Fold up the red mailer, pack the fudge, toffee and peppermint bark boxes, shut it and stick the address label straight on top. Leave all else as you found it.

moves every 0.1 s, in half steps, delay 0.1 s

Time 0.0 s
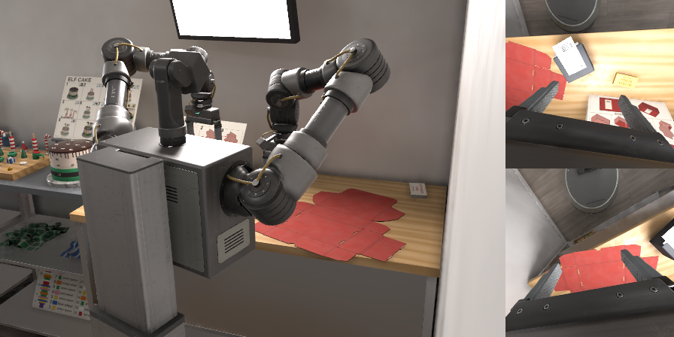C519 R519635596500600500420500560110e562546555 L455627672500600500420500560110e393550666

hold
B500500502
B500500509
B500500518
B500500527
L496500501 B500500535
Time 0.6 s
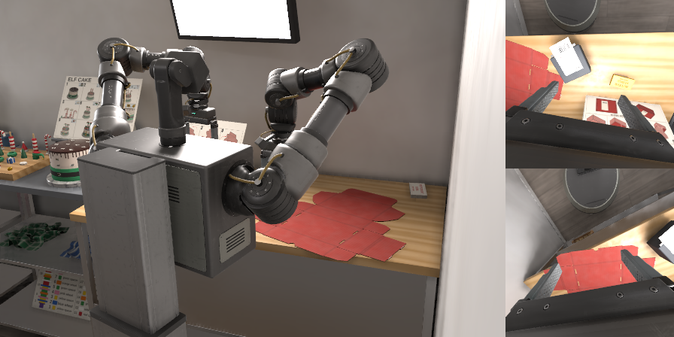C519 R516635600500600500417500556110e561546561 L448627673500600500417500556110e387550663

B500500542
R498500502 B500500549
L498500500 B500500556
B500500563
B500500569
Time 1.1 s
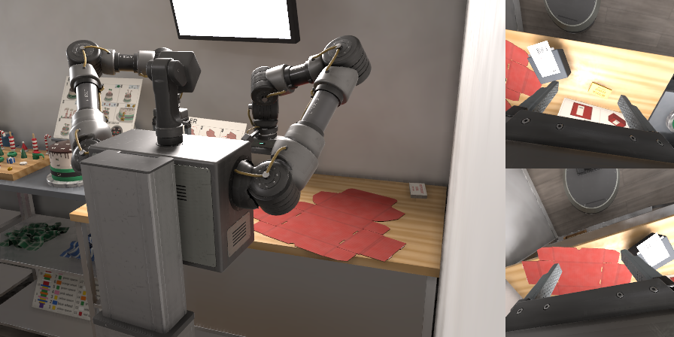C519 R500635615500600500407500536110e554546584 L417627671500600500407500536110e363551650

B500500571
L498500498 B500500575
B500500578
B500500580
B500500580
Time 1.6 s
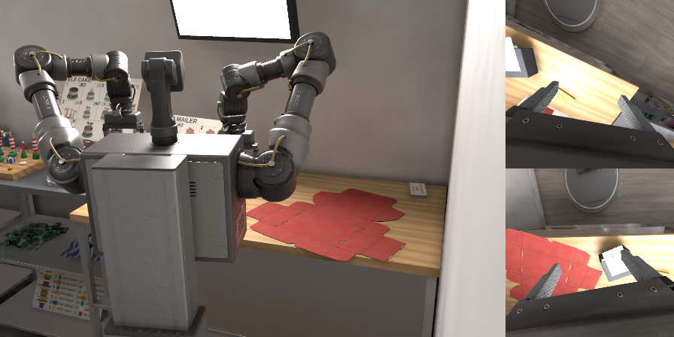C519 R474635629500600500400500507110e536546615 L379627658500600500400500507110e334551622

B500500580
B500500579
B500500577
B500500575
B500500570
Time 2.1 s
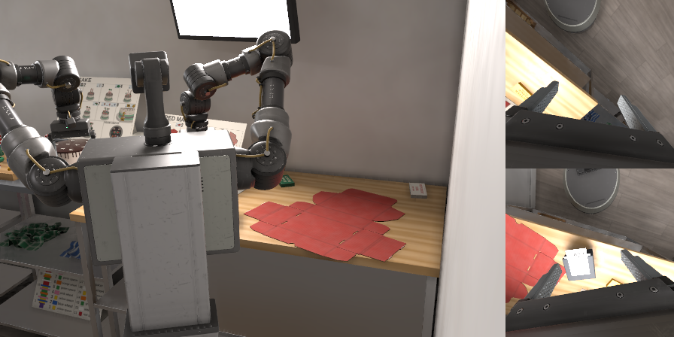C519 R448635634500600500402500480110e509546639 L349627637500600500402500480110e313551586

B500500565
B500500559
L502498500 B500500553
B500500546
B500500539
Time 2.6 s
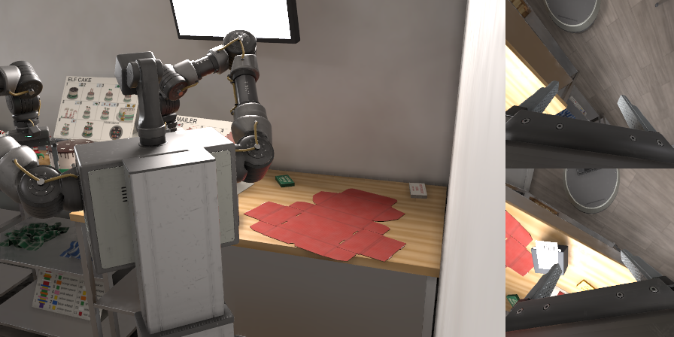C519 R427635633500600500409500459110e485546652 L330627614500600500409500459110e306551557

L502500502 B500500531
R502500500 B500500523
B500500513
R504500501 L504500502 B501500505
B510500501
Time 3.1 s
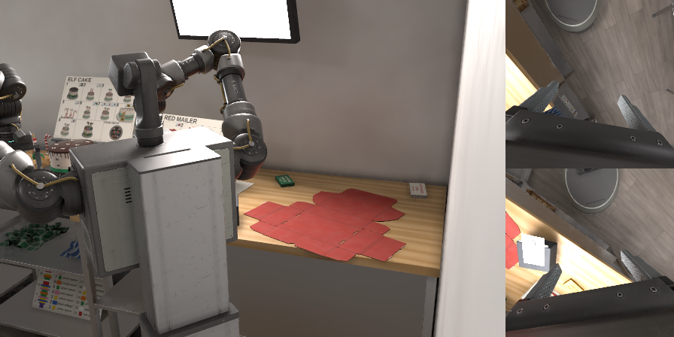C519 R420635632500600500412500452110e476546655 L324627606500600500412500452110e305551547

B525500499
B539500499
B547500499
B547500500
B539500500
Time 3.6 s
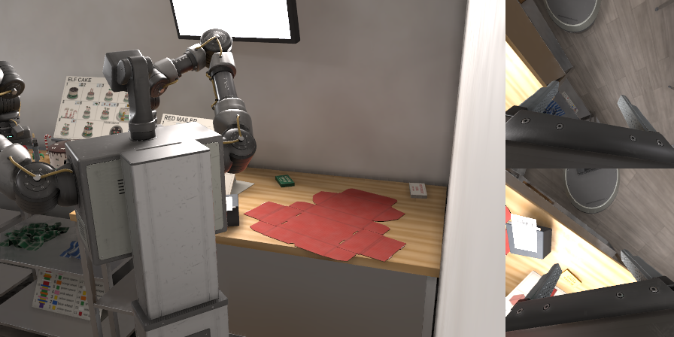C519 R410636651500600500412500452110e467546673 L314628625500600500412500452110e295551565

B525500500
B510500499
B501500495
B499500489
B499500483
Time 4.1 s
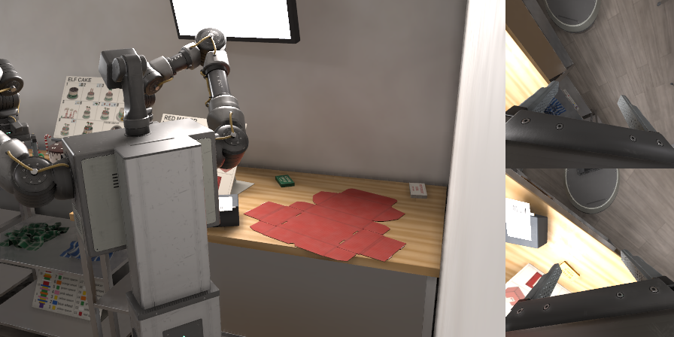C519 R409635655500600500411500454110e465546678 L313627631500600500411500454110e292551573

B500500477
B500500469
L502498500 B500500464
R504498499 B500500458
B500500453
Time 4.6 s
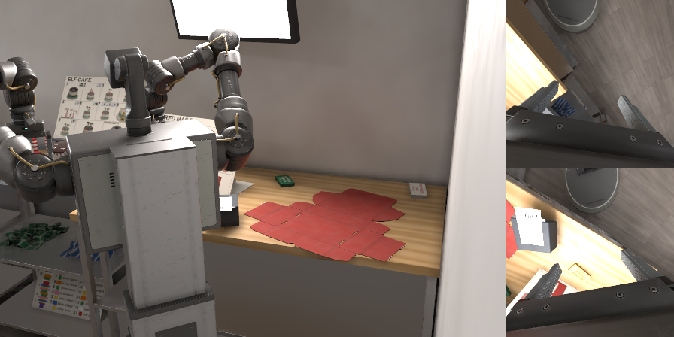C519 R421635658500600500406500465110e479546672 L322627645500600500406500465110e295550590

L502500502 B500500447
B500500442
R502500500 B500500438
B500500434
B500500430
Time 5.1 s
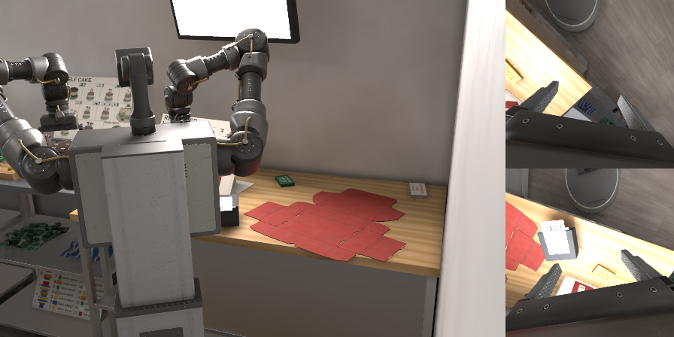C519 R443635657500600500401500487110e503546658 L344627667500600500401500487110e305550619

B500500425
L502500500 B500500423
B500500421
B500500420
B500500419
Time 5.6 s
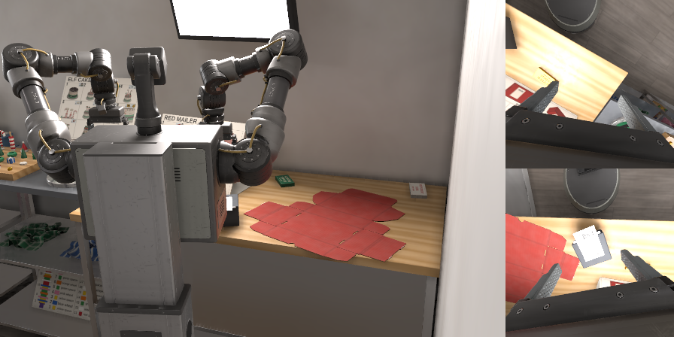C519 R471635649500600500401500517110e529546632 L380627688500600500401500517110e328550654

B500500418
R500500498 B500500416
B500500417
B500500418
B500500419
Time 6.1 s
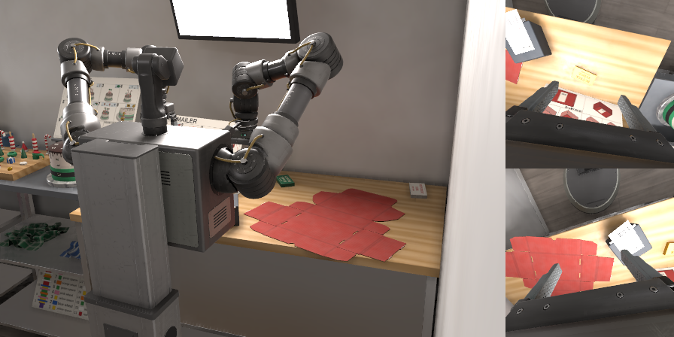C519 R496635631500600500412500547110e546546597 L422627697500600500412500547110e362550681

B500500421
B500500422
B500500425
B500500428
B500500433
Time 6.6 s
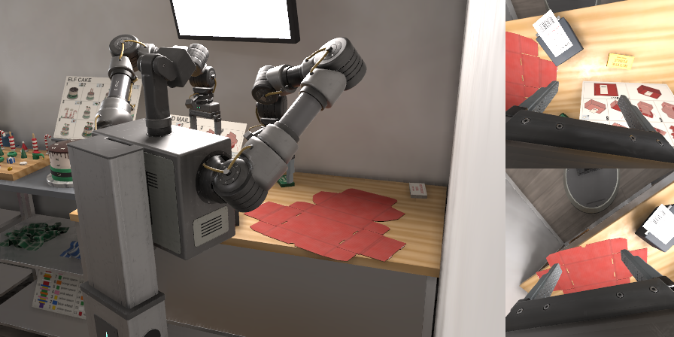C519 R514635609500600500429500571110e551546561 L461627693500600500429500571110e399550695

B500500436
B500500441
B500500446
B500500451
B500500456
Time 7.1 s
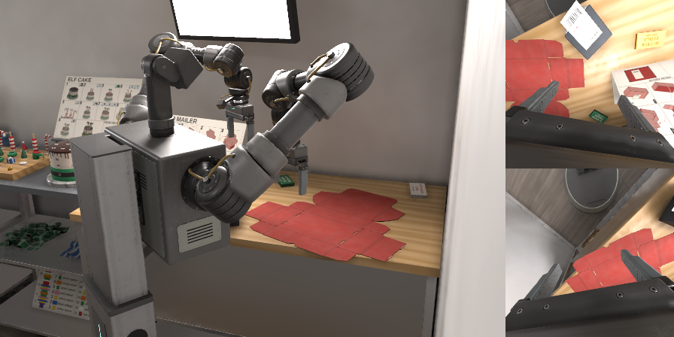C519 R522635589500600500446500584110e548546534 L489627683500600500446500584110e429550698

R498498502 L498500502 B500500462
B500500468
B500500475
R500500502 B500500481
B500500488
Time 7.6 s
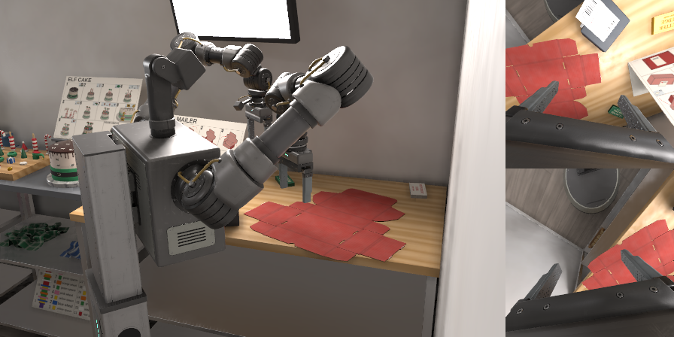C519 R524635578500600500456500590110e544546521 L503627675500600500456500590110e445550697

L498500502 B500500494
hold
R498500502
hold
hold
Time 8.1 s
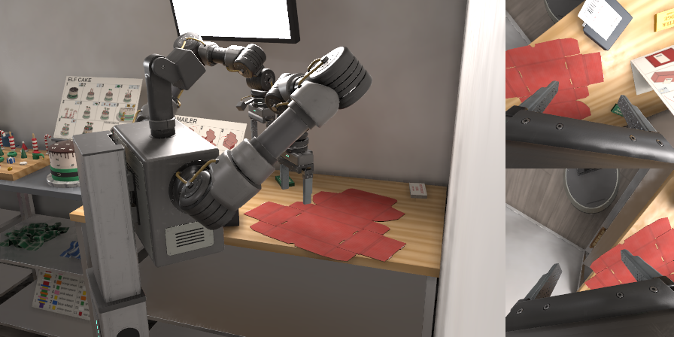C519 R524635577500600500457500590110e544546520 L504627675500600500457500590110e446551697

hold
R522516515502526500460 L506520497502526500460e507490489
R546536532502554502460 L513542494502554502460e520494486
R570552549504578502460 L521560493504578502460e536510490
R585562559504594502460 L525572491504594502460e546530500
R591568564504602502460 L526578489504602502460
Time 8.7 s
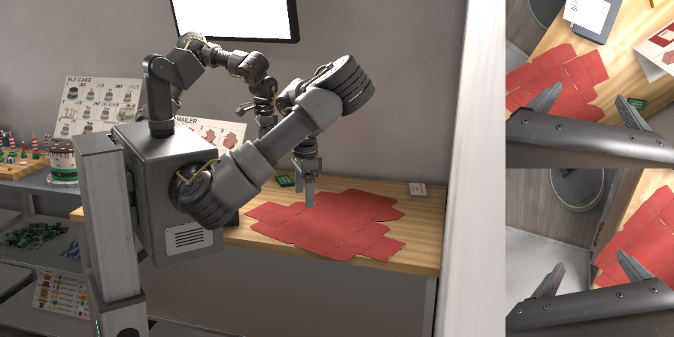C519 R535644585499600502501498600082e550556527 L507637673499600502501498600085e453553696

R589568562506602503460 L526576489504600502460
R587564562506602501460 L524574489504600502460
R587558560504602501460 L524568487504602502460
R589548564504602501460 L524560487504602502466
R587536564506602501500 L523550491504600502500e535534496
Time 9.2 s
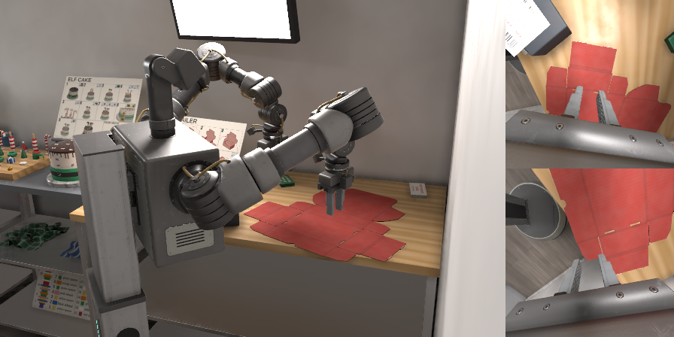C519 R559661603499600506583497556019e556575541 L514657670500600507583496555013e467562694

R581528559506602501500 L521546491504600502500e530540504
R574534552506602501500 L519550490504602501500e528536500
R552564537504602501500 L515574494504602501500
R528592520504598501500 L506596497504598502500e528574514
R511588507504578501500 L502590498504576502500e522576517
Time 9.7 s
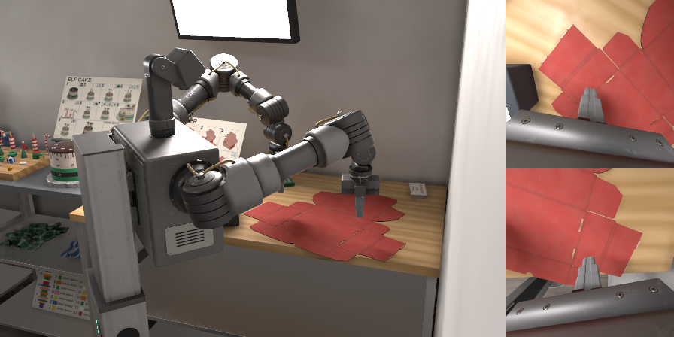C519 R578677616505600507590499456000e555593555 L519677668505600508590499456000e475576695

R504570502504556501500 L500572500502554500500
R498548500502528498500 L498546500502530498500
R498532500 L496530499e505532507
R498520500 L498520498500500500500e503532508
R500518500500500500500 L500518500e501528508
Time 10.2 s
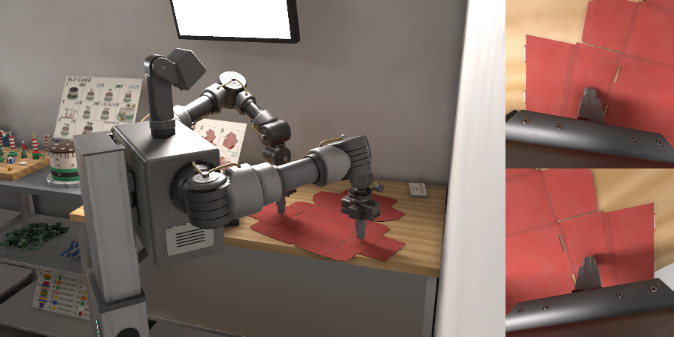C519 R578690616507599508576500435000e556603556 L519690668506599508575500434000e478587698

R502516500 L502516500
R500514500 L500514500
hold
hold
R500512500 L500512500
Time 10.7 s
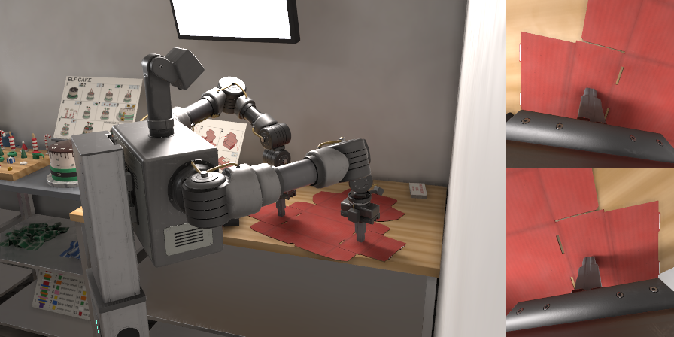C519 R578691616507599508575500434000e555604556 L519691668507599508575500434000e478589698

R500508500 L500508500
R498508498500502502500 L504508502500502500500
R497508494500506502500 L509508505500506500500
R490508483500514502500 L522508515500514500500
R485508474500522500500 L533508522500522500500
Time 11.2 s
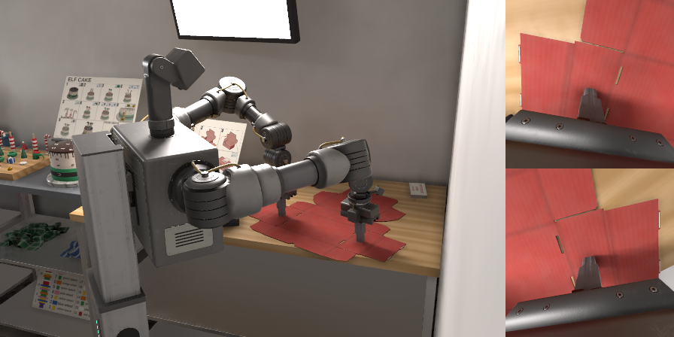C519 R577691614507599508570500429000e557604554 L521691669507600507570500429000e478589698

R483508472498526500500 L539508523500526500500
R483508472498526502500e511492475 L542508521500526500500
R481508473500526502500e509488477 L544508522500526498500
R479508475500526502500e509494479 L544508520500526498500
R478508479498526502500e506490485 L546508518500526498500
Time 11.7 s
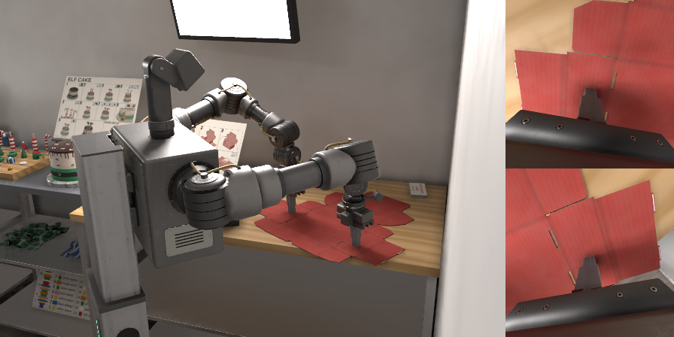C519 R572691608509599506552500415000e560602547 L530691674508600505552500415000e480590696

R480508479498526502500e503488490 L548508516502526498500
R476508483498526502500e503498492 L544508516502526498500
R478508485500524502500e503500492 L543508514500524498500
R485508490500514502500e503506494 L529508508500516498500
R496506498e500504500 L514506504e502510500
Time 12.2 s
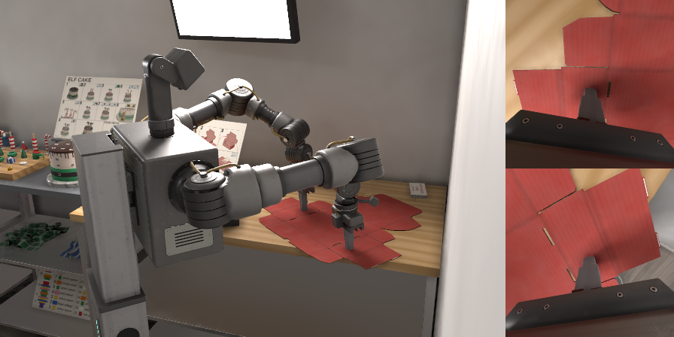C519 R567691603510599504533501406000e561601544 L540691677509600503533500406000e484590692

R500496500e498490504 L506496503e495510507
R508486501e495476505 L507486507
R547480498e496470503 L530482530500498498500
R585482495501498496500 L555482558501496496500
R608484494503496494500 L568484569503496494500
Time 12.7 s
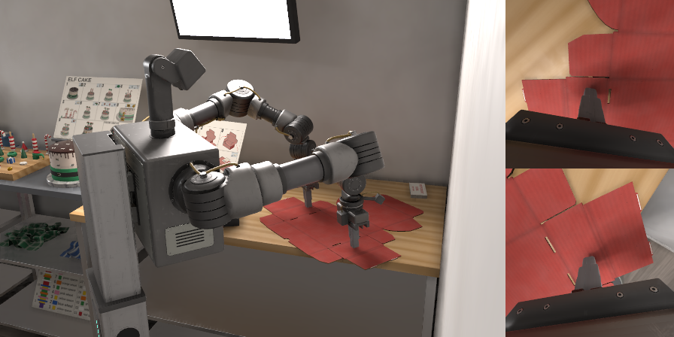C519 R576688603511599504534500406000e560596545 L547688684510599503534500406000e485591691

R608488494502496496500 L569488571503498494500e527526475
R589490495502498496500 L557490562502498496500e528528473
R567492499501498496500 L542492548502498496500
R536494499501498496500 L523494525
L507496507
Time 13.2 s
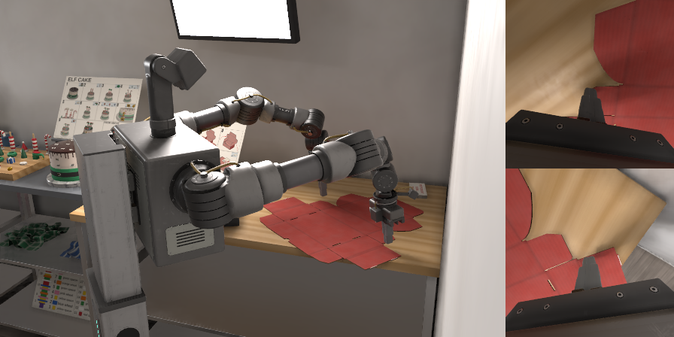C519 R597685602513599505536500407000e559597548 L560685699514599505535500406000e492597685

hold
hold
R512504518500490500500 L475504503500488500500
R522506535500480500500 L451506506500478500500
R521506541500476500500 L443506507498476500500
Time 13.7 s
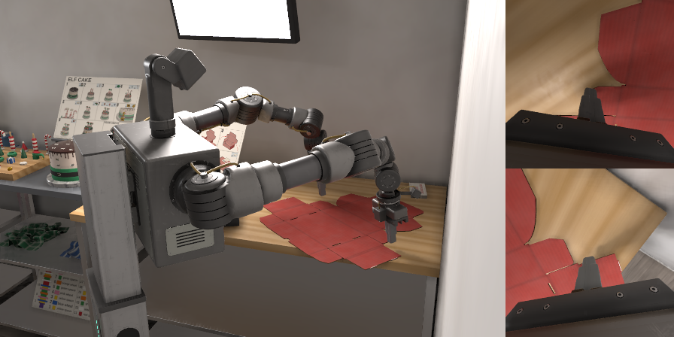C519 R600686605513599506543500410000e557599553 L555686699513599507543501410000e488596690

R518504535500480498500 L449508506498480500500
R512518520500488498500 L472520500500488500500
R503532508 L495530495
R502530502 L503528494
R502518500 L500518498
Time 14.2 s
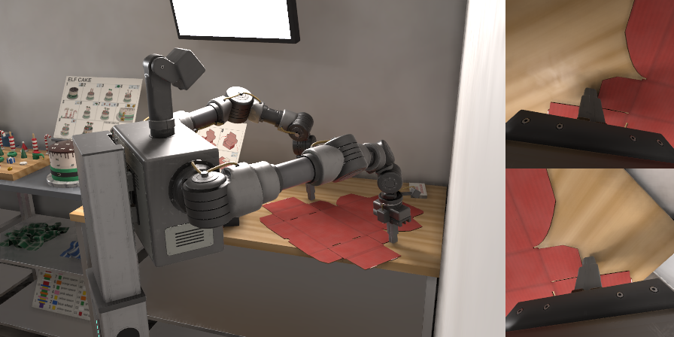C519 R602692610513599508552500414000e553605560 L549692699513599508552500414000e483598695

R500506500 L498508500
hold
hold
R495504509 L503504494
R490504515 L507504491
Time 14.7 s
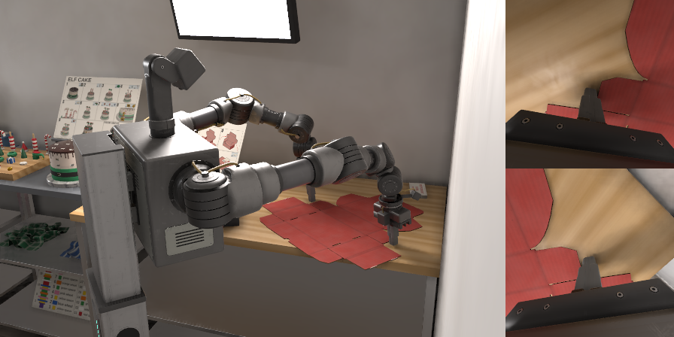C519 R602692611513599508551500414000e552605561 L549692699513599508552500414000e484599695

R490502515 L509504489
R495500509 L507500493
R499490504 L507490495
R500476502 L507476493
R495456507502500502500 L510456485498500498500
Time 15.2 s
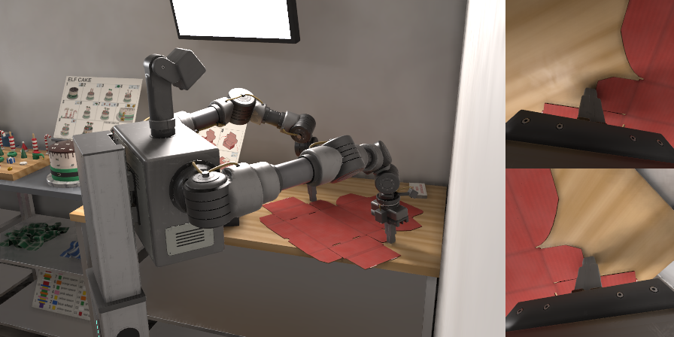C519 R601690613513599507551499414000e552604562 L550690698512599508552501414000e485597693

R486442518504500502500 L511442477496500498500
R475438539508500503500 L519438464493502495500
R474448543509500505500 L523446459491502495500
R492476515509500507500 L508476487491500495500
R515508478509500507500 L487508525491500495500
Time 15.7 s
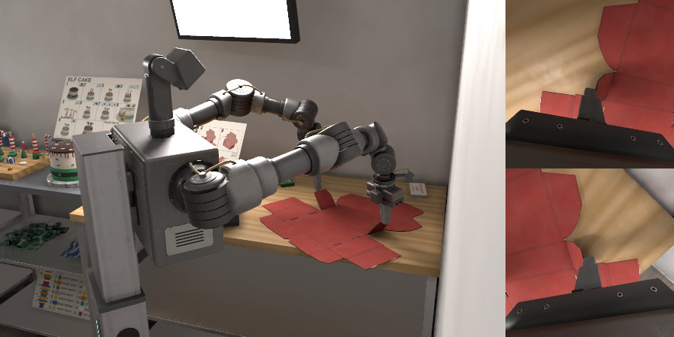C519 R597677618510599513551506414000e550596563 L554677692516599503551494414000e484591693

R527542459511500506500 L476542543489500494500
R521564462511500507500 L479564538489500494500
R510558481511500507500 L490558519491500495500
R500534502509500505500 L502534498491500495500
R493508511506500503500 L506508485493500495500
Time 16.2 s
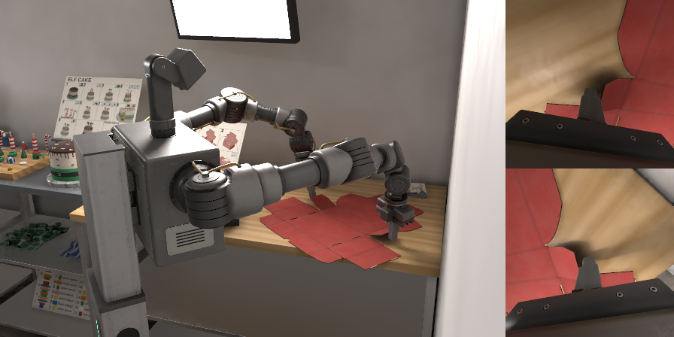C519 R602689612504598522551517415000e557604552 L550689698521598493551483415000e477600701

R488488517506500503500 L509486481495500495500
R485466524506500503500 L511466475495500495500
R480454532508500503500 L518454468495500495500
R470454549507500505500 L528454451493500495500
R464462560507500505500 L536462438490500497500
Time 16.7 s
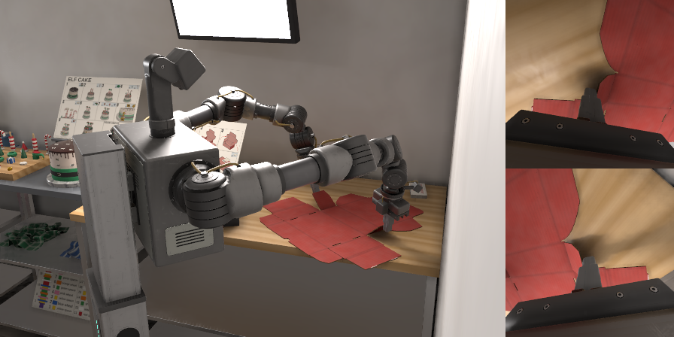C519 R597681620501596527550523416000e556600554 L554681691525596488550477417000e477597700

R464478564508500503500 L538480436492500497500e528490473
R464498562506500503500 L536496440496500498500e530498472
R466518558504500502500 L534514440496502498500e530514474
R471528551504500502500 L531528448496500498500e527522475
R482520532 L518522470
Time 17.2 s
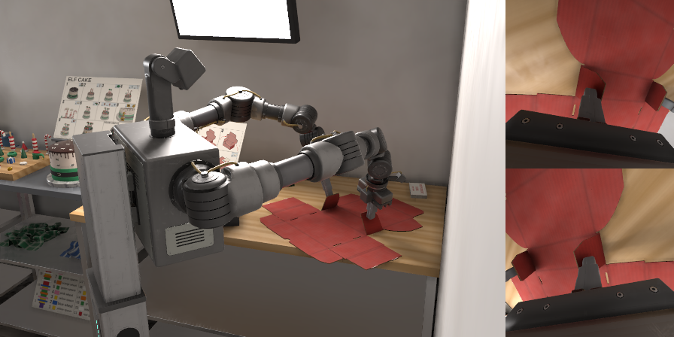C519 R587681636498595532549529418000e550603564 L564681674527595483549471418000e486598692

L505506491498500500500
hold
hold
hold
hold
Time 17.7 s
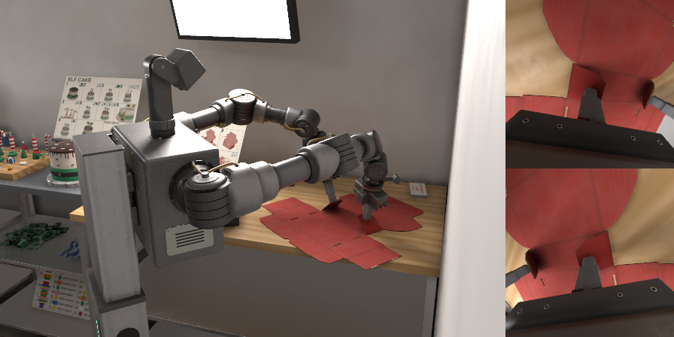C519 R586682637498595532549529418000e549604565 L565682673527595483549471418000e486599692

R502502500
R502502498
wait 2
R500500500
hold
R497512506 L505514495
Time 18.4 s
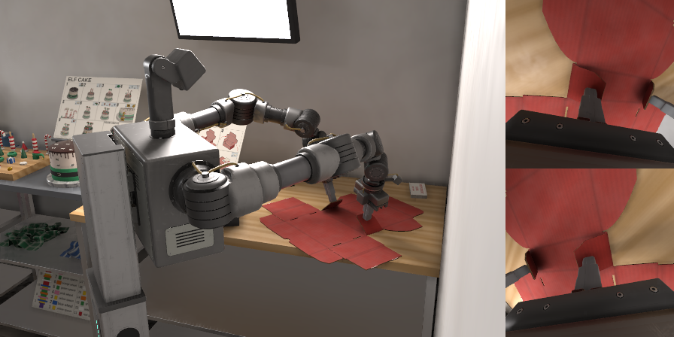C519 R587682637498595532549529418000e550604565 L565682673527595483549471418000e486599692

R490534517 L510536485
R490542519 L510542483
R495532509 L507530491
R500514502 L502514498
hold
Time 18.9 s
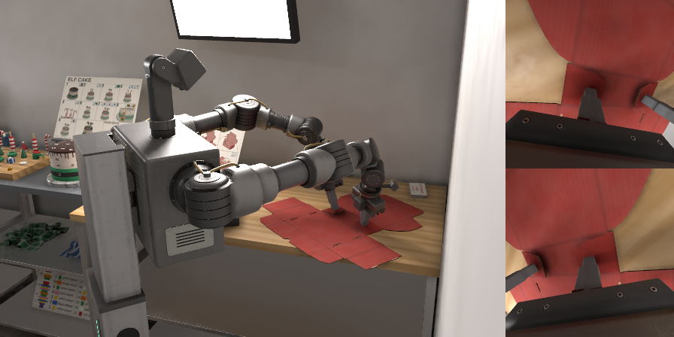C519 R585689640498595532549529418000e547609569 L567689671527595482549470418000e489604690

R500492498498500500500 L498492502502500500500
R503472494494500497500 L495472505506500503500
R510452481491500495500 L489452521509500505500
R521442460487500492500 L477442537513500508500
R532452442485500492500 L465450554515500508500
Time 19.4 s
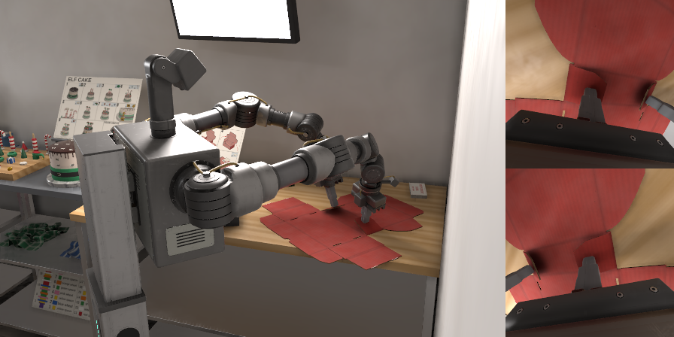C519 R587682637501596527550523416000e547602568 L565682674525596487550476417000e488596690

R539474430485500492500 L459474565515500510500
R535496420483500490500 L447496570517500510500
R518510410483500490500 L430510561517500510500
R484514405487500494500 L411512533513500508500e450482544
R443508414492500497500 L398510491507500505500
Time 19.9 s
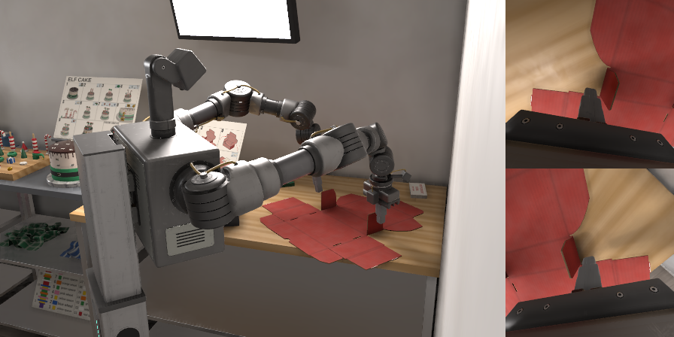C519 R594679615510599513551506414000e556594552 L549679690516599502552493415000e478590698

R415504421496500498500e539488400 L392506462506500503500
R403508423496498498500 L385508455504500502500
R403510423496500499500 L387510455502500502500
R405512423496500499500 L387512457501500504500
R414518432496500499500 L398518459501500504500e472500517
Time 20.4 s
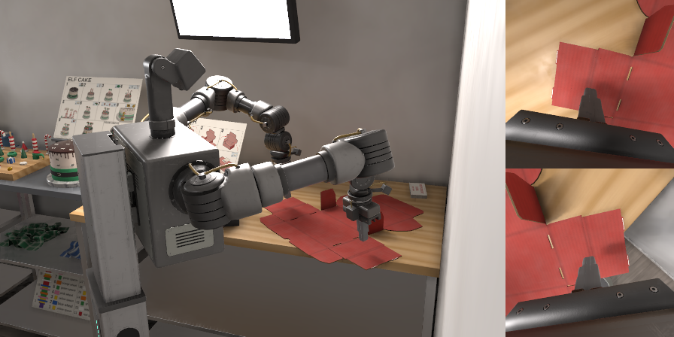C519 R569681591513599509551501414000e564592528 L516681679514599507551499414000e463589709

R432530451 L424528464502500502500
R455540470 L453538474
R479544491 L483542488
R494538501 L499536496
R498526502 L502524498
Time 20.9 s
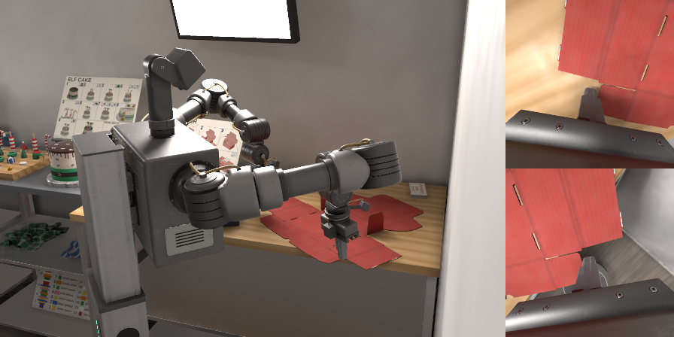C519 R558690584513599508551500414000e566598526 L505690673513599508551500414000e462594710

R498512500 L500512498
hold
L498506498
hold
hold
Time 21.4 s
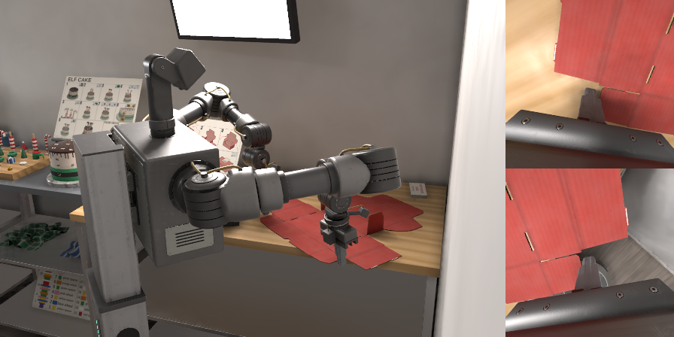C519 R558692584513599508551500414000e566600526 L505692673513599508551500414000e463595710

hold
hold
hold
R500498502
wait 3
R497500506 L503504490
R496498514500498500500 L506504483500498502500
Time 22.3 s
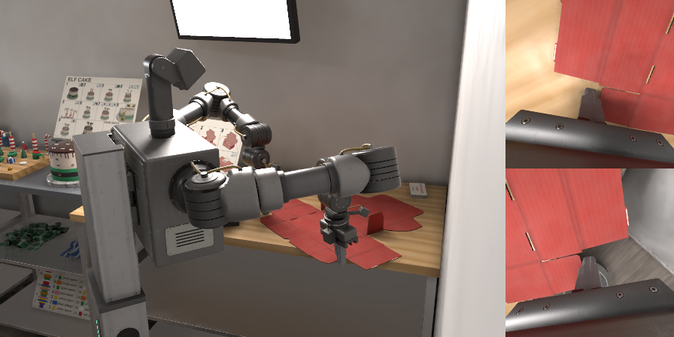C519 R558692585513599508551500414000e565600527 L505692673513599508552500414000e463595710

R496498512 L506502483
R499498504 L506500487
R500488498 L505490491
R498474502 L505476493
R493456511502500502500 L507456489496500498500
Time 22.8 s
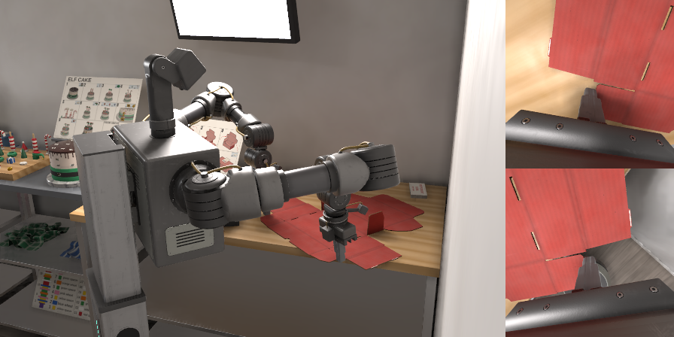C519 R558688586513599508552500414000e565598528 L506688670512599508552501415000e466593708

R487444523504500502500 L511442479495500495500
R477440537507500505500e488450515 L521438464493500495500e504454488
R475448541509498505500e488452515 L523448459491500495500
R490474513509498505500 L510474487491500495500
R515508476509500505500 L487508526491500495500
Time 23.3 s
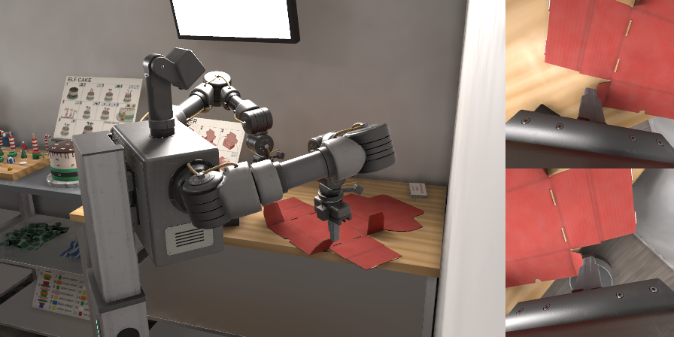C519 R554677592510599513552506415000e563588528 L509677665516599503552494415000e464585707

R525540459509500507500 L477540541489500493500
R523564463511500507500 L477564537489500493500
R510558481511500506500 L490558519491500495500
R500536502509500505500 L502536498493500495500
R493510511506500503500 L508508487495500495500
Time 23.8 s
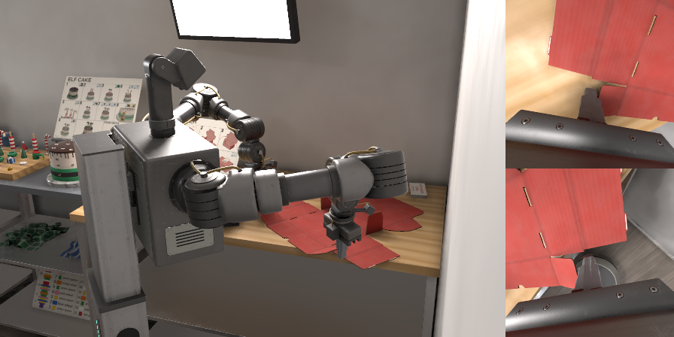C519 R558689586504597522551517416000e567600515 L506689671521598494551484416000e452598715

R488488517504500502500 L509486481495500495500
R485466524506500503500 L513466475494500497500
R482454532507500505500 L518454468492500497500e509470493
R472454547509500505500 L528454451491500495500e522470485
R464462558507500505500e493478539 L536464440493500495500e539474479
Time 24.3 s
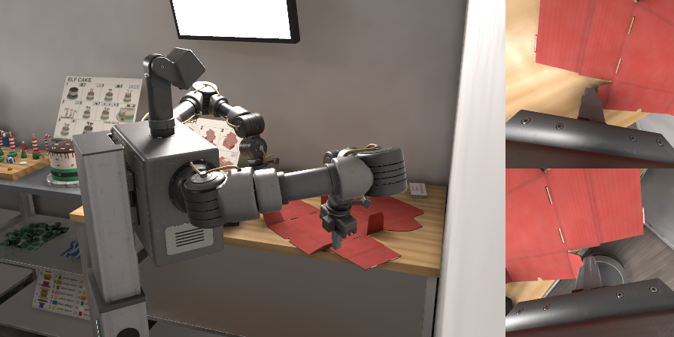C519 R553680593501596528551524417000e566596518 L510680663525596488551476417000e454593714

R464480564505500505500e494486550 L538480440495500495500
R466494558506500503500 L535492444494500497500
R479500536 L521500464
R493500511
L500498498
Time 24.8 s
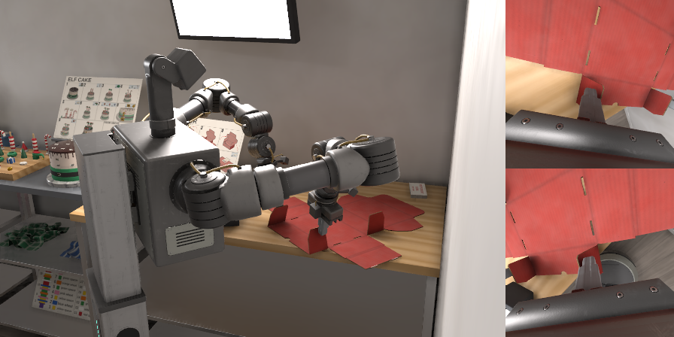C519 R546678605499595531550527418000e565595527 L517678652527595484550473418000e464591709

hold
hold
hold
R487516523502500502500 L513516477498500498500
R474532543 L526532457
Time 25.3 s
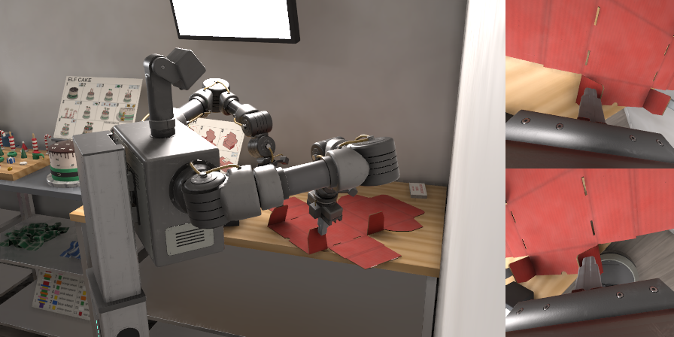C519 R545679607498595532550528418000e565596529 L518679651527595484550472418000e465592708

R477546541502500500500 L525546459498500500500
R484550530502500500500 L520550470
R492538515 L508536485
R496520503 L501520494
hold
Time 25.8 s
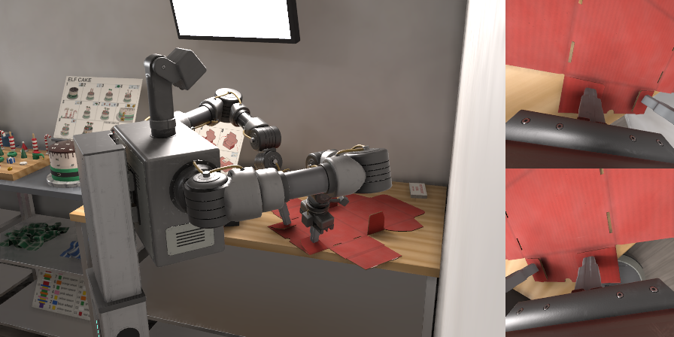C519 R541689613498595533550529418000e563604537 L523689644528595483550471419000e473600704

R500500498 L498500500
R502482496496500498500 L498482504504500502500
R507460489493500495500 L494462511508500503500
R516446472489500494500 L482446528511500506500
R526444451485500492500 L470444547513500508500e475438505
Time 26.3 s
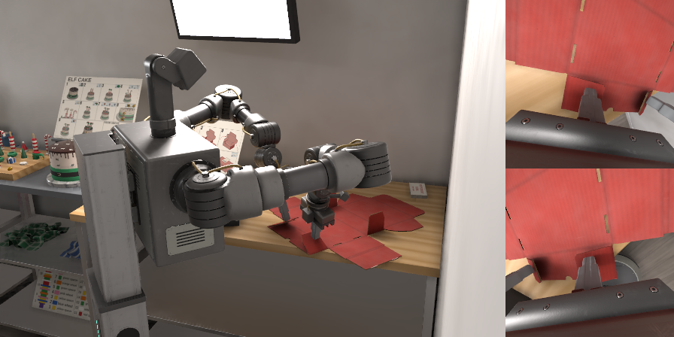C519 R543682610500596528550524417000e563597536 L521682647525596488551476417000e473593703

R536462436485500490500 L462462562515500510500
R546484427483500490500e503464464 L458484573517500510500
R562504425483500492500e502478466 L464504590517500510500
R578512429483500492500 L475512604515500510500
R597516436487500492500 L489516616511500509500
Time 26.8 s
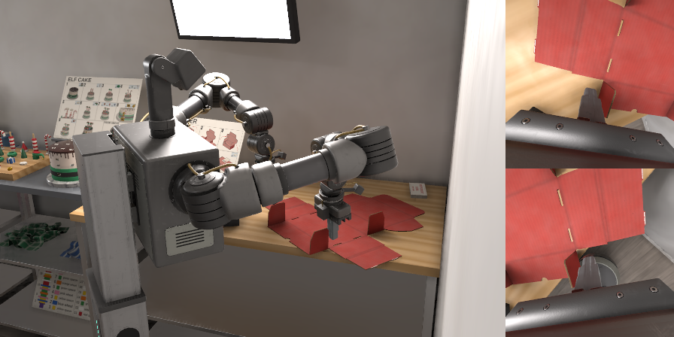C519 R558678591509599513552507415000e564589527 L511678669516599502552493415000e462587709

R608514447493500495500 L504516622507500505500
R615514450494500497500 L510514626508500503500e457510523
R611516454496500498500 L511516620506500503500e468508516
R589526467499500496500 L514526593
R563538482498500498500 L516538565502500500500
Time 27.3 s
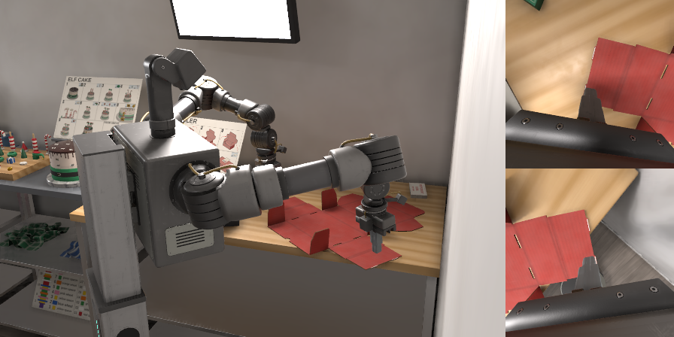C519 R588684579512599508552501415000e566593518 L513684702513599506552499415000e452591714

R533542496 L512542532
R510538503 L507538505
R498528502 L502526496
R496516499 L501514496
R498508500 L500506498
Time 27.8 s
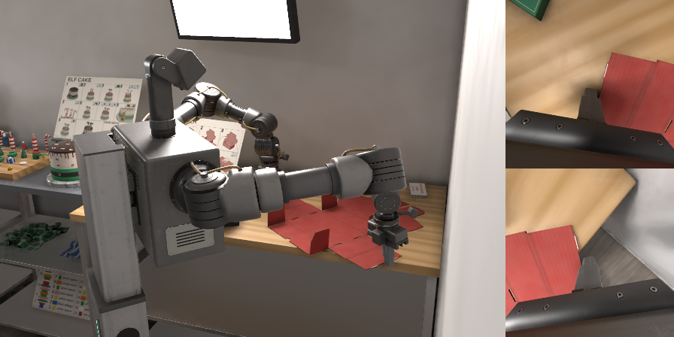C519 R591692579512599508552500415000e566599520 L515692704513599507552500415000e454596714

hold
R500500502
hold
L500504498
R495498507500502500500 L507504493
R490498513 L515502490500502500500
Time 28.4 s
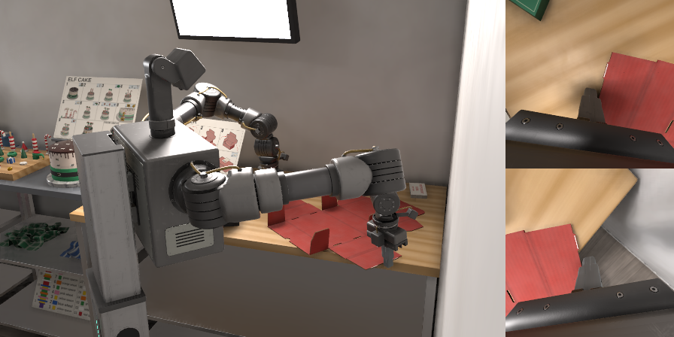C519 R590692579512599508552500414000e566599520 L515692704512599508552500415000e454596714

R493500509500502500500 L515502490
R498498502 L509500493
R500488500 L507490495
R498474504 L507476495
R492454513502500500500 L508454487498500498500
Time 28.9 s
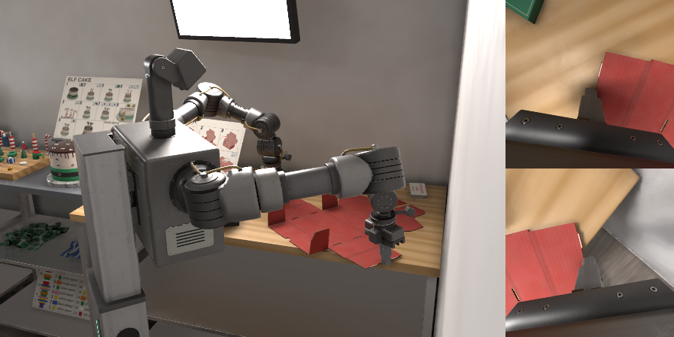C519 R589689580513599507551500414000e566597521 L517690703512599508551500414000e456595713

R487442525504500502500e493460505 L511440477496500498500
R477440539508498503500 L519438464493500495500
R472446549509498505500 L526446453491500495500
R471462553509500505500 L531462450493502495500e516472486
R474478549 L530476451494502497500e522480485
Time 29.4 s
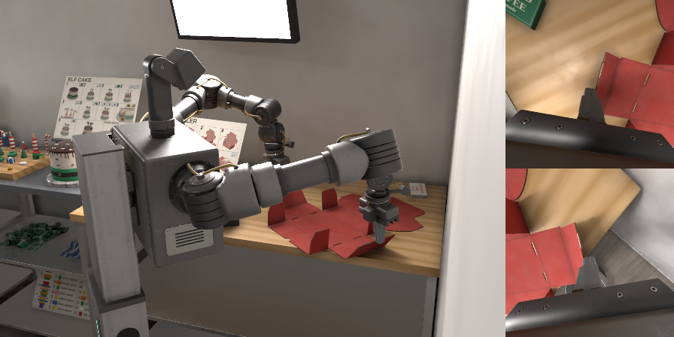C519 R584675589511599512551505414000e564588524 L522675694516599503551495414000e457587711

R482492532504500502500 L520490466496500498500
R492498515 L510496485
R505494493 L495492509
R518492470 L484488532
R531512446 L469512554
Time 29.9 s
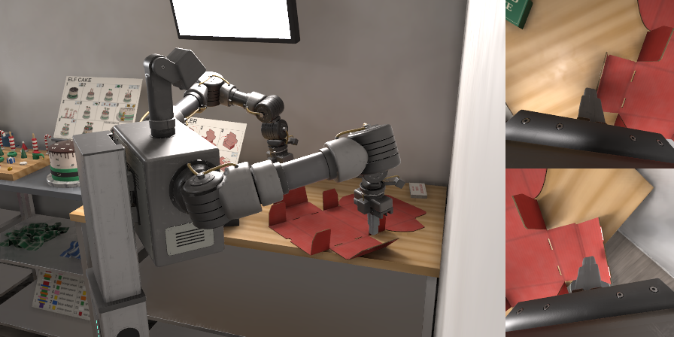C519 R584672589510599514551507414000e564587523 L522672695517599502551493414000e456585711

R539532430 L459532567
R531508446496500499500 L467508552502500502500
R516468472493496495540 L487468525505500505530
R484448502493474491540 L513452479507500505500
R453452520493450489540 L534456438508500503540e557460463
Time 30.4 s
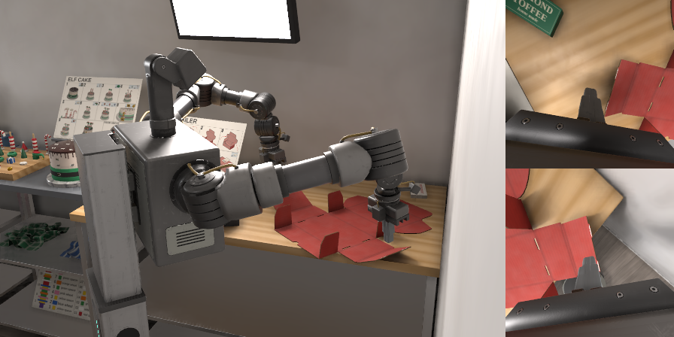C519 R588670580512599511558502418008e564585516 L518670702514599504551497414005e451585713

R442464529493440489540 L545472415506500503540
R442478531493438489540e487464521 L548488409503500504540
R441488533493440489540 L548502411499500504540
R439492536495440489540 L548506411498500502540
R437494534495438489540 L544508411498500502540
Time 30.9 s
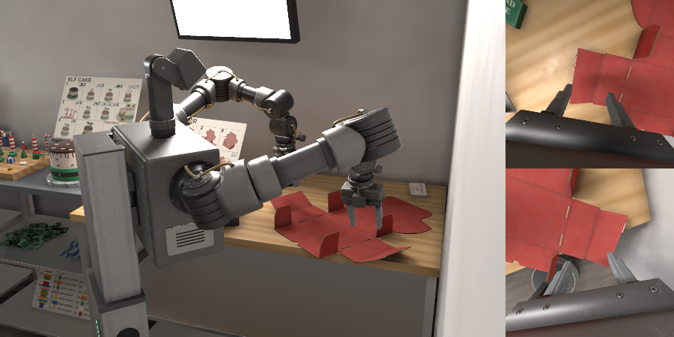C519 R572664589516598513592490463080e561576522 L530667678511599507551500414077e471580700

R437496534494438487531 L544508409498500502533
R439496533493440489500 L546510411e567502436
R437496534495438489500 L546512409500500502500e564492428
R437498532495438489500 L546514411498500502500e561490421
R439502533493440489500 L543522417498500502500
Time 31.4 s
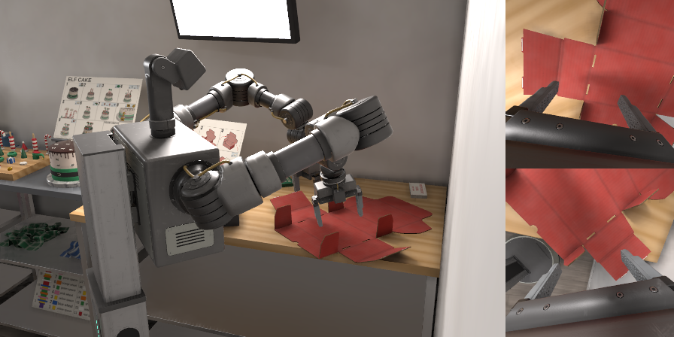C519 R555663598518597518595478522110e558572531 L543671653509599505551500414110e490580682

R450530530495450491500 L528550443
R460560525497462494500e501530542 L513578474
R480572516499478496500 L507580495
R495566505 L502568500
R500540500 L498546500
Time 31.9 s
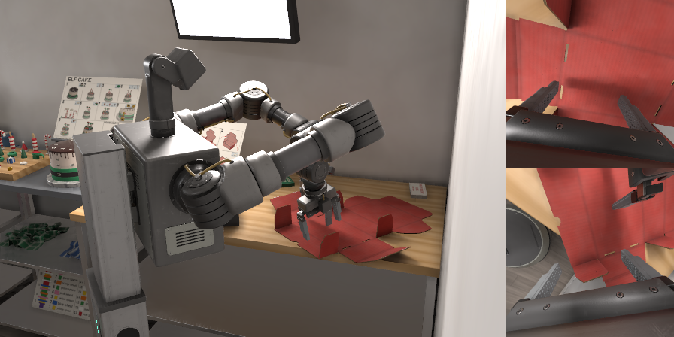C519 R546678603518596521583474549110e558580541 L547689646508600505551500414110e498592675

L498530498
L498520498
L498520500
R502502500 L498522500
hold
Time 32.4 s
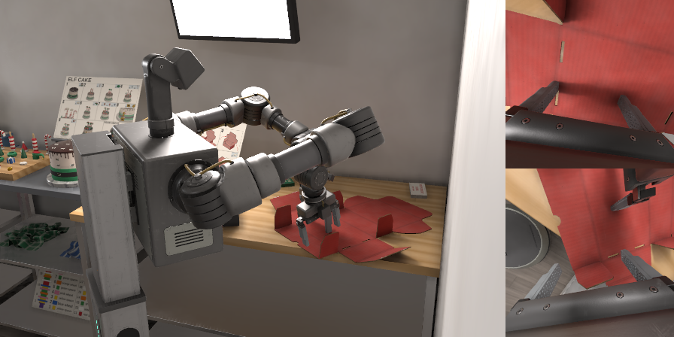C519 R546678602518596521583474549110e558582541 L548691645510599505551500414110e498595675

hold
hold
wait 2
R506500503
hold
R504502502
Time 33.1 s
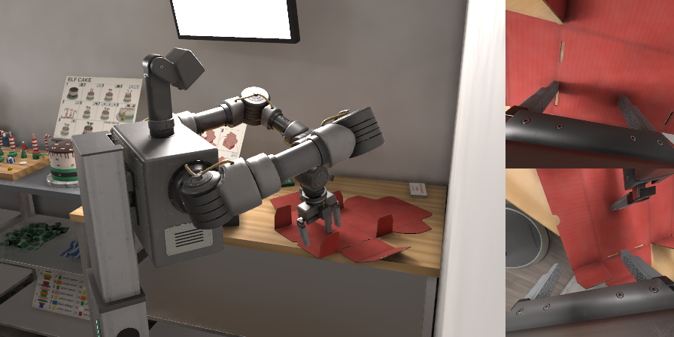C519 R546678603518596521583474549110e558582541 L548691645509599505551500414110e498595675

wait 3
R508502497 L498508500
R513502492 L500494498
R518500486500498500500 L512486485
R516498484 L523480475500496500500
R517498480500498500500 L524490471
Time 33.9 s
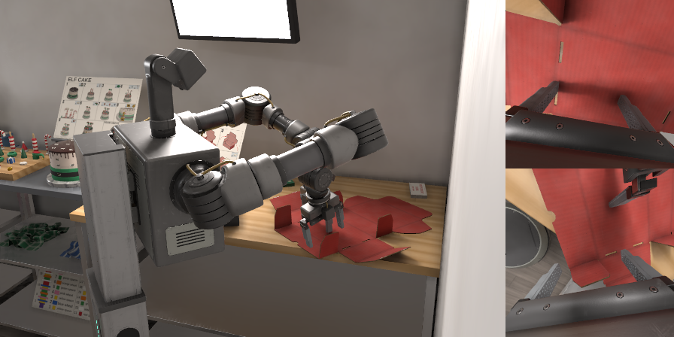C519 R549679601518596521583474550110e560582537 L549689644509600505552500414110e500593672

R519500480 L519504476500498500500
R516502488500498500500 L512516487
R511502493 L504520497
R504500497 L500520502
L498520502
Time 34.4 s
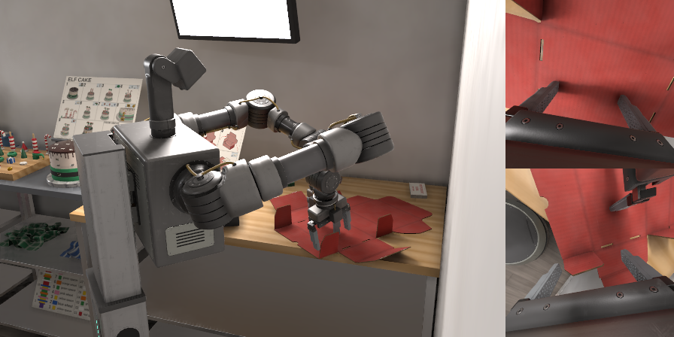C519 R553678597518596521582474551110e561582532 L553691639509599505553500415110e502596668

L498522502
hold
hold
hold
R505502505
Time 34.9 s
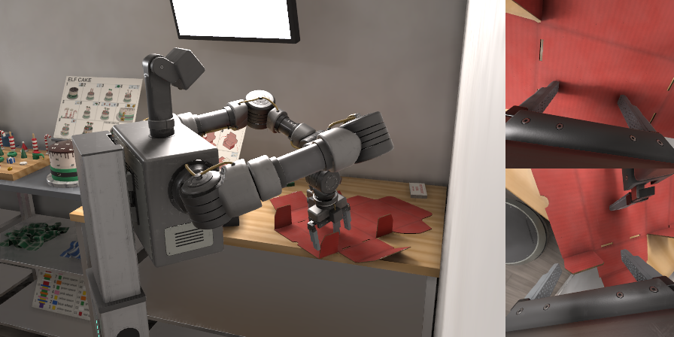C519 R553678597518596521582474551110e561582532 L553691639509599505553500415110e502596668

R511500509
R517494512
R522484515
R530472518
R539468523500500500500
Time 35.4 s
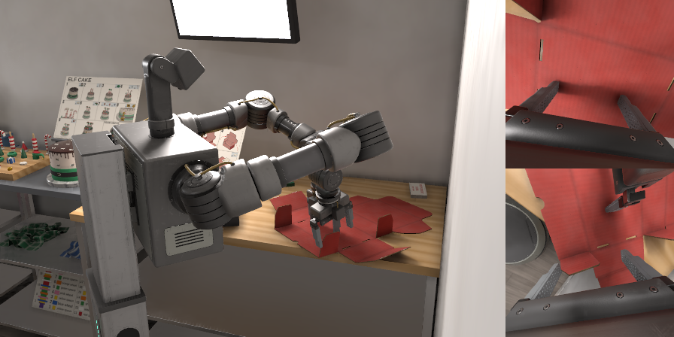C519 R556676599517596521582475551110e560581533 L553691639509599506553500415110e502596668

R549470530
R556474535
R562486538
R565498541
R564512538
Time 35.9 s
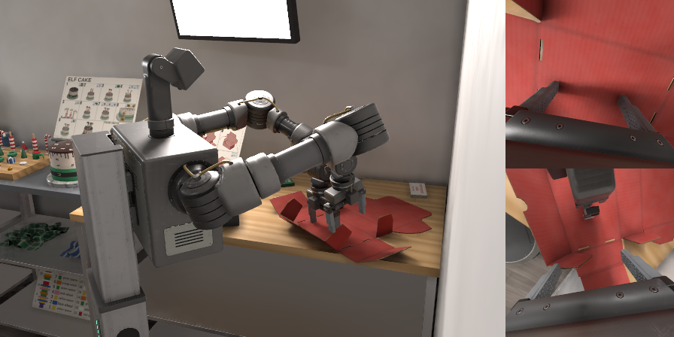C519 R568668606516597520582476551110e559579537 L553691639509599506553500415110e502596668

R558522536
R543526526
R525522513
R489504493e499488490
R455486472e500470468
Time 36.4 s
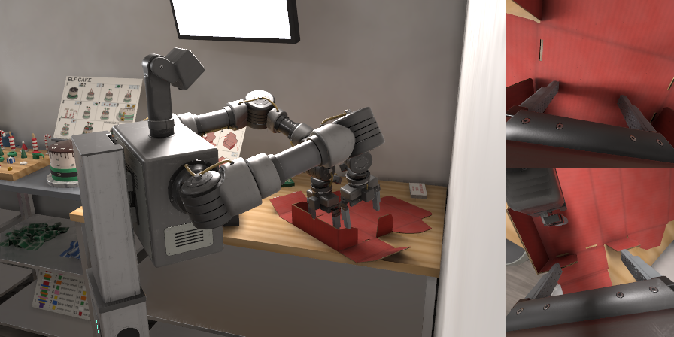C519 R578670612516597520582476551109e558581541 L553691639509599506553500415110e502596668

R435488459
R438494462500500498500
R487484492495500509500
R541476525490500519500
R576490548490500517500
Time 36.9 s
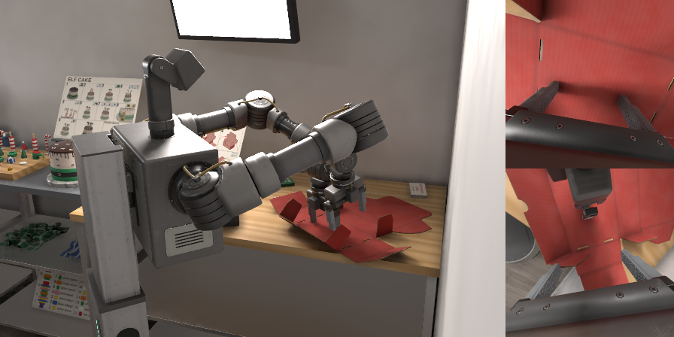C519 R568665606512598518583480552110e557576538 L553691639509599506553500415110e502596668

R590510556493500509500
R592520556495500505500
R588522554497500506500e458548609
R575540546498500504500
R560562538498500502500
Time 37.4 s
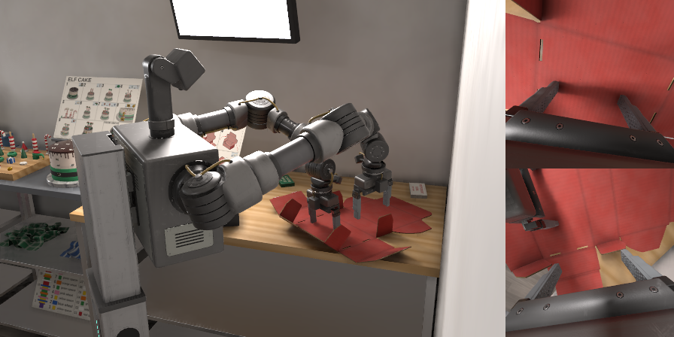C519 R590668620503599513585491552110e548589565 L553691639509599506553500415110e502596668

R535574523
R513570510
R504546501
R502522500500500498500
hold
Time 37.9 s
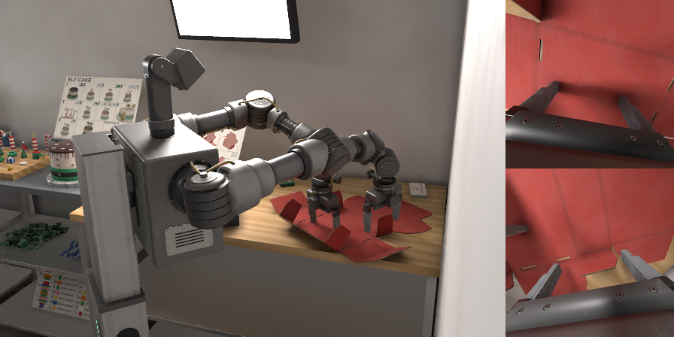C519 R595683623502599512585492553110e544604572 L553691639509599506553500415110e502596668

hold
hold
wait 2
R504504501
hold
hold
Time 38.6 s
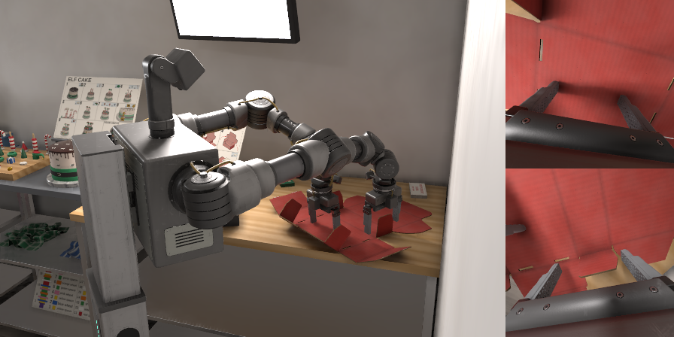C519 R596683623503599512585491553110e544604572 L553691639509599506553500415110e502596668

hold
R498502502
R494502499
R489494494500500502500
R483482490498498504500
R478470485495500507500
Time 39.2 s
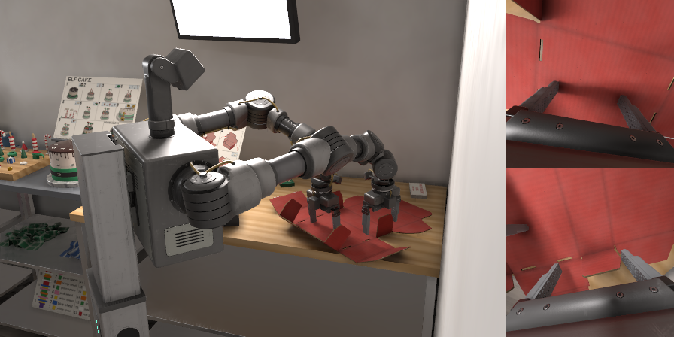C519 R594682622502599512585492553110e547599569 L553691639509599505553500415110e502596668

R468464480492500513500
R459464475492500517500
R451468472490500517500
R448478469487500521500
R446486469485500526500
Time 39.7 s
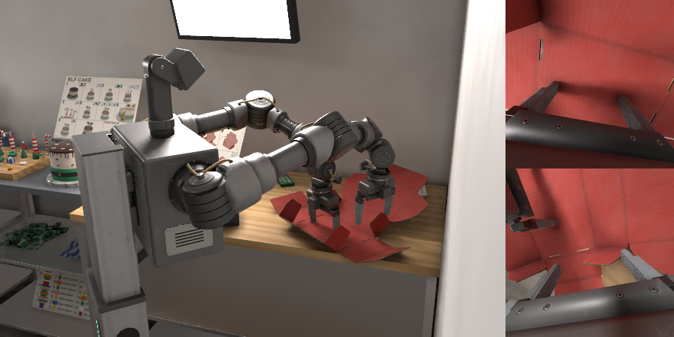C519 R583671615490599504584507553110e547588565 L553691639509599505553500415109e502596668

R448498469482500528500e485506522
R451510472483500526500e485516526
R459518477485500522500
R468524480490500519500
R478530483498500504500
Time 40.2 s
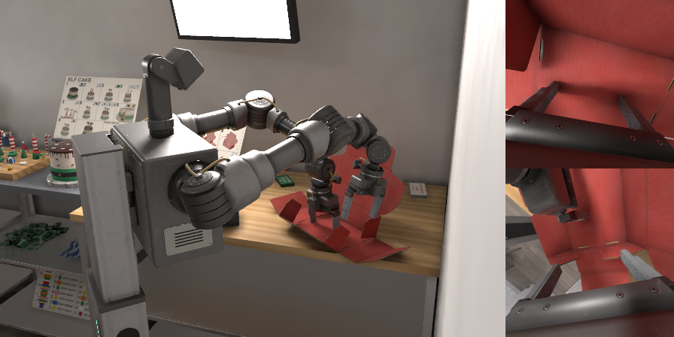C519 R572669609473596494582526551109e545588567 L553691639509599506553500415109e502596668

R485528490506500489500
R493526493510500485500
R498522498510500487489
R502524502
R507528509502500498478
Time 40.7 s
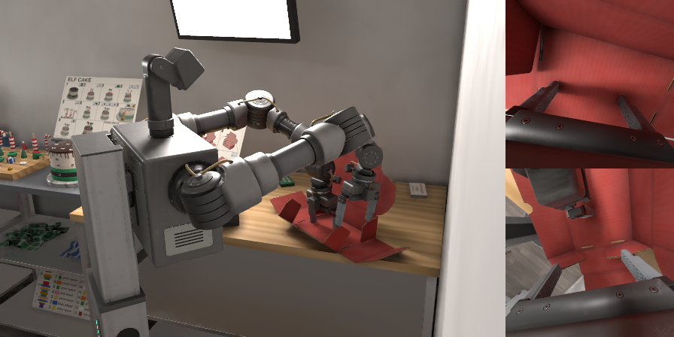C519 R570671607484599501584513553099e554585553 L553691639510599506553500415109e502596668

R513530512500500500500
R515532510500500500483
R515536510500500502500
R513536510500500502482
R513538510
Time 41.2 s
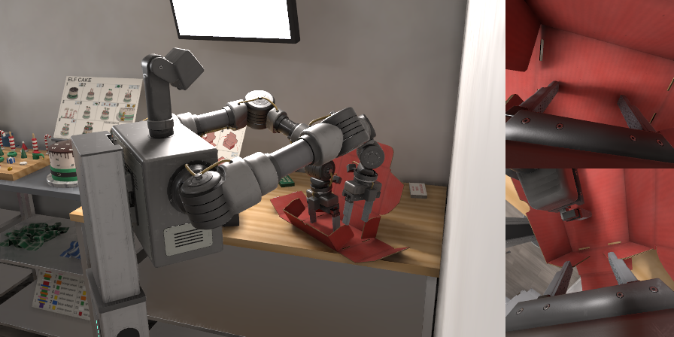C519 R572672609483599500584515552051e552587557 L553691639509599506553500415109e502596668

R513536508500500498484
R513538508503498494500
R513534508505500491489
R513536508507500489500
R513530508507500491500
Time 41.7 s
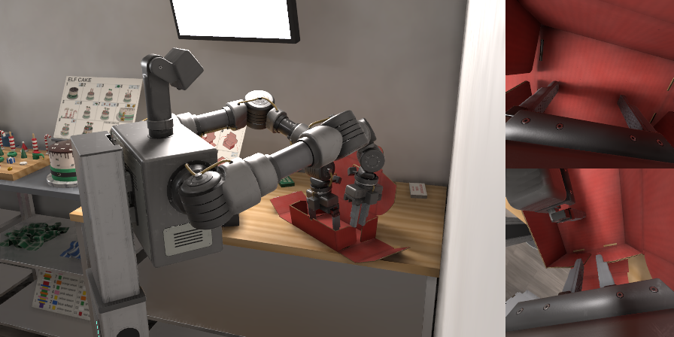C519 R574675610488599502585509553019e554588555 L553691639510599506553500415109e502596668

hold
R511528507
hold
hold
R506530501492500513494 L495478507495500495460
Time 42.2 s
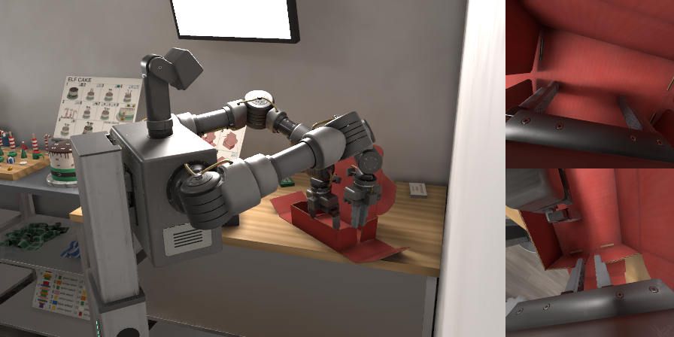C519 R574675610490599504585506553019e554588553 L552691639510599506553500415110e502596668

R502528498487502523500 L492430517491500489460
R499526504490502517500 L492390529490500483460
R501522506 L485386536490500481460
L471416565496500481460
R502520498502500500500 L459462598502498484460
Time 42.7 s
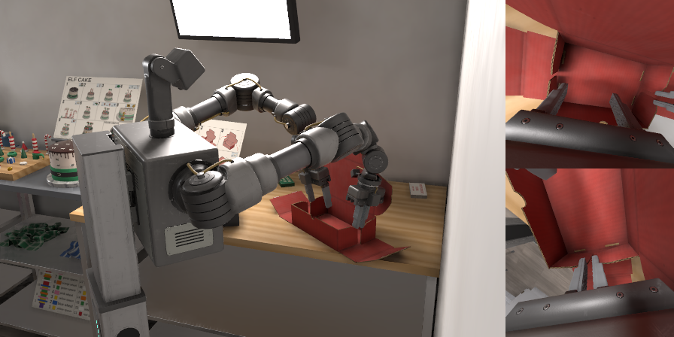C519 R574676610481598498584518551012e550591562 L548667649525597500551487415070e487582686

R504520501 L452494621504498486460e403496596
L449506627504498486460e398506590
L449506627506498487471e393514583
L450506625506498487500e388520574
R502520502 L448508622506498487500
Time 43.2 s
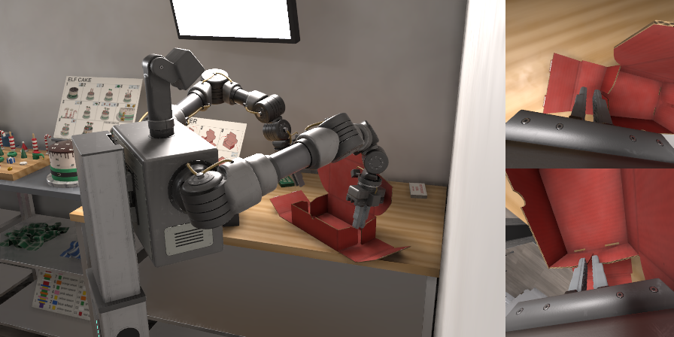C519 R574676610481598498584517551011e550591561 L533666682539592505551483416012e458584710

L452516619506496487500
L468554589503496490500
L485594555501498492500
L501602524e493558511
L510582503501500496500e512540502
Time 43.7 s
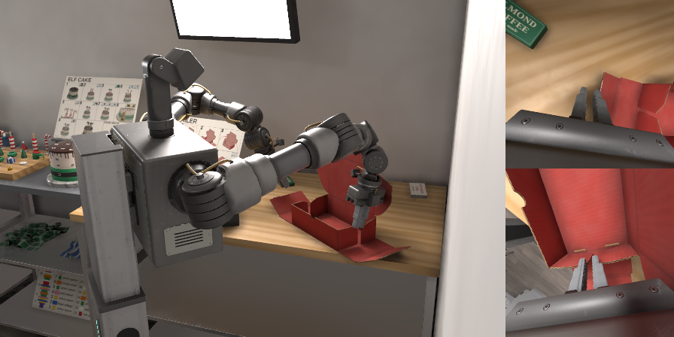C519 R574676610481598498584517551011e550591561 L525682702546588508551481416012e441598719

L521542477497500496500e521524497
L530500455493500495500
L532466454489500494500
L530450455487500492512
L527450461487500492500
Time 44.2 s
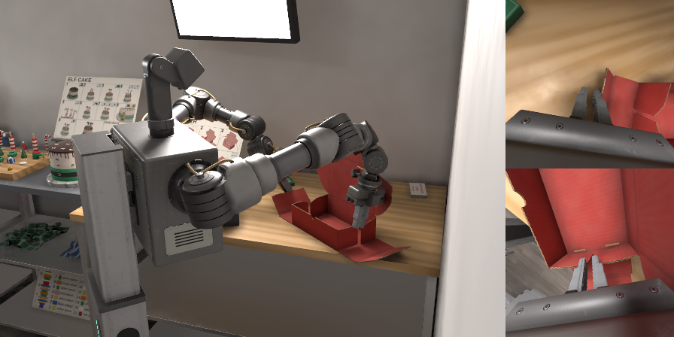C519 R574676610481598498584517551011e550591562 L531681693551586502550472418014e444599718

R502520500 L525454465485502492526
L524458467483502492500
L525462465481500490517
L532472454481500488500e504500499
R499520504 L537484446481500490505e515502496
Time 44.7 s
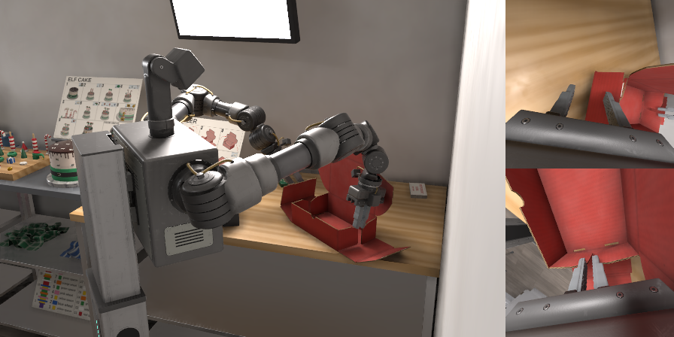C519 R574676610481598498585517551011e550591561 L538669681560579488546454424058e444597718

L538496442481500490500
L538506442483500490500
L537516444485500492500
L535522448487500494500
L530528455489502494500
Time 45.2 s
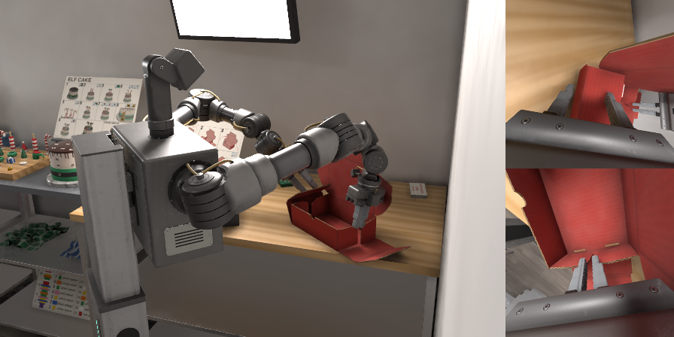C519 R574676610481598498584517551011e550591562 L546670667566572478542440432059e451603716

L525532463493502495500
L520534472496500498500
L515534480502500502493
L509534491519500512500e552480474
L504532497533500522484e572454459
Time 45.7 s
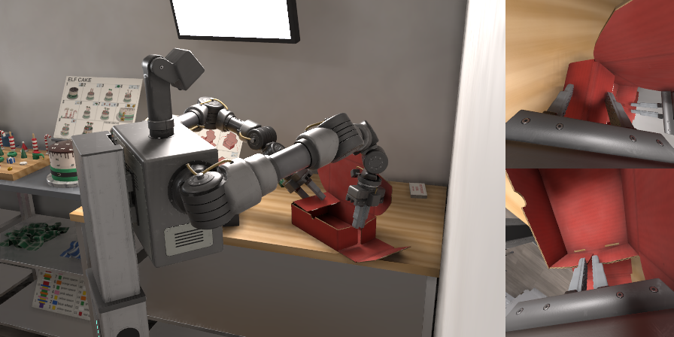C519 R574676610481598498584517551011e550591562 L550678661565573479543442431055e460606712

L504526501537502523500
R504520499 L506522497532502520490
L504522502528500518490
R502520500 L501520504528500518490
L501520508526500517490
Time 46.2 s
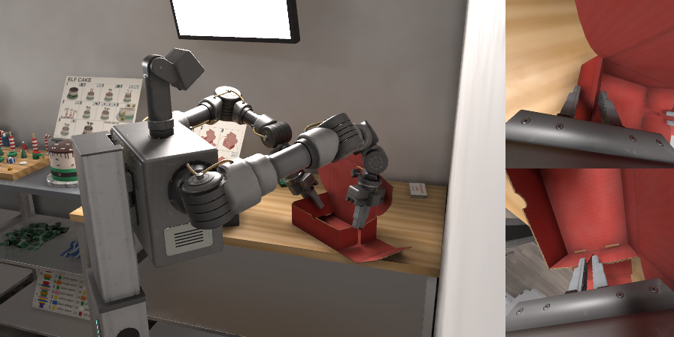C519 R574676610481598498584517551011e550591561 L550683662549587506551477417026e477596700

L501516508524500515490
L496516512526500515490
R502520502 L496518516528500516490
L496520514519500510491
L499518510507500505493
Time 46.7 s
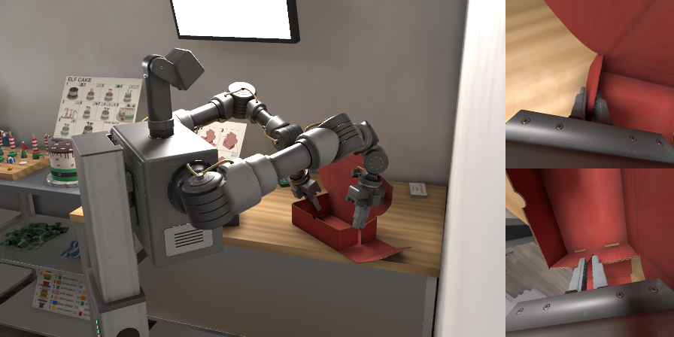C519 R574676609481598499584517551011e550591562 L549684663540588523552499415011e488593689

L501518508502500502494
L501516506500500502495
hold
L501516506
hold
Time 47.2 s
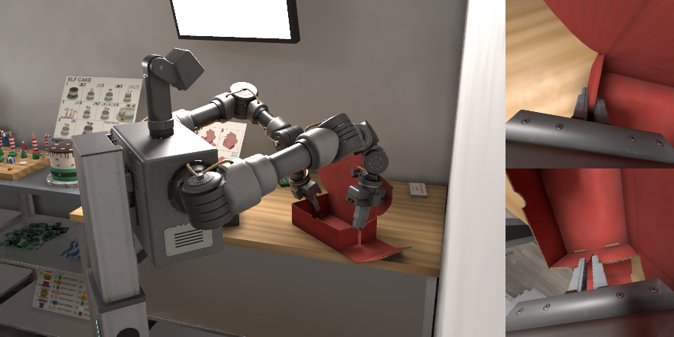C519 R574676609481598499584517551011e550591562 L549684663540588524552500415009e489593688

hold
hold
hold
L499522504505500507507
L500530500511500509500
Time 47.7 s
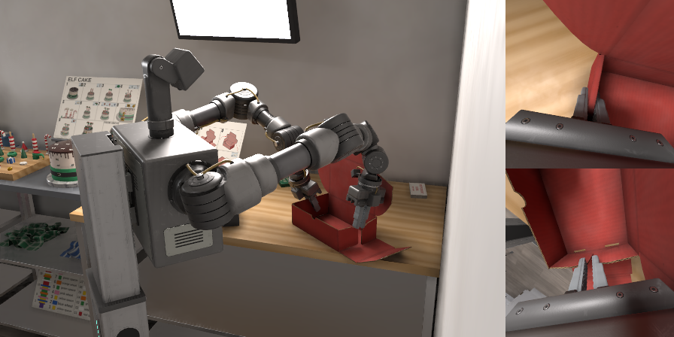C519 R574676609481598499584517551011e550591561 L549684663539588525552502414009e489593687

L500538500
L500546500
R502522498 L506536503507500505507
L506536503
L508532503
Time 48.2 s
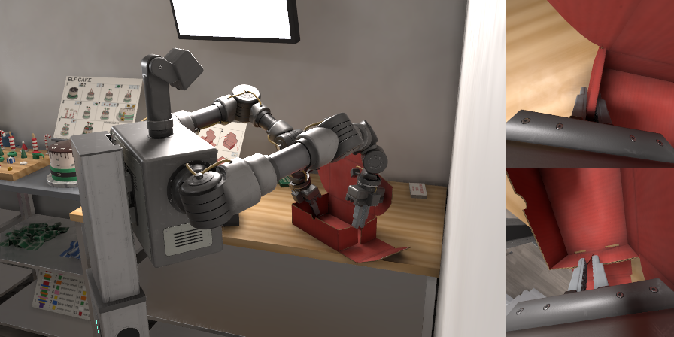C519 R574676610482598499584516551012e550591561 L548688663536590526551505414011e491595685

L510530503506498499510
L510530503506498497509
L512526504509498495500
hold
L511528506
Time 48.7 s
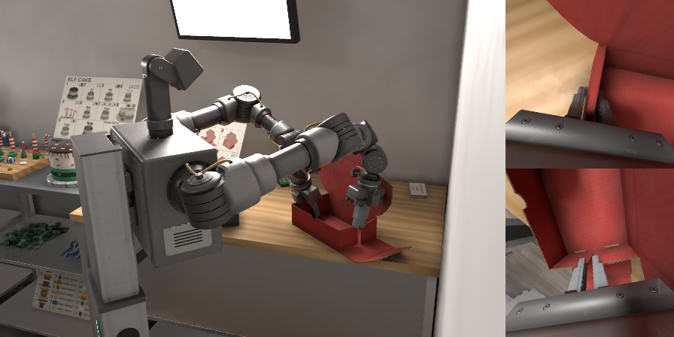C519 R574676610482598499584516551012e550591561 L548688663534591525550505414020e491595685

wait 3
R502522500
hold
L511528507
hold
hold
R512492485504524502500 L511524507
R524466467512552500500 L511522507
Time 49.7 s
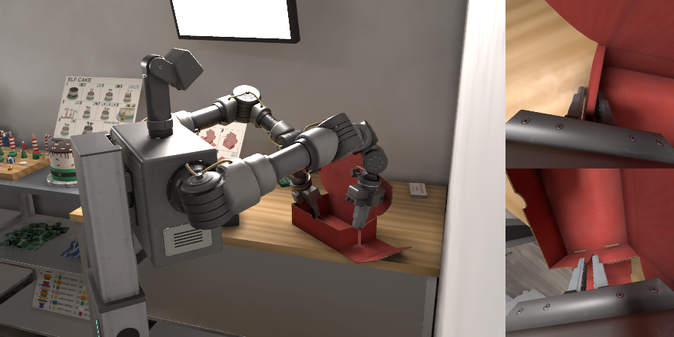C519 R574675609481598501588516545013e552590558 L548689663534591525550505414020e491595685

R548468440519572496500
R565486420523584497500 L511522506
R570500412523590497500
R570504414523590497500
R570506414523590497500
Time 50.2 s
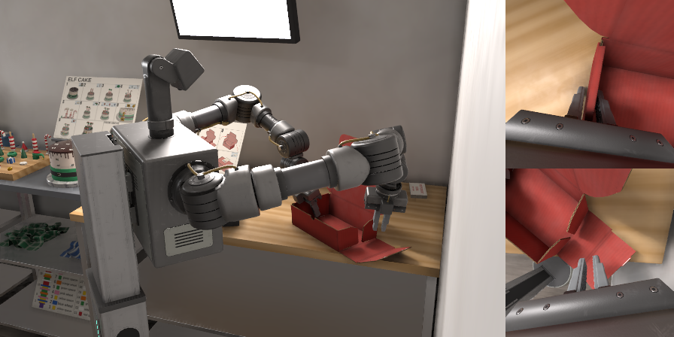C519 R591670586501595532593510465013e566594513 L548688663534591525550505414020e491595685

R567512418523588497500
R556544439521580497500
R543580465519572496500e495560447
R527592491514554498500 Le512508485
R513580510510534499500
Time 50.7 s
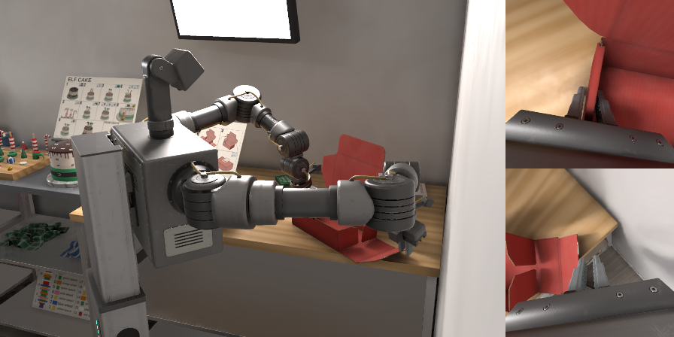C519 R602685574527588538554519418013e565608491 L548688663534590525550505414021e491594685

R494542531508516501500
R480502548507506505500
R475470551509500507500
R475454549513498510512
R478456546513498510500
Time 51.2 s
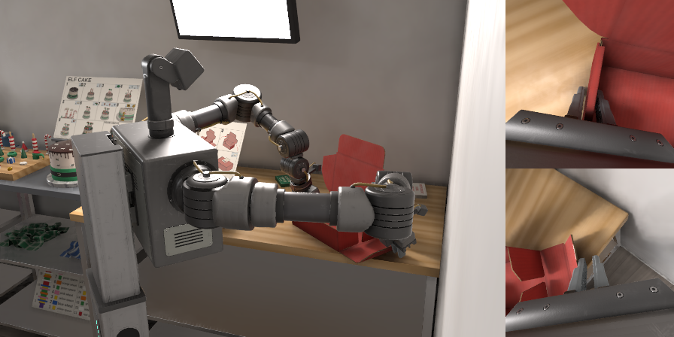C519 R596680585525586545549529418013e566610495 L548688663534590525550505414020e491594685

R485456538513498508527
R485460536515500510500
R483464538519500510522
R478474548521500513500
R472486557521500513505
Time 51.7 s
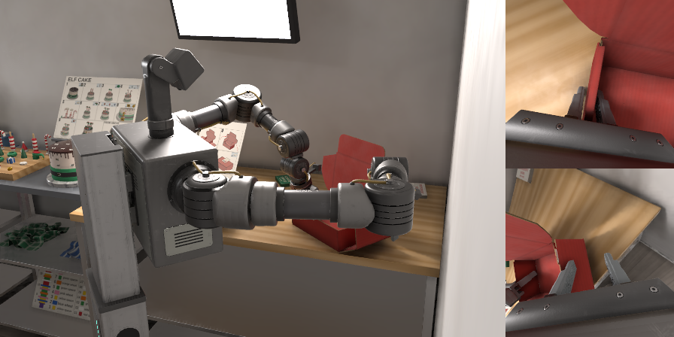C519 R590670594518580557546545423054e566609495 L548688663534590526550506414021e491594685

R470500563519500510500
R472510561515500510500
R472518559513498510500
R475524555513498508500e501528524
R478530548509500507500
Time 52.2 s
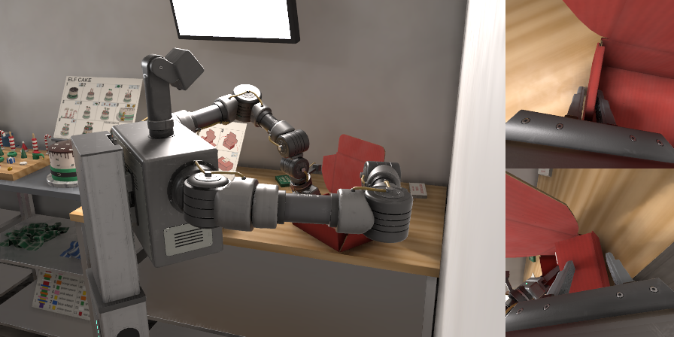C519 R581671610511572569542560432059e567616501 L548688663534590526550506414020e491594685

R481534538507500505500
R486536530
R491538523498500500493
R498536512479500489500
R501534506464500481484
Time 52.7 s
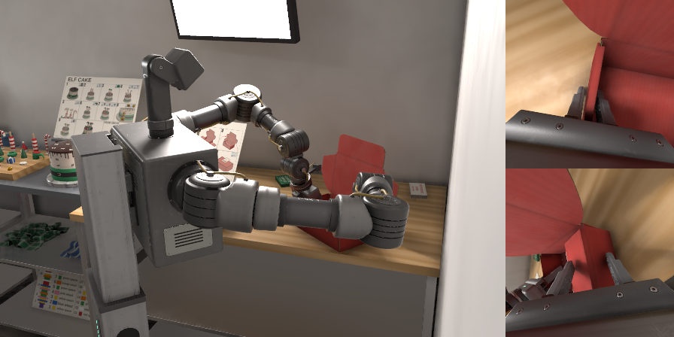C519 R577679616514575564543554428049e567620509 L548688663534590526550506414020e491594685

R505526505462500479500
R503524504468498482490
R506526501472498484490
R506524501474498487490
R508520497474500487490
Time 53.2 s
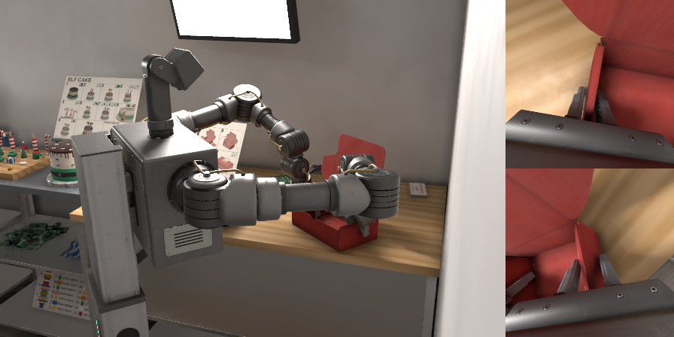C519 R578682615528587541551523417027e566611526 L548688663534590526550506414020e491594685

R508520497474500487490
R511522493474500485490
R511524491474500485490
R511522493483500490490
R508520497492500497493
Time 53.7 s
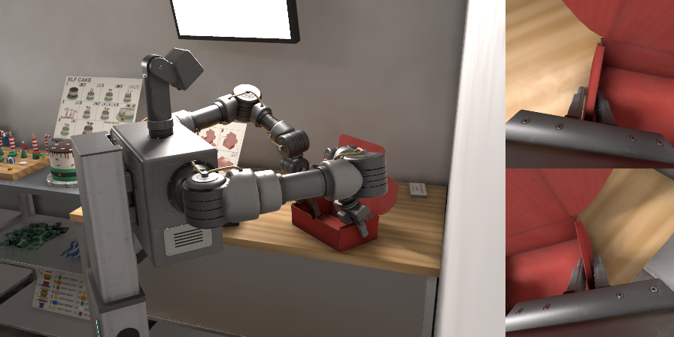C519 R579684613540588524552500415010e563607539 L548688663534590526550506414020e492594685

R506518497498500500494
R506518499498500502495
R506518499498502502495
hold
hold
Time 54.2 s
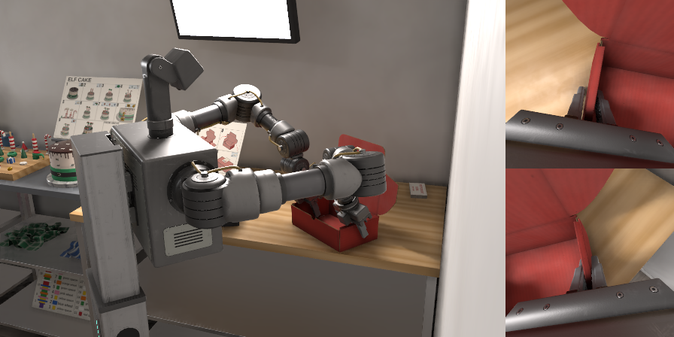C519 R579684613540588525552500415009e563607539 L548688663534590526550506414020e492594685

hold
R504524501492502499507
R502532500487502494500
R502540500487502494500
R504542502490502497507
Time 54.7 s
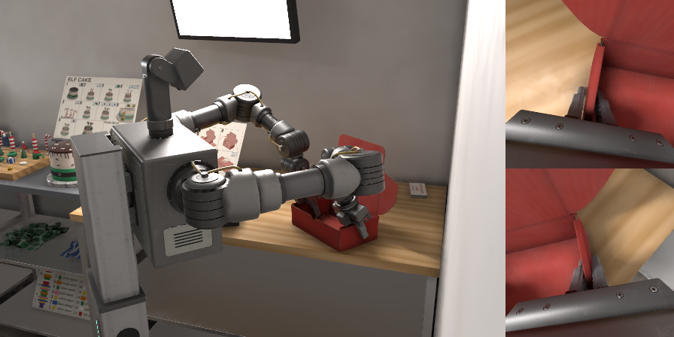C519 R579687613541589521553495415012e562607542 L548688663534590526550506414020e492594685

R503540504
R505538505497502496507e496512518
R507536505
R507532507499500492510
R507530507499500492508
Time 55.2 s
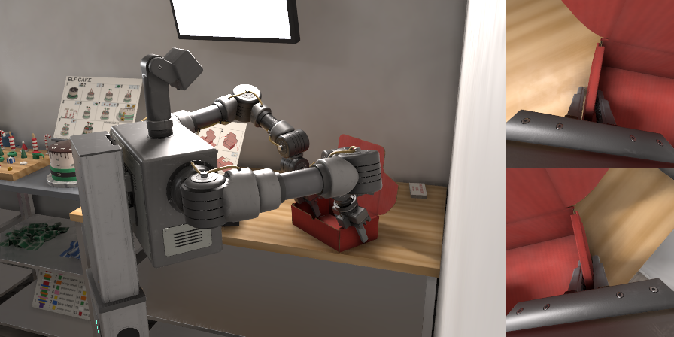C519 R579688612539590518553494415023e561607544 L548688663534590526550506414020e492594685

R509528507501502492500
R509528507
R509530507
hold
hold
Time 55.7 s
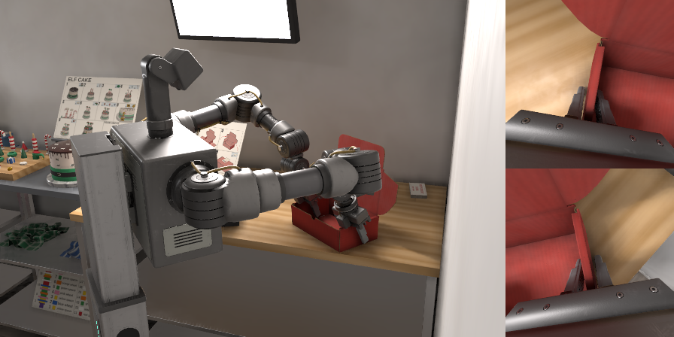C519 R578689612538591518553494416020e561607544 L548688663534590526550506414020e492594685

R511530507
hold
hold
R511514507504504488504 L509510507507496493504
R511494507503504490520 L507496507505496495520
R509470507504502501500 L505474507496496498500
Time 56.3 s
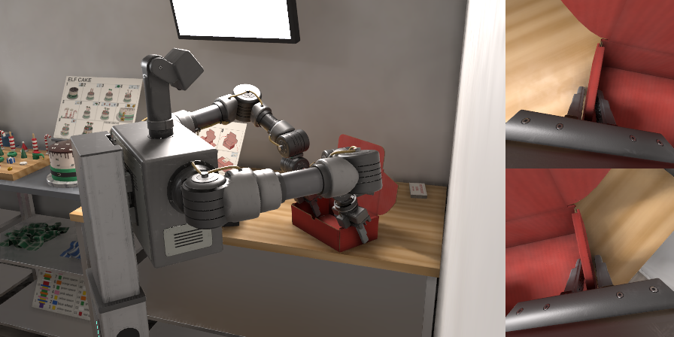C519 R579687613538591518553495415028e561607544 L548687663534591525551505414032e491593685

R502444502504500513500e504452484 L499452506486494502500
R483412490500500518500e498414484 L484426498485494506500
R465394477494502517484e485384492 L469414488489498511540
R452398466492502513500e478378485 L463424491476498513540
R443406456493502511500e471376476 L461444505458498511527
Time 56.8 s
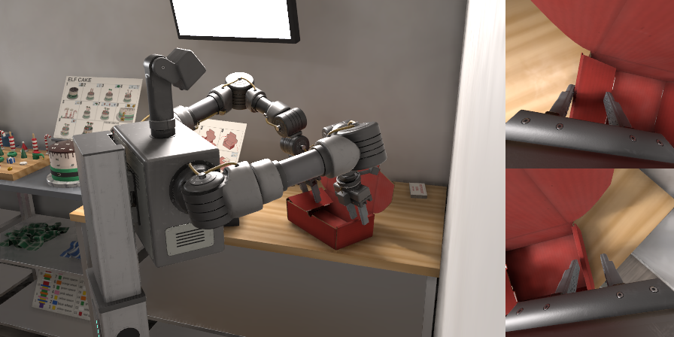C519 R571663608525596516553500415026e559583540 L542668662526596508554493416076e482582691

R434422449493502509500e474400466 L450482528439496504500
R424424448495502509500e468406464 L438508544424492494500
R422428448495504509500e469418458 L423516547430492481500
R423426444495504507500 L410508541442494468500
R421426439495502507500e470434454 L405500530463494459500
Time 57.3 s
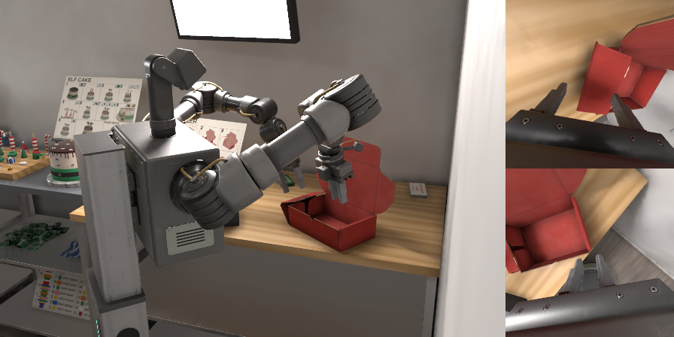C519 R553644595519597512551500414024e551559529 L525669671538583459553445436082e441599719

R423428438495502507500e458424452 L406494524484494456500
R425428438495504509500e454430450 L404494524500496456500
R425428440495504509500e457442446 L404496526512500457500
R423428444495502507500 L404500526521504462500
R423428444495502507500 L406500528529506465500
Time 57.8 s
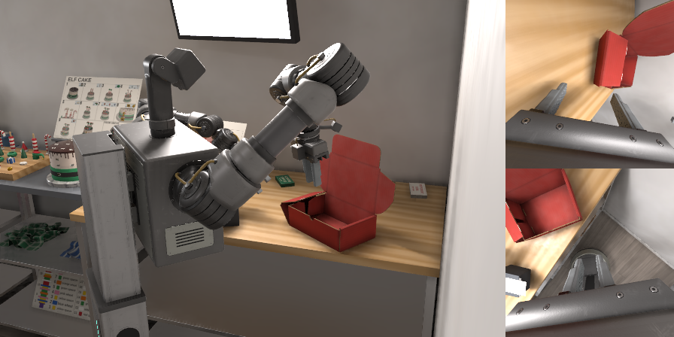C519 R533625580514599508548500412024e540541515 L499667678567563461528430434082e393609720

R425426442495504509500 L409502531534510470500
R427428442495504507500 L411506533536512474500
R440444452495502505500 L413510535537516481500
R458462466497502506500 L413512537538520487500e407504442
R478478483 L414516541539522493500e417504439
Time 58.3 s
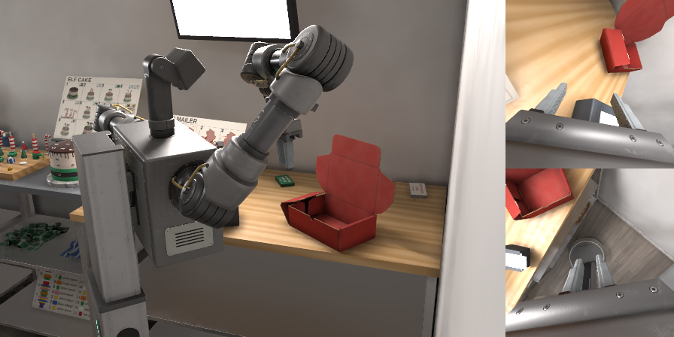C519 R516608566509600505546500411024e530533501 L474669687576559473504453412082e361610704

L416518542539524497500
L418518542536528503500
L416520542535530509500
L416520542534532515500
L414522539532534518500
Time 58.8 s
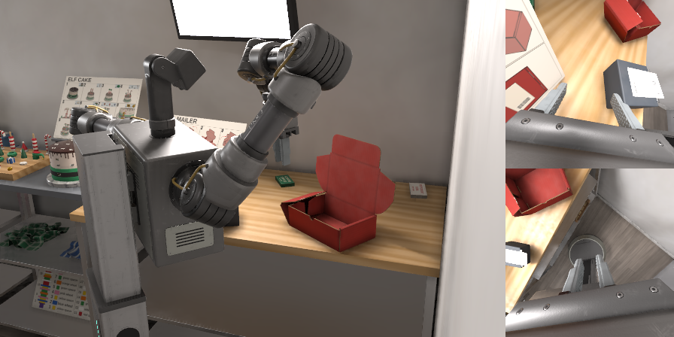C519 R515607566508600504546500411024e529533501 L448674699565572476477488403082e348606693

L415522537531534524500e495474495
L413520535530536530500e506478503
L411520533528538534500e513468510
L414518527525536538500e516468514
L429512521520530533500e520476517
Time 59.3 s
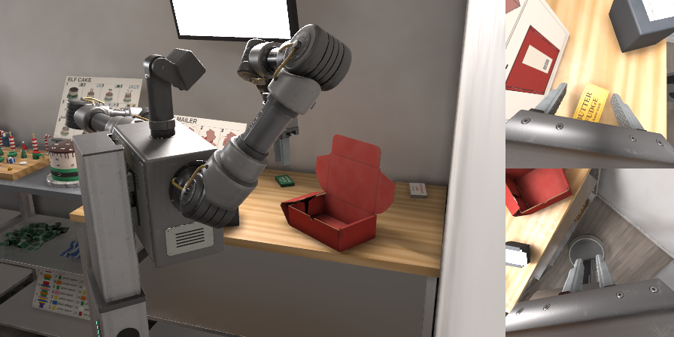C519 R515607566508600504546500411024e529533501 L426679707537591480450501413082e348599692

Re498494502 L450508514515522526500e516486514
L473506507508510515500
hold
hold
hold
hold
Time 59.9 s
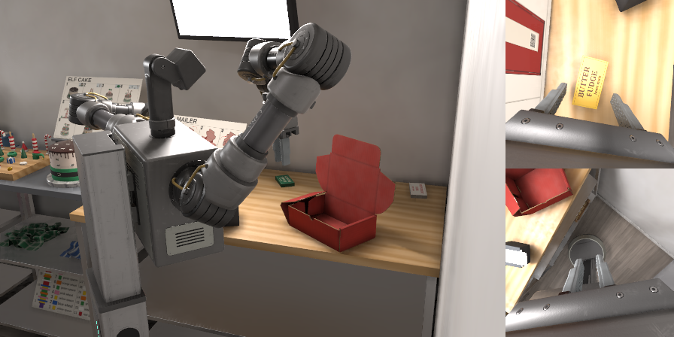C519 R515607566508600504546500411024e529532501 L419680709524595483442500419082e350597694

hold
R498500500
R498498500 L502502500
R498498500
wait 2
R520520515500498498516 L500468498
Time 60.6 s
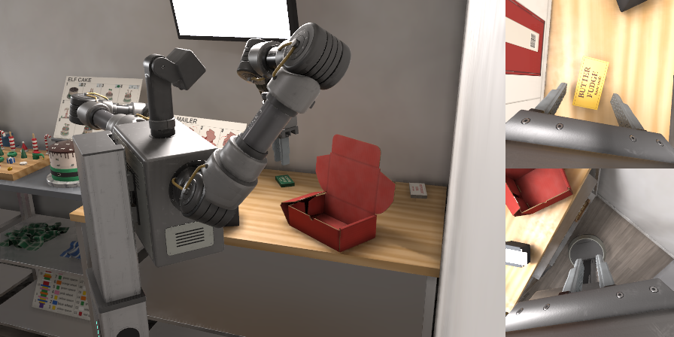C519 R515607566508600504546500411024e529532501 L420680709524595483442500419082e350597694

R544542532501496496500 L509438495500498500522e503470494
R564562549502496496500 L544438486492488499500e519478512
R579576559505494495500 L582452470484476498500e536492533
R585580563505494493500 L606470463480468495500e549504543
R585582563505494491500 L614486458478464495500
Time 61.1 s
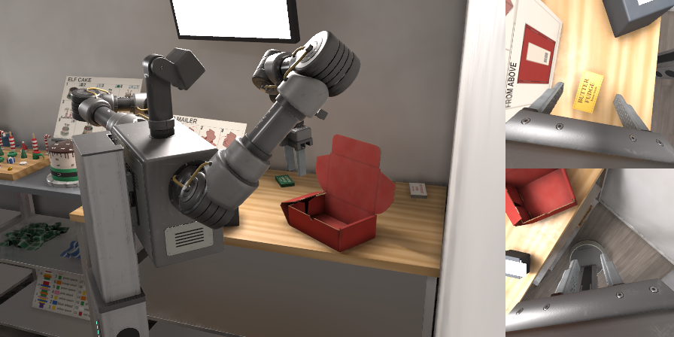C519 R530621577511599506549500413040e540541515 L432667704528594479453495412104e356593699

R581580563505494491500 L615492456478464495500
R581578563505494493500e537556555 L615492456479464493500
R581578561505494493500e532556552 L615492456479464493500
R583580561507494491500e532562550 L617492457480464495500
R583580563507494491500e528564550 L615492456480464495500
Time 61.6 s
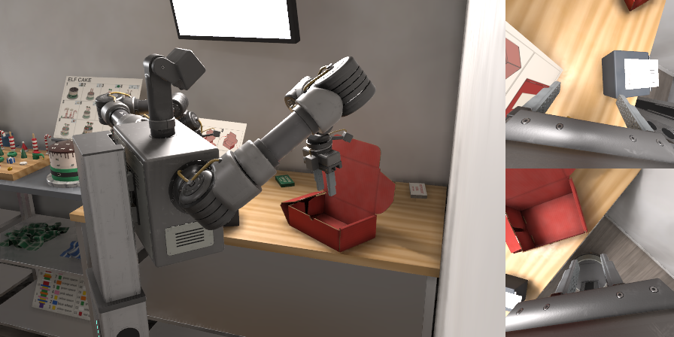C519 R551643594517598511554500416040e550557530 L463665693540587473484478404104e376604713

R583582563505494491500 L617492455479464493500
R581584561505494491500 L615492456479464493500
R577588558507494489500 L615492456479464493500
R565600547510496485500 L615492456478464495500
R550608535512498483500 L615490456478462495500
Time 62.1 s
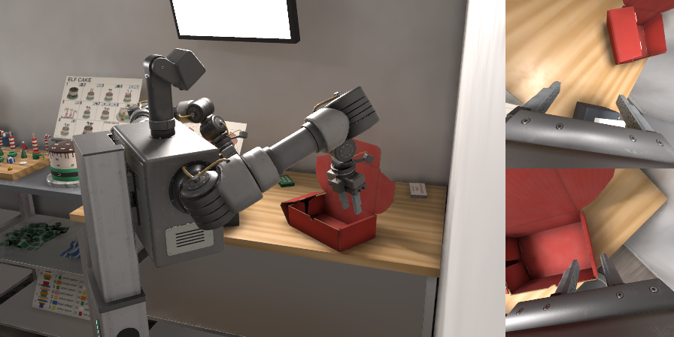C519 R573666611524596517558499419040e555577544 L495663681554580472514459410104e404615721

R535592523512500485500e514566520 L617490457481462493500
R524570515510500487490e508550513 L615492456481464493500
R511546507504500482500 L612494458480464495500
R502532502499500480500 L608498459480464495500
R500522502498500486500 L576514472486474496500e571524483
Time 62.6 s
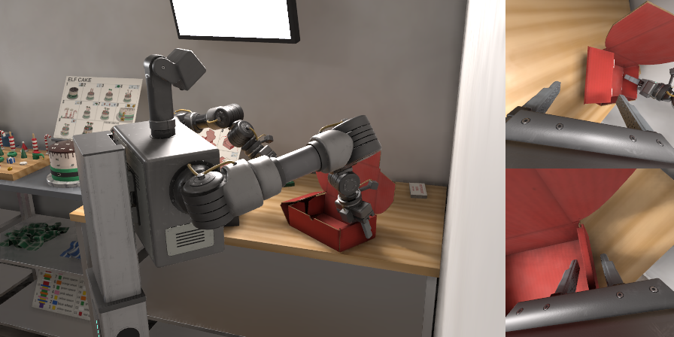C519 R579686616537590523558496419031e557590550 L527661669566572478540441430104e436624719

R500518500 L540530487492486497500e530522488
R500522500 L514524498
R500528500 L504512502
L502504502
R502524502502500496500
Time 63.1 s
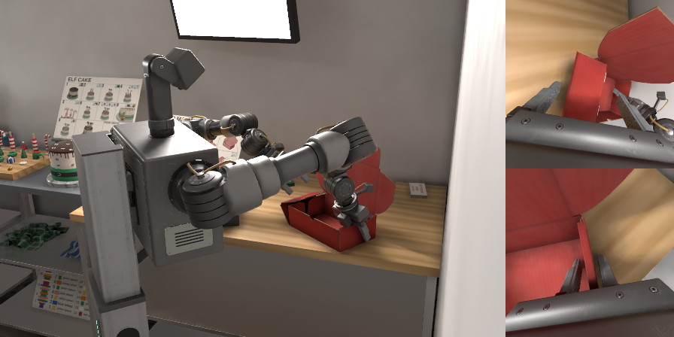C519 R579688616539590521559493419030e556591551 L534665666569570480545437437104e440628718

hold
hold
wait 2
L504502502
L506502503
hold
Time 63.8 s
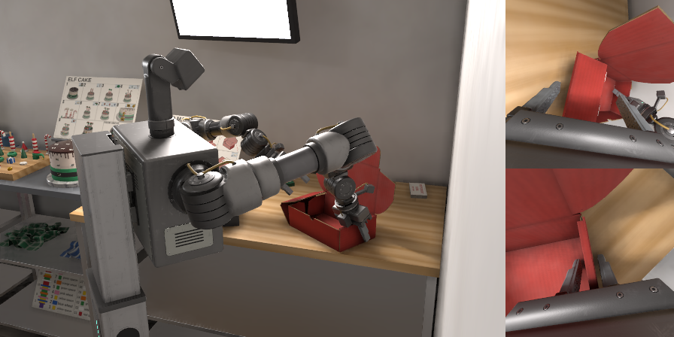C519 R579689616538590520559493419030e556591551 L535665667569570480545437437104e440628718

hold
hold
L527524493
L550544486
L556550485
L548544486
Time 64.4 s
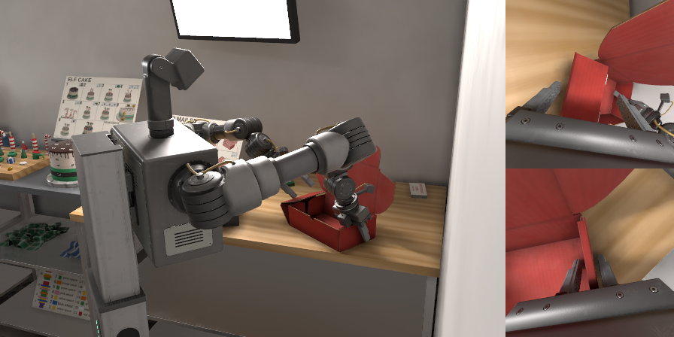C519 R579689616538590520559493419030e556591551 L541671665569570480545437437104e446633714

L532522488
L517502490500498500491
L511494491
L509498491500500500479
L509504491
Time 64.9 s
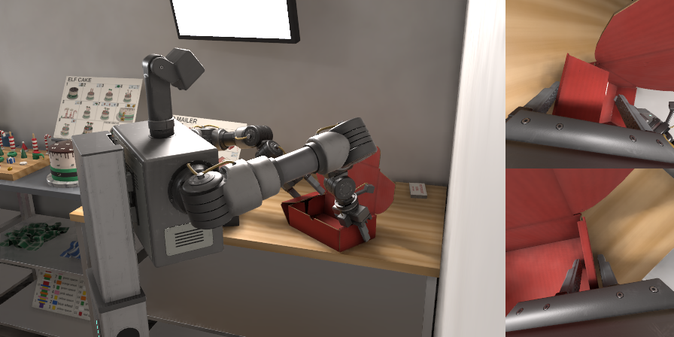C519 R579689616538590520559493419030e556591551 L547674661569570481546437437088e452635712

L509510493500500500487
L509514495
L506516497500500500488
L506518497
L507516495502500502493
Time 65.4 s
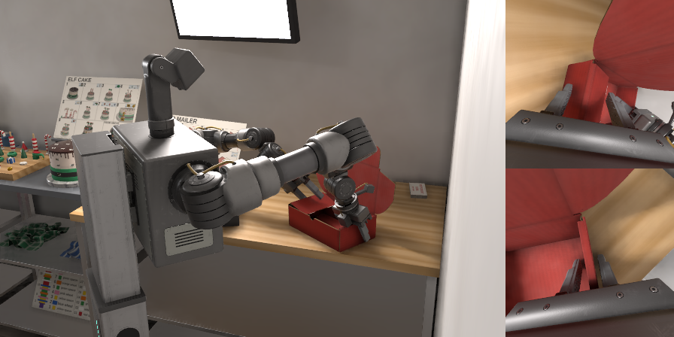C519 R579688616538590520559493420030e556591551 L548677660569570481546438437059e452637711

R504522501 L507522493517500512500
L507528491529502524491
R504522501 L507526495531502524500
L505522495527502522490e571458467
L502522498526500519490e564446470
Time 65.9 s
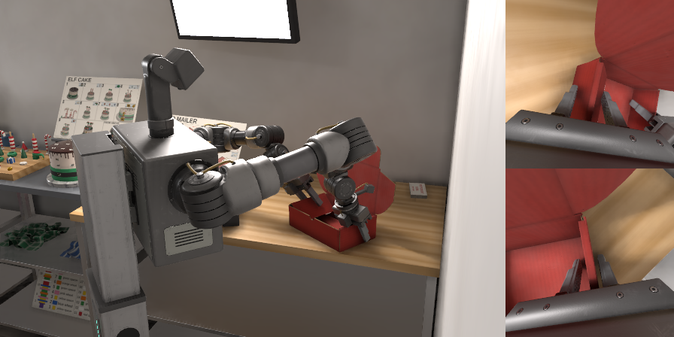C519 R579689616538590520559493420030e556591551 L548681661558582498554460426039e468628705

L502520500524500519490e561446466
L499518504524500519486e555452465
L499516504522500517490e549454466
L499516504524500517490e552450458
R504520502 L497516508524500517481e548454456
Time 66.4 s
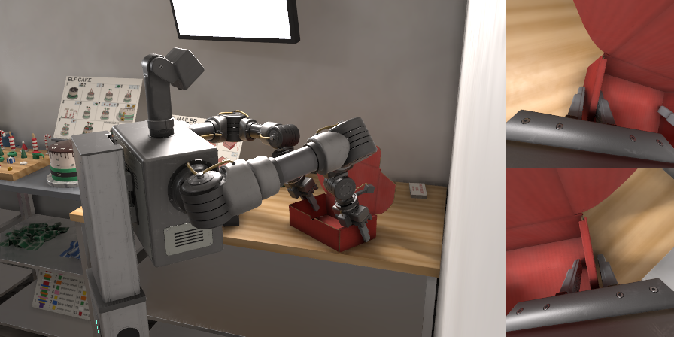C519 R579689615538590520559493419030e556591551 L546684663542589521558492419014e483614695

L499514506517500510500e532468472
R504522502 L501514504e509486489
L502516502e504498499
hold
hold
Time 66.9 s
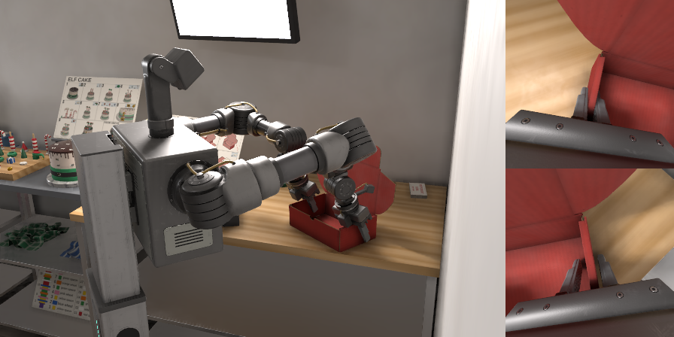C519 R579688615538590520559493419030e556591551 L546684663538588527558500418009e487608692

L502522502505500507507e516494484
L504528501511502509500e530486468
L504538502511500509500e528494467
L506538503507498507507e519504476
L504536502503498504507e514506484
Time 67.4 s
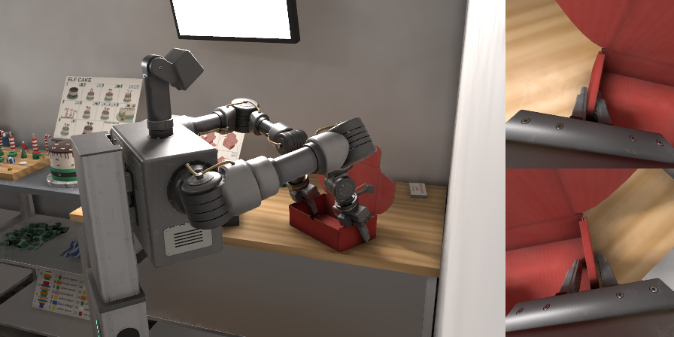C519 R579688615538590520559493420030e556591551 L546687663535589530557505418012e490605688

R504522502 L508536501e514504484
Le512508483
L510528503506500497510
L510528503506500497508
hold
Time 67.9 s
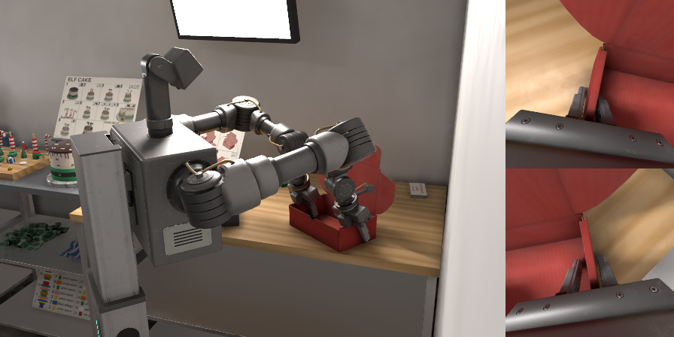C519 R579689615538590520559493420030e556591551 L546689663532590528556505417022e490604688

L509526505e512506485
L509528505e514506484
L509530505e514506484
R503522504 L509530507e514504484
L509530507
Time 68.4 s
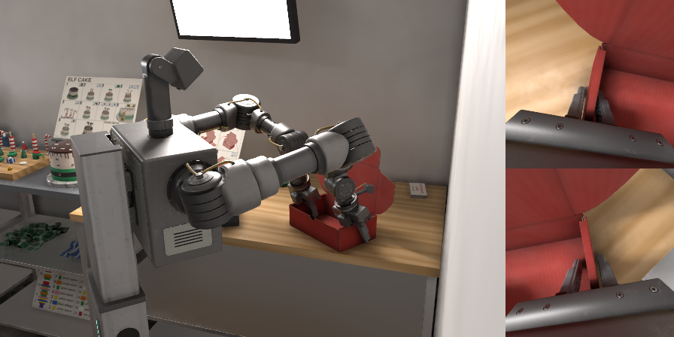C519 R579688615538590520559493419030e556591551 L546689663532591528556506417020e491601687

hold
hold
R504510502505500493494 L509512507509496493504e510494485
R504494502505502495510 L509494507507496493520e510470481
R499470496505504505500 L505470505499496494500
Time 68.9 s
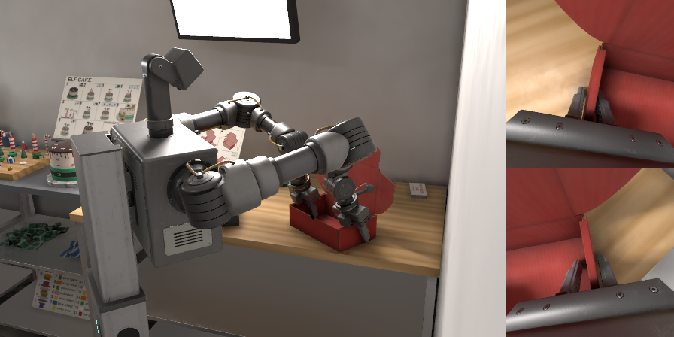C519 R579688616538590521559493420024e556591551 L546688663532591528556506417026e491597685

R491442489504504515500 L494448499486498500500
R478414481498504518500 L479424489485498506500e472434517
R465396475492502517490 L470412486487500510540e473414503
R452398464492502515500 L455420490480512514540
R443410456492504513500 L441442503468524512528
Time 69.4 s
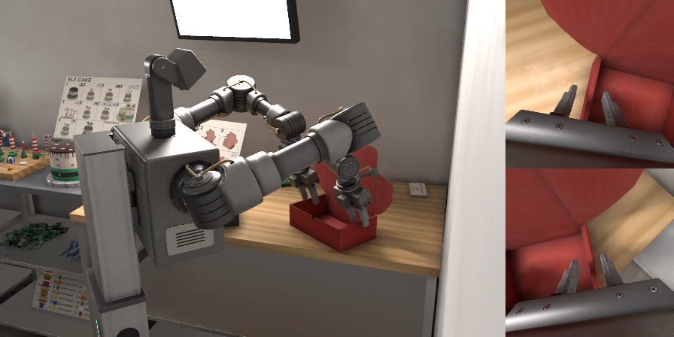C519 R572665609525595517557500418030e555574542 L540669661526596514554497416069e482581691

R433420453493504511500e481430459 L424474523455536504500
R426424450495504509500e480432455 L411498537446542493500
R420426445495504507500 L402510542448536481500
R421426443495506507500 L402510538453526472500
R423426440495506507500 L405512536462514463500
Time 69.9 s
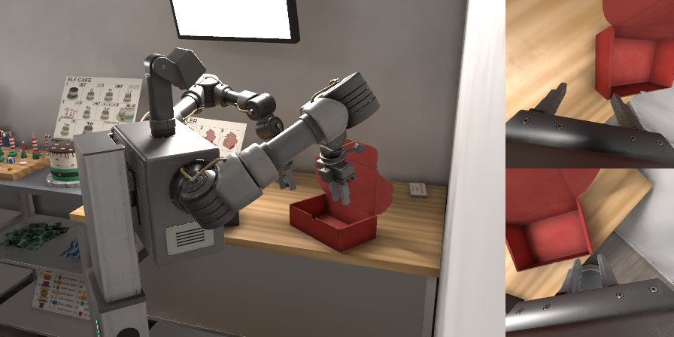C519 R553644595519597512553500415030e550556529 L517667669533588465523456413082e439594719

R425428440495504509500 L407512536469504456500
R425428442495504509500e464444451 L406512540478494451500
R425428442495506507500e458444450 L408510543487486448500
R423426442495506507500e458448448 L408508545497480447500
R423428440495504509500e456454448 L408506543506478450500
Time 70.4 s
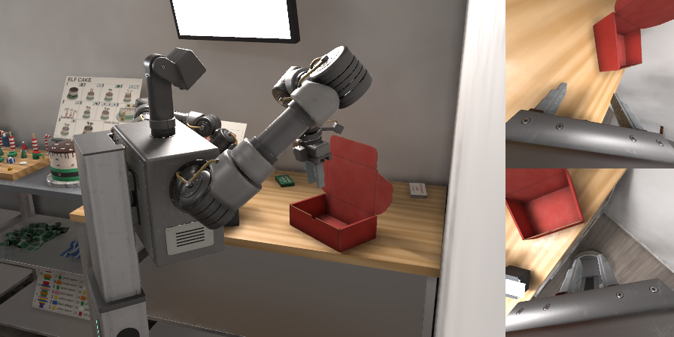C519 R535626581514599509550500413030e540542515 L494669679566560455504437422082e383610716

R425430440495504509500 L410504543514478457500e352510425
R429432442495504507500 L412504545521480464500e375504421
R441442454495504507500 L410506545527488475500e393496422
R457458470 L410506543532496486500e415490426
R478478485 L412510543536504499500e430482434
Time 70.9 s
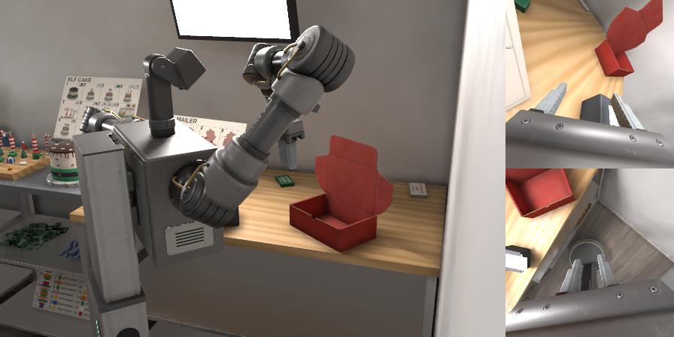C519 R517609567509599505546500411030e529533501 L469670691588541477498454411082e350610695

R493494495498500504500 L412512541539514509500
L410514541542524520500
L411516537541530529500
L409520535541538540500
L409522535542546548500
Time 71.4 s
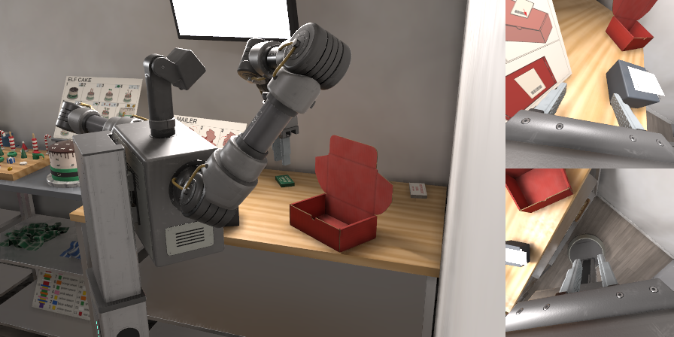C519 R515607566507600504546500411030e529532501 L441674702572566480480492402082e343597686

L411524531539550555500
L416524527535552559500e547454540
L433522522526544550500
L454516516519532537500
L475510509511516522500
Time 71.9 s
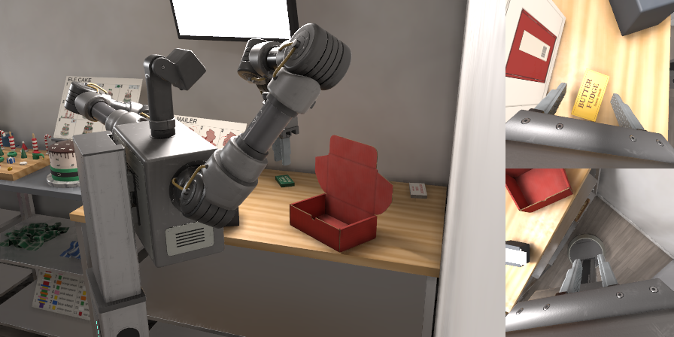C519 R515607566507600504546500411030e529532501 L422679708530593481445501416082e353586694

hold
hold
hold
hold
hold
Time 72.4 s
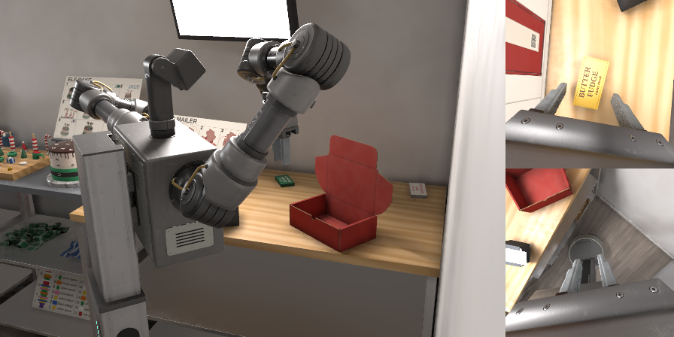C519 R515607566507600504546500411030e529533501 L420680709524596483442500419082e354586695

hold
L498500498
hold
hold
hold
L502526498500502500500
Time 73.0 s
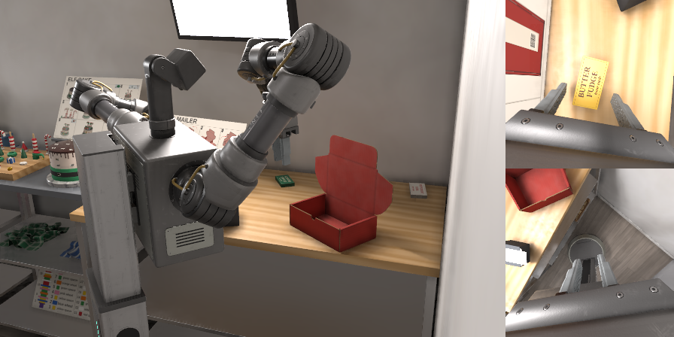C519 R515607566507600504546500411030e529533501 L420680709524596483442500419082e354585695

L504550499
L504552499
L502542498500500500493
L500522498
hold
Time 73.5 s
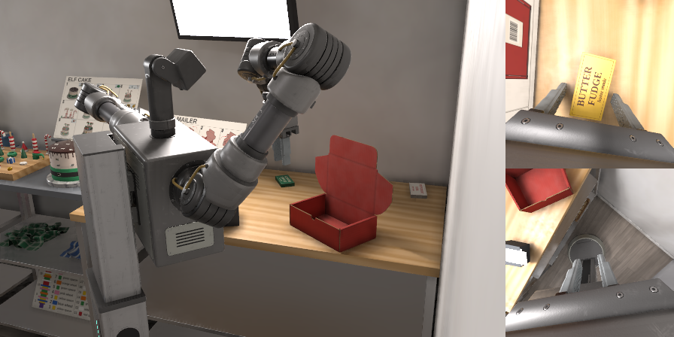C519 R515607566507600504546500411030e529533501 L420691708524596483441500419075e357590699

L500498498500500500493
hold
L500500500500500500493
hold
L500500500500500500493
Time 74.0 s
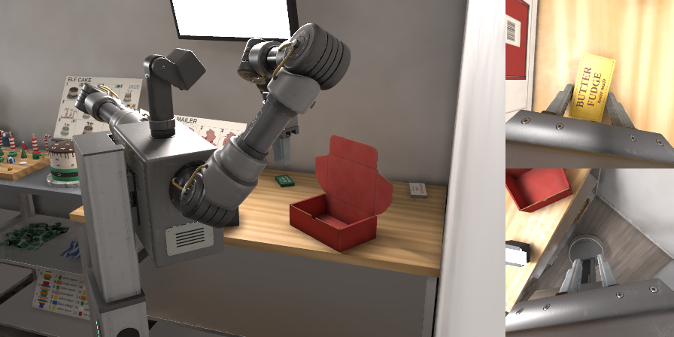C519 R515607566507600504546500411030e529533501 L420691708524596483441500419061e357590699

R500500498
L500500500500500500493
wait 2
L500494500
L500474500
L502450498498498498500
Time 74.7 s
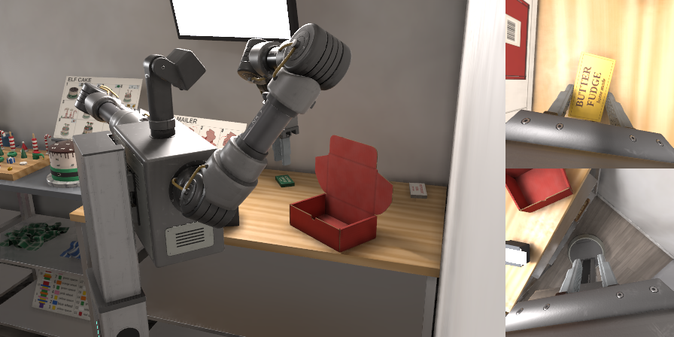C519 R515607566507600504546500411030e529533501 L420689708523596483441500419058e356589698

L511430489492486485500e463482461
L521420480484474470500e443490440
L532430474476462453500
L541444467467454441500
L547452466462452437500
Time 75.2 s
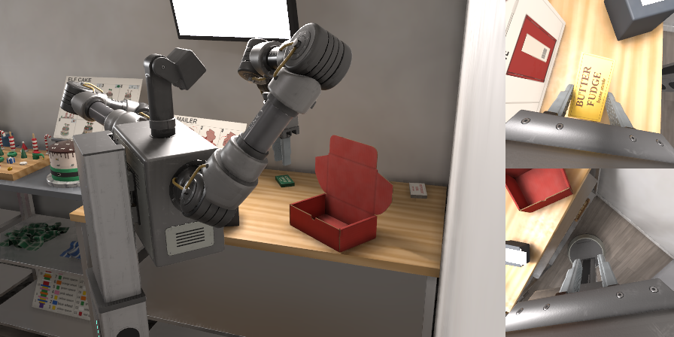C519 R515607566507600504546500411030e529532501 L427671703557579479465500406058e341589682

L551456466460452436500
L559460467456456436500e445612424
Re500500502 L565462468454460436500
L574468471447468441500e485634458
L584474473442480450500e510632487
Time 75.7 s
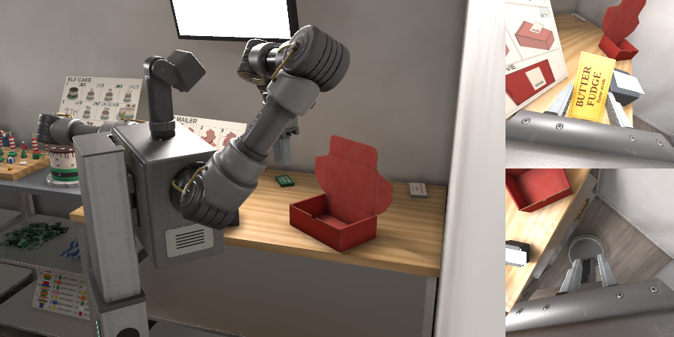C519 R515607566507600504546500411030e529532501 L442661695594530487495474404058e330618664

L592482476442496468500e536608531
L598488474443510489500e553566571
L598492472450522516500e567508609
L597490470457530539500e585464636
L593486466465532554500e603434642
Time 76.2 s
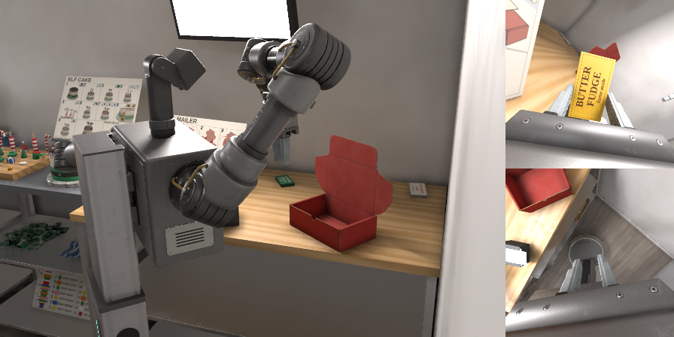C519 R515607566507600504546500411030e529532501 L469657687594514469489427433058e345629686

L592484459472528563500e625424637
L589484453483522568500e649420626
L587486449491518567500
L587486449498512562500
L588490447505508557500
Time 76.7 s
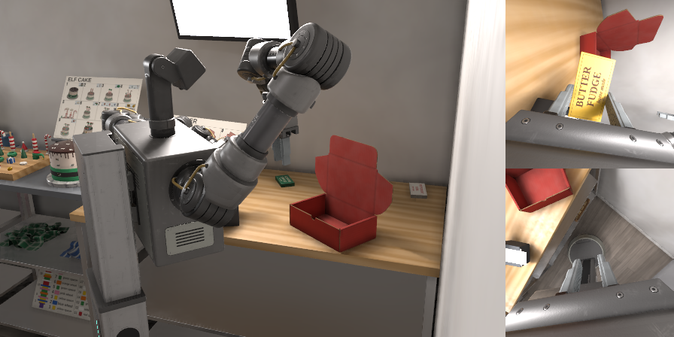C519 R515607566507600504546500411030e529532501 L491653677567553448521419445058e386607717

L586496445514504550500
L584500446520500545500e695402501
L584504446525500538500e691402474
L583508448528500530500e684414449
L583516448533498524500
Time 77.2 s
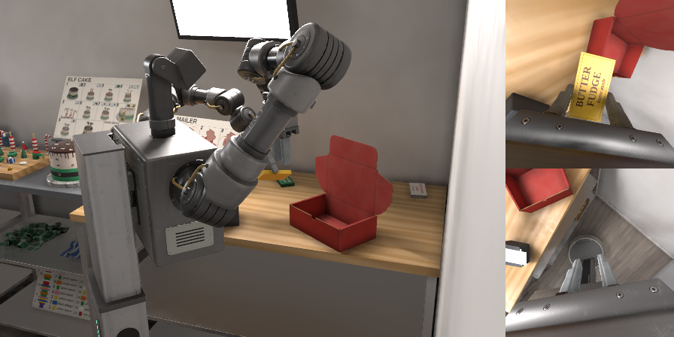C519 R515607566507600504546500411030e529532501 L517654661534586461552448432058e439582716

L585520450538498519500
L583524452539498513500
L583528452541500507500
L581532454544500502500
L578534458544502500500e617486362
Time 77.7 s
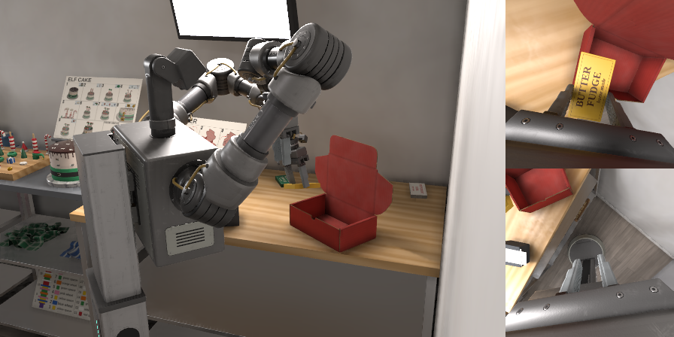C519 R515607566507600504546500411030e529532501 L538660649523597492558480421058e481571688

L565530466537502497500
L545522476527502497500
L522512489514502498500
hold
hold
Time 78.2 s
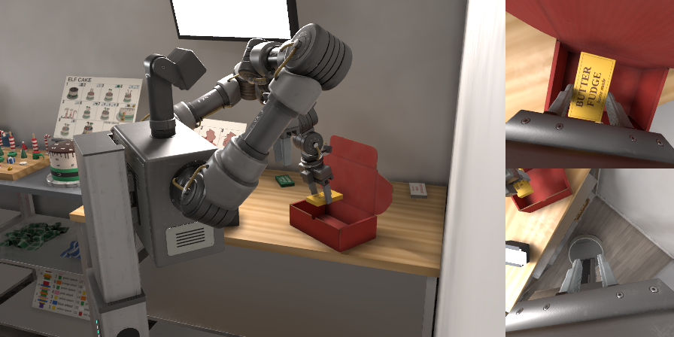C519 R515607565507600504546500411030e529532501 L551666642524596517557500418058e495572668

hold
hold
hold
hold
L498498500
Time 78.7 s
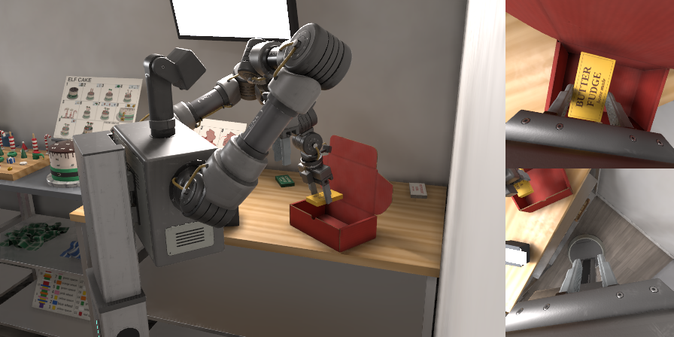C519 R515607566507600504546500411030e529532501 L551666643524596516556500417058e495572668

hold
hold
hold
L502522500
L504546502
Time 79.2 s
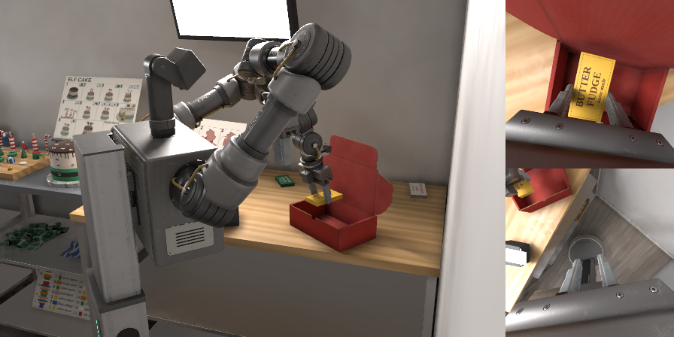C519 R515607566507600504546500411030e529532501 L551668643524596516556500417058e495573668

L505562505
L505564505
L503568504
L504562502
L502550502
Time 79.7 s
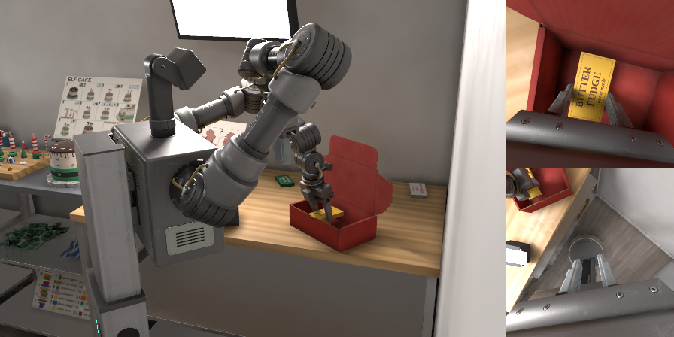C519 R515607566507600504546500411030e529532501 L552686644524596516556500417058e500586669

L502530502500500500513e507518495
L502514500
L500504500
hold
L498494500
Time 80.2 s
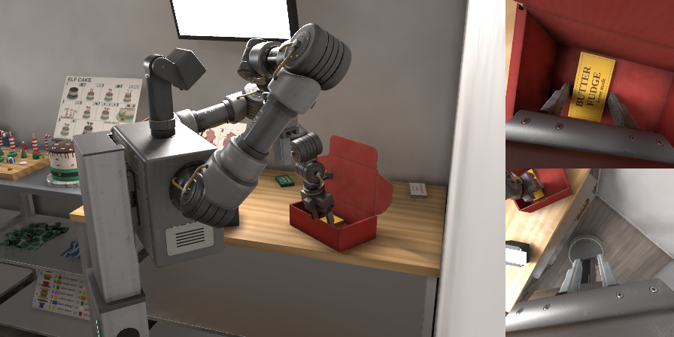C519 R515607566507600504546500411030e529533501 L553690644524596516556500417071e501589668

L496468499
L494436497500500500509
L486408496500498500500
L474394499500496500500
L442410513500488500500e457424521
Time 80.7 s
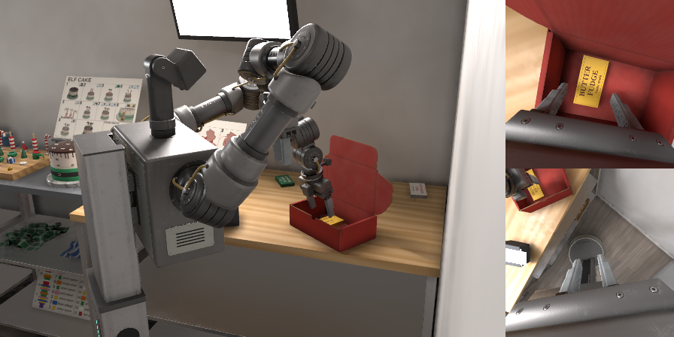C519 R515607565507600504546500411030e529533501 L548669644524596517559499419080e495575670

L410440529500478500500
L392464537500472502500
L386474540500472502500
L384478539500470502500
L388480542500470502500e445468537
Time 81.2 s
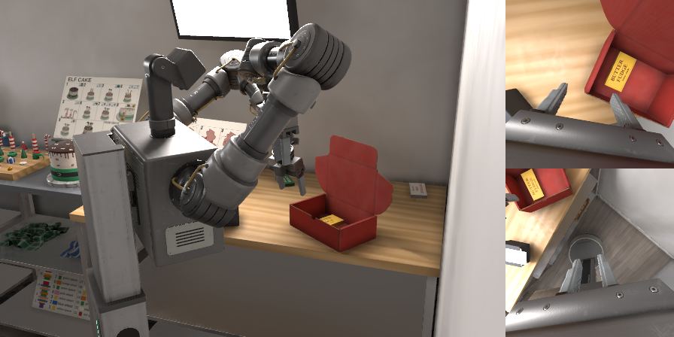C519 R515607566507600504546500411030e529533501 L518660654519596522577499437080e481563682

L400488558502468502500
L424498575502466502500
L469512597500466502500
L510526612500468502500
L529532619500470502500e468540548
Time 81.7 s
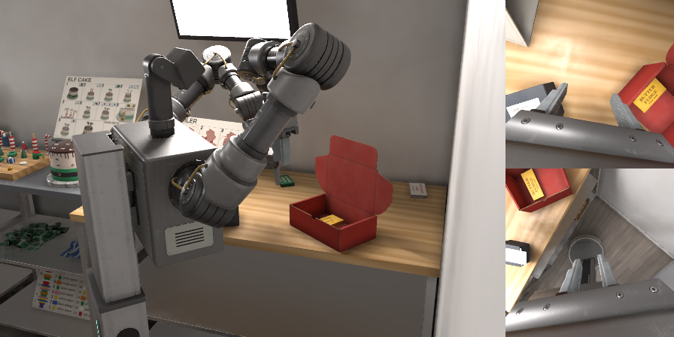C519 R515607566507600504546500411030e529532501 L508662678511596527593500462080e466565696

L533530617500472500500e475536537
L534528615502470500500e484538532
L532528615502470500500e495536522
L532530615502472500500
L534530615502472498500
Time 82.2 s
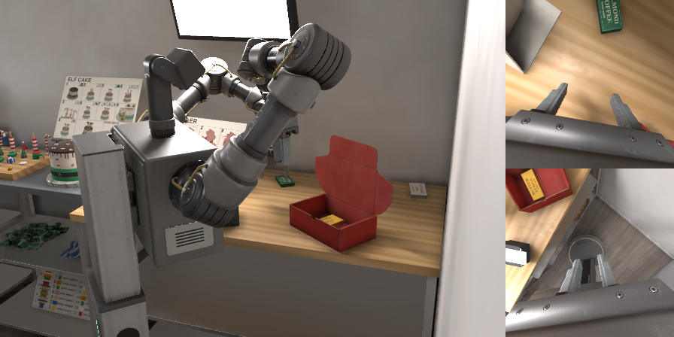C519 R515607566507600504546500411030e529533501 L516670709502596529599501489080e463575704

L535532617502472498500
L533530617502472498500
L536528615502472498500
L534528609502472498500
L527524590502478498500e553564477
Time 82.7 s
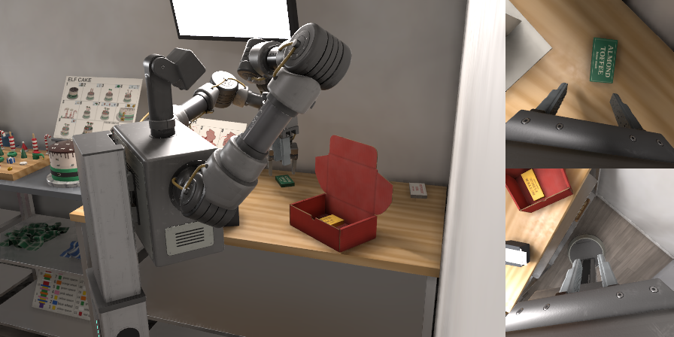C519 R515607566507600504546500411030e529532501 L525678740495596528599501516080e473589702

L520516565502484498500e547564476
L512508534
hold
hold
hold
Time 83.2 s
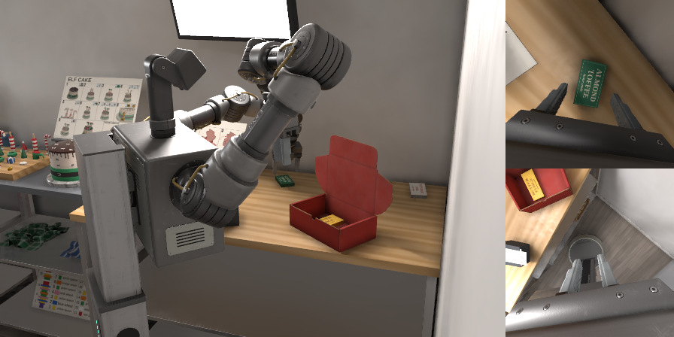C519 R515607566507600504546500411030e529533501 L527680747494596529598500521080e479597699

L500526502
L499552504
L499554504
L499540504500500500493
L500522502e504526499
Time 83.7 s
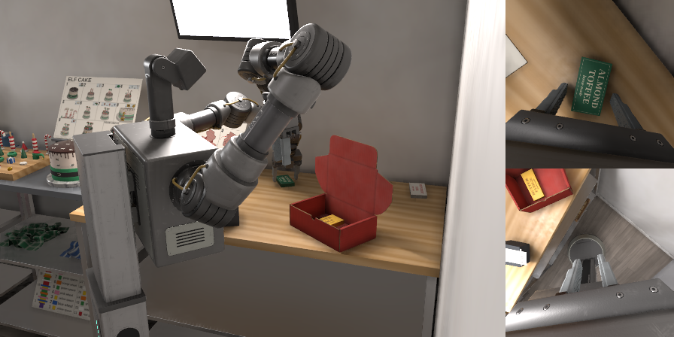C519 R515607566507600504546500411030e529533501 L526690747494596528598500521079e480604698

L500506500500500500493
L498500498500500500493
hold
L500500500500500500493
hold
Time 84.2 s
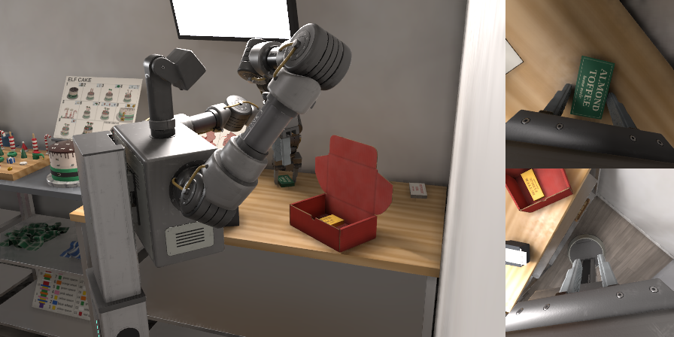C519 R515607566507600504546500411030e529533501 L526691747494596528598500521059e480606698

L500500500500500500493
hold
L500498500500500500493
L500494500
L500466500
L497440492500502500504
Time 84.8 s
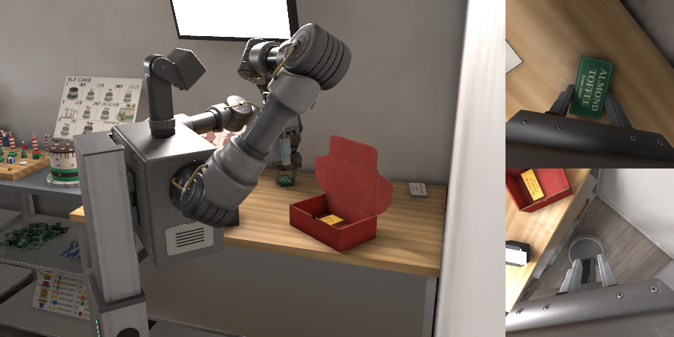C519 R515607566507600504546500411030e529533501 L526690747494596528598500521055e480604699

L487434458500508500500
L478442423500516500500
L473456400500522500500e437436532
L468472385500526500500e451442520
L467480379498526502500e464452510
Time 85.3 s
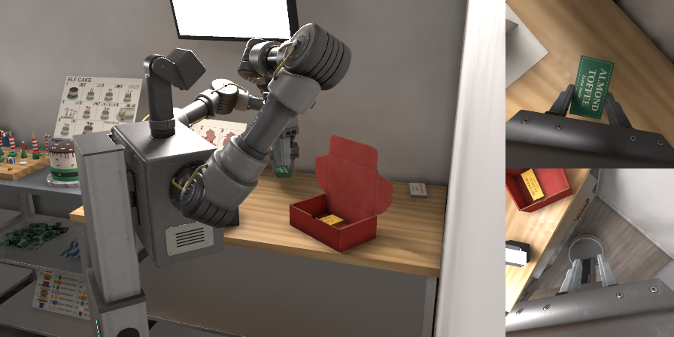C519 R515607566507600504546500411030e529532501 L521675727499595530600499505056e466587706

L465480377498526502500e480448495
L465480377498526502500e491458491
L464480376498526502500e502464486
L465482377498528502500e516452470
L467482377498528502500e525448459
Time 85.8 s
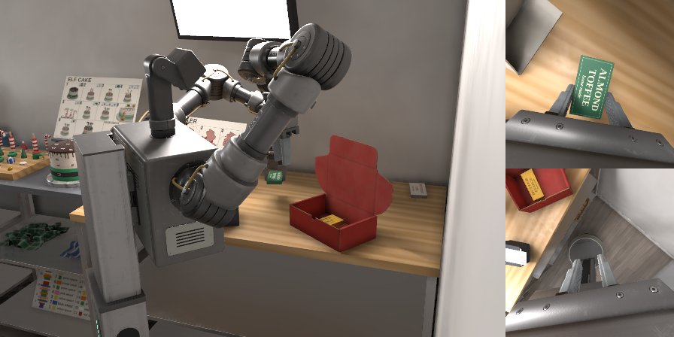C519 R515607566507600504546500411030e529532501 L513669697506595530598499482056e464574703

L466480375500528502500
L467480377500526502500
L481482379500528502500
L503486381498530502500
L544494397498530502500e562486427
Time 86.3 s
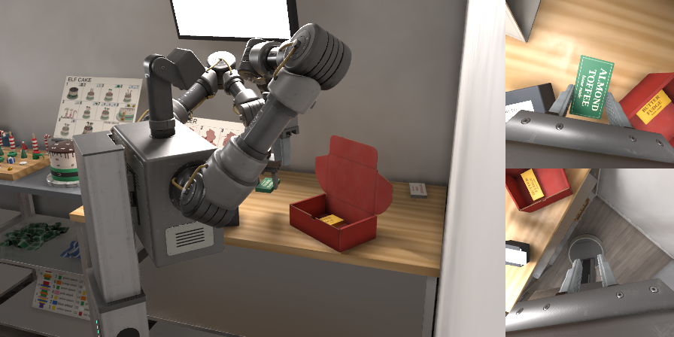C519 R515607566507600504546500411030e529533501 L507664661514595527589499454056e476565688

L585504418500528502500e564502430
L606506431500528502500e559514435
L611506436498528500500e552518438
L611506440498526498500e548520438
L611506440500526498500
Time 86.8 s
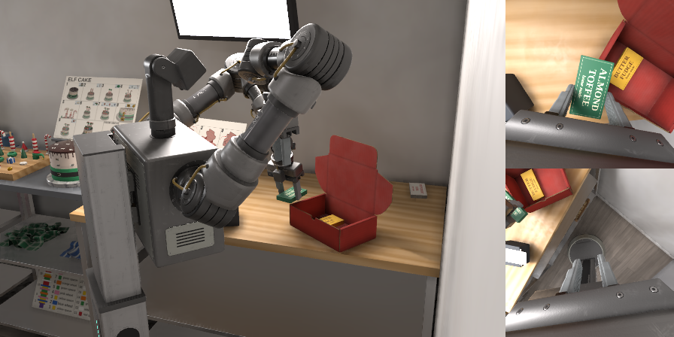C519 R515607566507600504546500411030e529532501 L534665641519596522574501433056e492568670

L611506438500528498500
L613504436500528498500
L593504448500522498500
L569504463500516498500
L539502481498510498500
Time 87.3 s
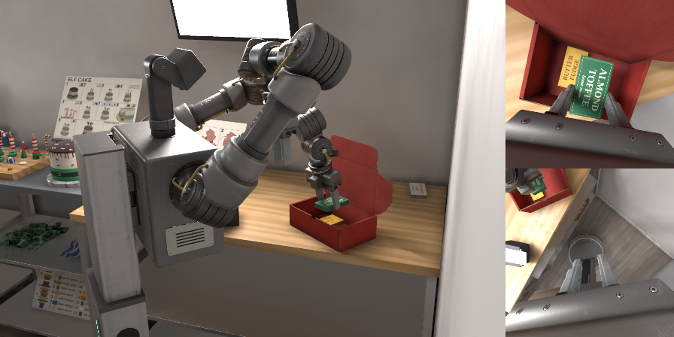C519 R515607565507600504546500411030e529533501 L559666628523596518559501419056e502575652

L513500494
hold
hold
L502522502
L504546502
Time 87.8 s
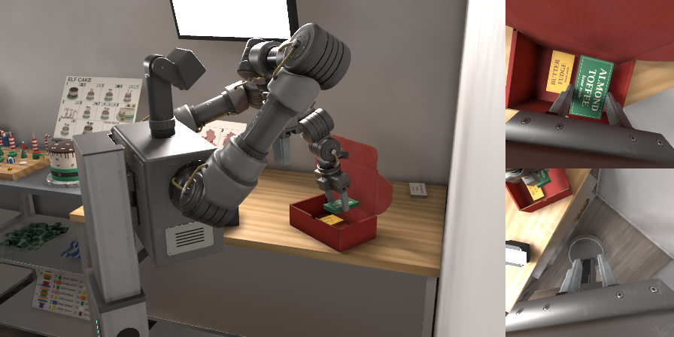C519 R515607566507600504546500411030e529533501 L562668626524596517557500418056e503576651

L506562503
L505566505
L503566504500502500500
L504562502
L502548502
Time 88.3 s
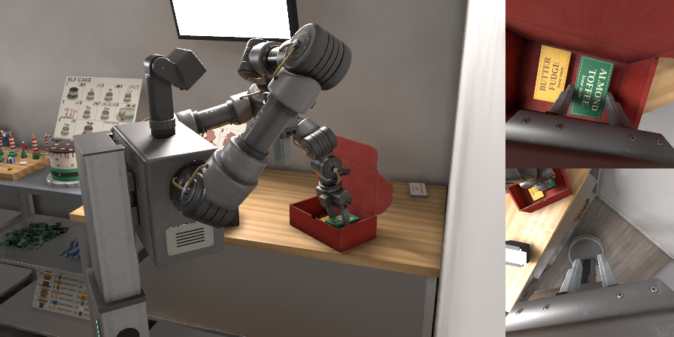C519 R515607566507600504546500411030e529533501 L564684627524596516556500417056e507589651

L502534502500500498513
L500516502
hold
L500498500
L500494500
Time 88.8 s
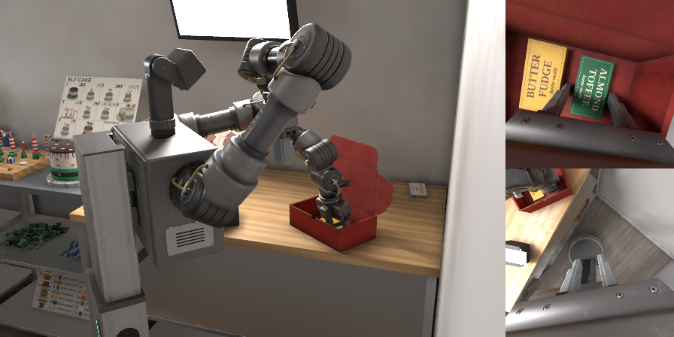C519 R515607566507600504546500411030e529533501 L564690628525596516556500417069e508593651

L498468498
L494434497500500500514
L486404498
L475390503
L451394518e459414535
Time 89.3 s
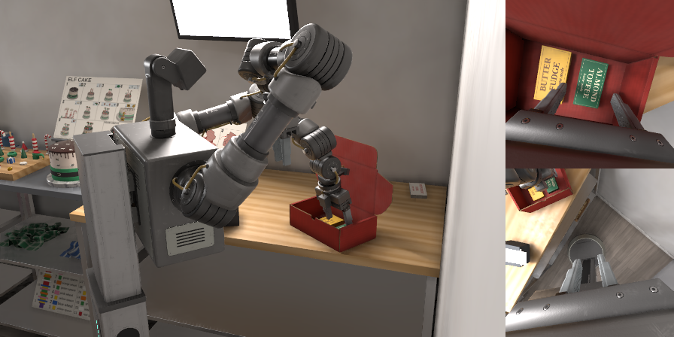C519 R515607566507600504546500411030e529533501 L562674627525595516556500417083e503579654

L429412537500498502500
L415426550
L406436554500498502500
L404438554
L404436554500498502500e416432558
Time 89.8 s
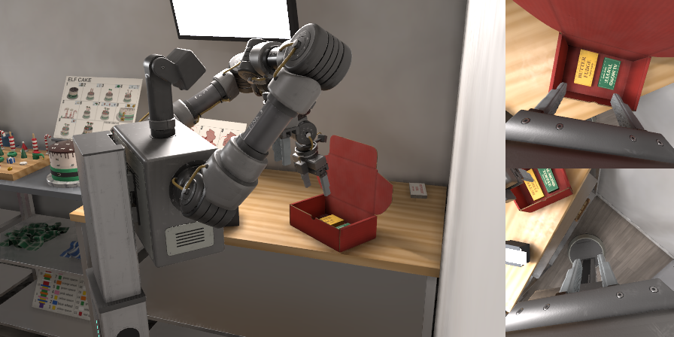C519 R515607566507600504546500411030e529533501 L538650640525595517557500418083e486561672

L402436554e403424548
L400436554500498502500e399438549
L402438554e396456553
L404436556500498502500e390464552
L404436556e383472547
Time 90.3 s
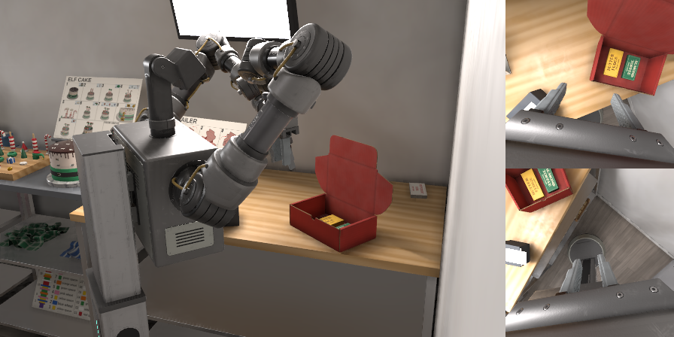C519 R515607566507600504546500411030e529532501 L515634653525595517558499418083e458545686

L406438554500498502500e376476540
L404436554e363472527
L404436554502498502500e362482521
L403438552e370502524
L407440552499498504500e376514522
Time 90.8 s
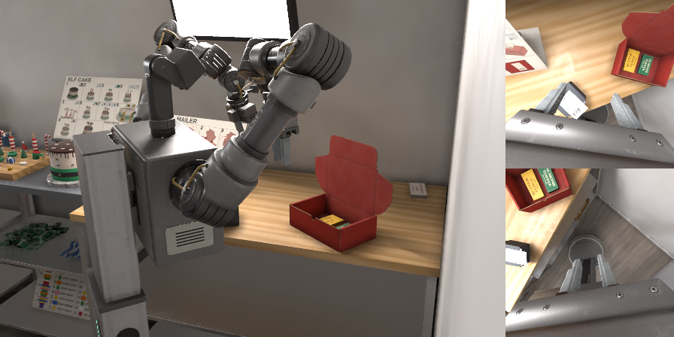C519 R515607566507600504546500411030e529533501 L489617667525595518559500419083e421541695

L426452543
L446464531500498502500
L472480515
L494494503
hold
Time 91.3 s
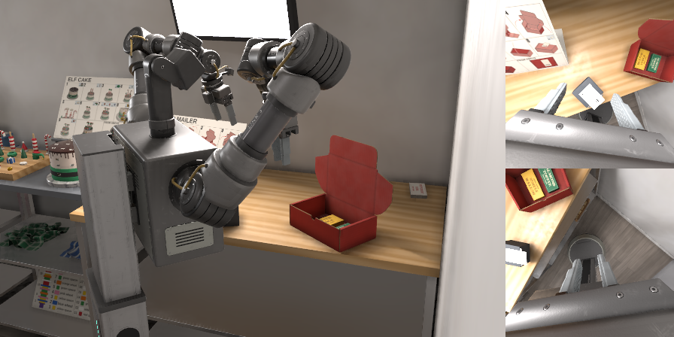C519 R515607566507600504546500411030e529533501 L474607675524595518560500420083e405544697

hold
hold
hold
L498500502
L498500502
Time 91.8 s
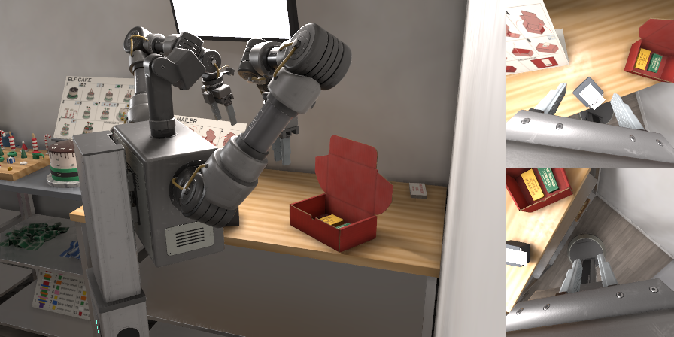C519 R515607566507600504546500411030e529533501 L474607676523596518560500420083e406544697

hold
hold
L500498500
R500492500e500492502 L500492500e500492500
R500480500e500478502 L500480500e500478500
R500466500e500464502 L500466500e500466500
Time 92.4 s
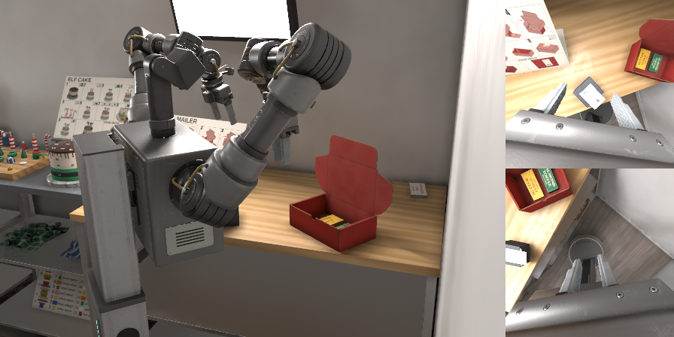C519 R515606566507600504546500411030e529530501 L474606676523596518560500420083e405542697

R500456500e498458500 L498454500e498458498
R500446498e494454497 L498444500e499454496
R498450498e496456499 L500450500e500456498
R498454500e498456502 L500456498e500456498
R500460500e500458502 L500460500e500458500
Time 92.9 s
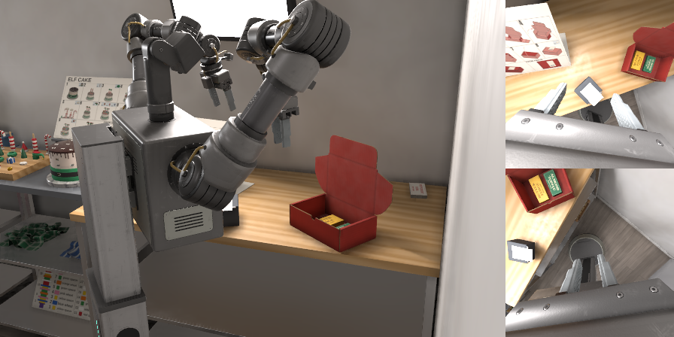C519 R515593566507600504546500411030e528518500 L474593676523596518560500420083e405530696

R502458500e500458500 L500458500e500458500
R500458500e500458502 L500460500e500458500
R500460500e500458502 L500460500e500458500
R500460498e500458502 L500458500e500458500
R500458498e500458500 L500458500e500458500
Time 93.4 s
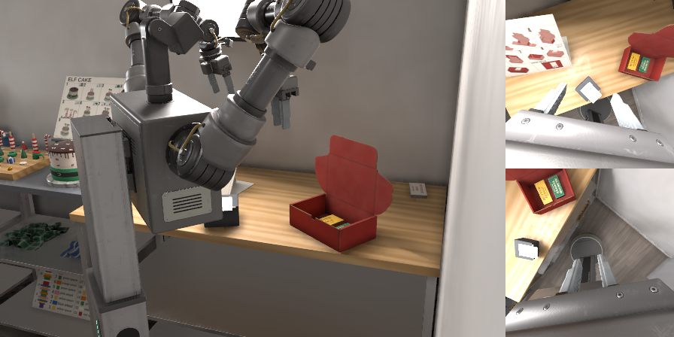C519 R515581566507600504546500411030e528507500 L474581676523596518560500420083e405519696

R500462500e502460502 L500462500e502460502
R500474500e507466505 L500474500e503466504
L500488500
hold
hold
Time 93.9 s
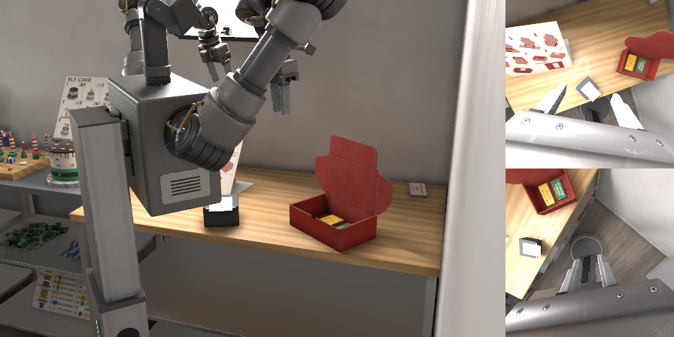C519 R515575566507600504546500411030e529500501 L474575676523596518560500420083e405512697

hold
hold
R498498500 B500500499
B500500494
B500500485
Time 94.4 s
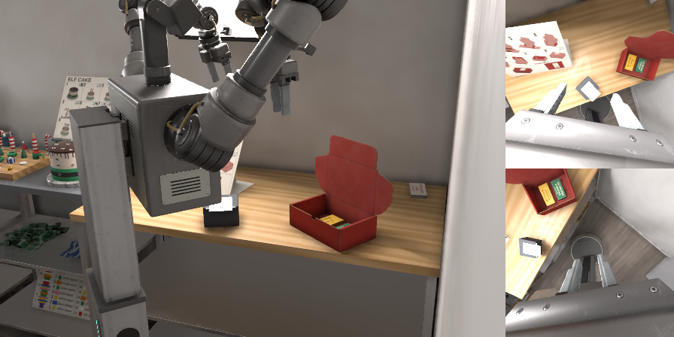C519 R515575565507600504546500411030e529500500 L474574676523596518560500420083e406512697

B500500473
R502500496 L502500496 B500500461
B500500451
R501500496500502500500 L502498496 B500500443
B500500435
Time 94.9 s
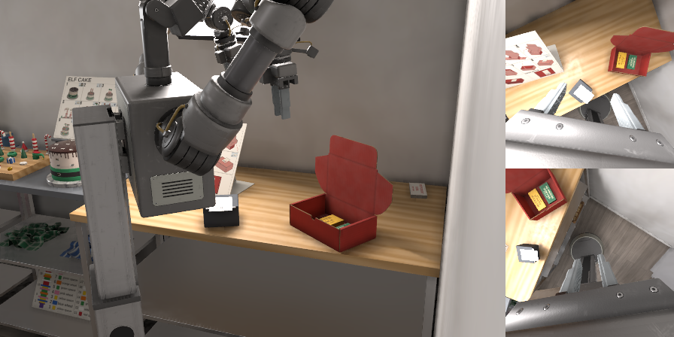C519 R515575552508600503531500405030e518500485 L492574667526596514546500411083e428512699

B500500429
L500500498 B500500425
R500500498 B500500423
B500500423
B500500425
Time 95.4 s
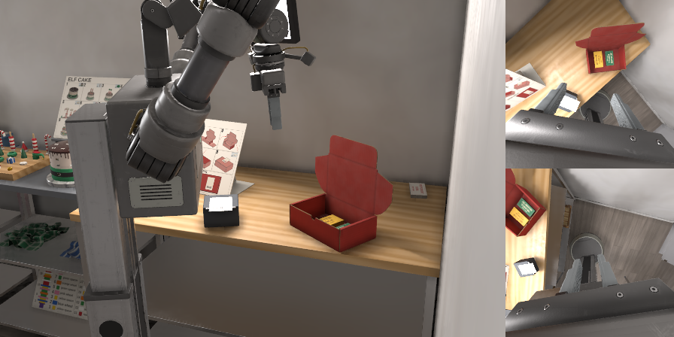C519 R508575528508600500502500400030e493500463 L519575645529596506519500402083e467512693

R498498500 B500500428
B500500433
B500500440
B500500448
L500500502 B500500458
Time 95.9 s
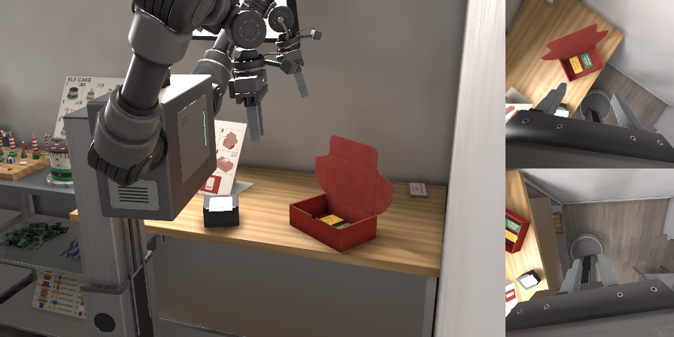C519 R497574508508600498476500403030e467500451 L538574618529596498493500400083e498512680

B500500469
L499500504 B500500480
R501500504 B501500491
L499500504 B506500498
L499500504 B517500499
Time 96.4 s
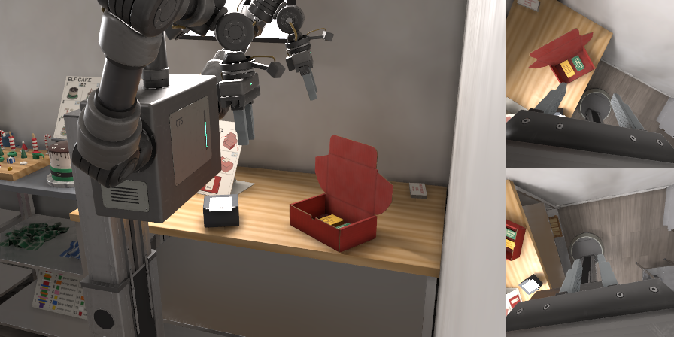C519 R495574505508600497471500404030e460500448 L541574613529596497488500401083e507512675

R506500499500498500500 B530500497
B541500495
B550500493
B558500492
B562500492
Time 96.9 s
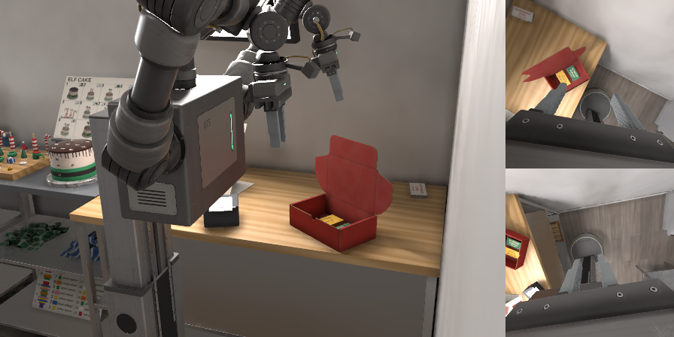C519 R516574496508600497470500405030e480500440 L564574603529596496486500401083e531512666

B563499491
B560499491
B555500494
B547500496
B538500494
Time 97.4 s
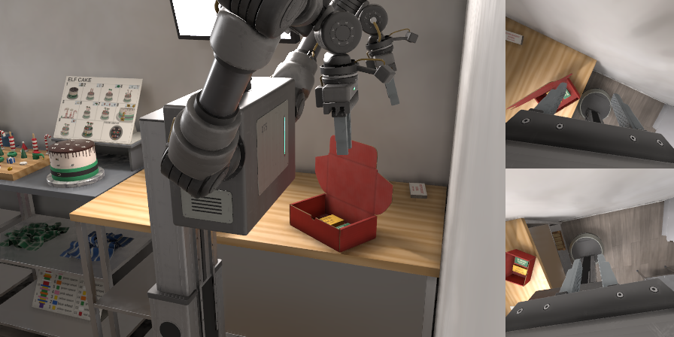C519 R545575483508600497468500405030e507500428 L596575589529596496483500401083e563512653

B525500496
B512500499
hold
hold
hold
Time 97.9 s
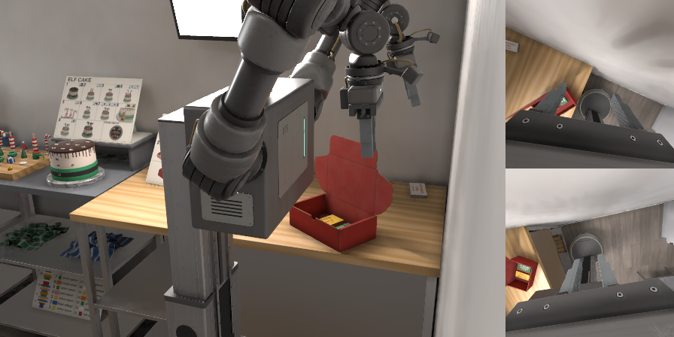C519 R549574480508600497467500406030e512500426 L601574586529596495483500402083e571512650

hold
hold
hold
R498500500
hold
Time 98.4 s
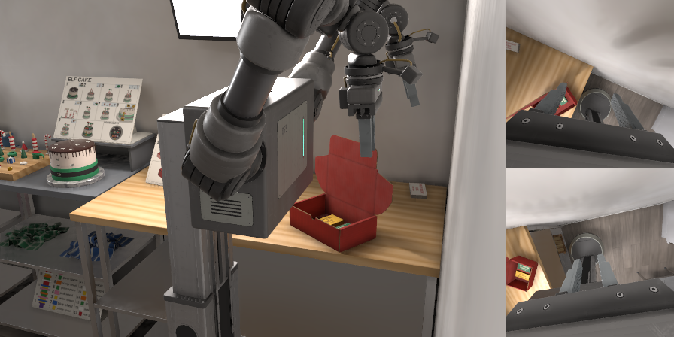C519 R550575480508600497467500406030e512500426 L602575586529596495483500401083e570512650

hold
L517524512500488498500
L539552527502474496500
L555576539502464496500
L562590548502458496500e547538498
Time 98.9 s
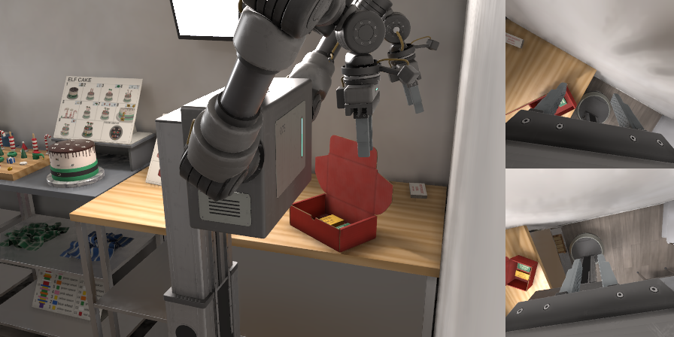C519 R550575480508600497467500406030e512500426 L610587592531595503504502400083e576517650

L558598554503460494500e544542502
L549602557503466494500e543552508
L535606559502474496500e538564517
L527610560502480496500e533574526
L521610559501486496500e524582533
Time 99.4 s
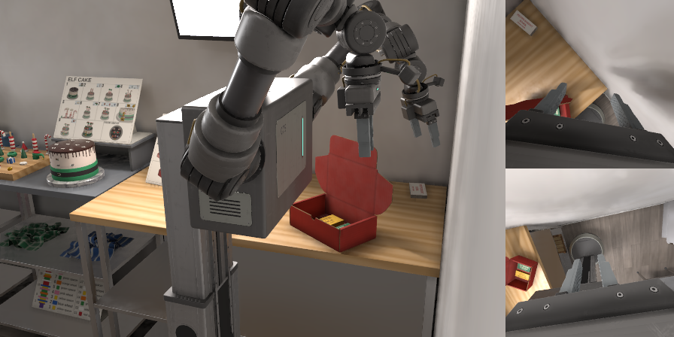C519 R550574480508600497467500406030e512500426 L621613606531594513529504404083e588533654

L516612561501490496500e515590536
L516610561500490498500e505588539
L516610565500490498500e495586538
L519602571502486496500e486586543
L524592582502480496500e471590551
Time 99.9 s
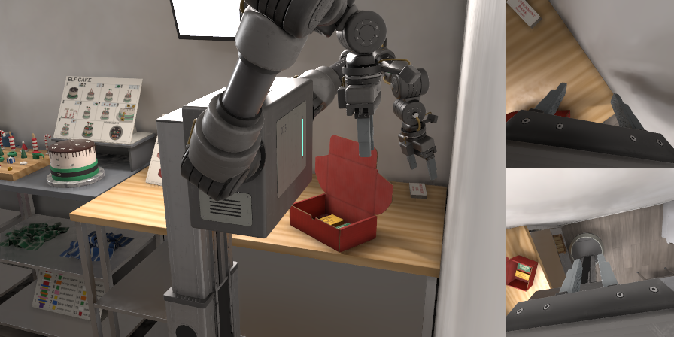C519 R550574480508600497467500406030e512500426 L625643624531593517539504408083e588556665

L528574596502474496500e457590553
L532558609503470494500e452574546
L534546615503466494500e455556539
L535540617503464494500
L535538619503464494500
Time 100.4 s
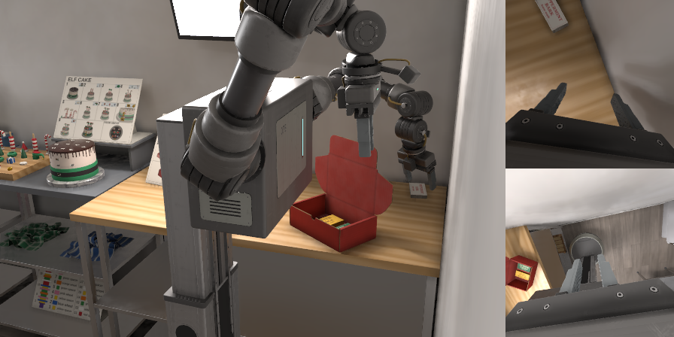C519 R550574480508600497467500406030e512500426 L634660657526592529567504426083e577574675

L538536616505464493500
L537538618505462493500
L537538618503464494500
Re500498500 L537538620503464494500e522516485
L537538618503464494500
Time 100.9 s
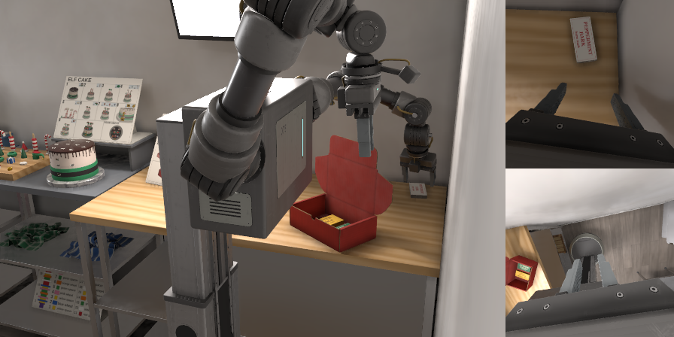C519 R550574480508600497467500406030e512500426 L643670685519590539586503450083e579577674

L536540615505464495500
L538534610505466493500
L531528589503472494500
L524520568502478496500
L515510536502488496500
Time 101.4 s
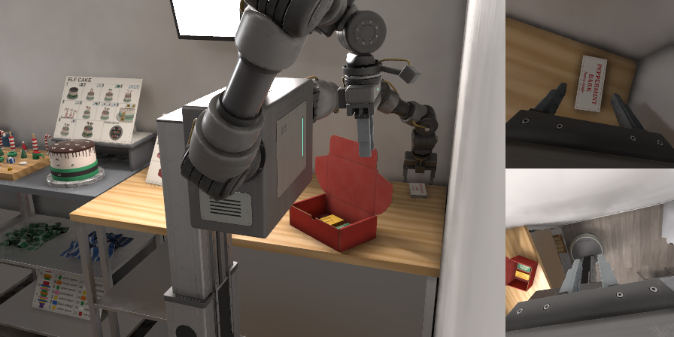C519 R550575480508600497467500406030e512500426 L651680713510588546597501478083e594586662

hold
hold
L500498500
L500502500
L501524504
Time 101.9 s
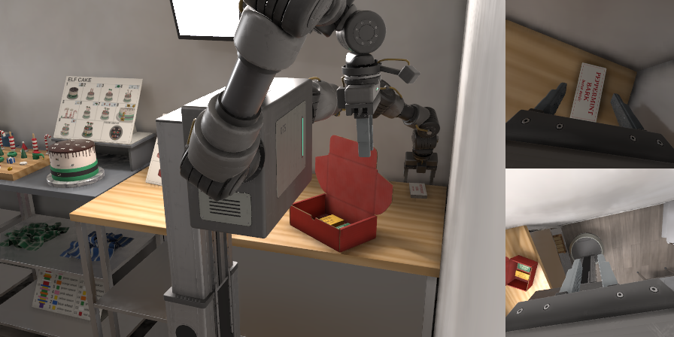C519 R550574480508600497467500406030e512500426 L651680714511588546598500478083e595588660

L505546509
L505550511
L503540506500500500493
L501522504
L500506500500500500493
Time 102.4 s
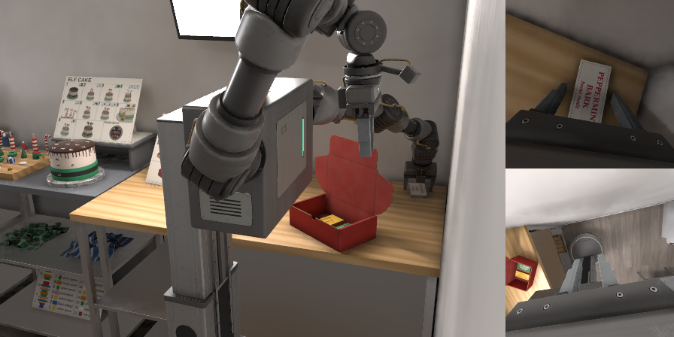C519 R550575480508600497467500406030e512500426 L652691716510588546598500478076e599600652

L498498500500500500493
hold
L500500500500500500493
hold
L500500500500500500493
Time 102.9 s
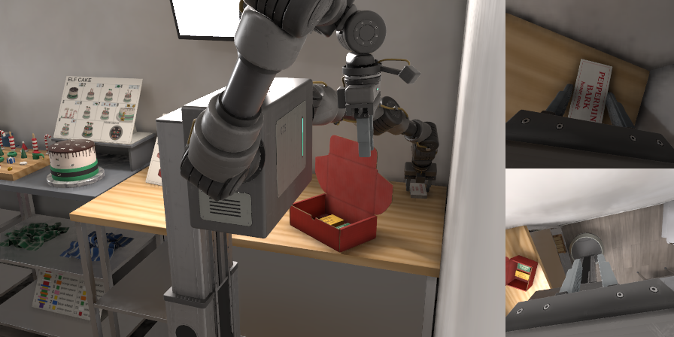C519 R550574480508600497467500406030e512500426 L652690716510588546598500478062e599600652

hold
L500498500500500500493
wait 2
L498496500
L498470500
L497442494500502500500
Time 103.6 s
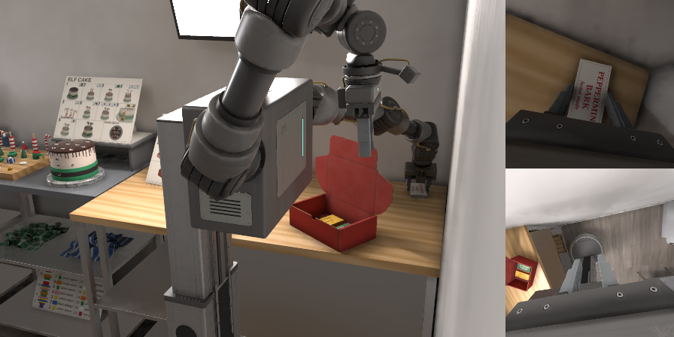C519 R550575480508600497467500406030e512500426 L652688716510588546598500478058e598597654

L486436466496510503500
L476444432491520507500
L469456409489528509500
L465470393487534510500
L462480384487536510500
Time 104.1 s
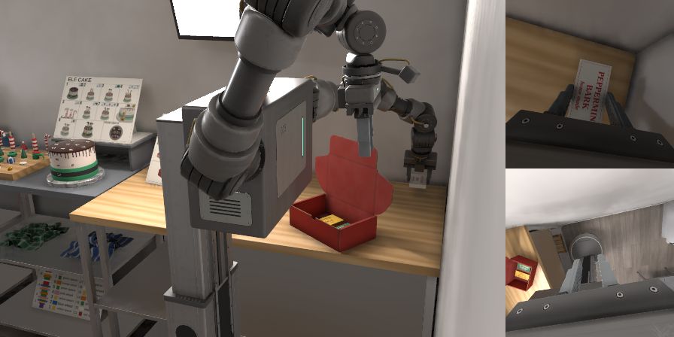C519 R550574480508600497467500406030e512500426 L646675697514592537591503459058e584580671

L461482382486538512500
L461482382484538512500
L461480380484536512500
L459480382486536512500
L461480382486536512500
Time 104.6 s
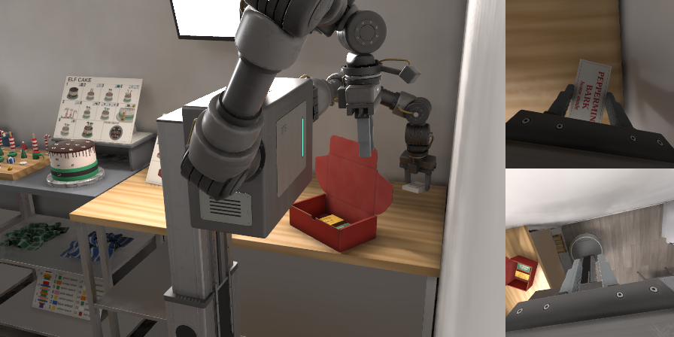C519 R550574480508600497467500406030e512500426 L637670668515596522573504432058e576578676

L461470384486534512500
L462452390489528511500
L465448411491520509500
L474454438
Re500500500 L483460459498504504500e513482492
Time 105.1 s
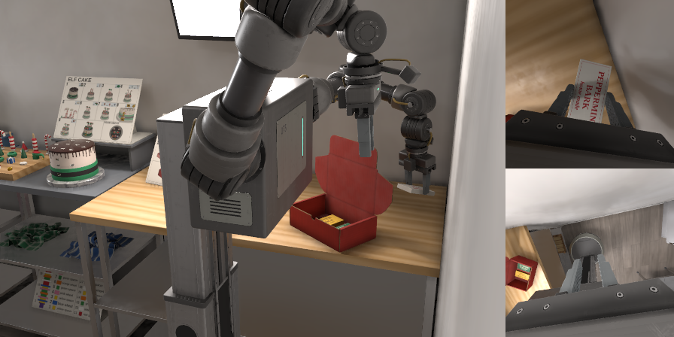C519 R550575480508600497467500406030e512500426 L627659641511599509553502415058e578576674

Re500500500 L486462466498504504500e511470491
L486460466e511462489
L485452462498502502500e512452487
L481440457498504502500e512440483
L480434455e513432479
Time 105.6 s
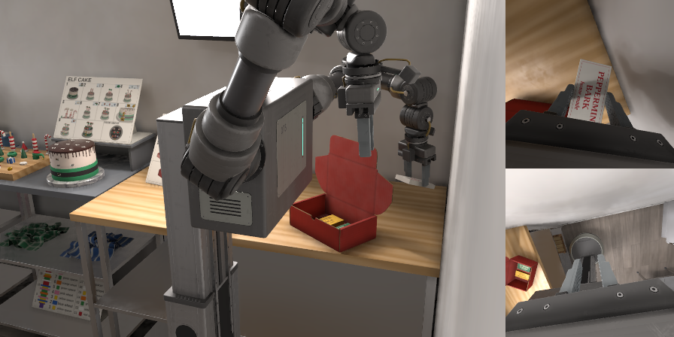C519 R550575480508600497467500406030e512500426 L623647631510599507551501414058e581564672

L474422448500502502500e513426475
L472408438500504502500e514420468
L469402431498506504500e509412463
L469400429e505412458
L469398429498504502500e502416456
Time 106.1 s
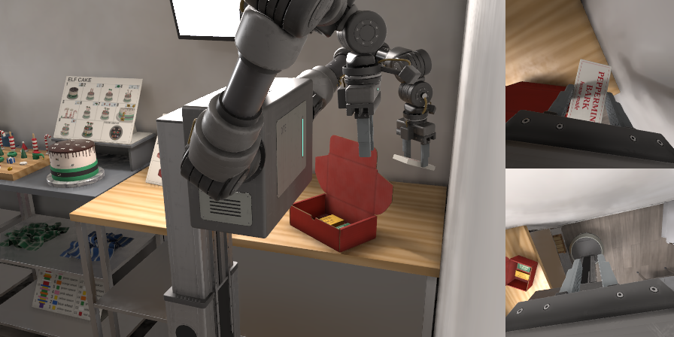C519 R550575480508600497467500406030e512500426 L616624615509599506548501412058e584542663

L469400427498504502500e496416453
L469398427498506504500e490414450
L469400427498506504500e479410447
L472412436e476422453
L478434451498502502500e480448465
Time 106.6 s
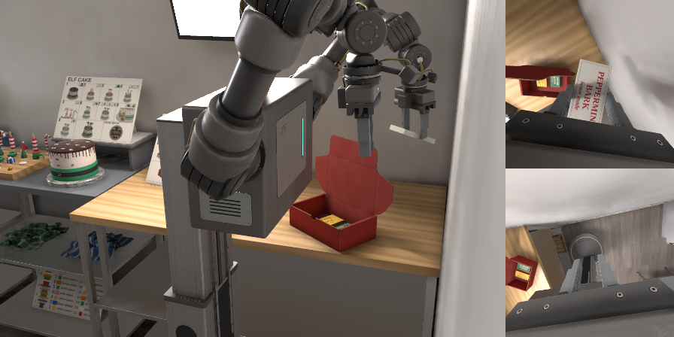C519 R550575480508600497467500406030e512500426 L607595596508600505544501410058e580519650

L488462470e490474481
L497486490498502502500e497490492
hold
hold
hold
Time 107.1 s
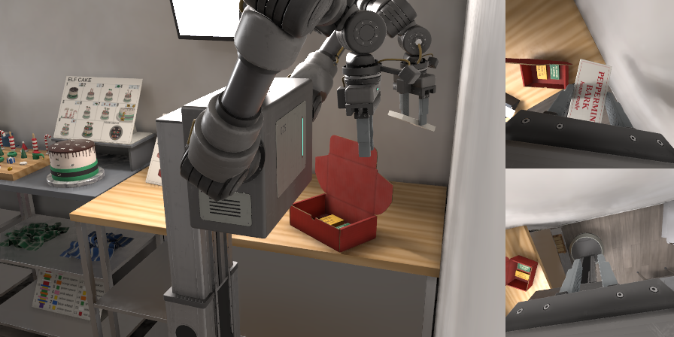C519 R550574480508600497467500406030e512500426 L606590592507600504544500410058e578516648

hold
L499498496
L499498496
L499498496
hold
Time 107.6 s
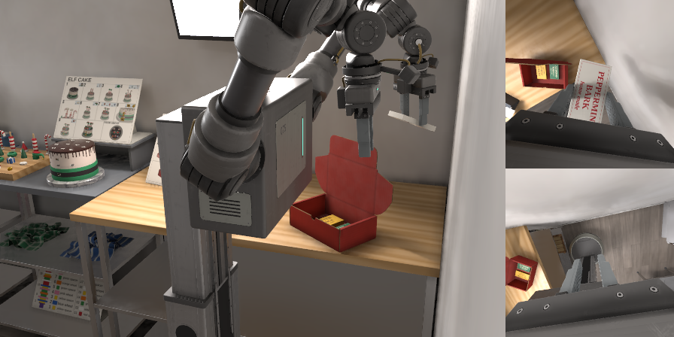C519 R550574480508600497467500406030e512500426 L605590591508600504543500410058e579515647

hold
hold
B499500500
B492500501
B481500502
B468500504
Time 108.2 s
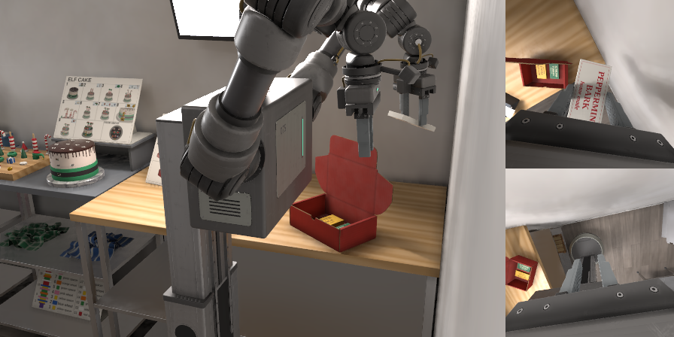C519 R549575480508600497467500406030e509500427 L604590592507600504544500410058e575515649

B457500506
B448500507
L489496505 B442499508
B439499509
B438499507
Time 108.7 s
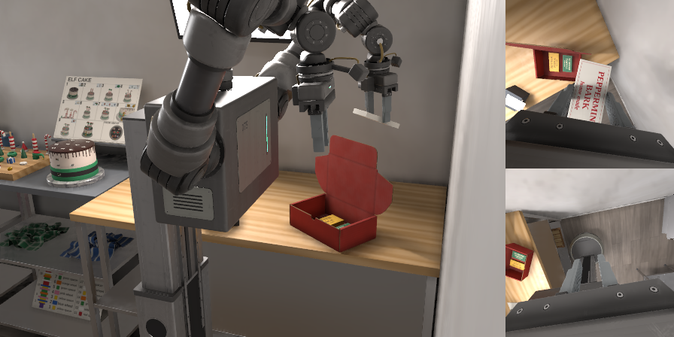C519 R521574494508600497470500405030e485500438 L573590607508600504546500411058e544515662

B441500505
B446500506
B454500506
B464500505
B476500503
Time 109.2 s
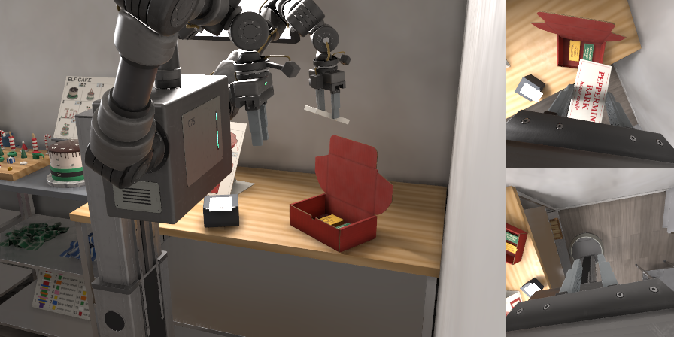C519 R495574504509600497472500404030e461500448 L545590618508600504548499412058e517515672

B489500502
B498500505
B501500513
B501500525
B500500537
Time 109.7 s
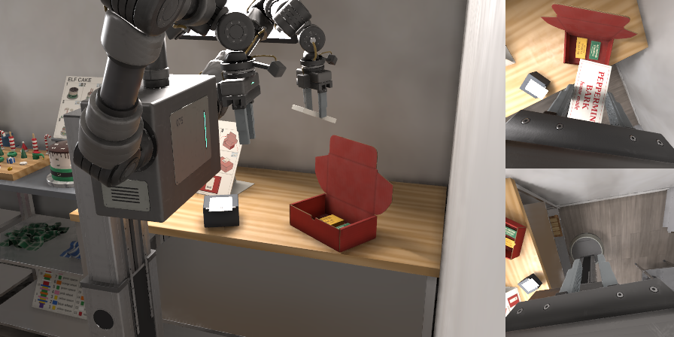C519 R497575507508600498476500403030e464500450 L542590623507600504552500414058e509515676

L493498507 B500500547
R495498507 L495498507 B500500555
B500500562
L502500498 B500500569
L500500498 B500500574
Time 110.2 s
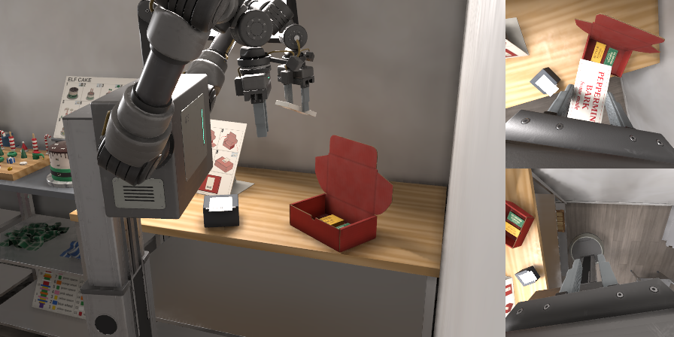C519 R507575524508600500498500400030e487500460 L525590647506600506569500428058e482516692

R500500500 B500500577
B500500578
B500500576
B500500575
B500500569
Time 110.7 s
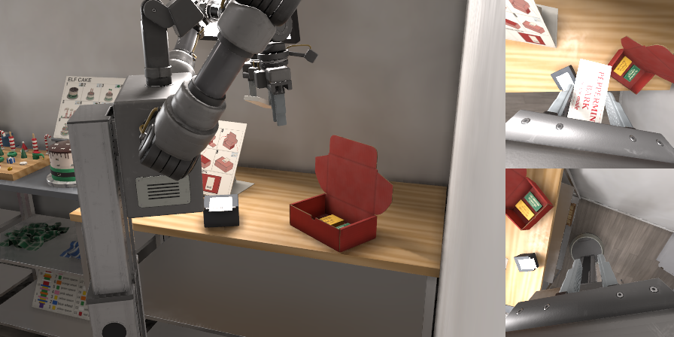C519 R514575546508600502524500403030e514500482 L499590669505600507586500448058e442516702

L500498498 B500500563
B500500557
R498498498 B500500549
B500500539
R500500498 L502500498 B500500528
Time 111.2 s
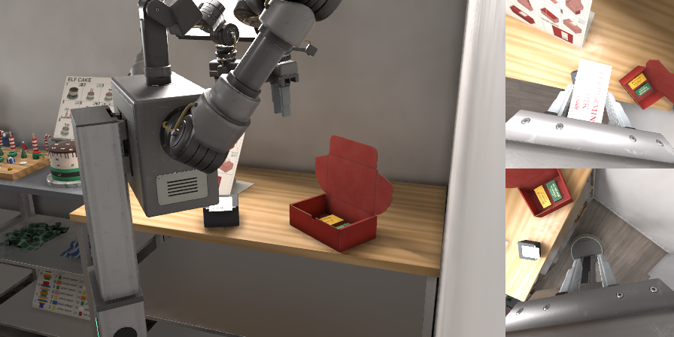C519 R515574566508600504546500411030e528500501 L472590682503600508595500469058e413516701

B500500516
L504498497
R502500496
hold
hold
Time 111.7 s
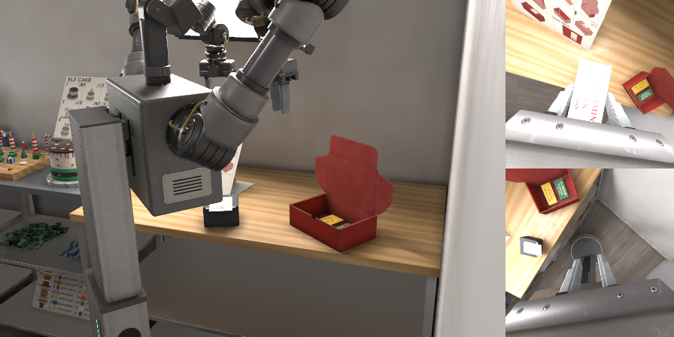C519 R515575568507600504548500412030e530500503 L469590683502600508596500472058e410516701

hold
L522520489502504498500
L548540474504510497500
L572558461509516495500
L588570455509518493500
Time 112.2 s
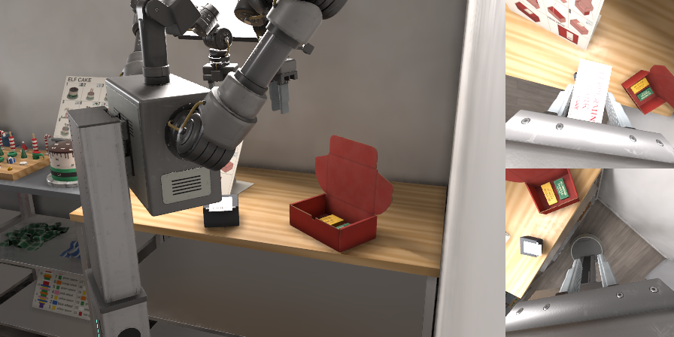C519 R515574568508600504548500412030e530500503 L478598679505599511594499466058e422515700

L593576450509520491500e626504478
L591576449509520491500e629512468
L587574451509520491500e628522464
L589576451509520491500e626534460
L591576453509520491500e621542455
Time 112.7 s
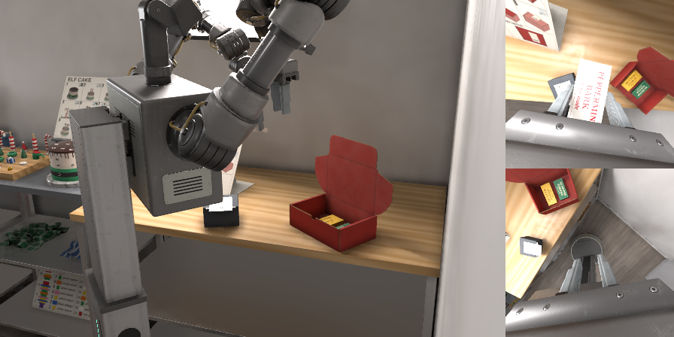C519 R515574568508600504548500412030e530500503 L500616667513598518587498451058e457520691

L593578451509520491500e616550448
L591576451509520491500e606554445
L591574449509520491500e598560442
L591574451509520491500e591566439
L589576453509520491500e579568438
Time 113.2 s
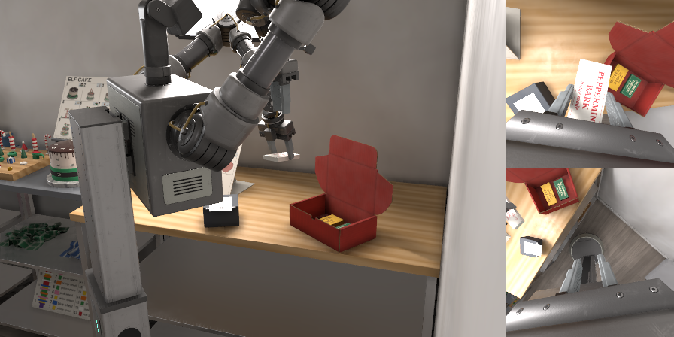C519 R515574568508600504548500412030e530500503 L525637654523595523576497435058e486535676

L589576451509520491500
L591574451509520489500e564588444
L591574451511520491500e555594449
L587574455509520491500
L571560463507516491500
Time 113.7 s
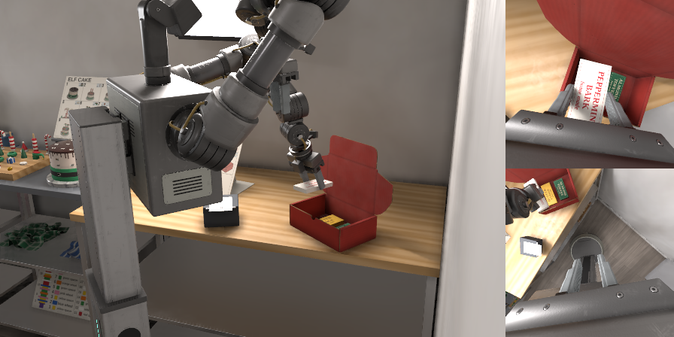C519 R515574568508600504548500412030e530500503 L550659641533591526563499422058e503558661

L550540474507512493500e520562472
L526520485e509544491
L508506497e502518500
hold
hold
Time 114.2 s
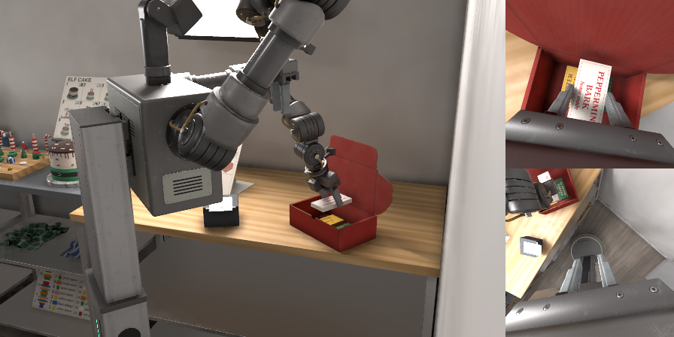C519 R515575568507600504548500412030e530500503 L559666636539588527557500418058e505567657

hold
hold
L500500502
L498500504
hold
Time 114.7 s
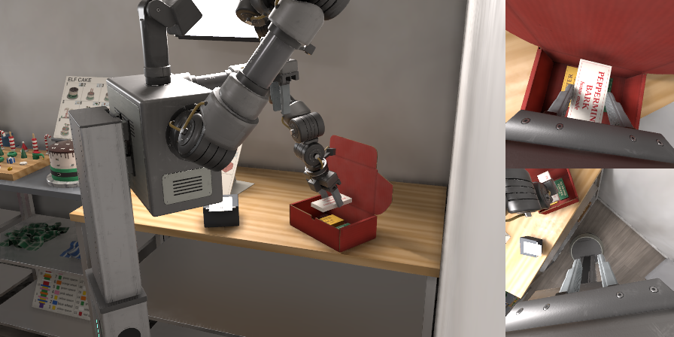C519 R515574568507600504548500412030e530500503 L559666637539588527557500418058e505567658

hold
hold
L504526501
L506554503
L508572503500502500500e504566502
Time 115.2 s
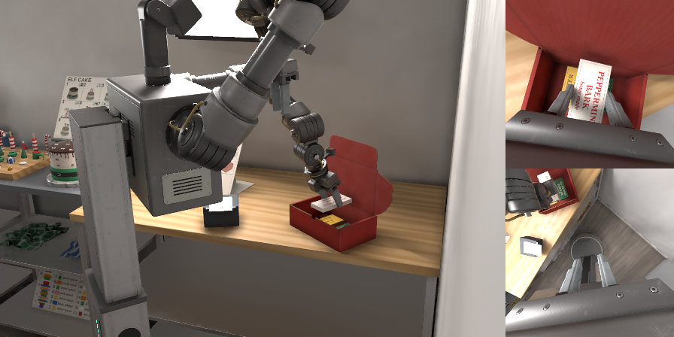C519 R515574568508600504548500412030e530500503 L559670637538588527557500418058e506572657

L508574503e499572504
L505560505e498558498
L502538502500500500514e496544503
L500516500e495524505
Le498510504
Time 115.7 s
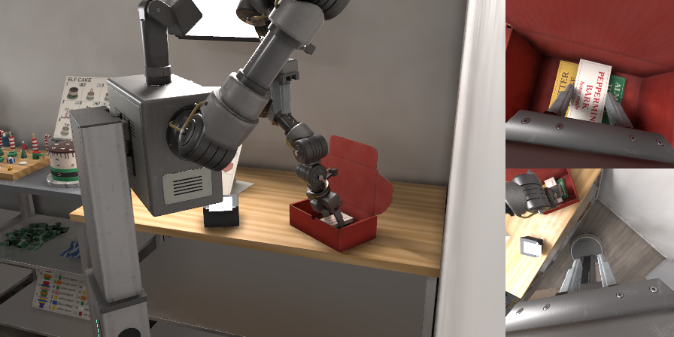C519 R515574568507600504548500412030e530500503 L561686638538588527556500417070e505586657

L500500500
R504504502500498500500 L500496500
R523516513502486500500 L498468498
R547532526504472499500 L492438497500502500493
R569550541508460497500 L483410494500506500500e497426520
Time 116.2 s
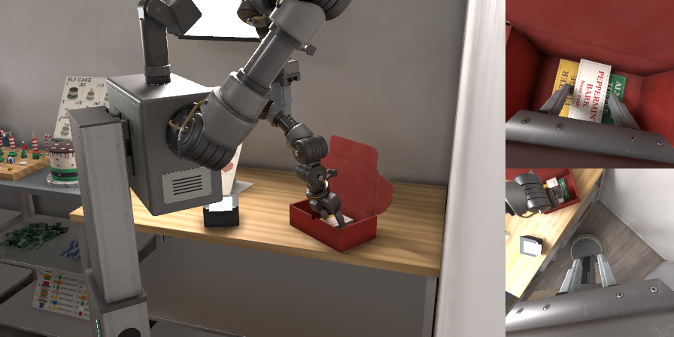C519 R520578571507600506558501418030e534503505 L560679637539588526556500417071e505581659

R584560549510452497500 L471396492500512502493e488410529
R592566552510446497500 L448394493499526504493e476404545
R590564554510446497500 L426406493501540504500
R590566556511446495500e550558523 L412412493501548506493
R590566554511446495500e541554523 L410414494501552506500
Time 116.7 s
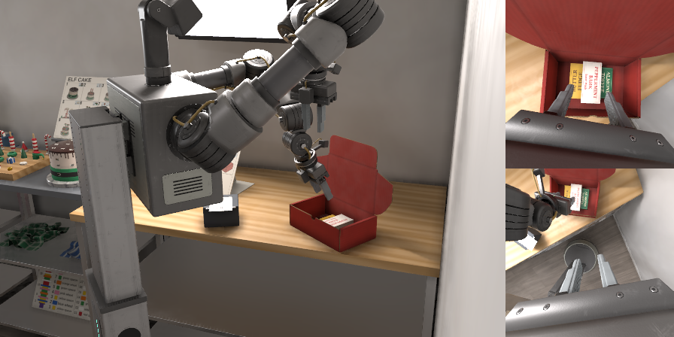C519 R544595585502598518589506455030e549518511 L545652635543589515531502405051e497556672

R592566554511446495500 L410414494501552506493
R592564552511448495500 L416418497501552508500
R592566552511446495500 L439426518501560508493
R592566552510446497500 L468442544501566508500
R594568556510446497500 L513468572499564508494
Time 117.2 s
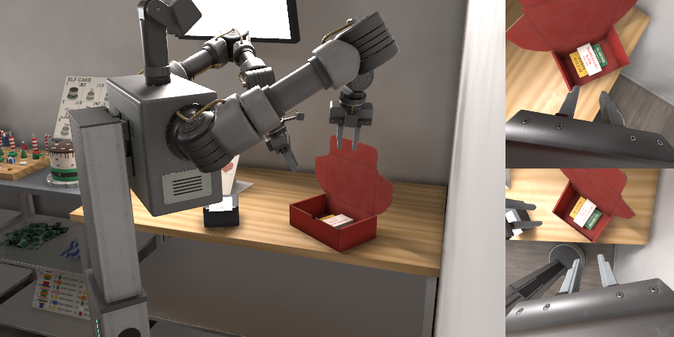C519 R569614599493596525600506505030e558534522 L526631638540591494477504403037e475543694

R591566558511448495500 L554496594499556508500e437530565
R596568557511446495500 L574508602499552506500e467528536
R592564550510448497500 L576508599499552504500
R576552540510458497500 L574506596501552504500
R550536531508470497500 L569506594501550504500
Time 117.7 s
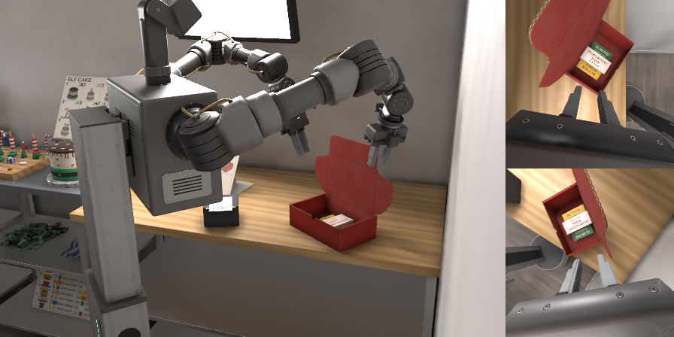C519 R590629612482595527588503547030e558550546 L542632662528593477436501423031e468549702

R526518517504482497500 L555504578502540502500
L539502553502528500500
R500498498 L521500527502516500500
L505498507
hold
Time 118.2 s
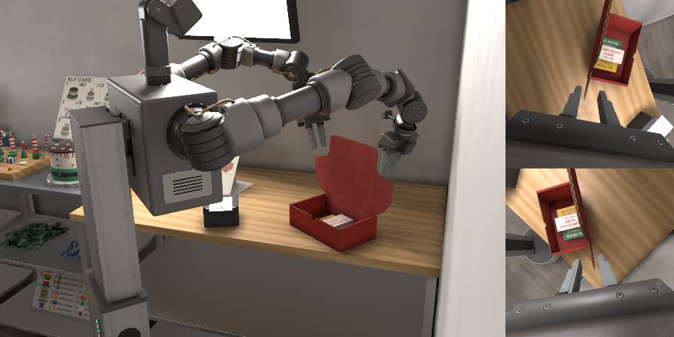C519 R595633615481594528582500557030e557554552 L553633678519594471417499444031e477550695

hold
hold
hold
R499524508500500502500 L507526493500500502500
R496550516499500504494 L514550488498498502494
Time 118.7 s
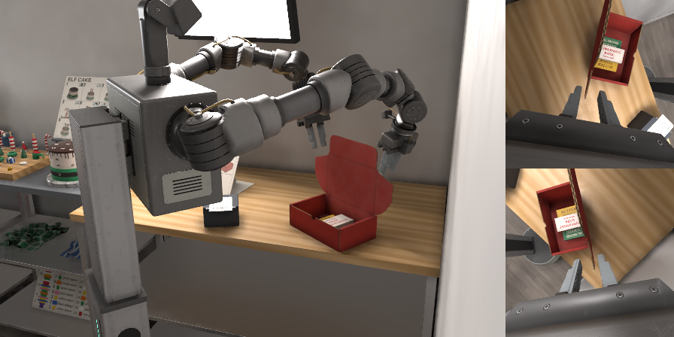C519 R595635616480594528583500556030e556556553 L553635677519594471417499444031e478552695

R493564519 L514564486
R494560517498500500488 L514562488500500500486
R493544511 L507544489
R494524503 L501522492
R496508499 L499508494
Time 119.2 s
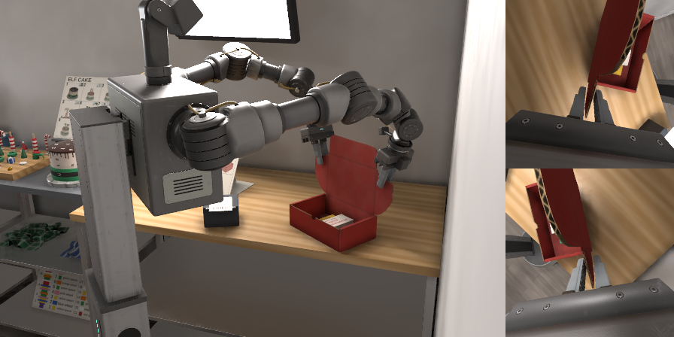C519 R593648620479594527583502556016e556566558 L556648675518594471418498444017e483561693

R498502500502500500484 L499502496500500500484
R500500500 L500500500
hold
hold
R500500500500502500500 L500500502500498500500
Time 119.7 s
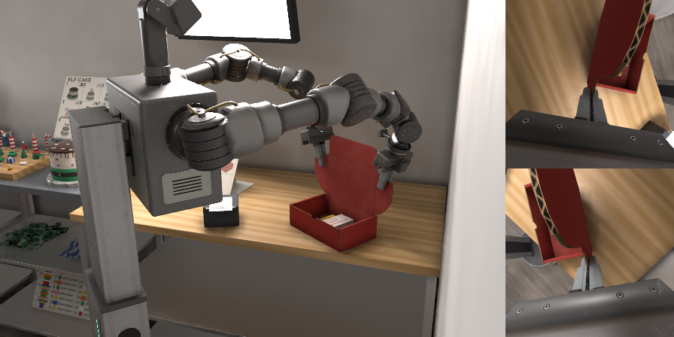C519 R593648620479594527582502557002e556566557 L556648674518594471417498444002e483561693

R498500500500512500500 L498500500500488500500
R496502498500526500500 L496500498500474500500
R490502497498550500500 L493500495502450500500
R486502496498572500500 L491500491502426500500
R484502498500586500500 L492500487502414500500e482504518
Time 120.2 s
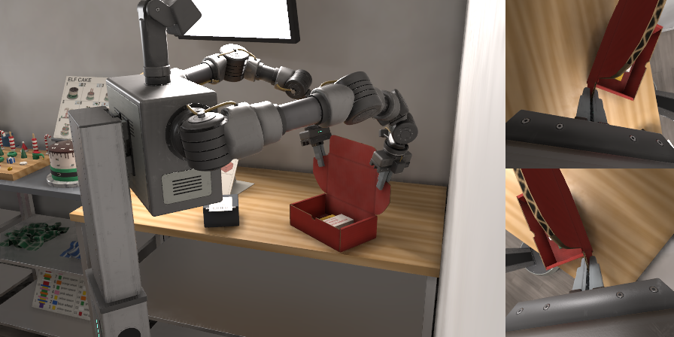C519 R591648619491594532597501524002e560563547 L554648673527594480443499418002e478562698

R482502500500594500500 L494500483500406502500
R481502504500596500500 L498500482500404502500
R483502506498596500500e497504510 L500500482502404502500
R485502510498594500500e487504537 L502500482502406502500
R487502510498592500500e479502554 L504500482500408502500
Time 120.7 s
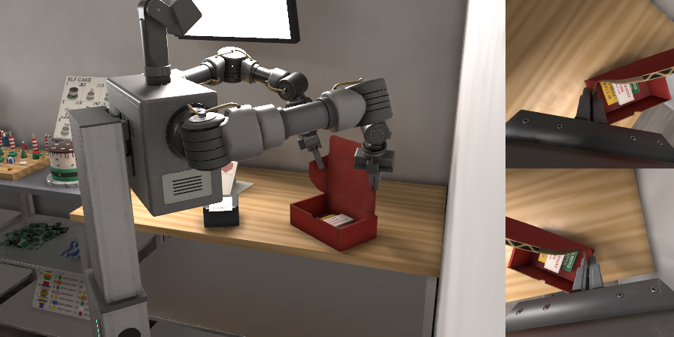C519 R587648620520594526579500438002e562565544 L554648668532594509529500404002e483563693

R491502511498578500500 L506500487500422502500
R493502509498562500540 L505500491499438504540e544488441
R500502500 L500500500500468502500
R507502489500504500500 L491500509500494500500
R510500481 L488500517500504500500
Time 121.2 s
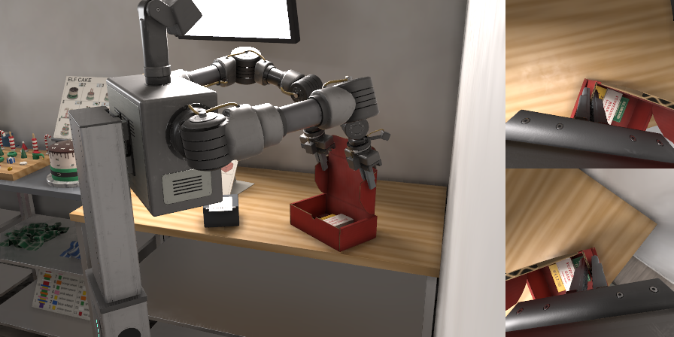C519 R586648620529595515545500411031e558566553 L554648667524594522567500426024e491562684

R511492479 L486492518
R499456480 L481456508e483458510
R488424482502494500494 L478422495496496501494e477428505
R500432484513468496500 L482432500476472501500e470440514
R520458482523440491500 L490460515454446500500e461480537
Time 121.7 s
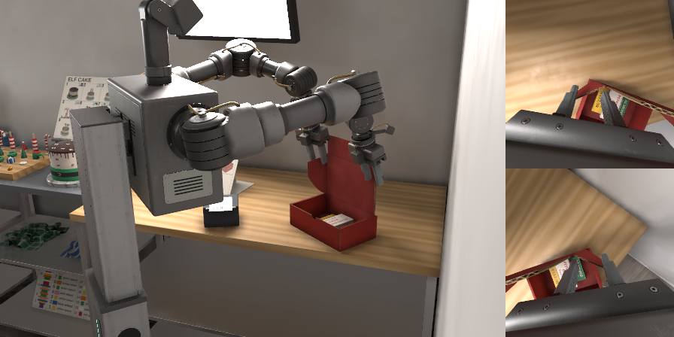C519 R586638616529594518550501414042e562558542 L550638669524595519569497428037e485551687

R536486486530424490500 L502486529441434501500e455518555
R545502492532418490500 L510500536437432502500
R547508492532414488500 L509506537435430502500
R543508491534414488500 L505504537437430500500
R531522492534420488500 L502502534440430498500
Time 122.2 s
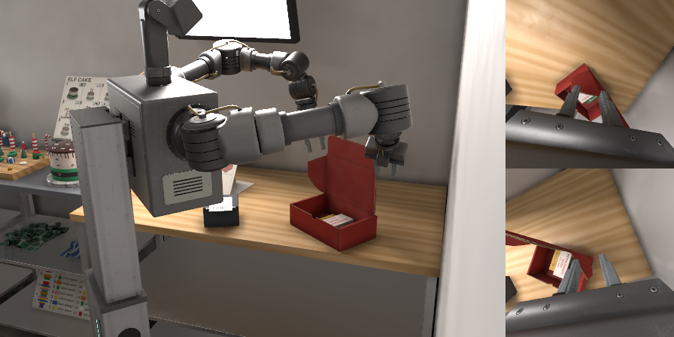C519 R596636613509581557595510471036e568567515 L551635677524595479596474492036e472561702

R519546492532426488500 L502506533438428498500
R504572497525438491500 L503524525439432500500
R496582499519450492500 L502546518439434500500
R496554501513472496500 L499570504446440499500
L497580494454448498500
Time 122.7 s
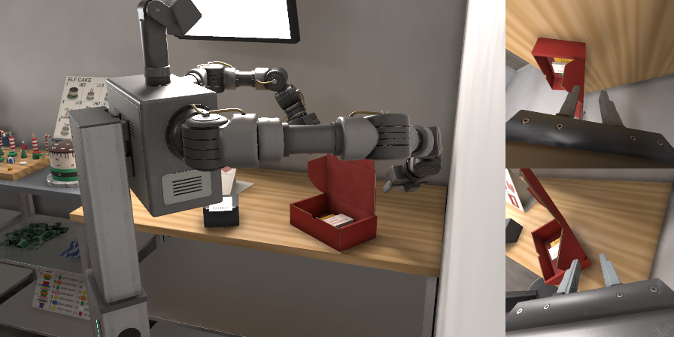C519 R599651612476567571595502531036e568582520 L551642684548574453577491563036e454586714

L495552489474470499500
R496498498 L497516494492490499500
R500500498
hold
L500502498
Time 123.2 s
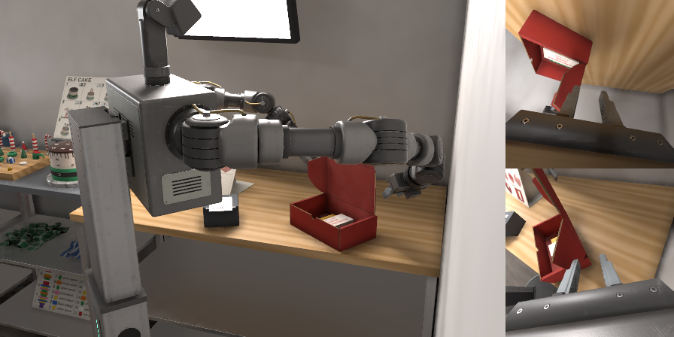C519 R599651612475566571595501531036e568582520 L551651682557566451563502577036e449594714

hold
R498498502
R498498502
hold
hold
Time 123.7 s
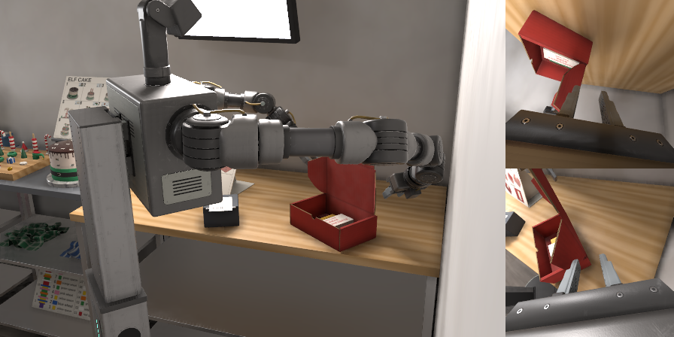C519 R599651612475566571595501531036e568582520 L551651682557566451564502577036e449594715

hold
hold
R484500502503496494500 L494500487505504493500
R467500504507492489512 L489502474508508487512
R465500508505490491500 L492502467505508491500
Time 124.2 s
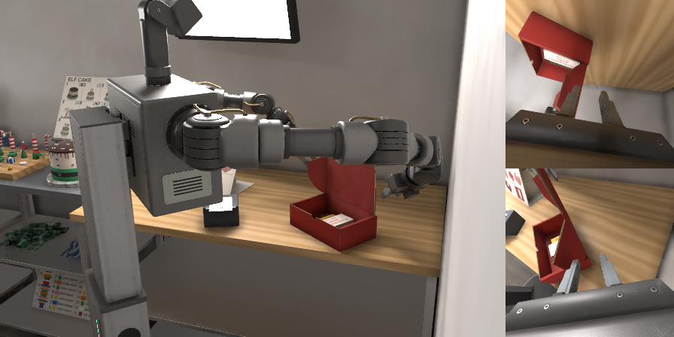C519 R595651613476565572594497534039e568582517 L550652680559565452566496575039e447595715

R468500514502490496519 L501498464502510496519
R470498528500488500500 L515498464500512500500
R473498539500488500500 L525498461500512502500
R474496543500486500500 L529496461500512500500
R477494541498486500485 L529492461500514500485
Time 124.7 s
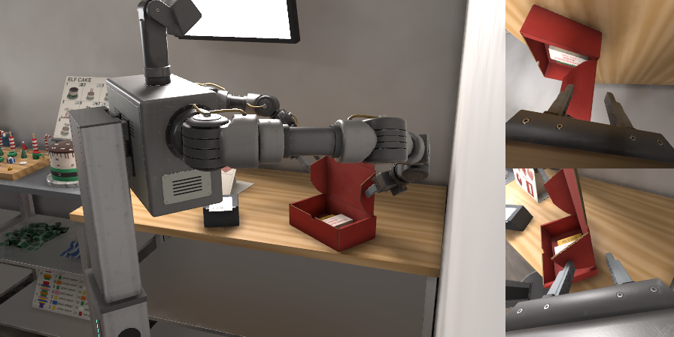C519 R587651620469565569589495545058e567581524 L554651670554565446573495568058e454595712

R477492539498484500500 L529490465502516500500
R479492538500484500469 L526492467502516500469
R483496534500486500500 L526496473500514500500
R488496533500490498470 L525500477500510500464
R494498529 L524498485
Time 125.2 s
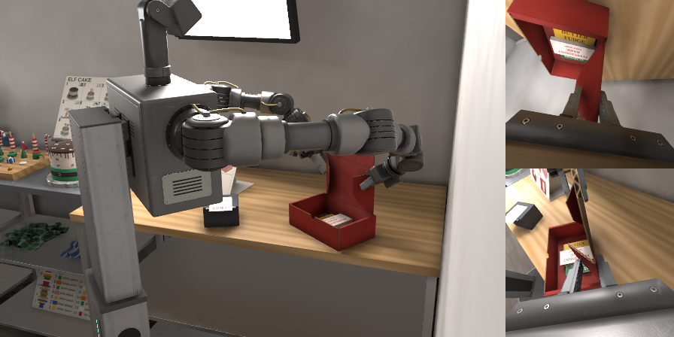C519 R582650630460566564582495556014e564581538 L561650662546565440582495557015e466593706

R499498522500500500493 L517498490500502500492
R496498516 L511498491500500500500
L509498489
hold
hold
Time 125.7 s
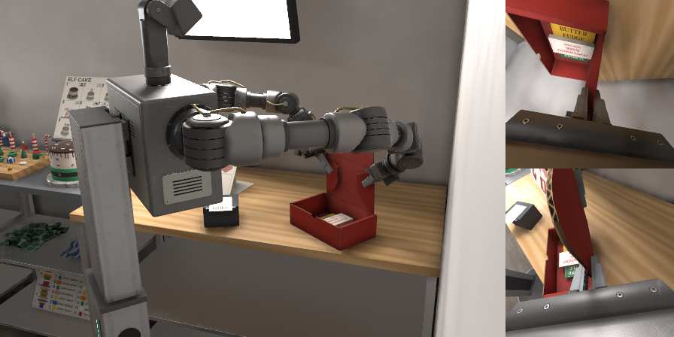C519 R583649631460566563582496557008e563581541 L563650662545566440583495556009e469592704

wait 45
R491498511504500501500
R489500509507500495500 L502500486503500492500
R483500504509500489500 L496500483506500485500
R472504496517500476500 L487504476513498474500e455518524
R463508491527500465500 L478508471523498463500e438526530
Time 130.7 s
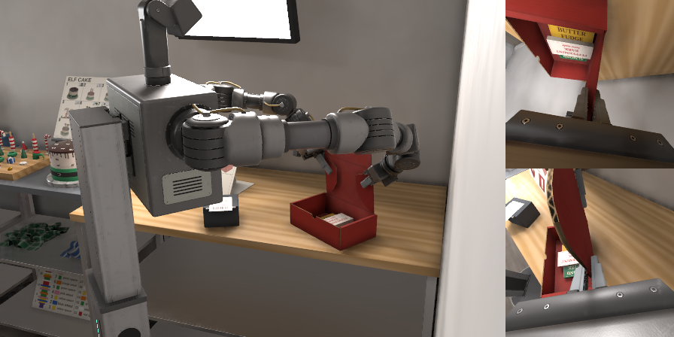C519 R580650630469565569580479556008e566580533 L560650660554565446581479555009e463594707

R457512486532500458500 L470512468528500455500
R460516485534500456500 L472516468528500453500
R461520487534500458500 L474520468528500455500
R463520489529498461500 L476520471526500457500
R469518492524498469500 L479518475518500466500
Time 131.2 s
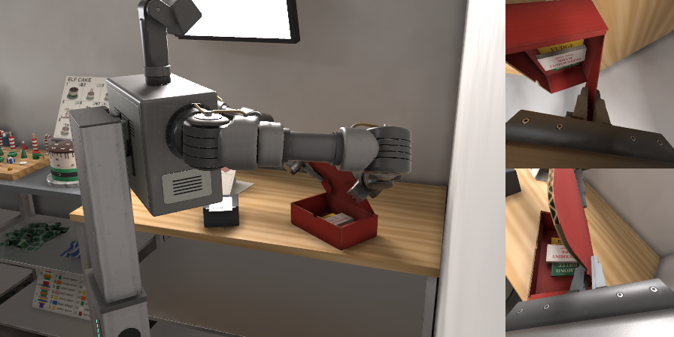C519 R572655624493552585563436544008e568587511 L552655654577551463563436543009e446605712

R476512497517498480512 L486512480511500477500
R486506502509500491500 L496506487506502487500
L501502492
R500500502502500500500
R501498494
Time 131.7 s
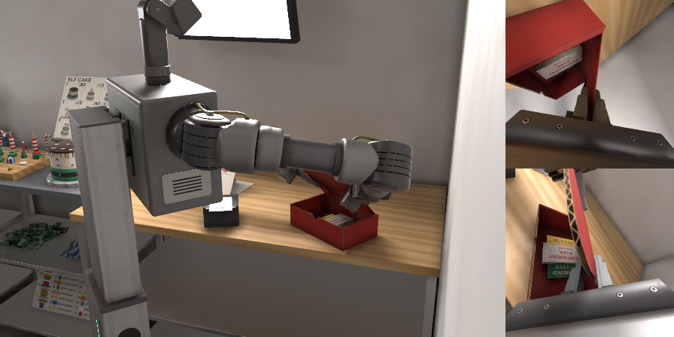C519 R570656624496547588558429540020e567592508 L551656652581547464559429539009e443610712

R502484468
R504466440500500502540e501462444
R510450421493502505540e499440429
R516442423483504510540
R524444455465504518540
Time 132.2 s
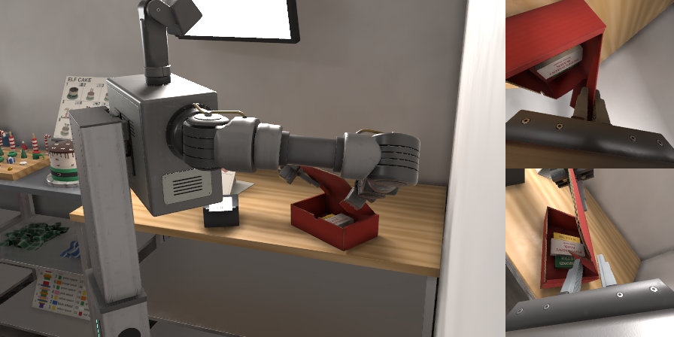C519 R573645608495555584563437545050e567580495 L551656652581547464559429540009e443610712

R534448488450506526528
R540450505444510529500
R537450511442512529500
R520456521440510529500
R497464536442510527500
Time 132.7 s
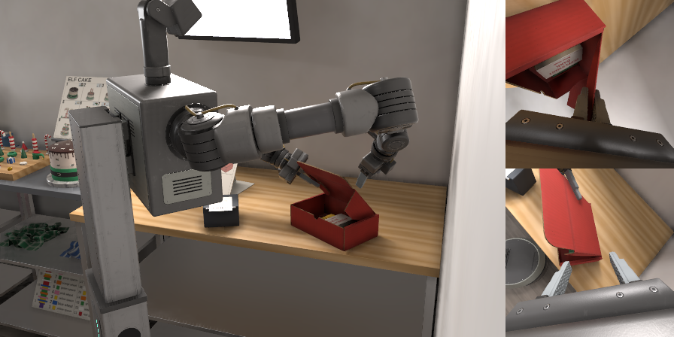C519 R580633610481586548578483561071e566555518 L551656652581547464559429540009e443610712

R466478562449510524500
R437492585455508520500
R420506589468506516500
R419514582481504510500
R431518564489502505500
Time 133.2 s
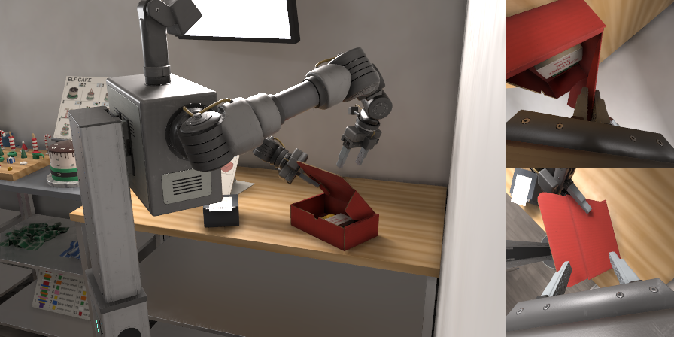C519 R564633629470593522582513556071e553551557 L551656652581546464558429540009e443610712

R447516548
R473510525
hold
hold
hold
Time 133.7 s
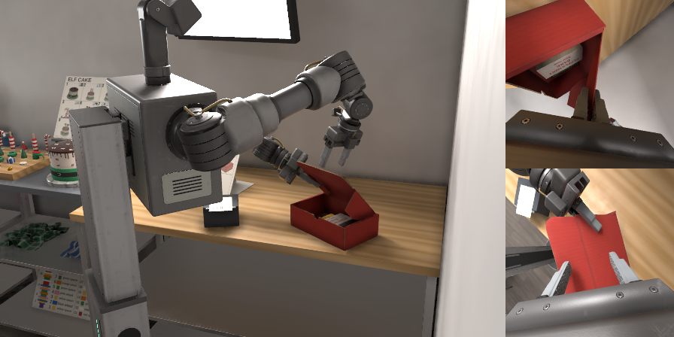C519 R557635636470593520582514556071e550553563 L551656652581546464558429540009e443610712

hold
hold
R500500498
hold
R500500498
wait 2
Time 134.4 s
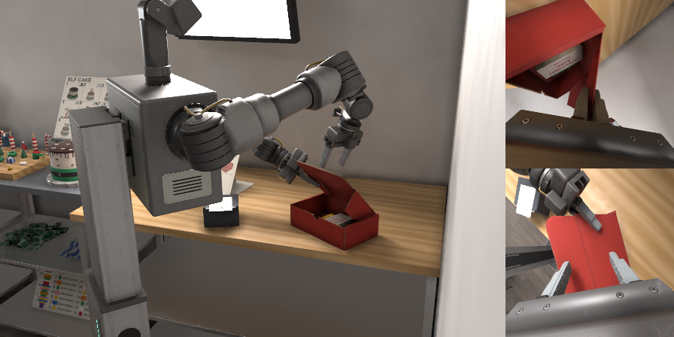C519 R557635635470593520582514556071e550553563 L551656652581546464558429540009e443610712

R495514495500494500500
R487528490500490500500
R483534488500492500500
R483532488
R480540483502500498500 L502498500500498498500
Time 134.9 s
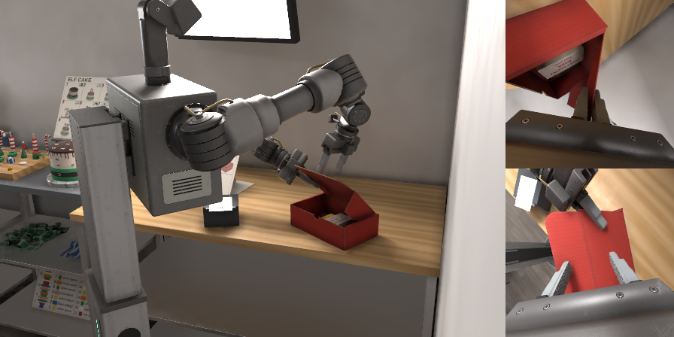C519 R553641633468593519578514560071e551556562 L551657652581547464559429540009e443610711

R478550481503500494500 L500496498502498496500
R487552488507500491500 L498498498503500494495
R498550498512500485489 L496498498503500490495
R506546501522500471500 L494502497503500490495
R506540503532500456480 L495504495506500489500
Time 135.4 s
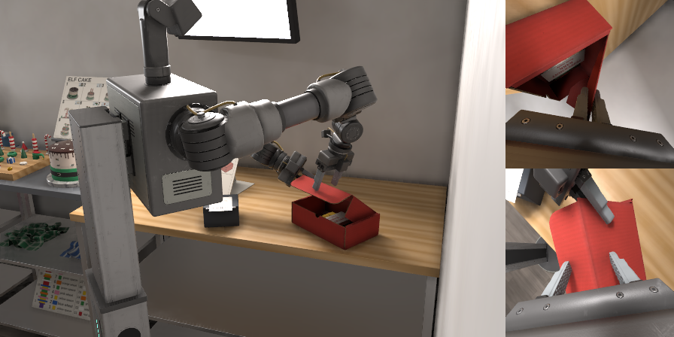C519 R551653631480594528579498561062e557562554 L550658652583544466555424536008e442613711

R506530503536500452500 L493504491506500489500
R504528501536500452493 L493504491506500489500
R506524503532500458500 L495504491506500487500
R504522502527500463496e508530487 L495506493506500487500e493516495
R502520502522500471500e505528493 L495508493506502487500
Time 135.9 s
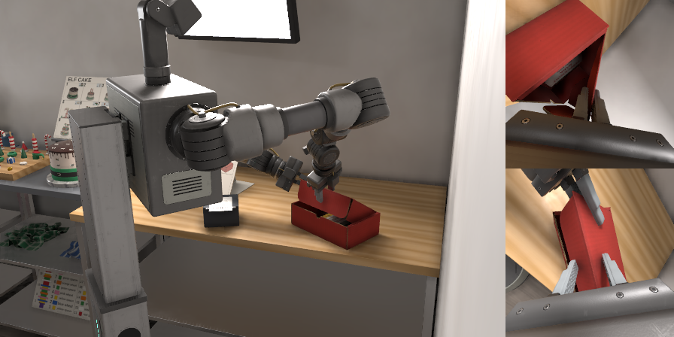C519 R552659632517581556568449553043e562567545 L549661651588538471546416530008e439618709

R500518500517500478500 L495508493506502489500
R498520498514500484500 L493508491508502487500
R497522496512500485500 L493510489510502485500
R495524495509500489500 L493514491510502483500
R495526495507500491504e504544488 L493516491512500481500
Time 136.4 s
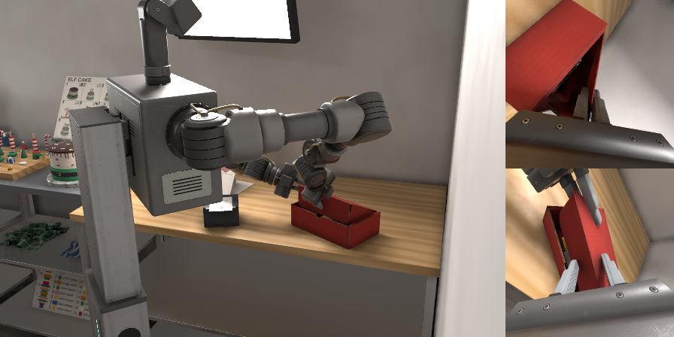C519 R551664631529569566558432545044e563576543 L547664650592528473533408521008e437624707

R495524495505502495500e504542488 L495514493510500483500
R495520495502502498500 L495510493507502489500
L497504496505502495500
R500506500 L499502496
R502504500500500500500
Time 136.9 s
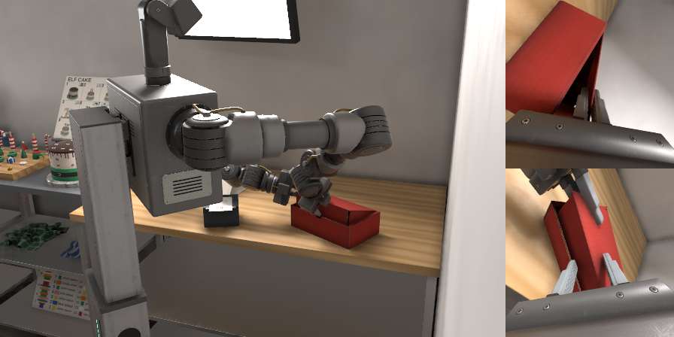C519 R550667630531567567557430543049e563581542 L546666649594523475527405515008e435628704

hold
hold
hold
L499500496500500500512
hold
hold
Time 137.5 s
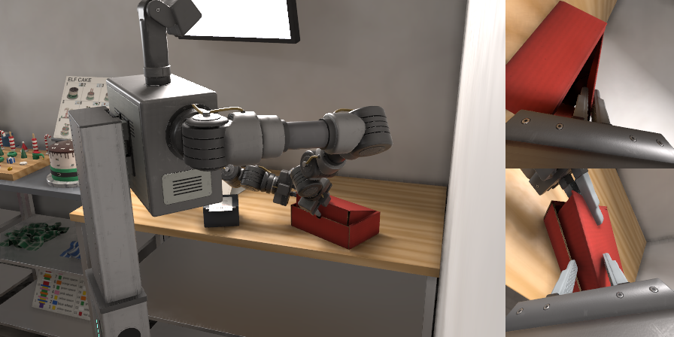C519 R550667630531567567557430543049e563582542 L546666649594522475527405515020e435629704

L500500500
L487496506
L460490513
L430482523
L411470533
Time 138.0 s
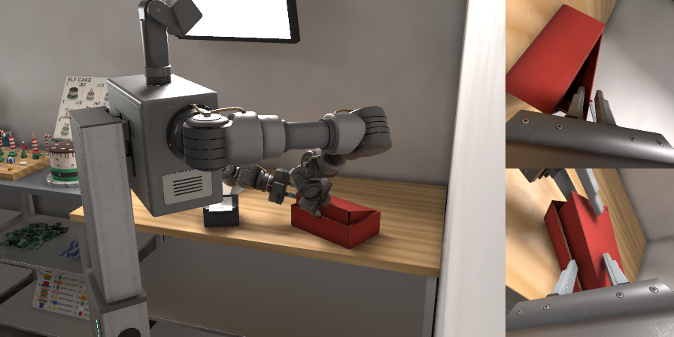C519 R550667630531567567557430544049e563582542 L538664651594523475527405515020e428626707

R500500502488494515511e503494492 L415458546503504504500
R502502502467486540500e504494488 L436452556514508514500
R501502496455486553522e500494502 L462462558529516526500
R494502487457492549500 L481484552543522542500
R489506489469498534500 L490502545550524551500
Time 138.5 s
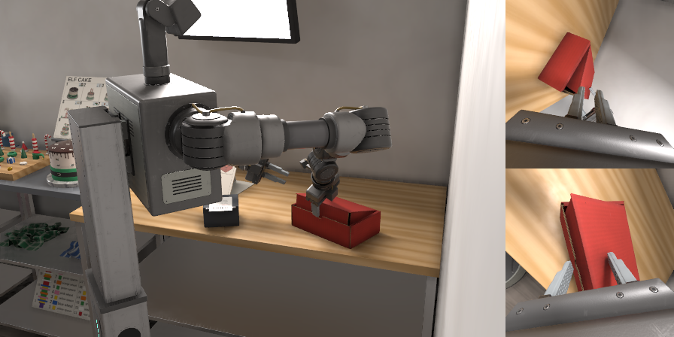C519 R549668629498589545570469564070e563580542 L523655665582550473549414488020e415603719

R491514491481500522500 L492504545554526551500
R491524493488500513500 L492506547558526554500e602416505
R495526493493500509500 L494506546558526554500e624418492
R499524496495500507500 L496504546558526554500e636422477
R500520498 L496506546557524556500
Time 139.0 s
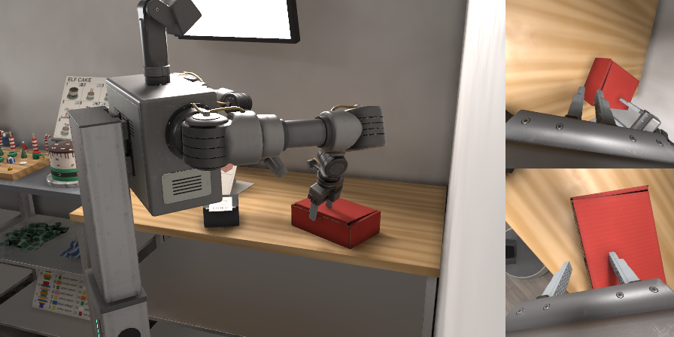C519 R548673628489592537573483566070e561582546 L520657677542590494570463439020e440582719

R498498500e499506504 L497504542554522551500e638434447
R496462501500502502500e502476498 L498500534543518540500e614434444
R477444503496510516461 L497498522529510526500e574444457
R436454510491526541500 L496496512515504512500
R405472516488538561500
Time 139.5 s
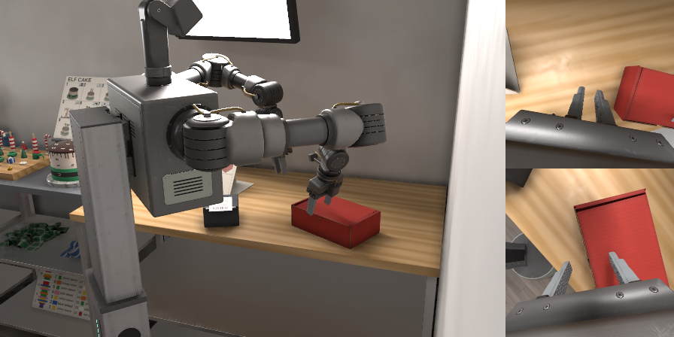C519 R541665628478591535580496559069e562580547 L520657683518597516567500426020e464568708

R395492519487542567500
R397506517487542569500
R399510515487542571500
R399510513487542569500 L500500498
R396512513487542569500
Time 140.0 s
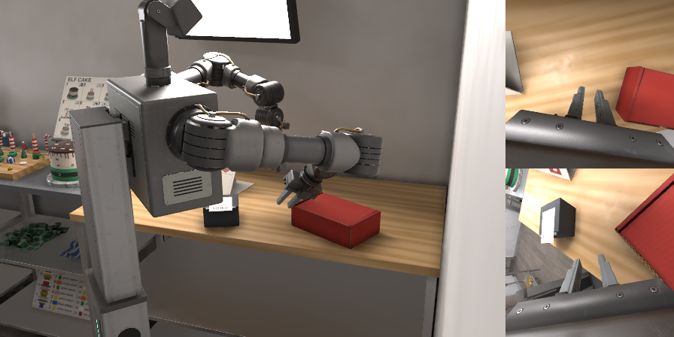C519 R513666633440569541580557521031e559602544 L520657684518597517568500426020e465568708

R393512514487544571500
R395512517487544571500
R397512517487544569500
R397512515487544569500
R406512512490540563500
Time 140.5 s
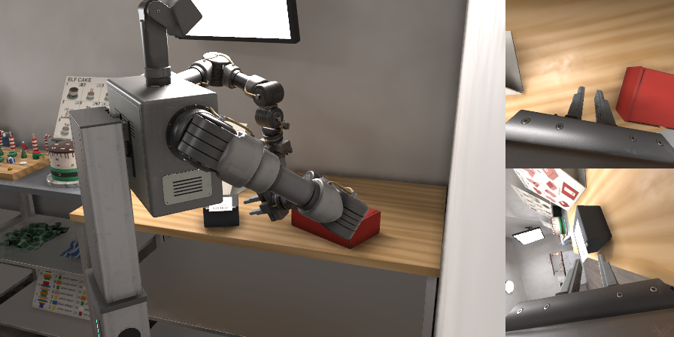C519 R482669637428527564522596484031e543637532 L520657684518597517568500426020e465568708

R428508511492530547500
R453506508494520531500
R477502503
hold
hold
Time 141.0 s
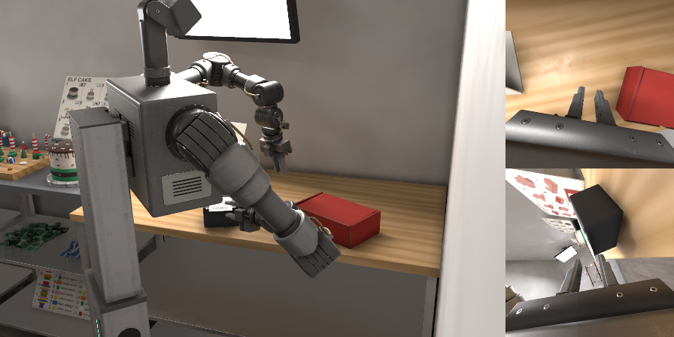C519 R473670639433516572501598479031e531650527 L520657684518597517568500426020e465568708

hold
hold
hold
R498502500 L498500500
hold
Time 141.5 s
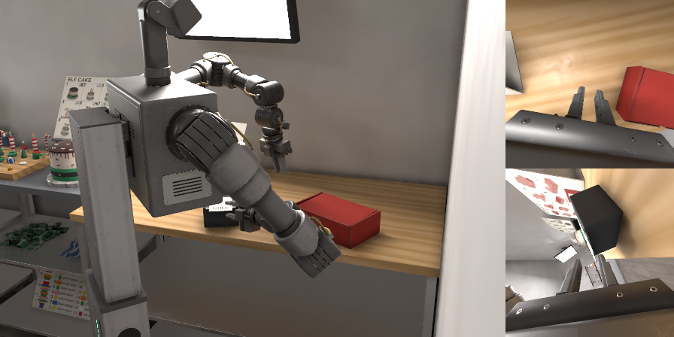C519 R473671639433516572501598479031e531650527 L519657684518597517568500426020e465568708

hold
hold
R486502514
R474504529
R472504533
R479504525500502500500
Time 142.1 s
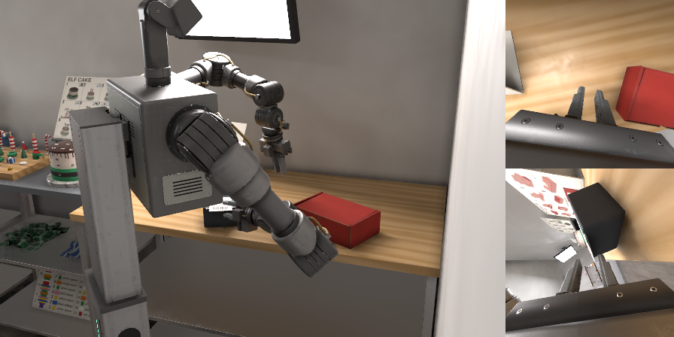C519 R470671642433516572501598479031e528651532 L519657684518597517568500426020e464568708

R488502513
hold
R500500498
R498500500500500500470
hold
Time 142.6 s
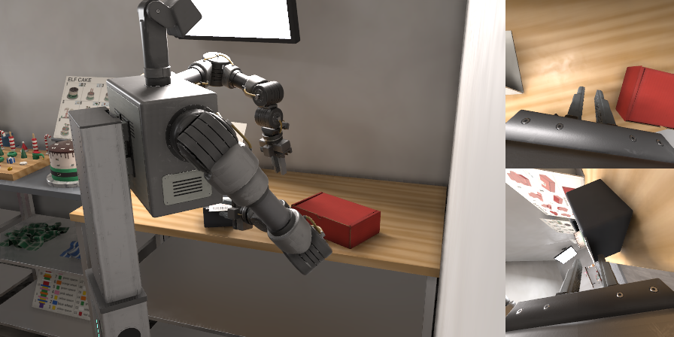C519 R468672645433516573501598479031e527652533 L519657684518597517568500426020e464568708

hold
hold
R500494500 L500500498
R502478502494500501500
R501456506488500500500
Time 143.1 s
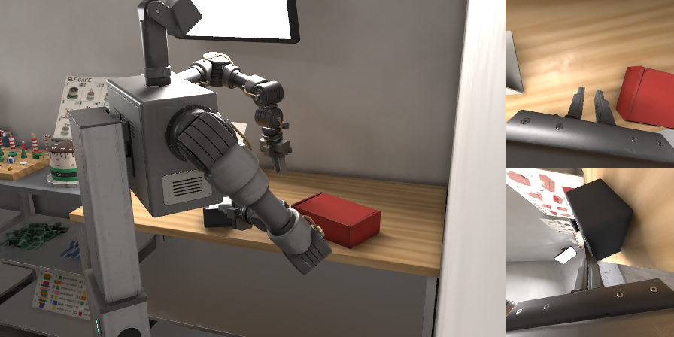C519 R467671645433517572501598478000e528651534 L519657684518597517568500426020e465568708

R505434511488500500500
R511422511490504501500
R535434494492510501500
R560454475496518499500
R573470463500522500500
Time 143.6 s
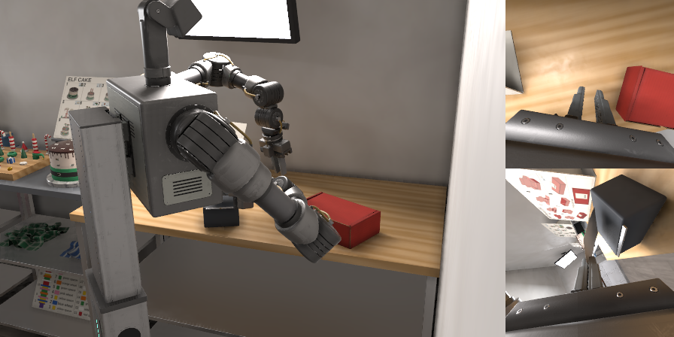C519 R475653645439524575499595469000e535645533 L519657684518597517568500426020e465568708

R578478458502524500500
R578482458500524500500
R576484461500522500500
R577486468500522502500e515486433
R582492472500524500500
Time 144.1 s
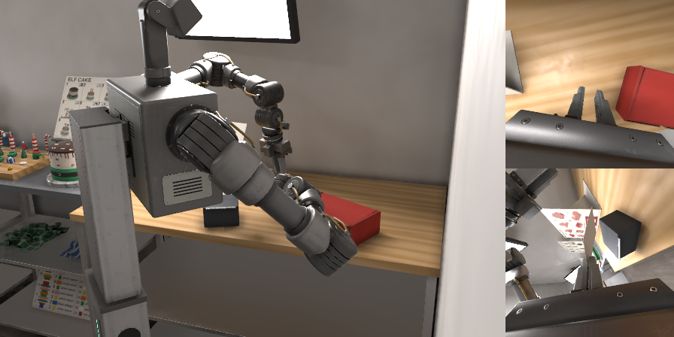C519 R494649635455524586493595470000e541643514 L519657683518597517568500426020e465568708

R587500483500524500500
R588506493502524500500
R586510503502524500500
R588512505500524500500
R590512506500524500500
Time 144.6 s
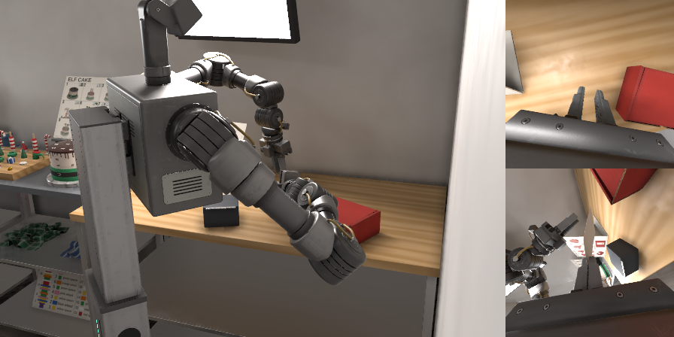C519 R520650633477523595485595473000e541642505 L519657684518597517568500426020e465568708

R588512505500524500500
R588512505500524500500
R588512505500524500500
R588512505500524500500
R584512505500524500500
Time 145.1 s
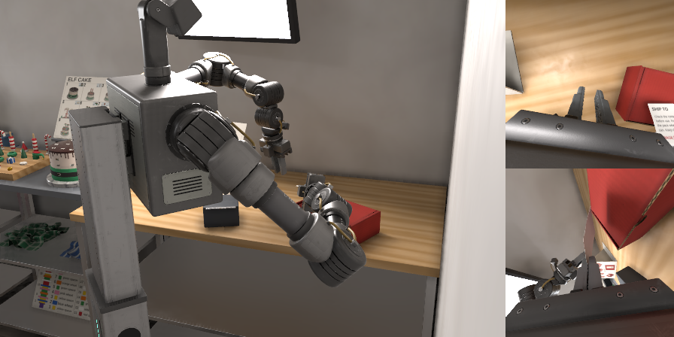C519 R542653634497523597480595476000e541642504 L519657683518597517568500426020e465568708

R568510503500520500500
R550506502500514500500
R526504501498508500500
hold
hold
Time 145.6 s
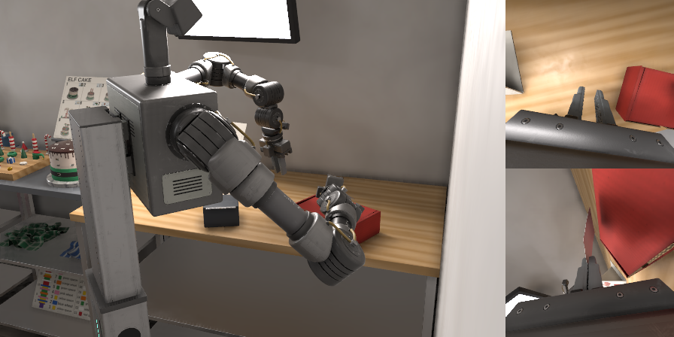C519 R556655635509524597477595479000e541642505 L519657684518597517568500426020e465568708

hold
R496510498 L520502486500520500480e511490491
R495522495e495506495 L542504471498540500500
R495532493e491506495 L564502456498558500500
R495536493 L575504449498570500500
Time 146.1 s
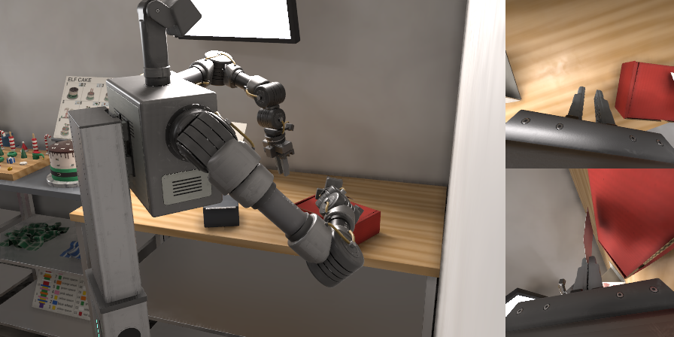C519 R555659635510524597477595478000e540644505 L528658678522597510546499411000e469567705

R491540493498500502500 L578506445498576498500
R489538493498500504500 L580506446498576498500
R493532493 L580504446498576498500
R495522495500500498500 L580504446498576498500
R497512496 L580506446498578498500
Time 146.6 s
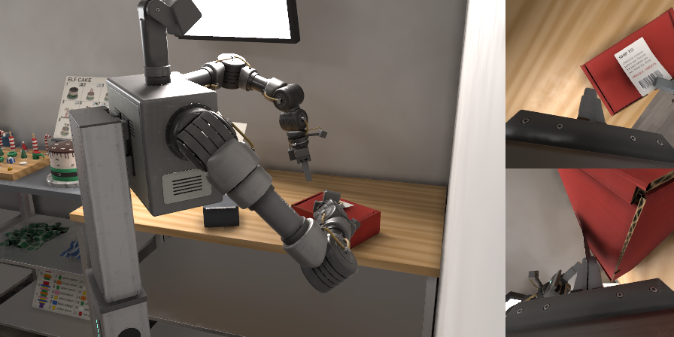C519 R553668633509525596476595478000e536647504 L550659664523597492476498403000e482569694

L580508444498576498500
L576516439498568498500
L573528437498558498500
L553534446500534498500
L531534462500512498500
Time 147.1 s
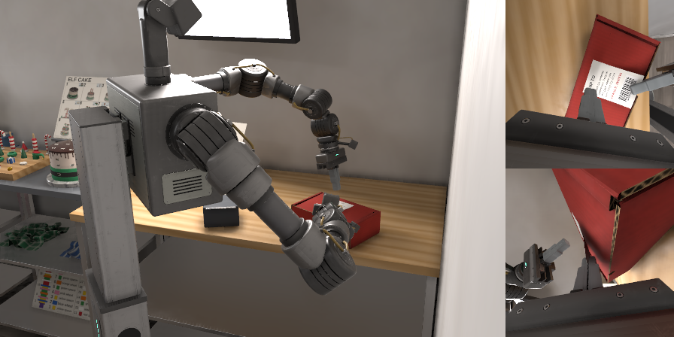C519 R553669632509525596476595478000e536647503 L568664649516597479429497430000e500574671

L510536481
L501534496
L499526504
R500500502502500500514 L500516502
R500496500
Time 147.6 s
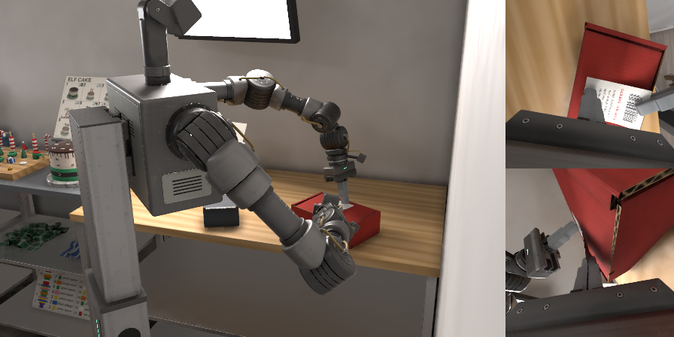C519 R553668633510525596477595478000e536647503 L571672646516596479427498432000e502580667

R501492496 L500510500
R500488482
R499488464 L498506498
R499482443 L489490491
R502474434 L478478479
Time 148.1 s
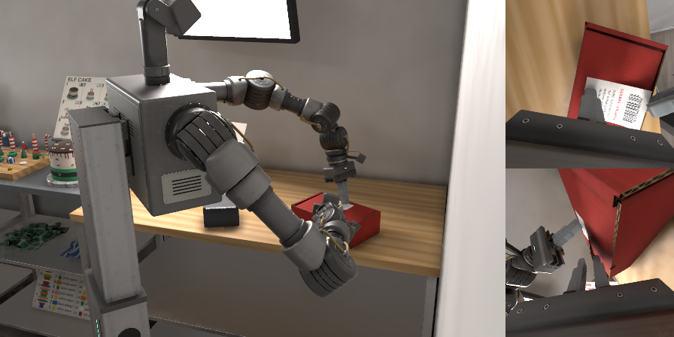C519 R553666627510525596476595478014e536645495 L570672645517596479427498432000e501579668

R507464432 L468484470
R512458437 L460502465
R516458438 L471518476
R518460440 L487524490
R514470451 L498516498
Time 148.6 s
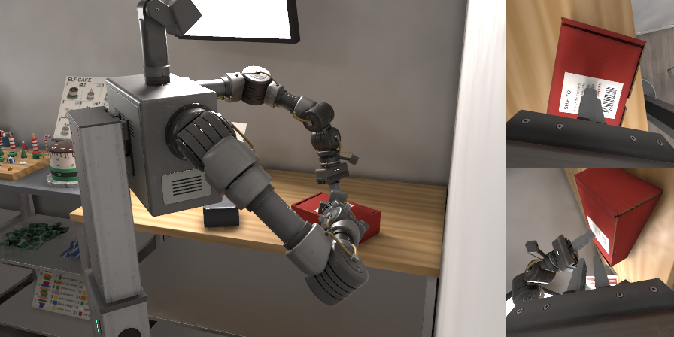C519 R556656609510525596476595478014e538637478 L563672638517596479427498432000e499578673

R511476465 L498506498
R504488482 L491490491
R502498496500500500516 L480478483500500502500
L471484474e497476510
R498500500500500500531 L464502467e497490508
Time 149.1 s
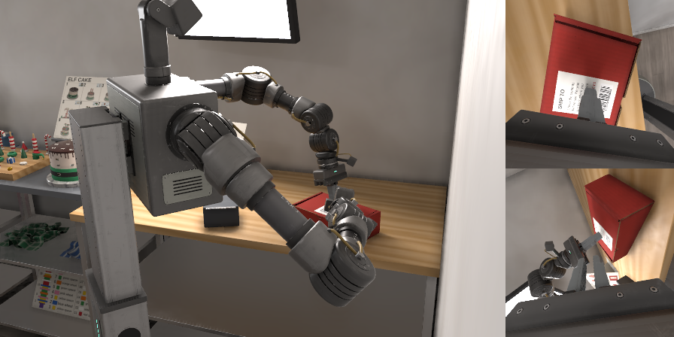C519 R558652602510524596476595478018e539634473 L559670635516597480427498432000e498575675

L471518474e499512506
R500500500500500500527 L487524488
L498516498
L500508500
hold
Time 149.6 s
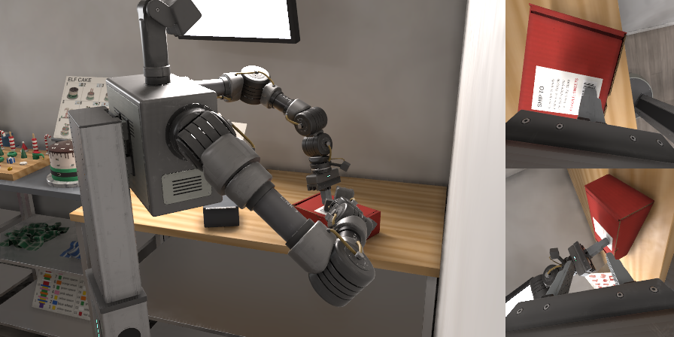C519 R558651602510524597476595478060e539634473 L555673631516597480427498432000e498577675

L500502500
L500480500
L494452503500500500540
L471434520500500500540
L447436539500500500540
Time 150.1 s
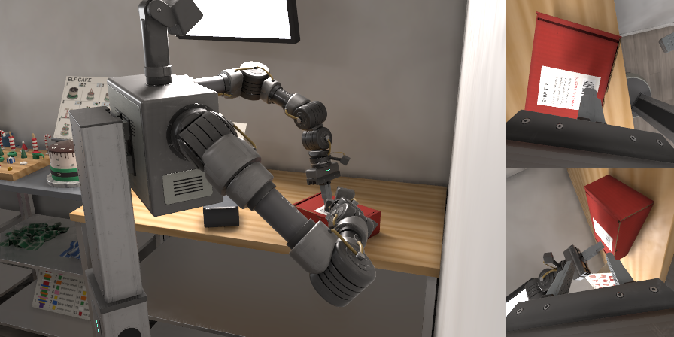C519 R558652602510524597476595478060e539634473 L553664633516597480427498432008e495571679

L429446553500500500540
L422460558500500502538
L433474550498500502500
L453482532
L476490517
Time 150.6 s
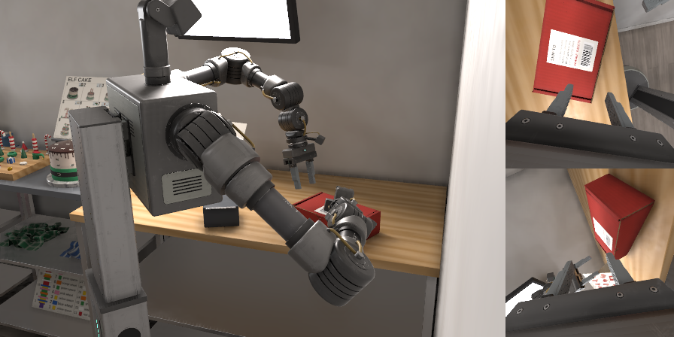C519 R558651603510524596476595478060e539634473 L535654645517596479427498431060e480563696

hold
hold
hold
L498500500
hold
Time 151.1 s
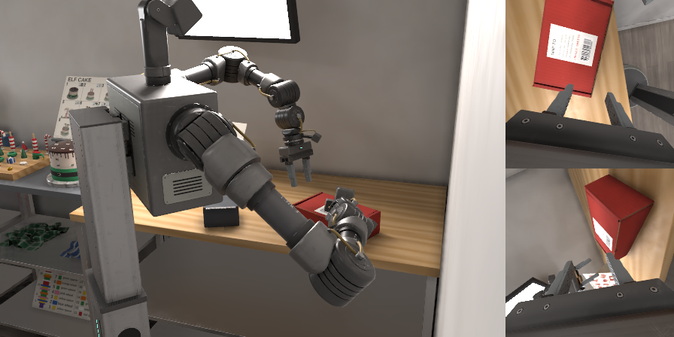C519 R558652602510524596476595478060e539634473 L534654646516596479427497432060e479563697

R500498500
hold
hold
R500500502
hold
hold
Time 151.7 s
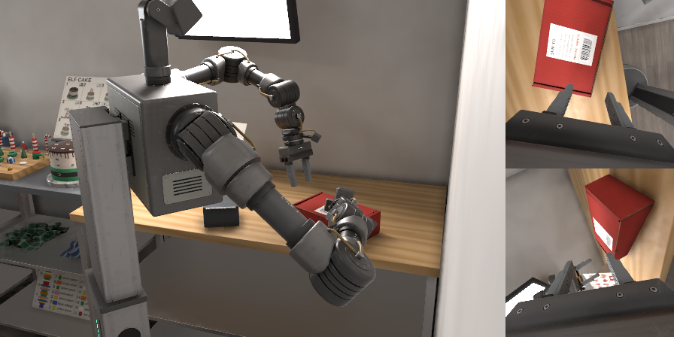C519 R558651603510524597476595478060e539634474 L534654646516596479427497432060e479563697

hold
L500500500
hold
hold
hold
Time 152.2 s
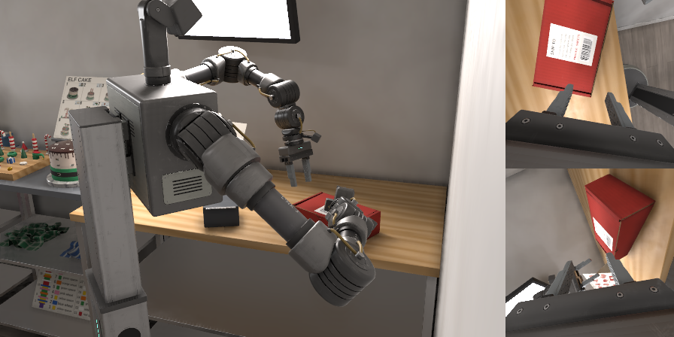C519 R558651603510524596476595478060e539634474 L534654646516596479427497432060e479563697

hold
hold
hold
hold
hold
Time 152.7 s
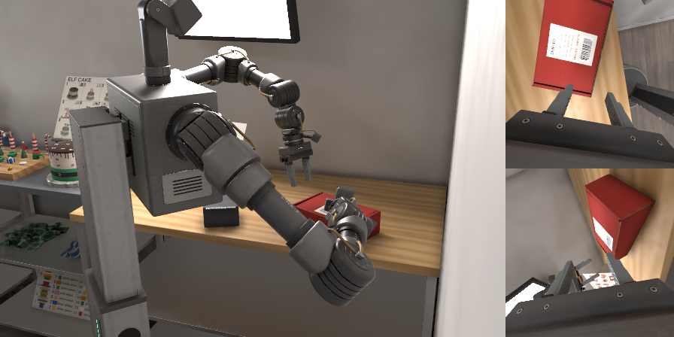C519 R558651603510524596476595478060e539634474 L534654646516596479427497432060e479563697

done
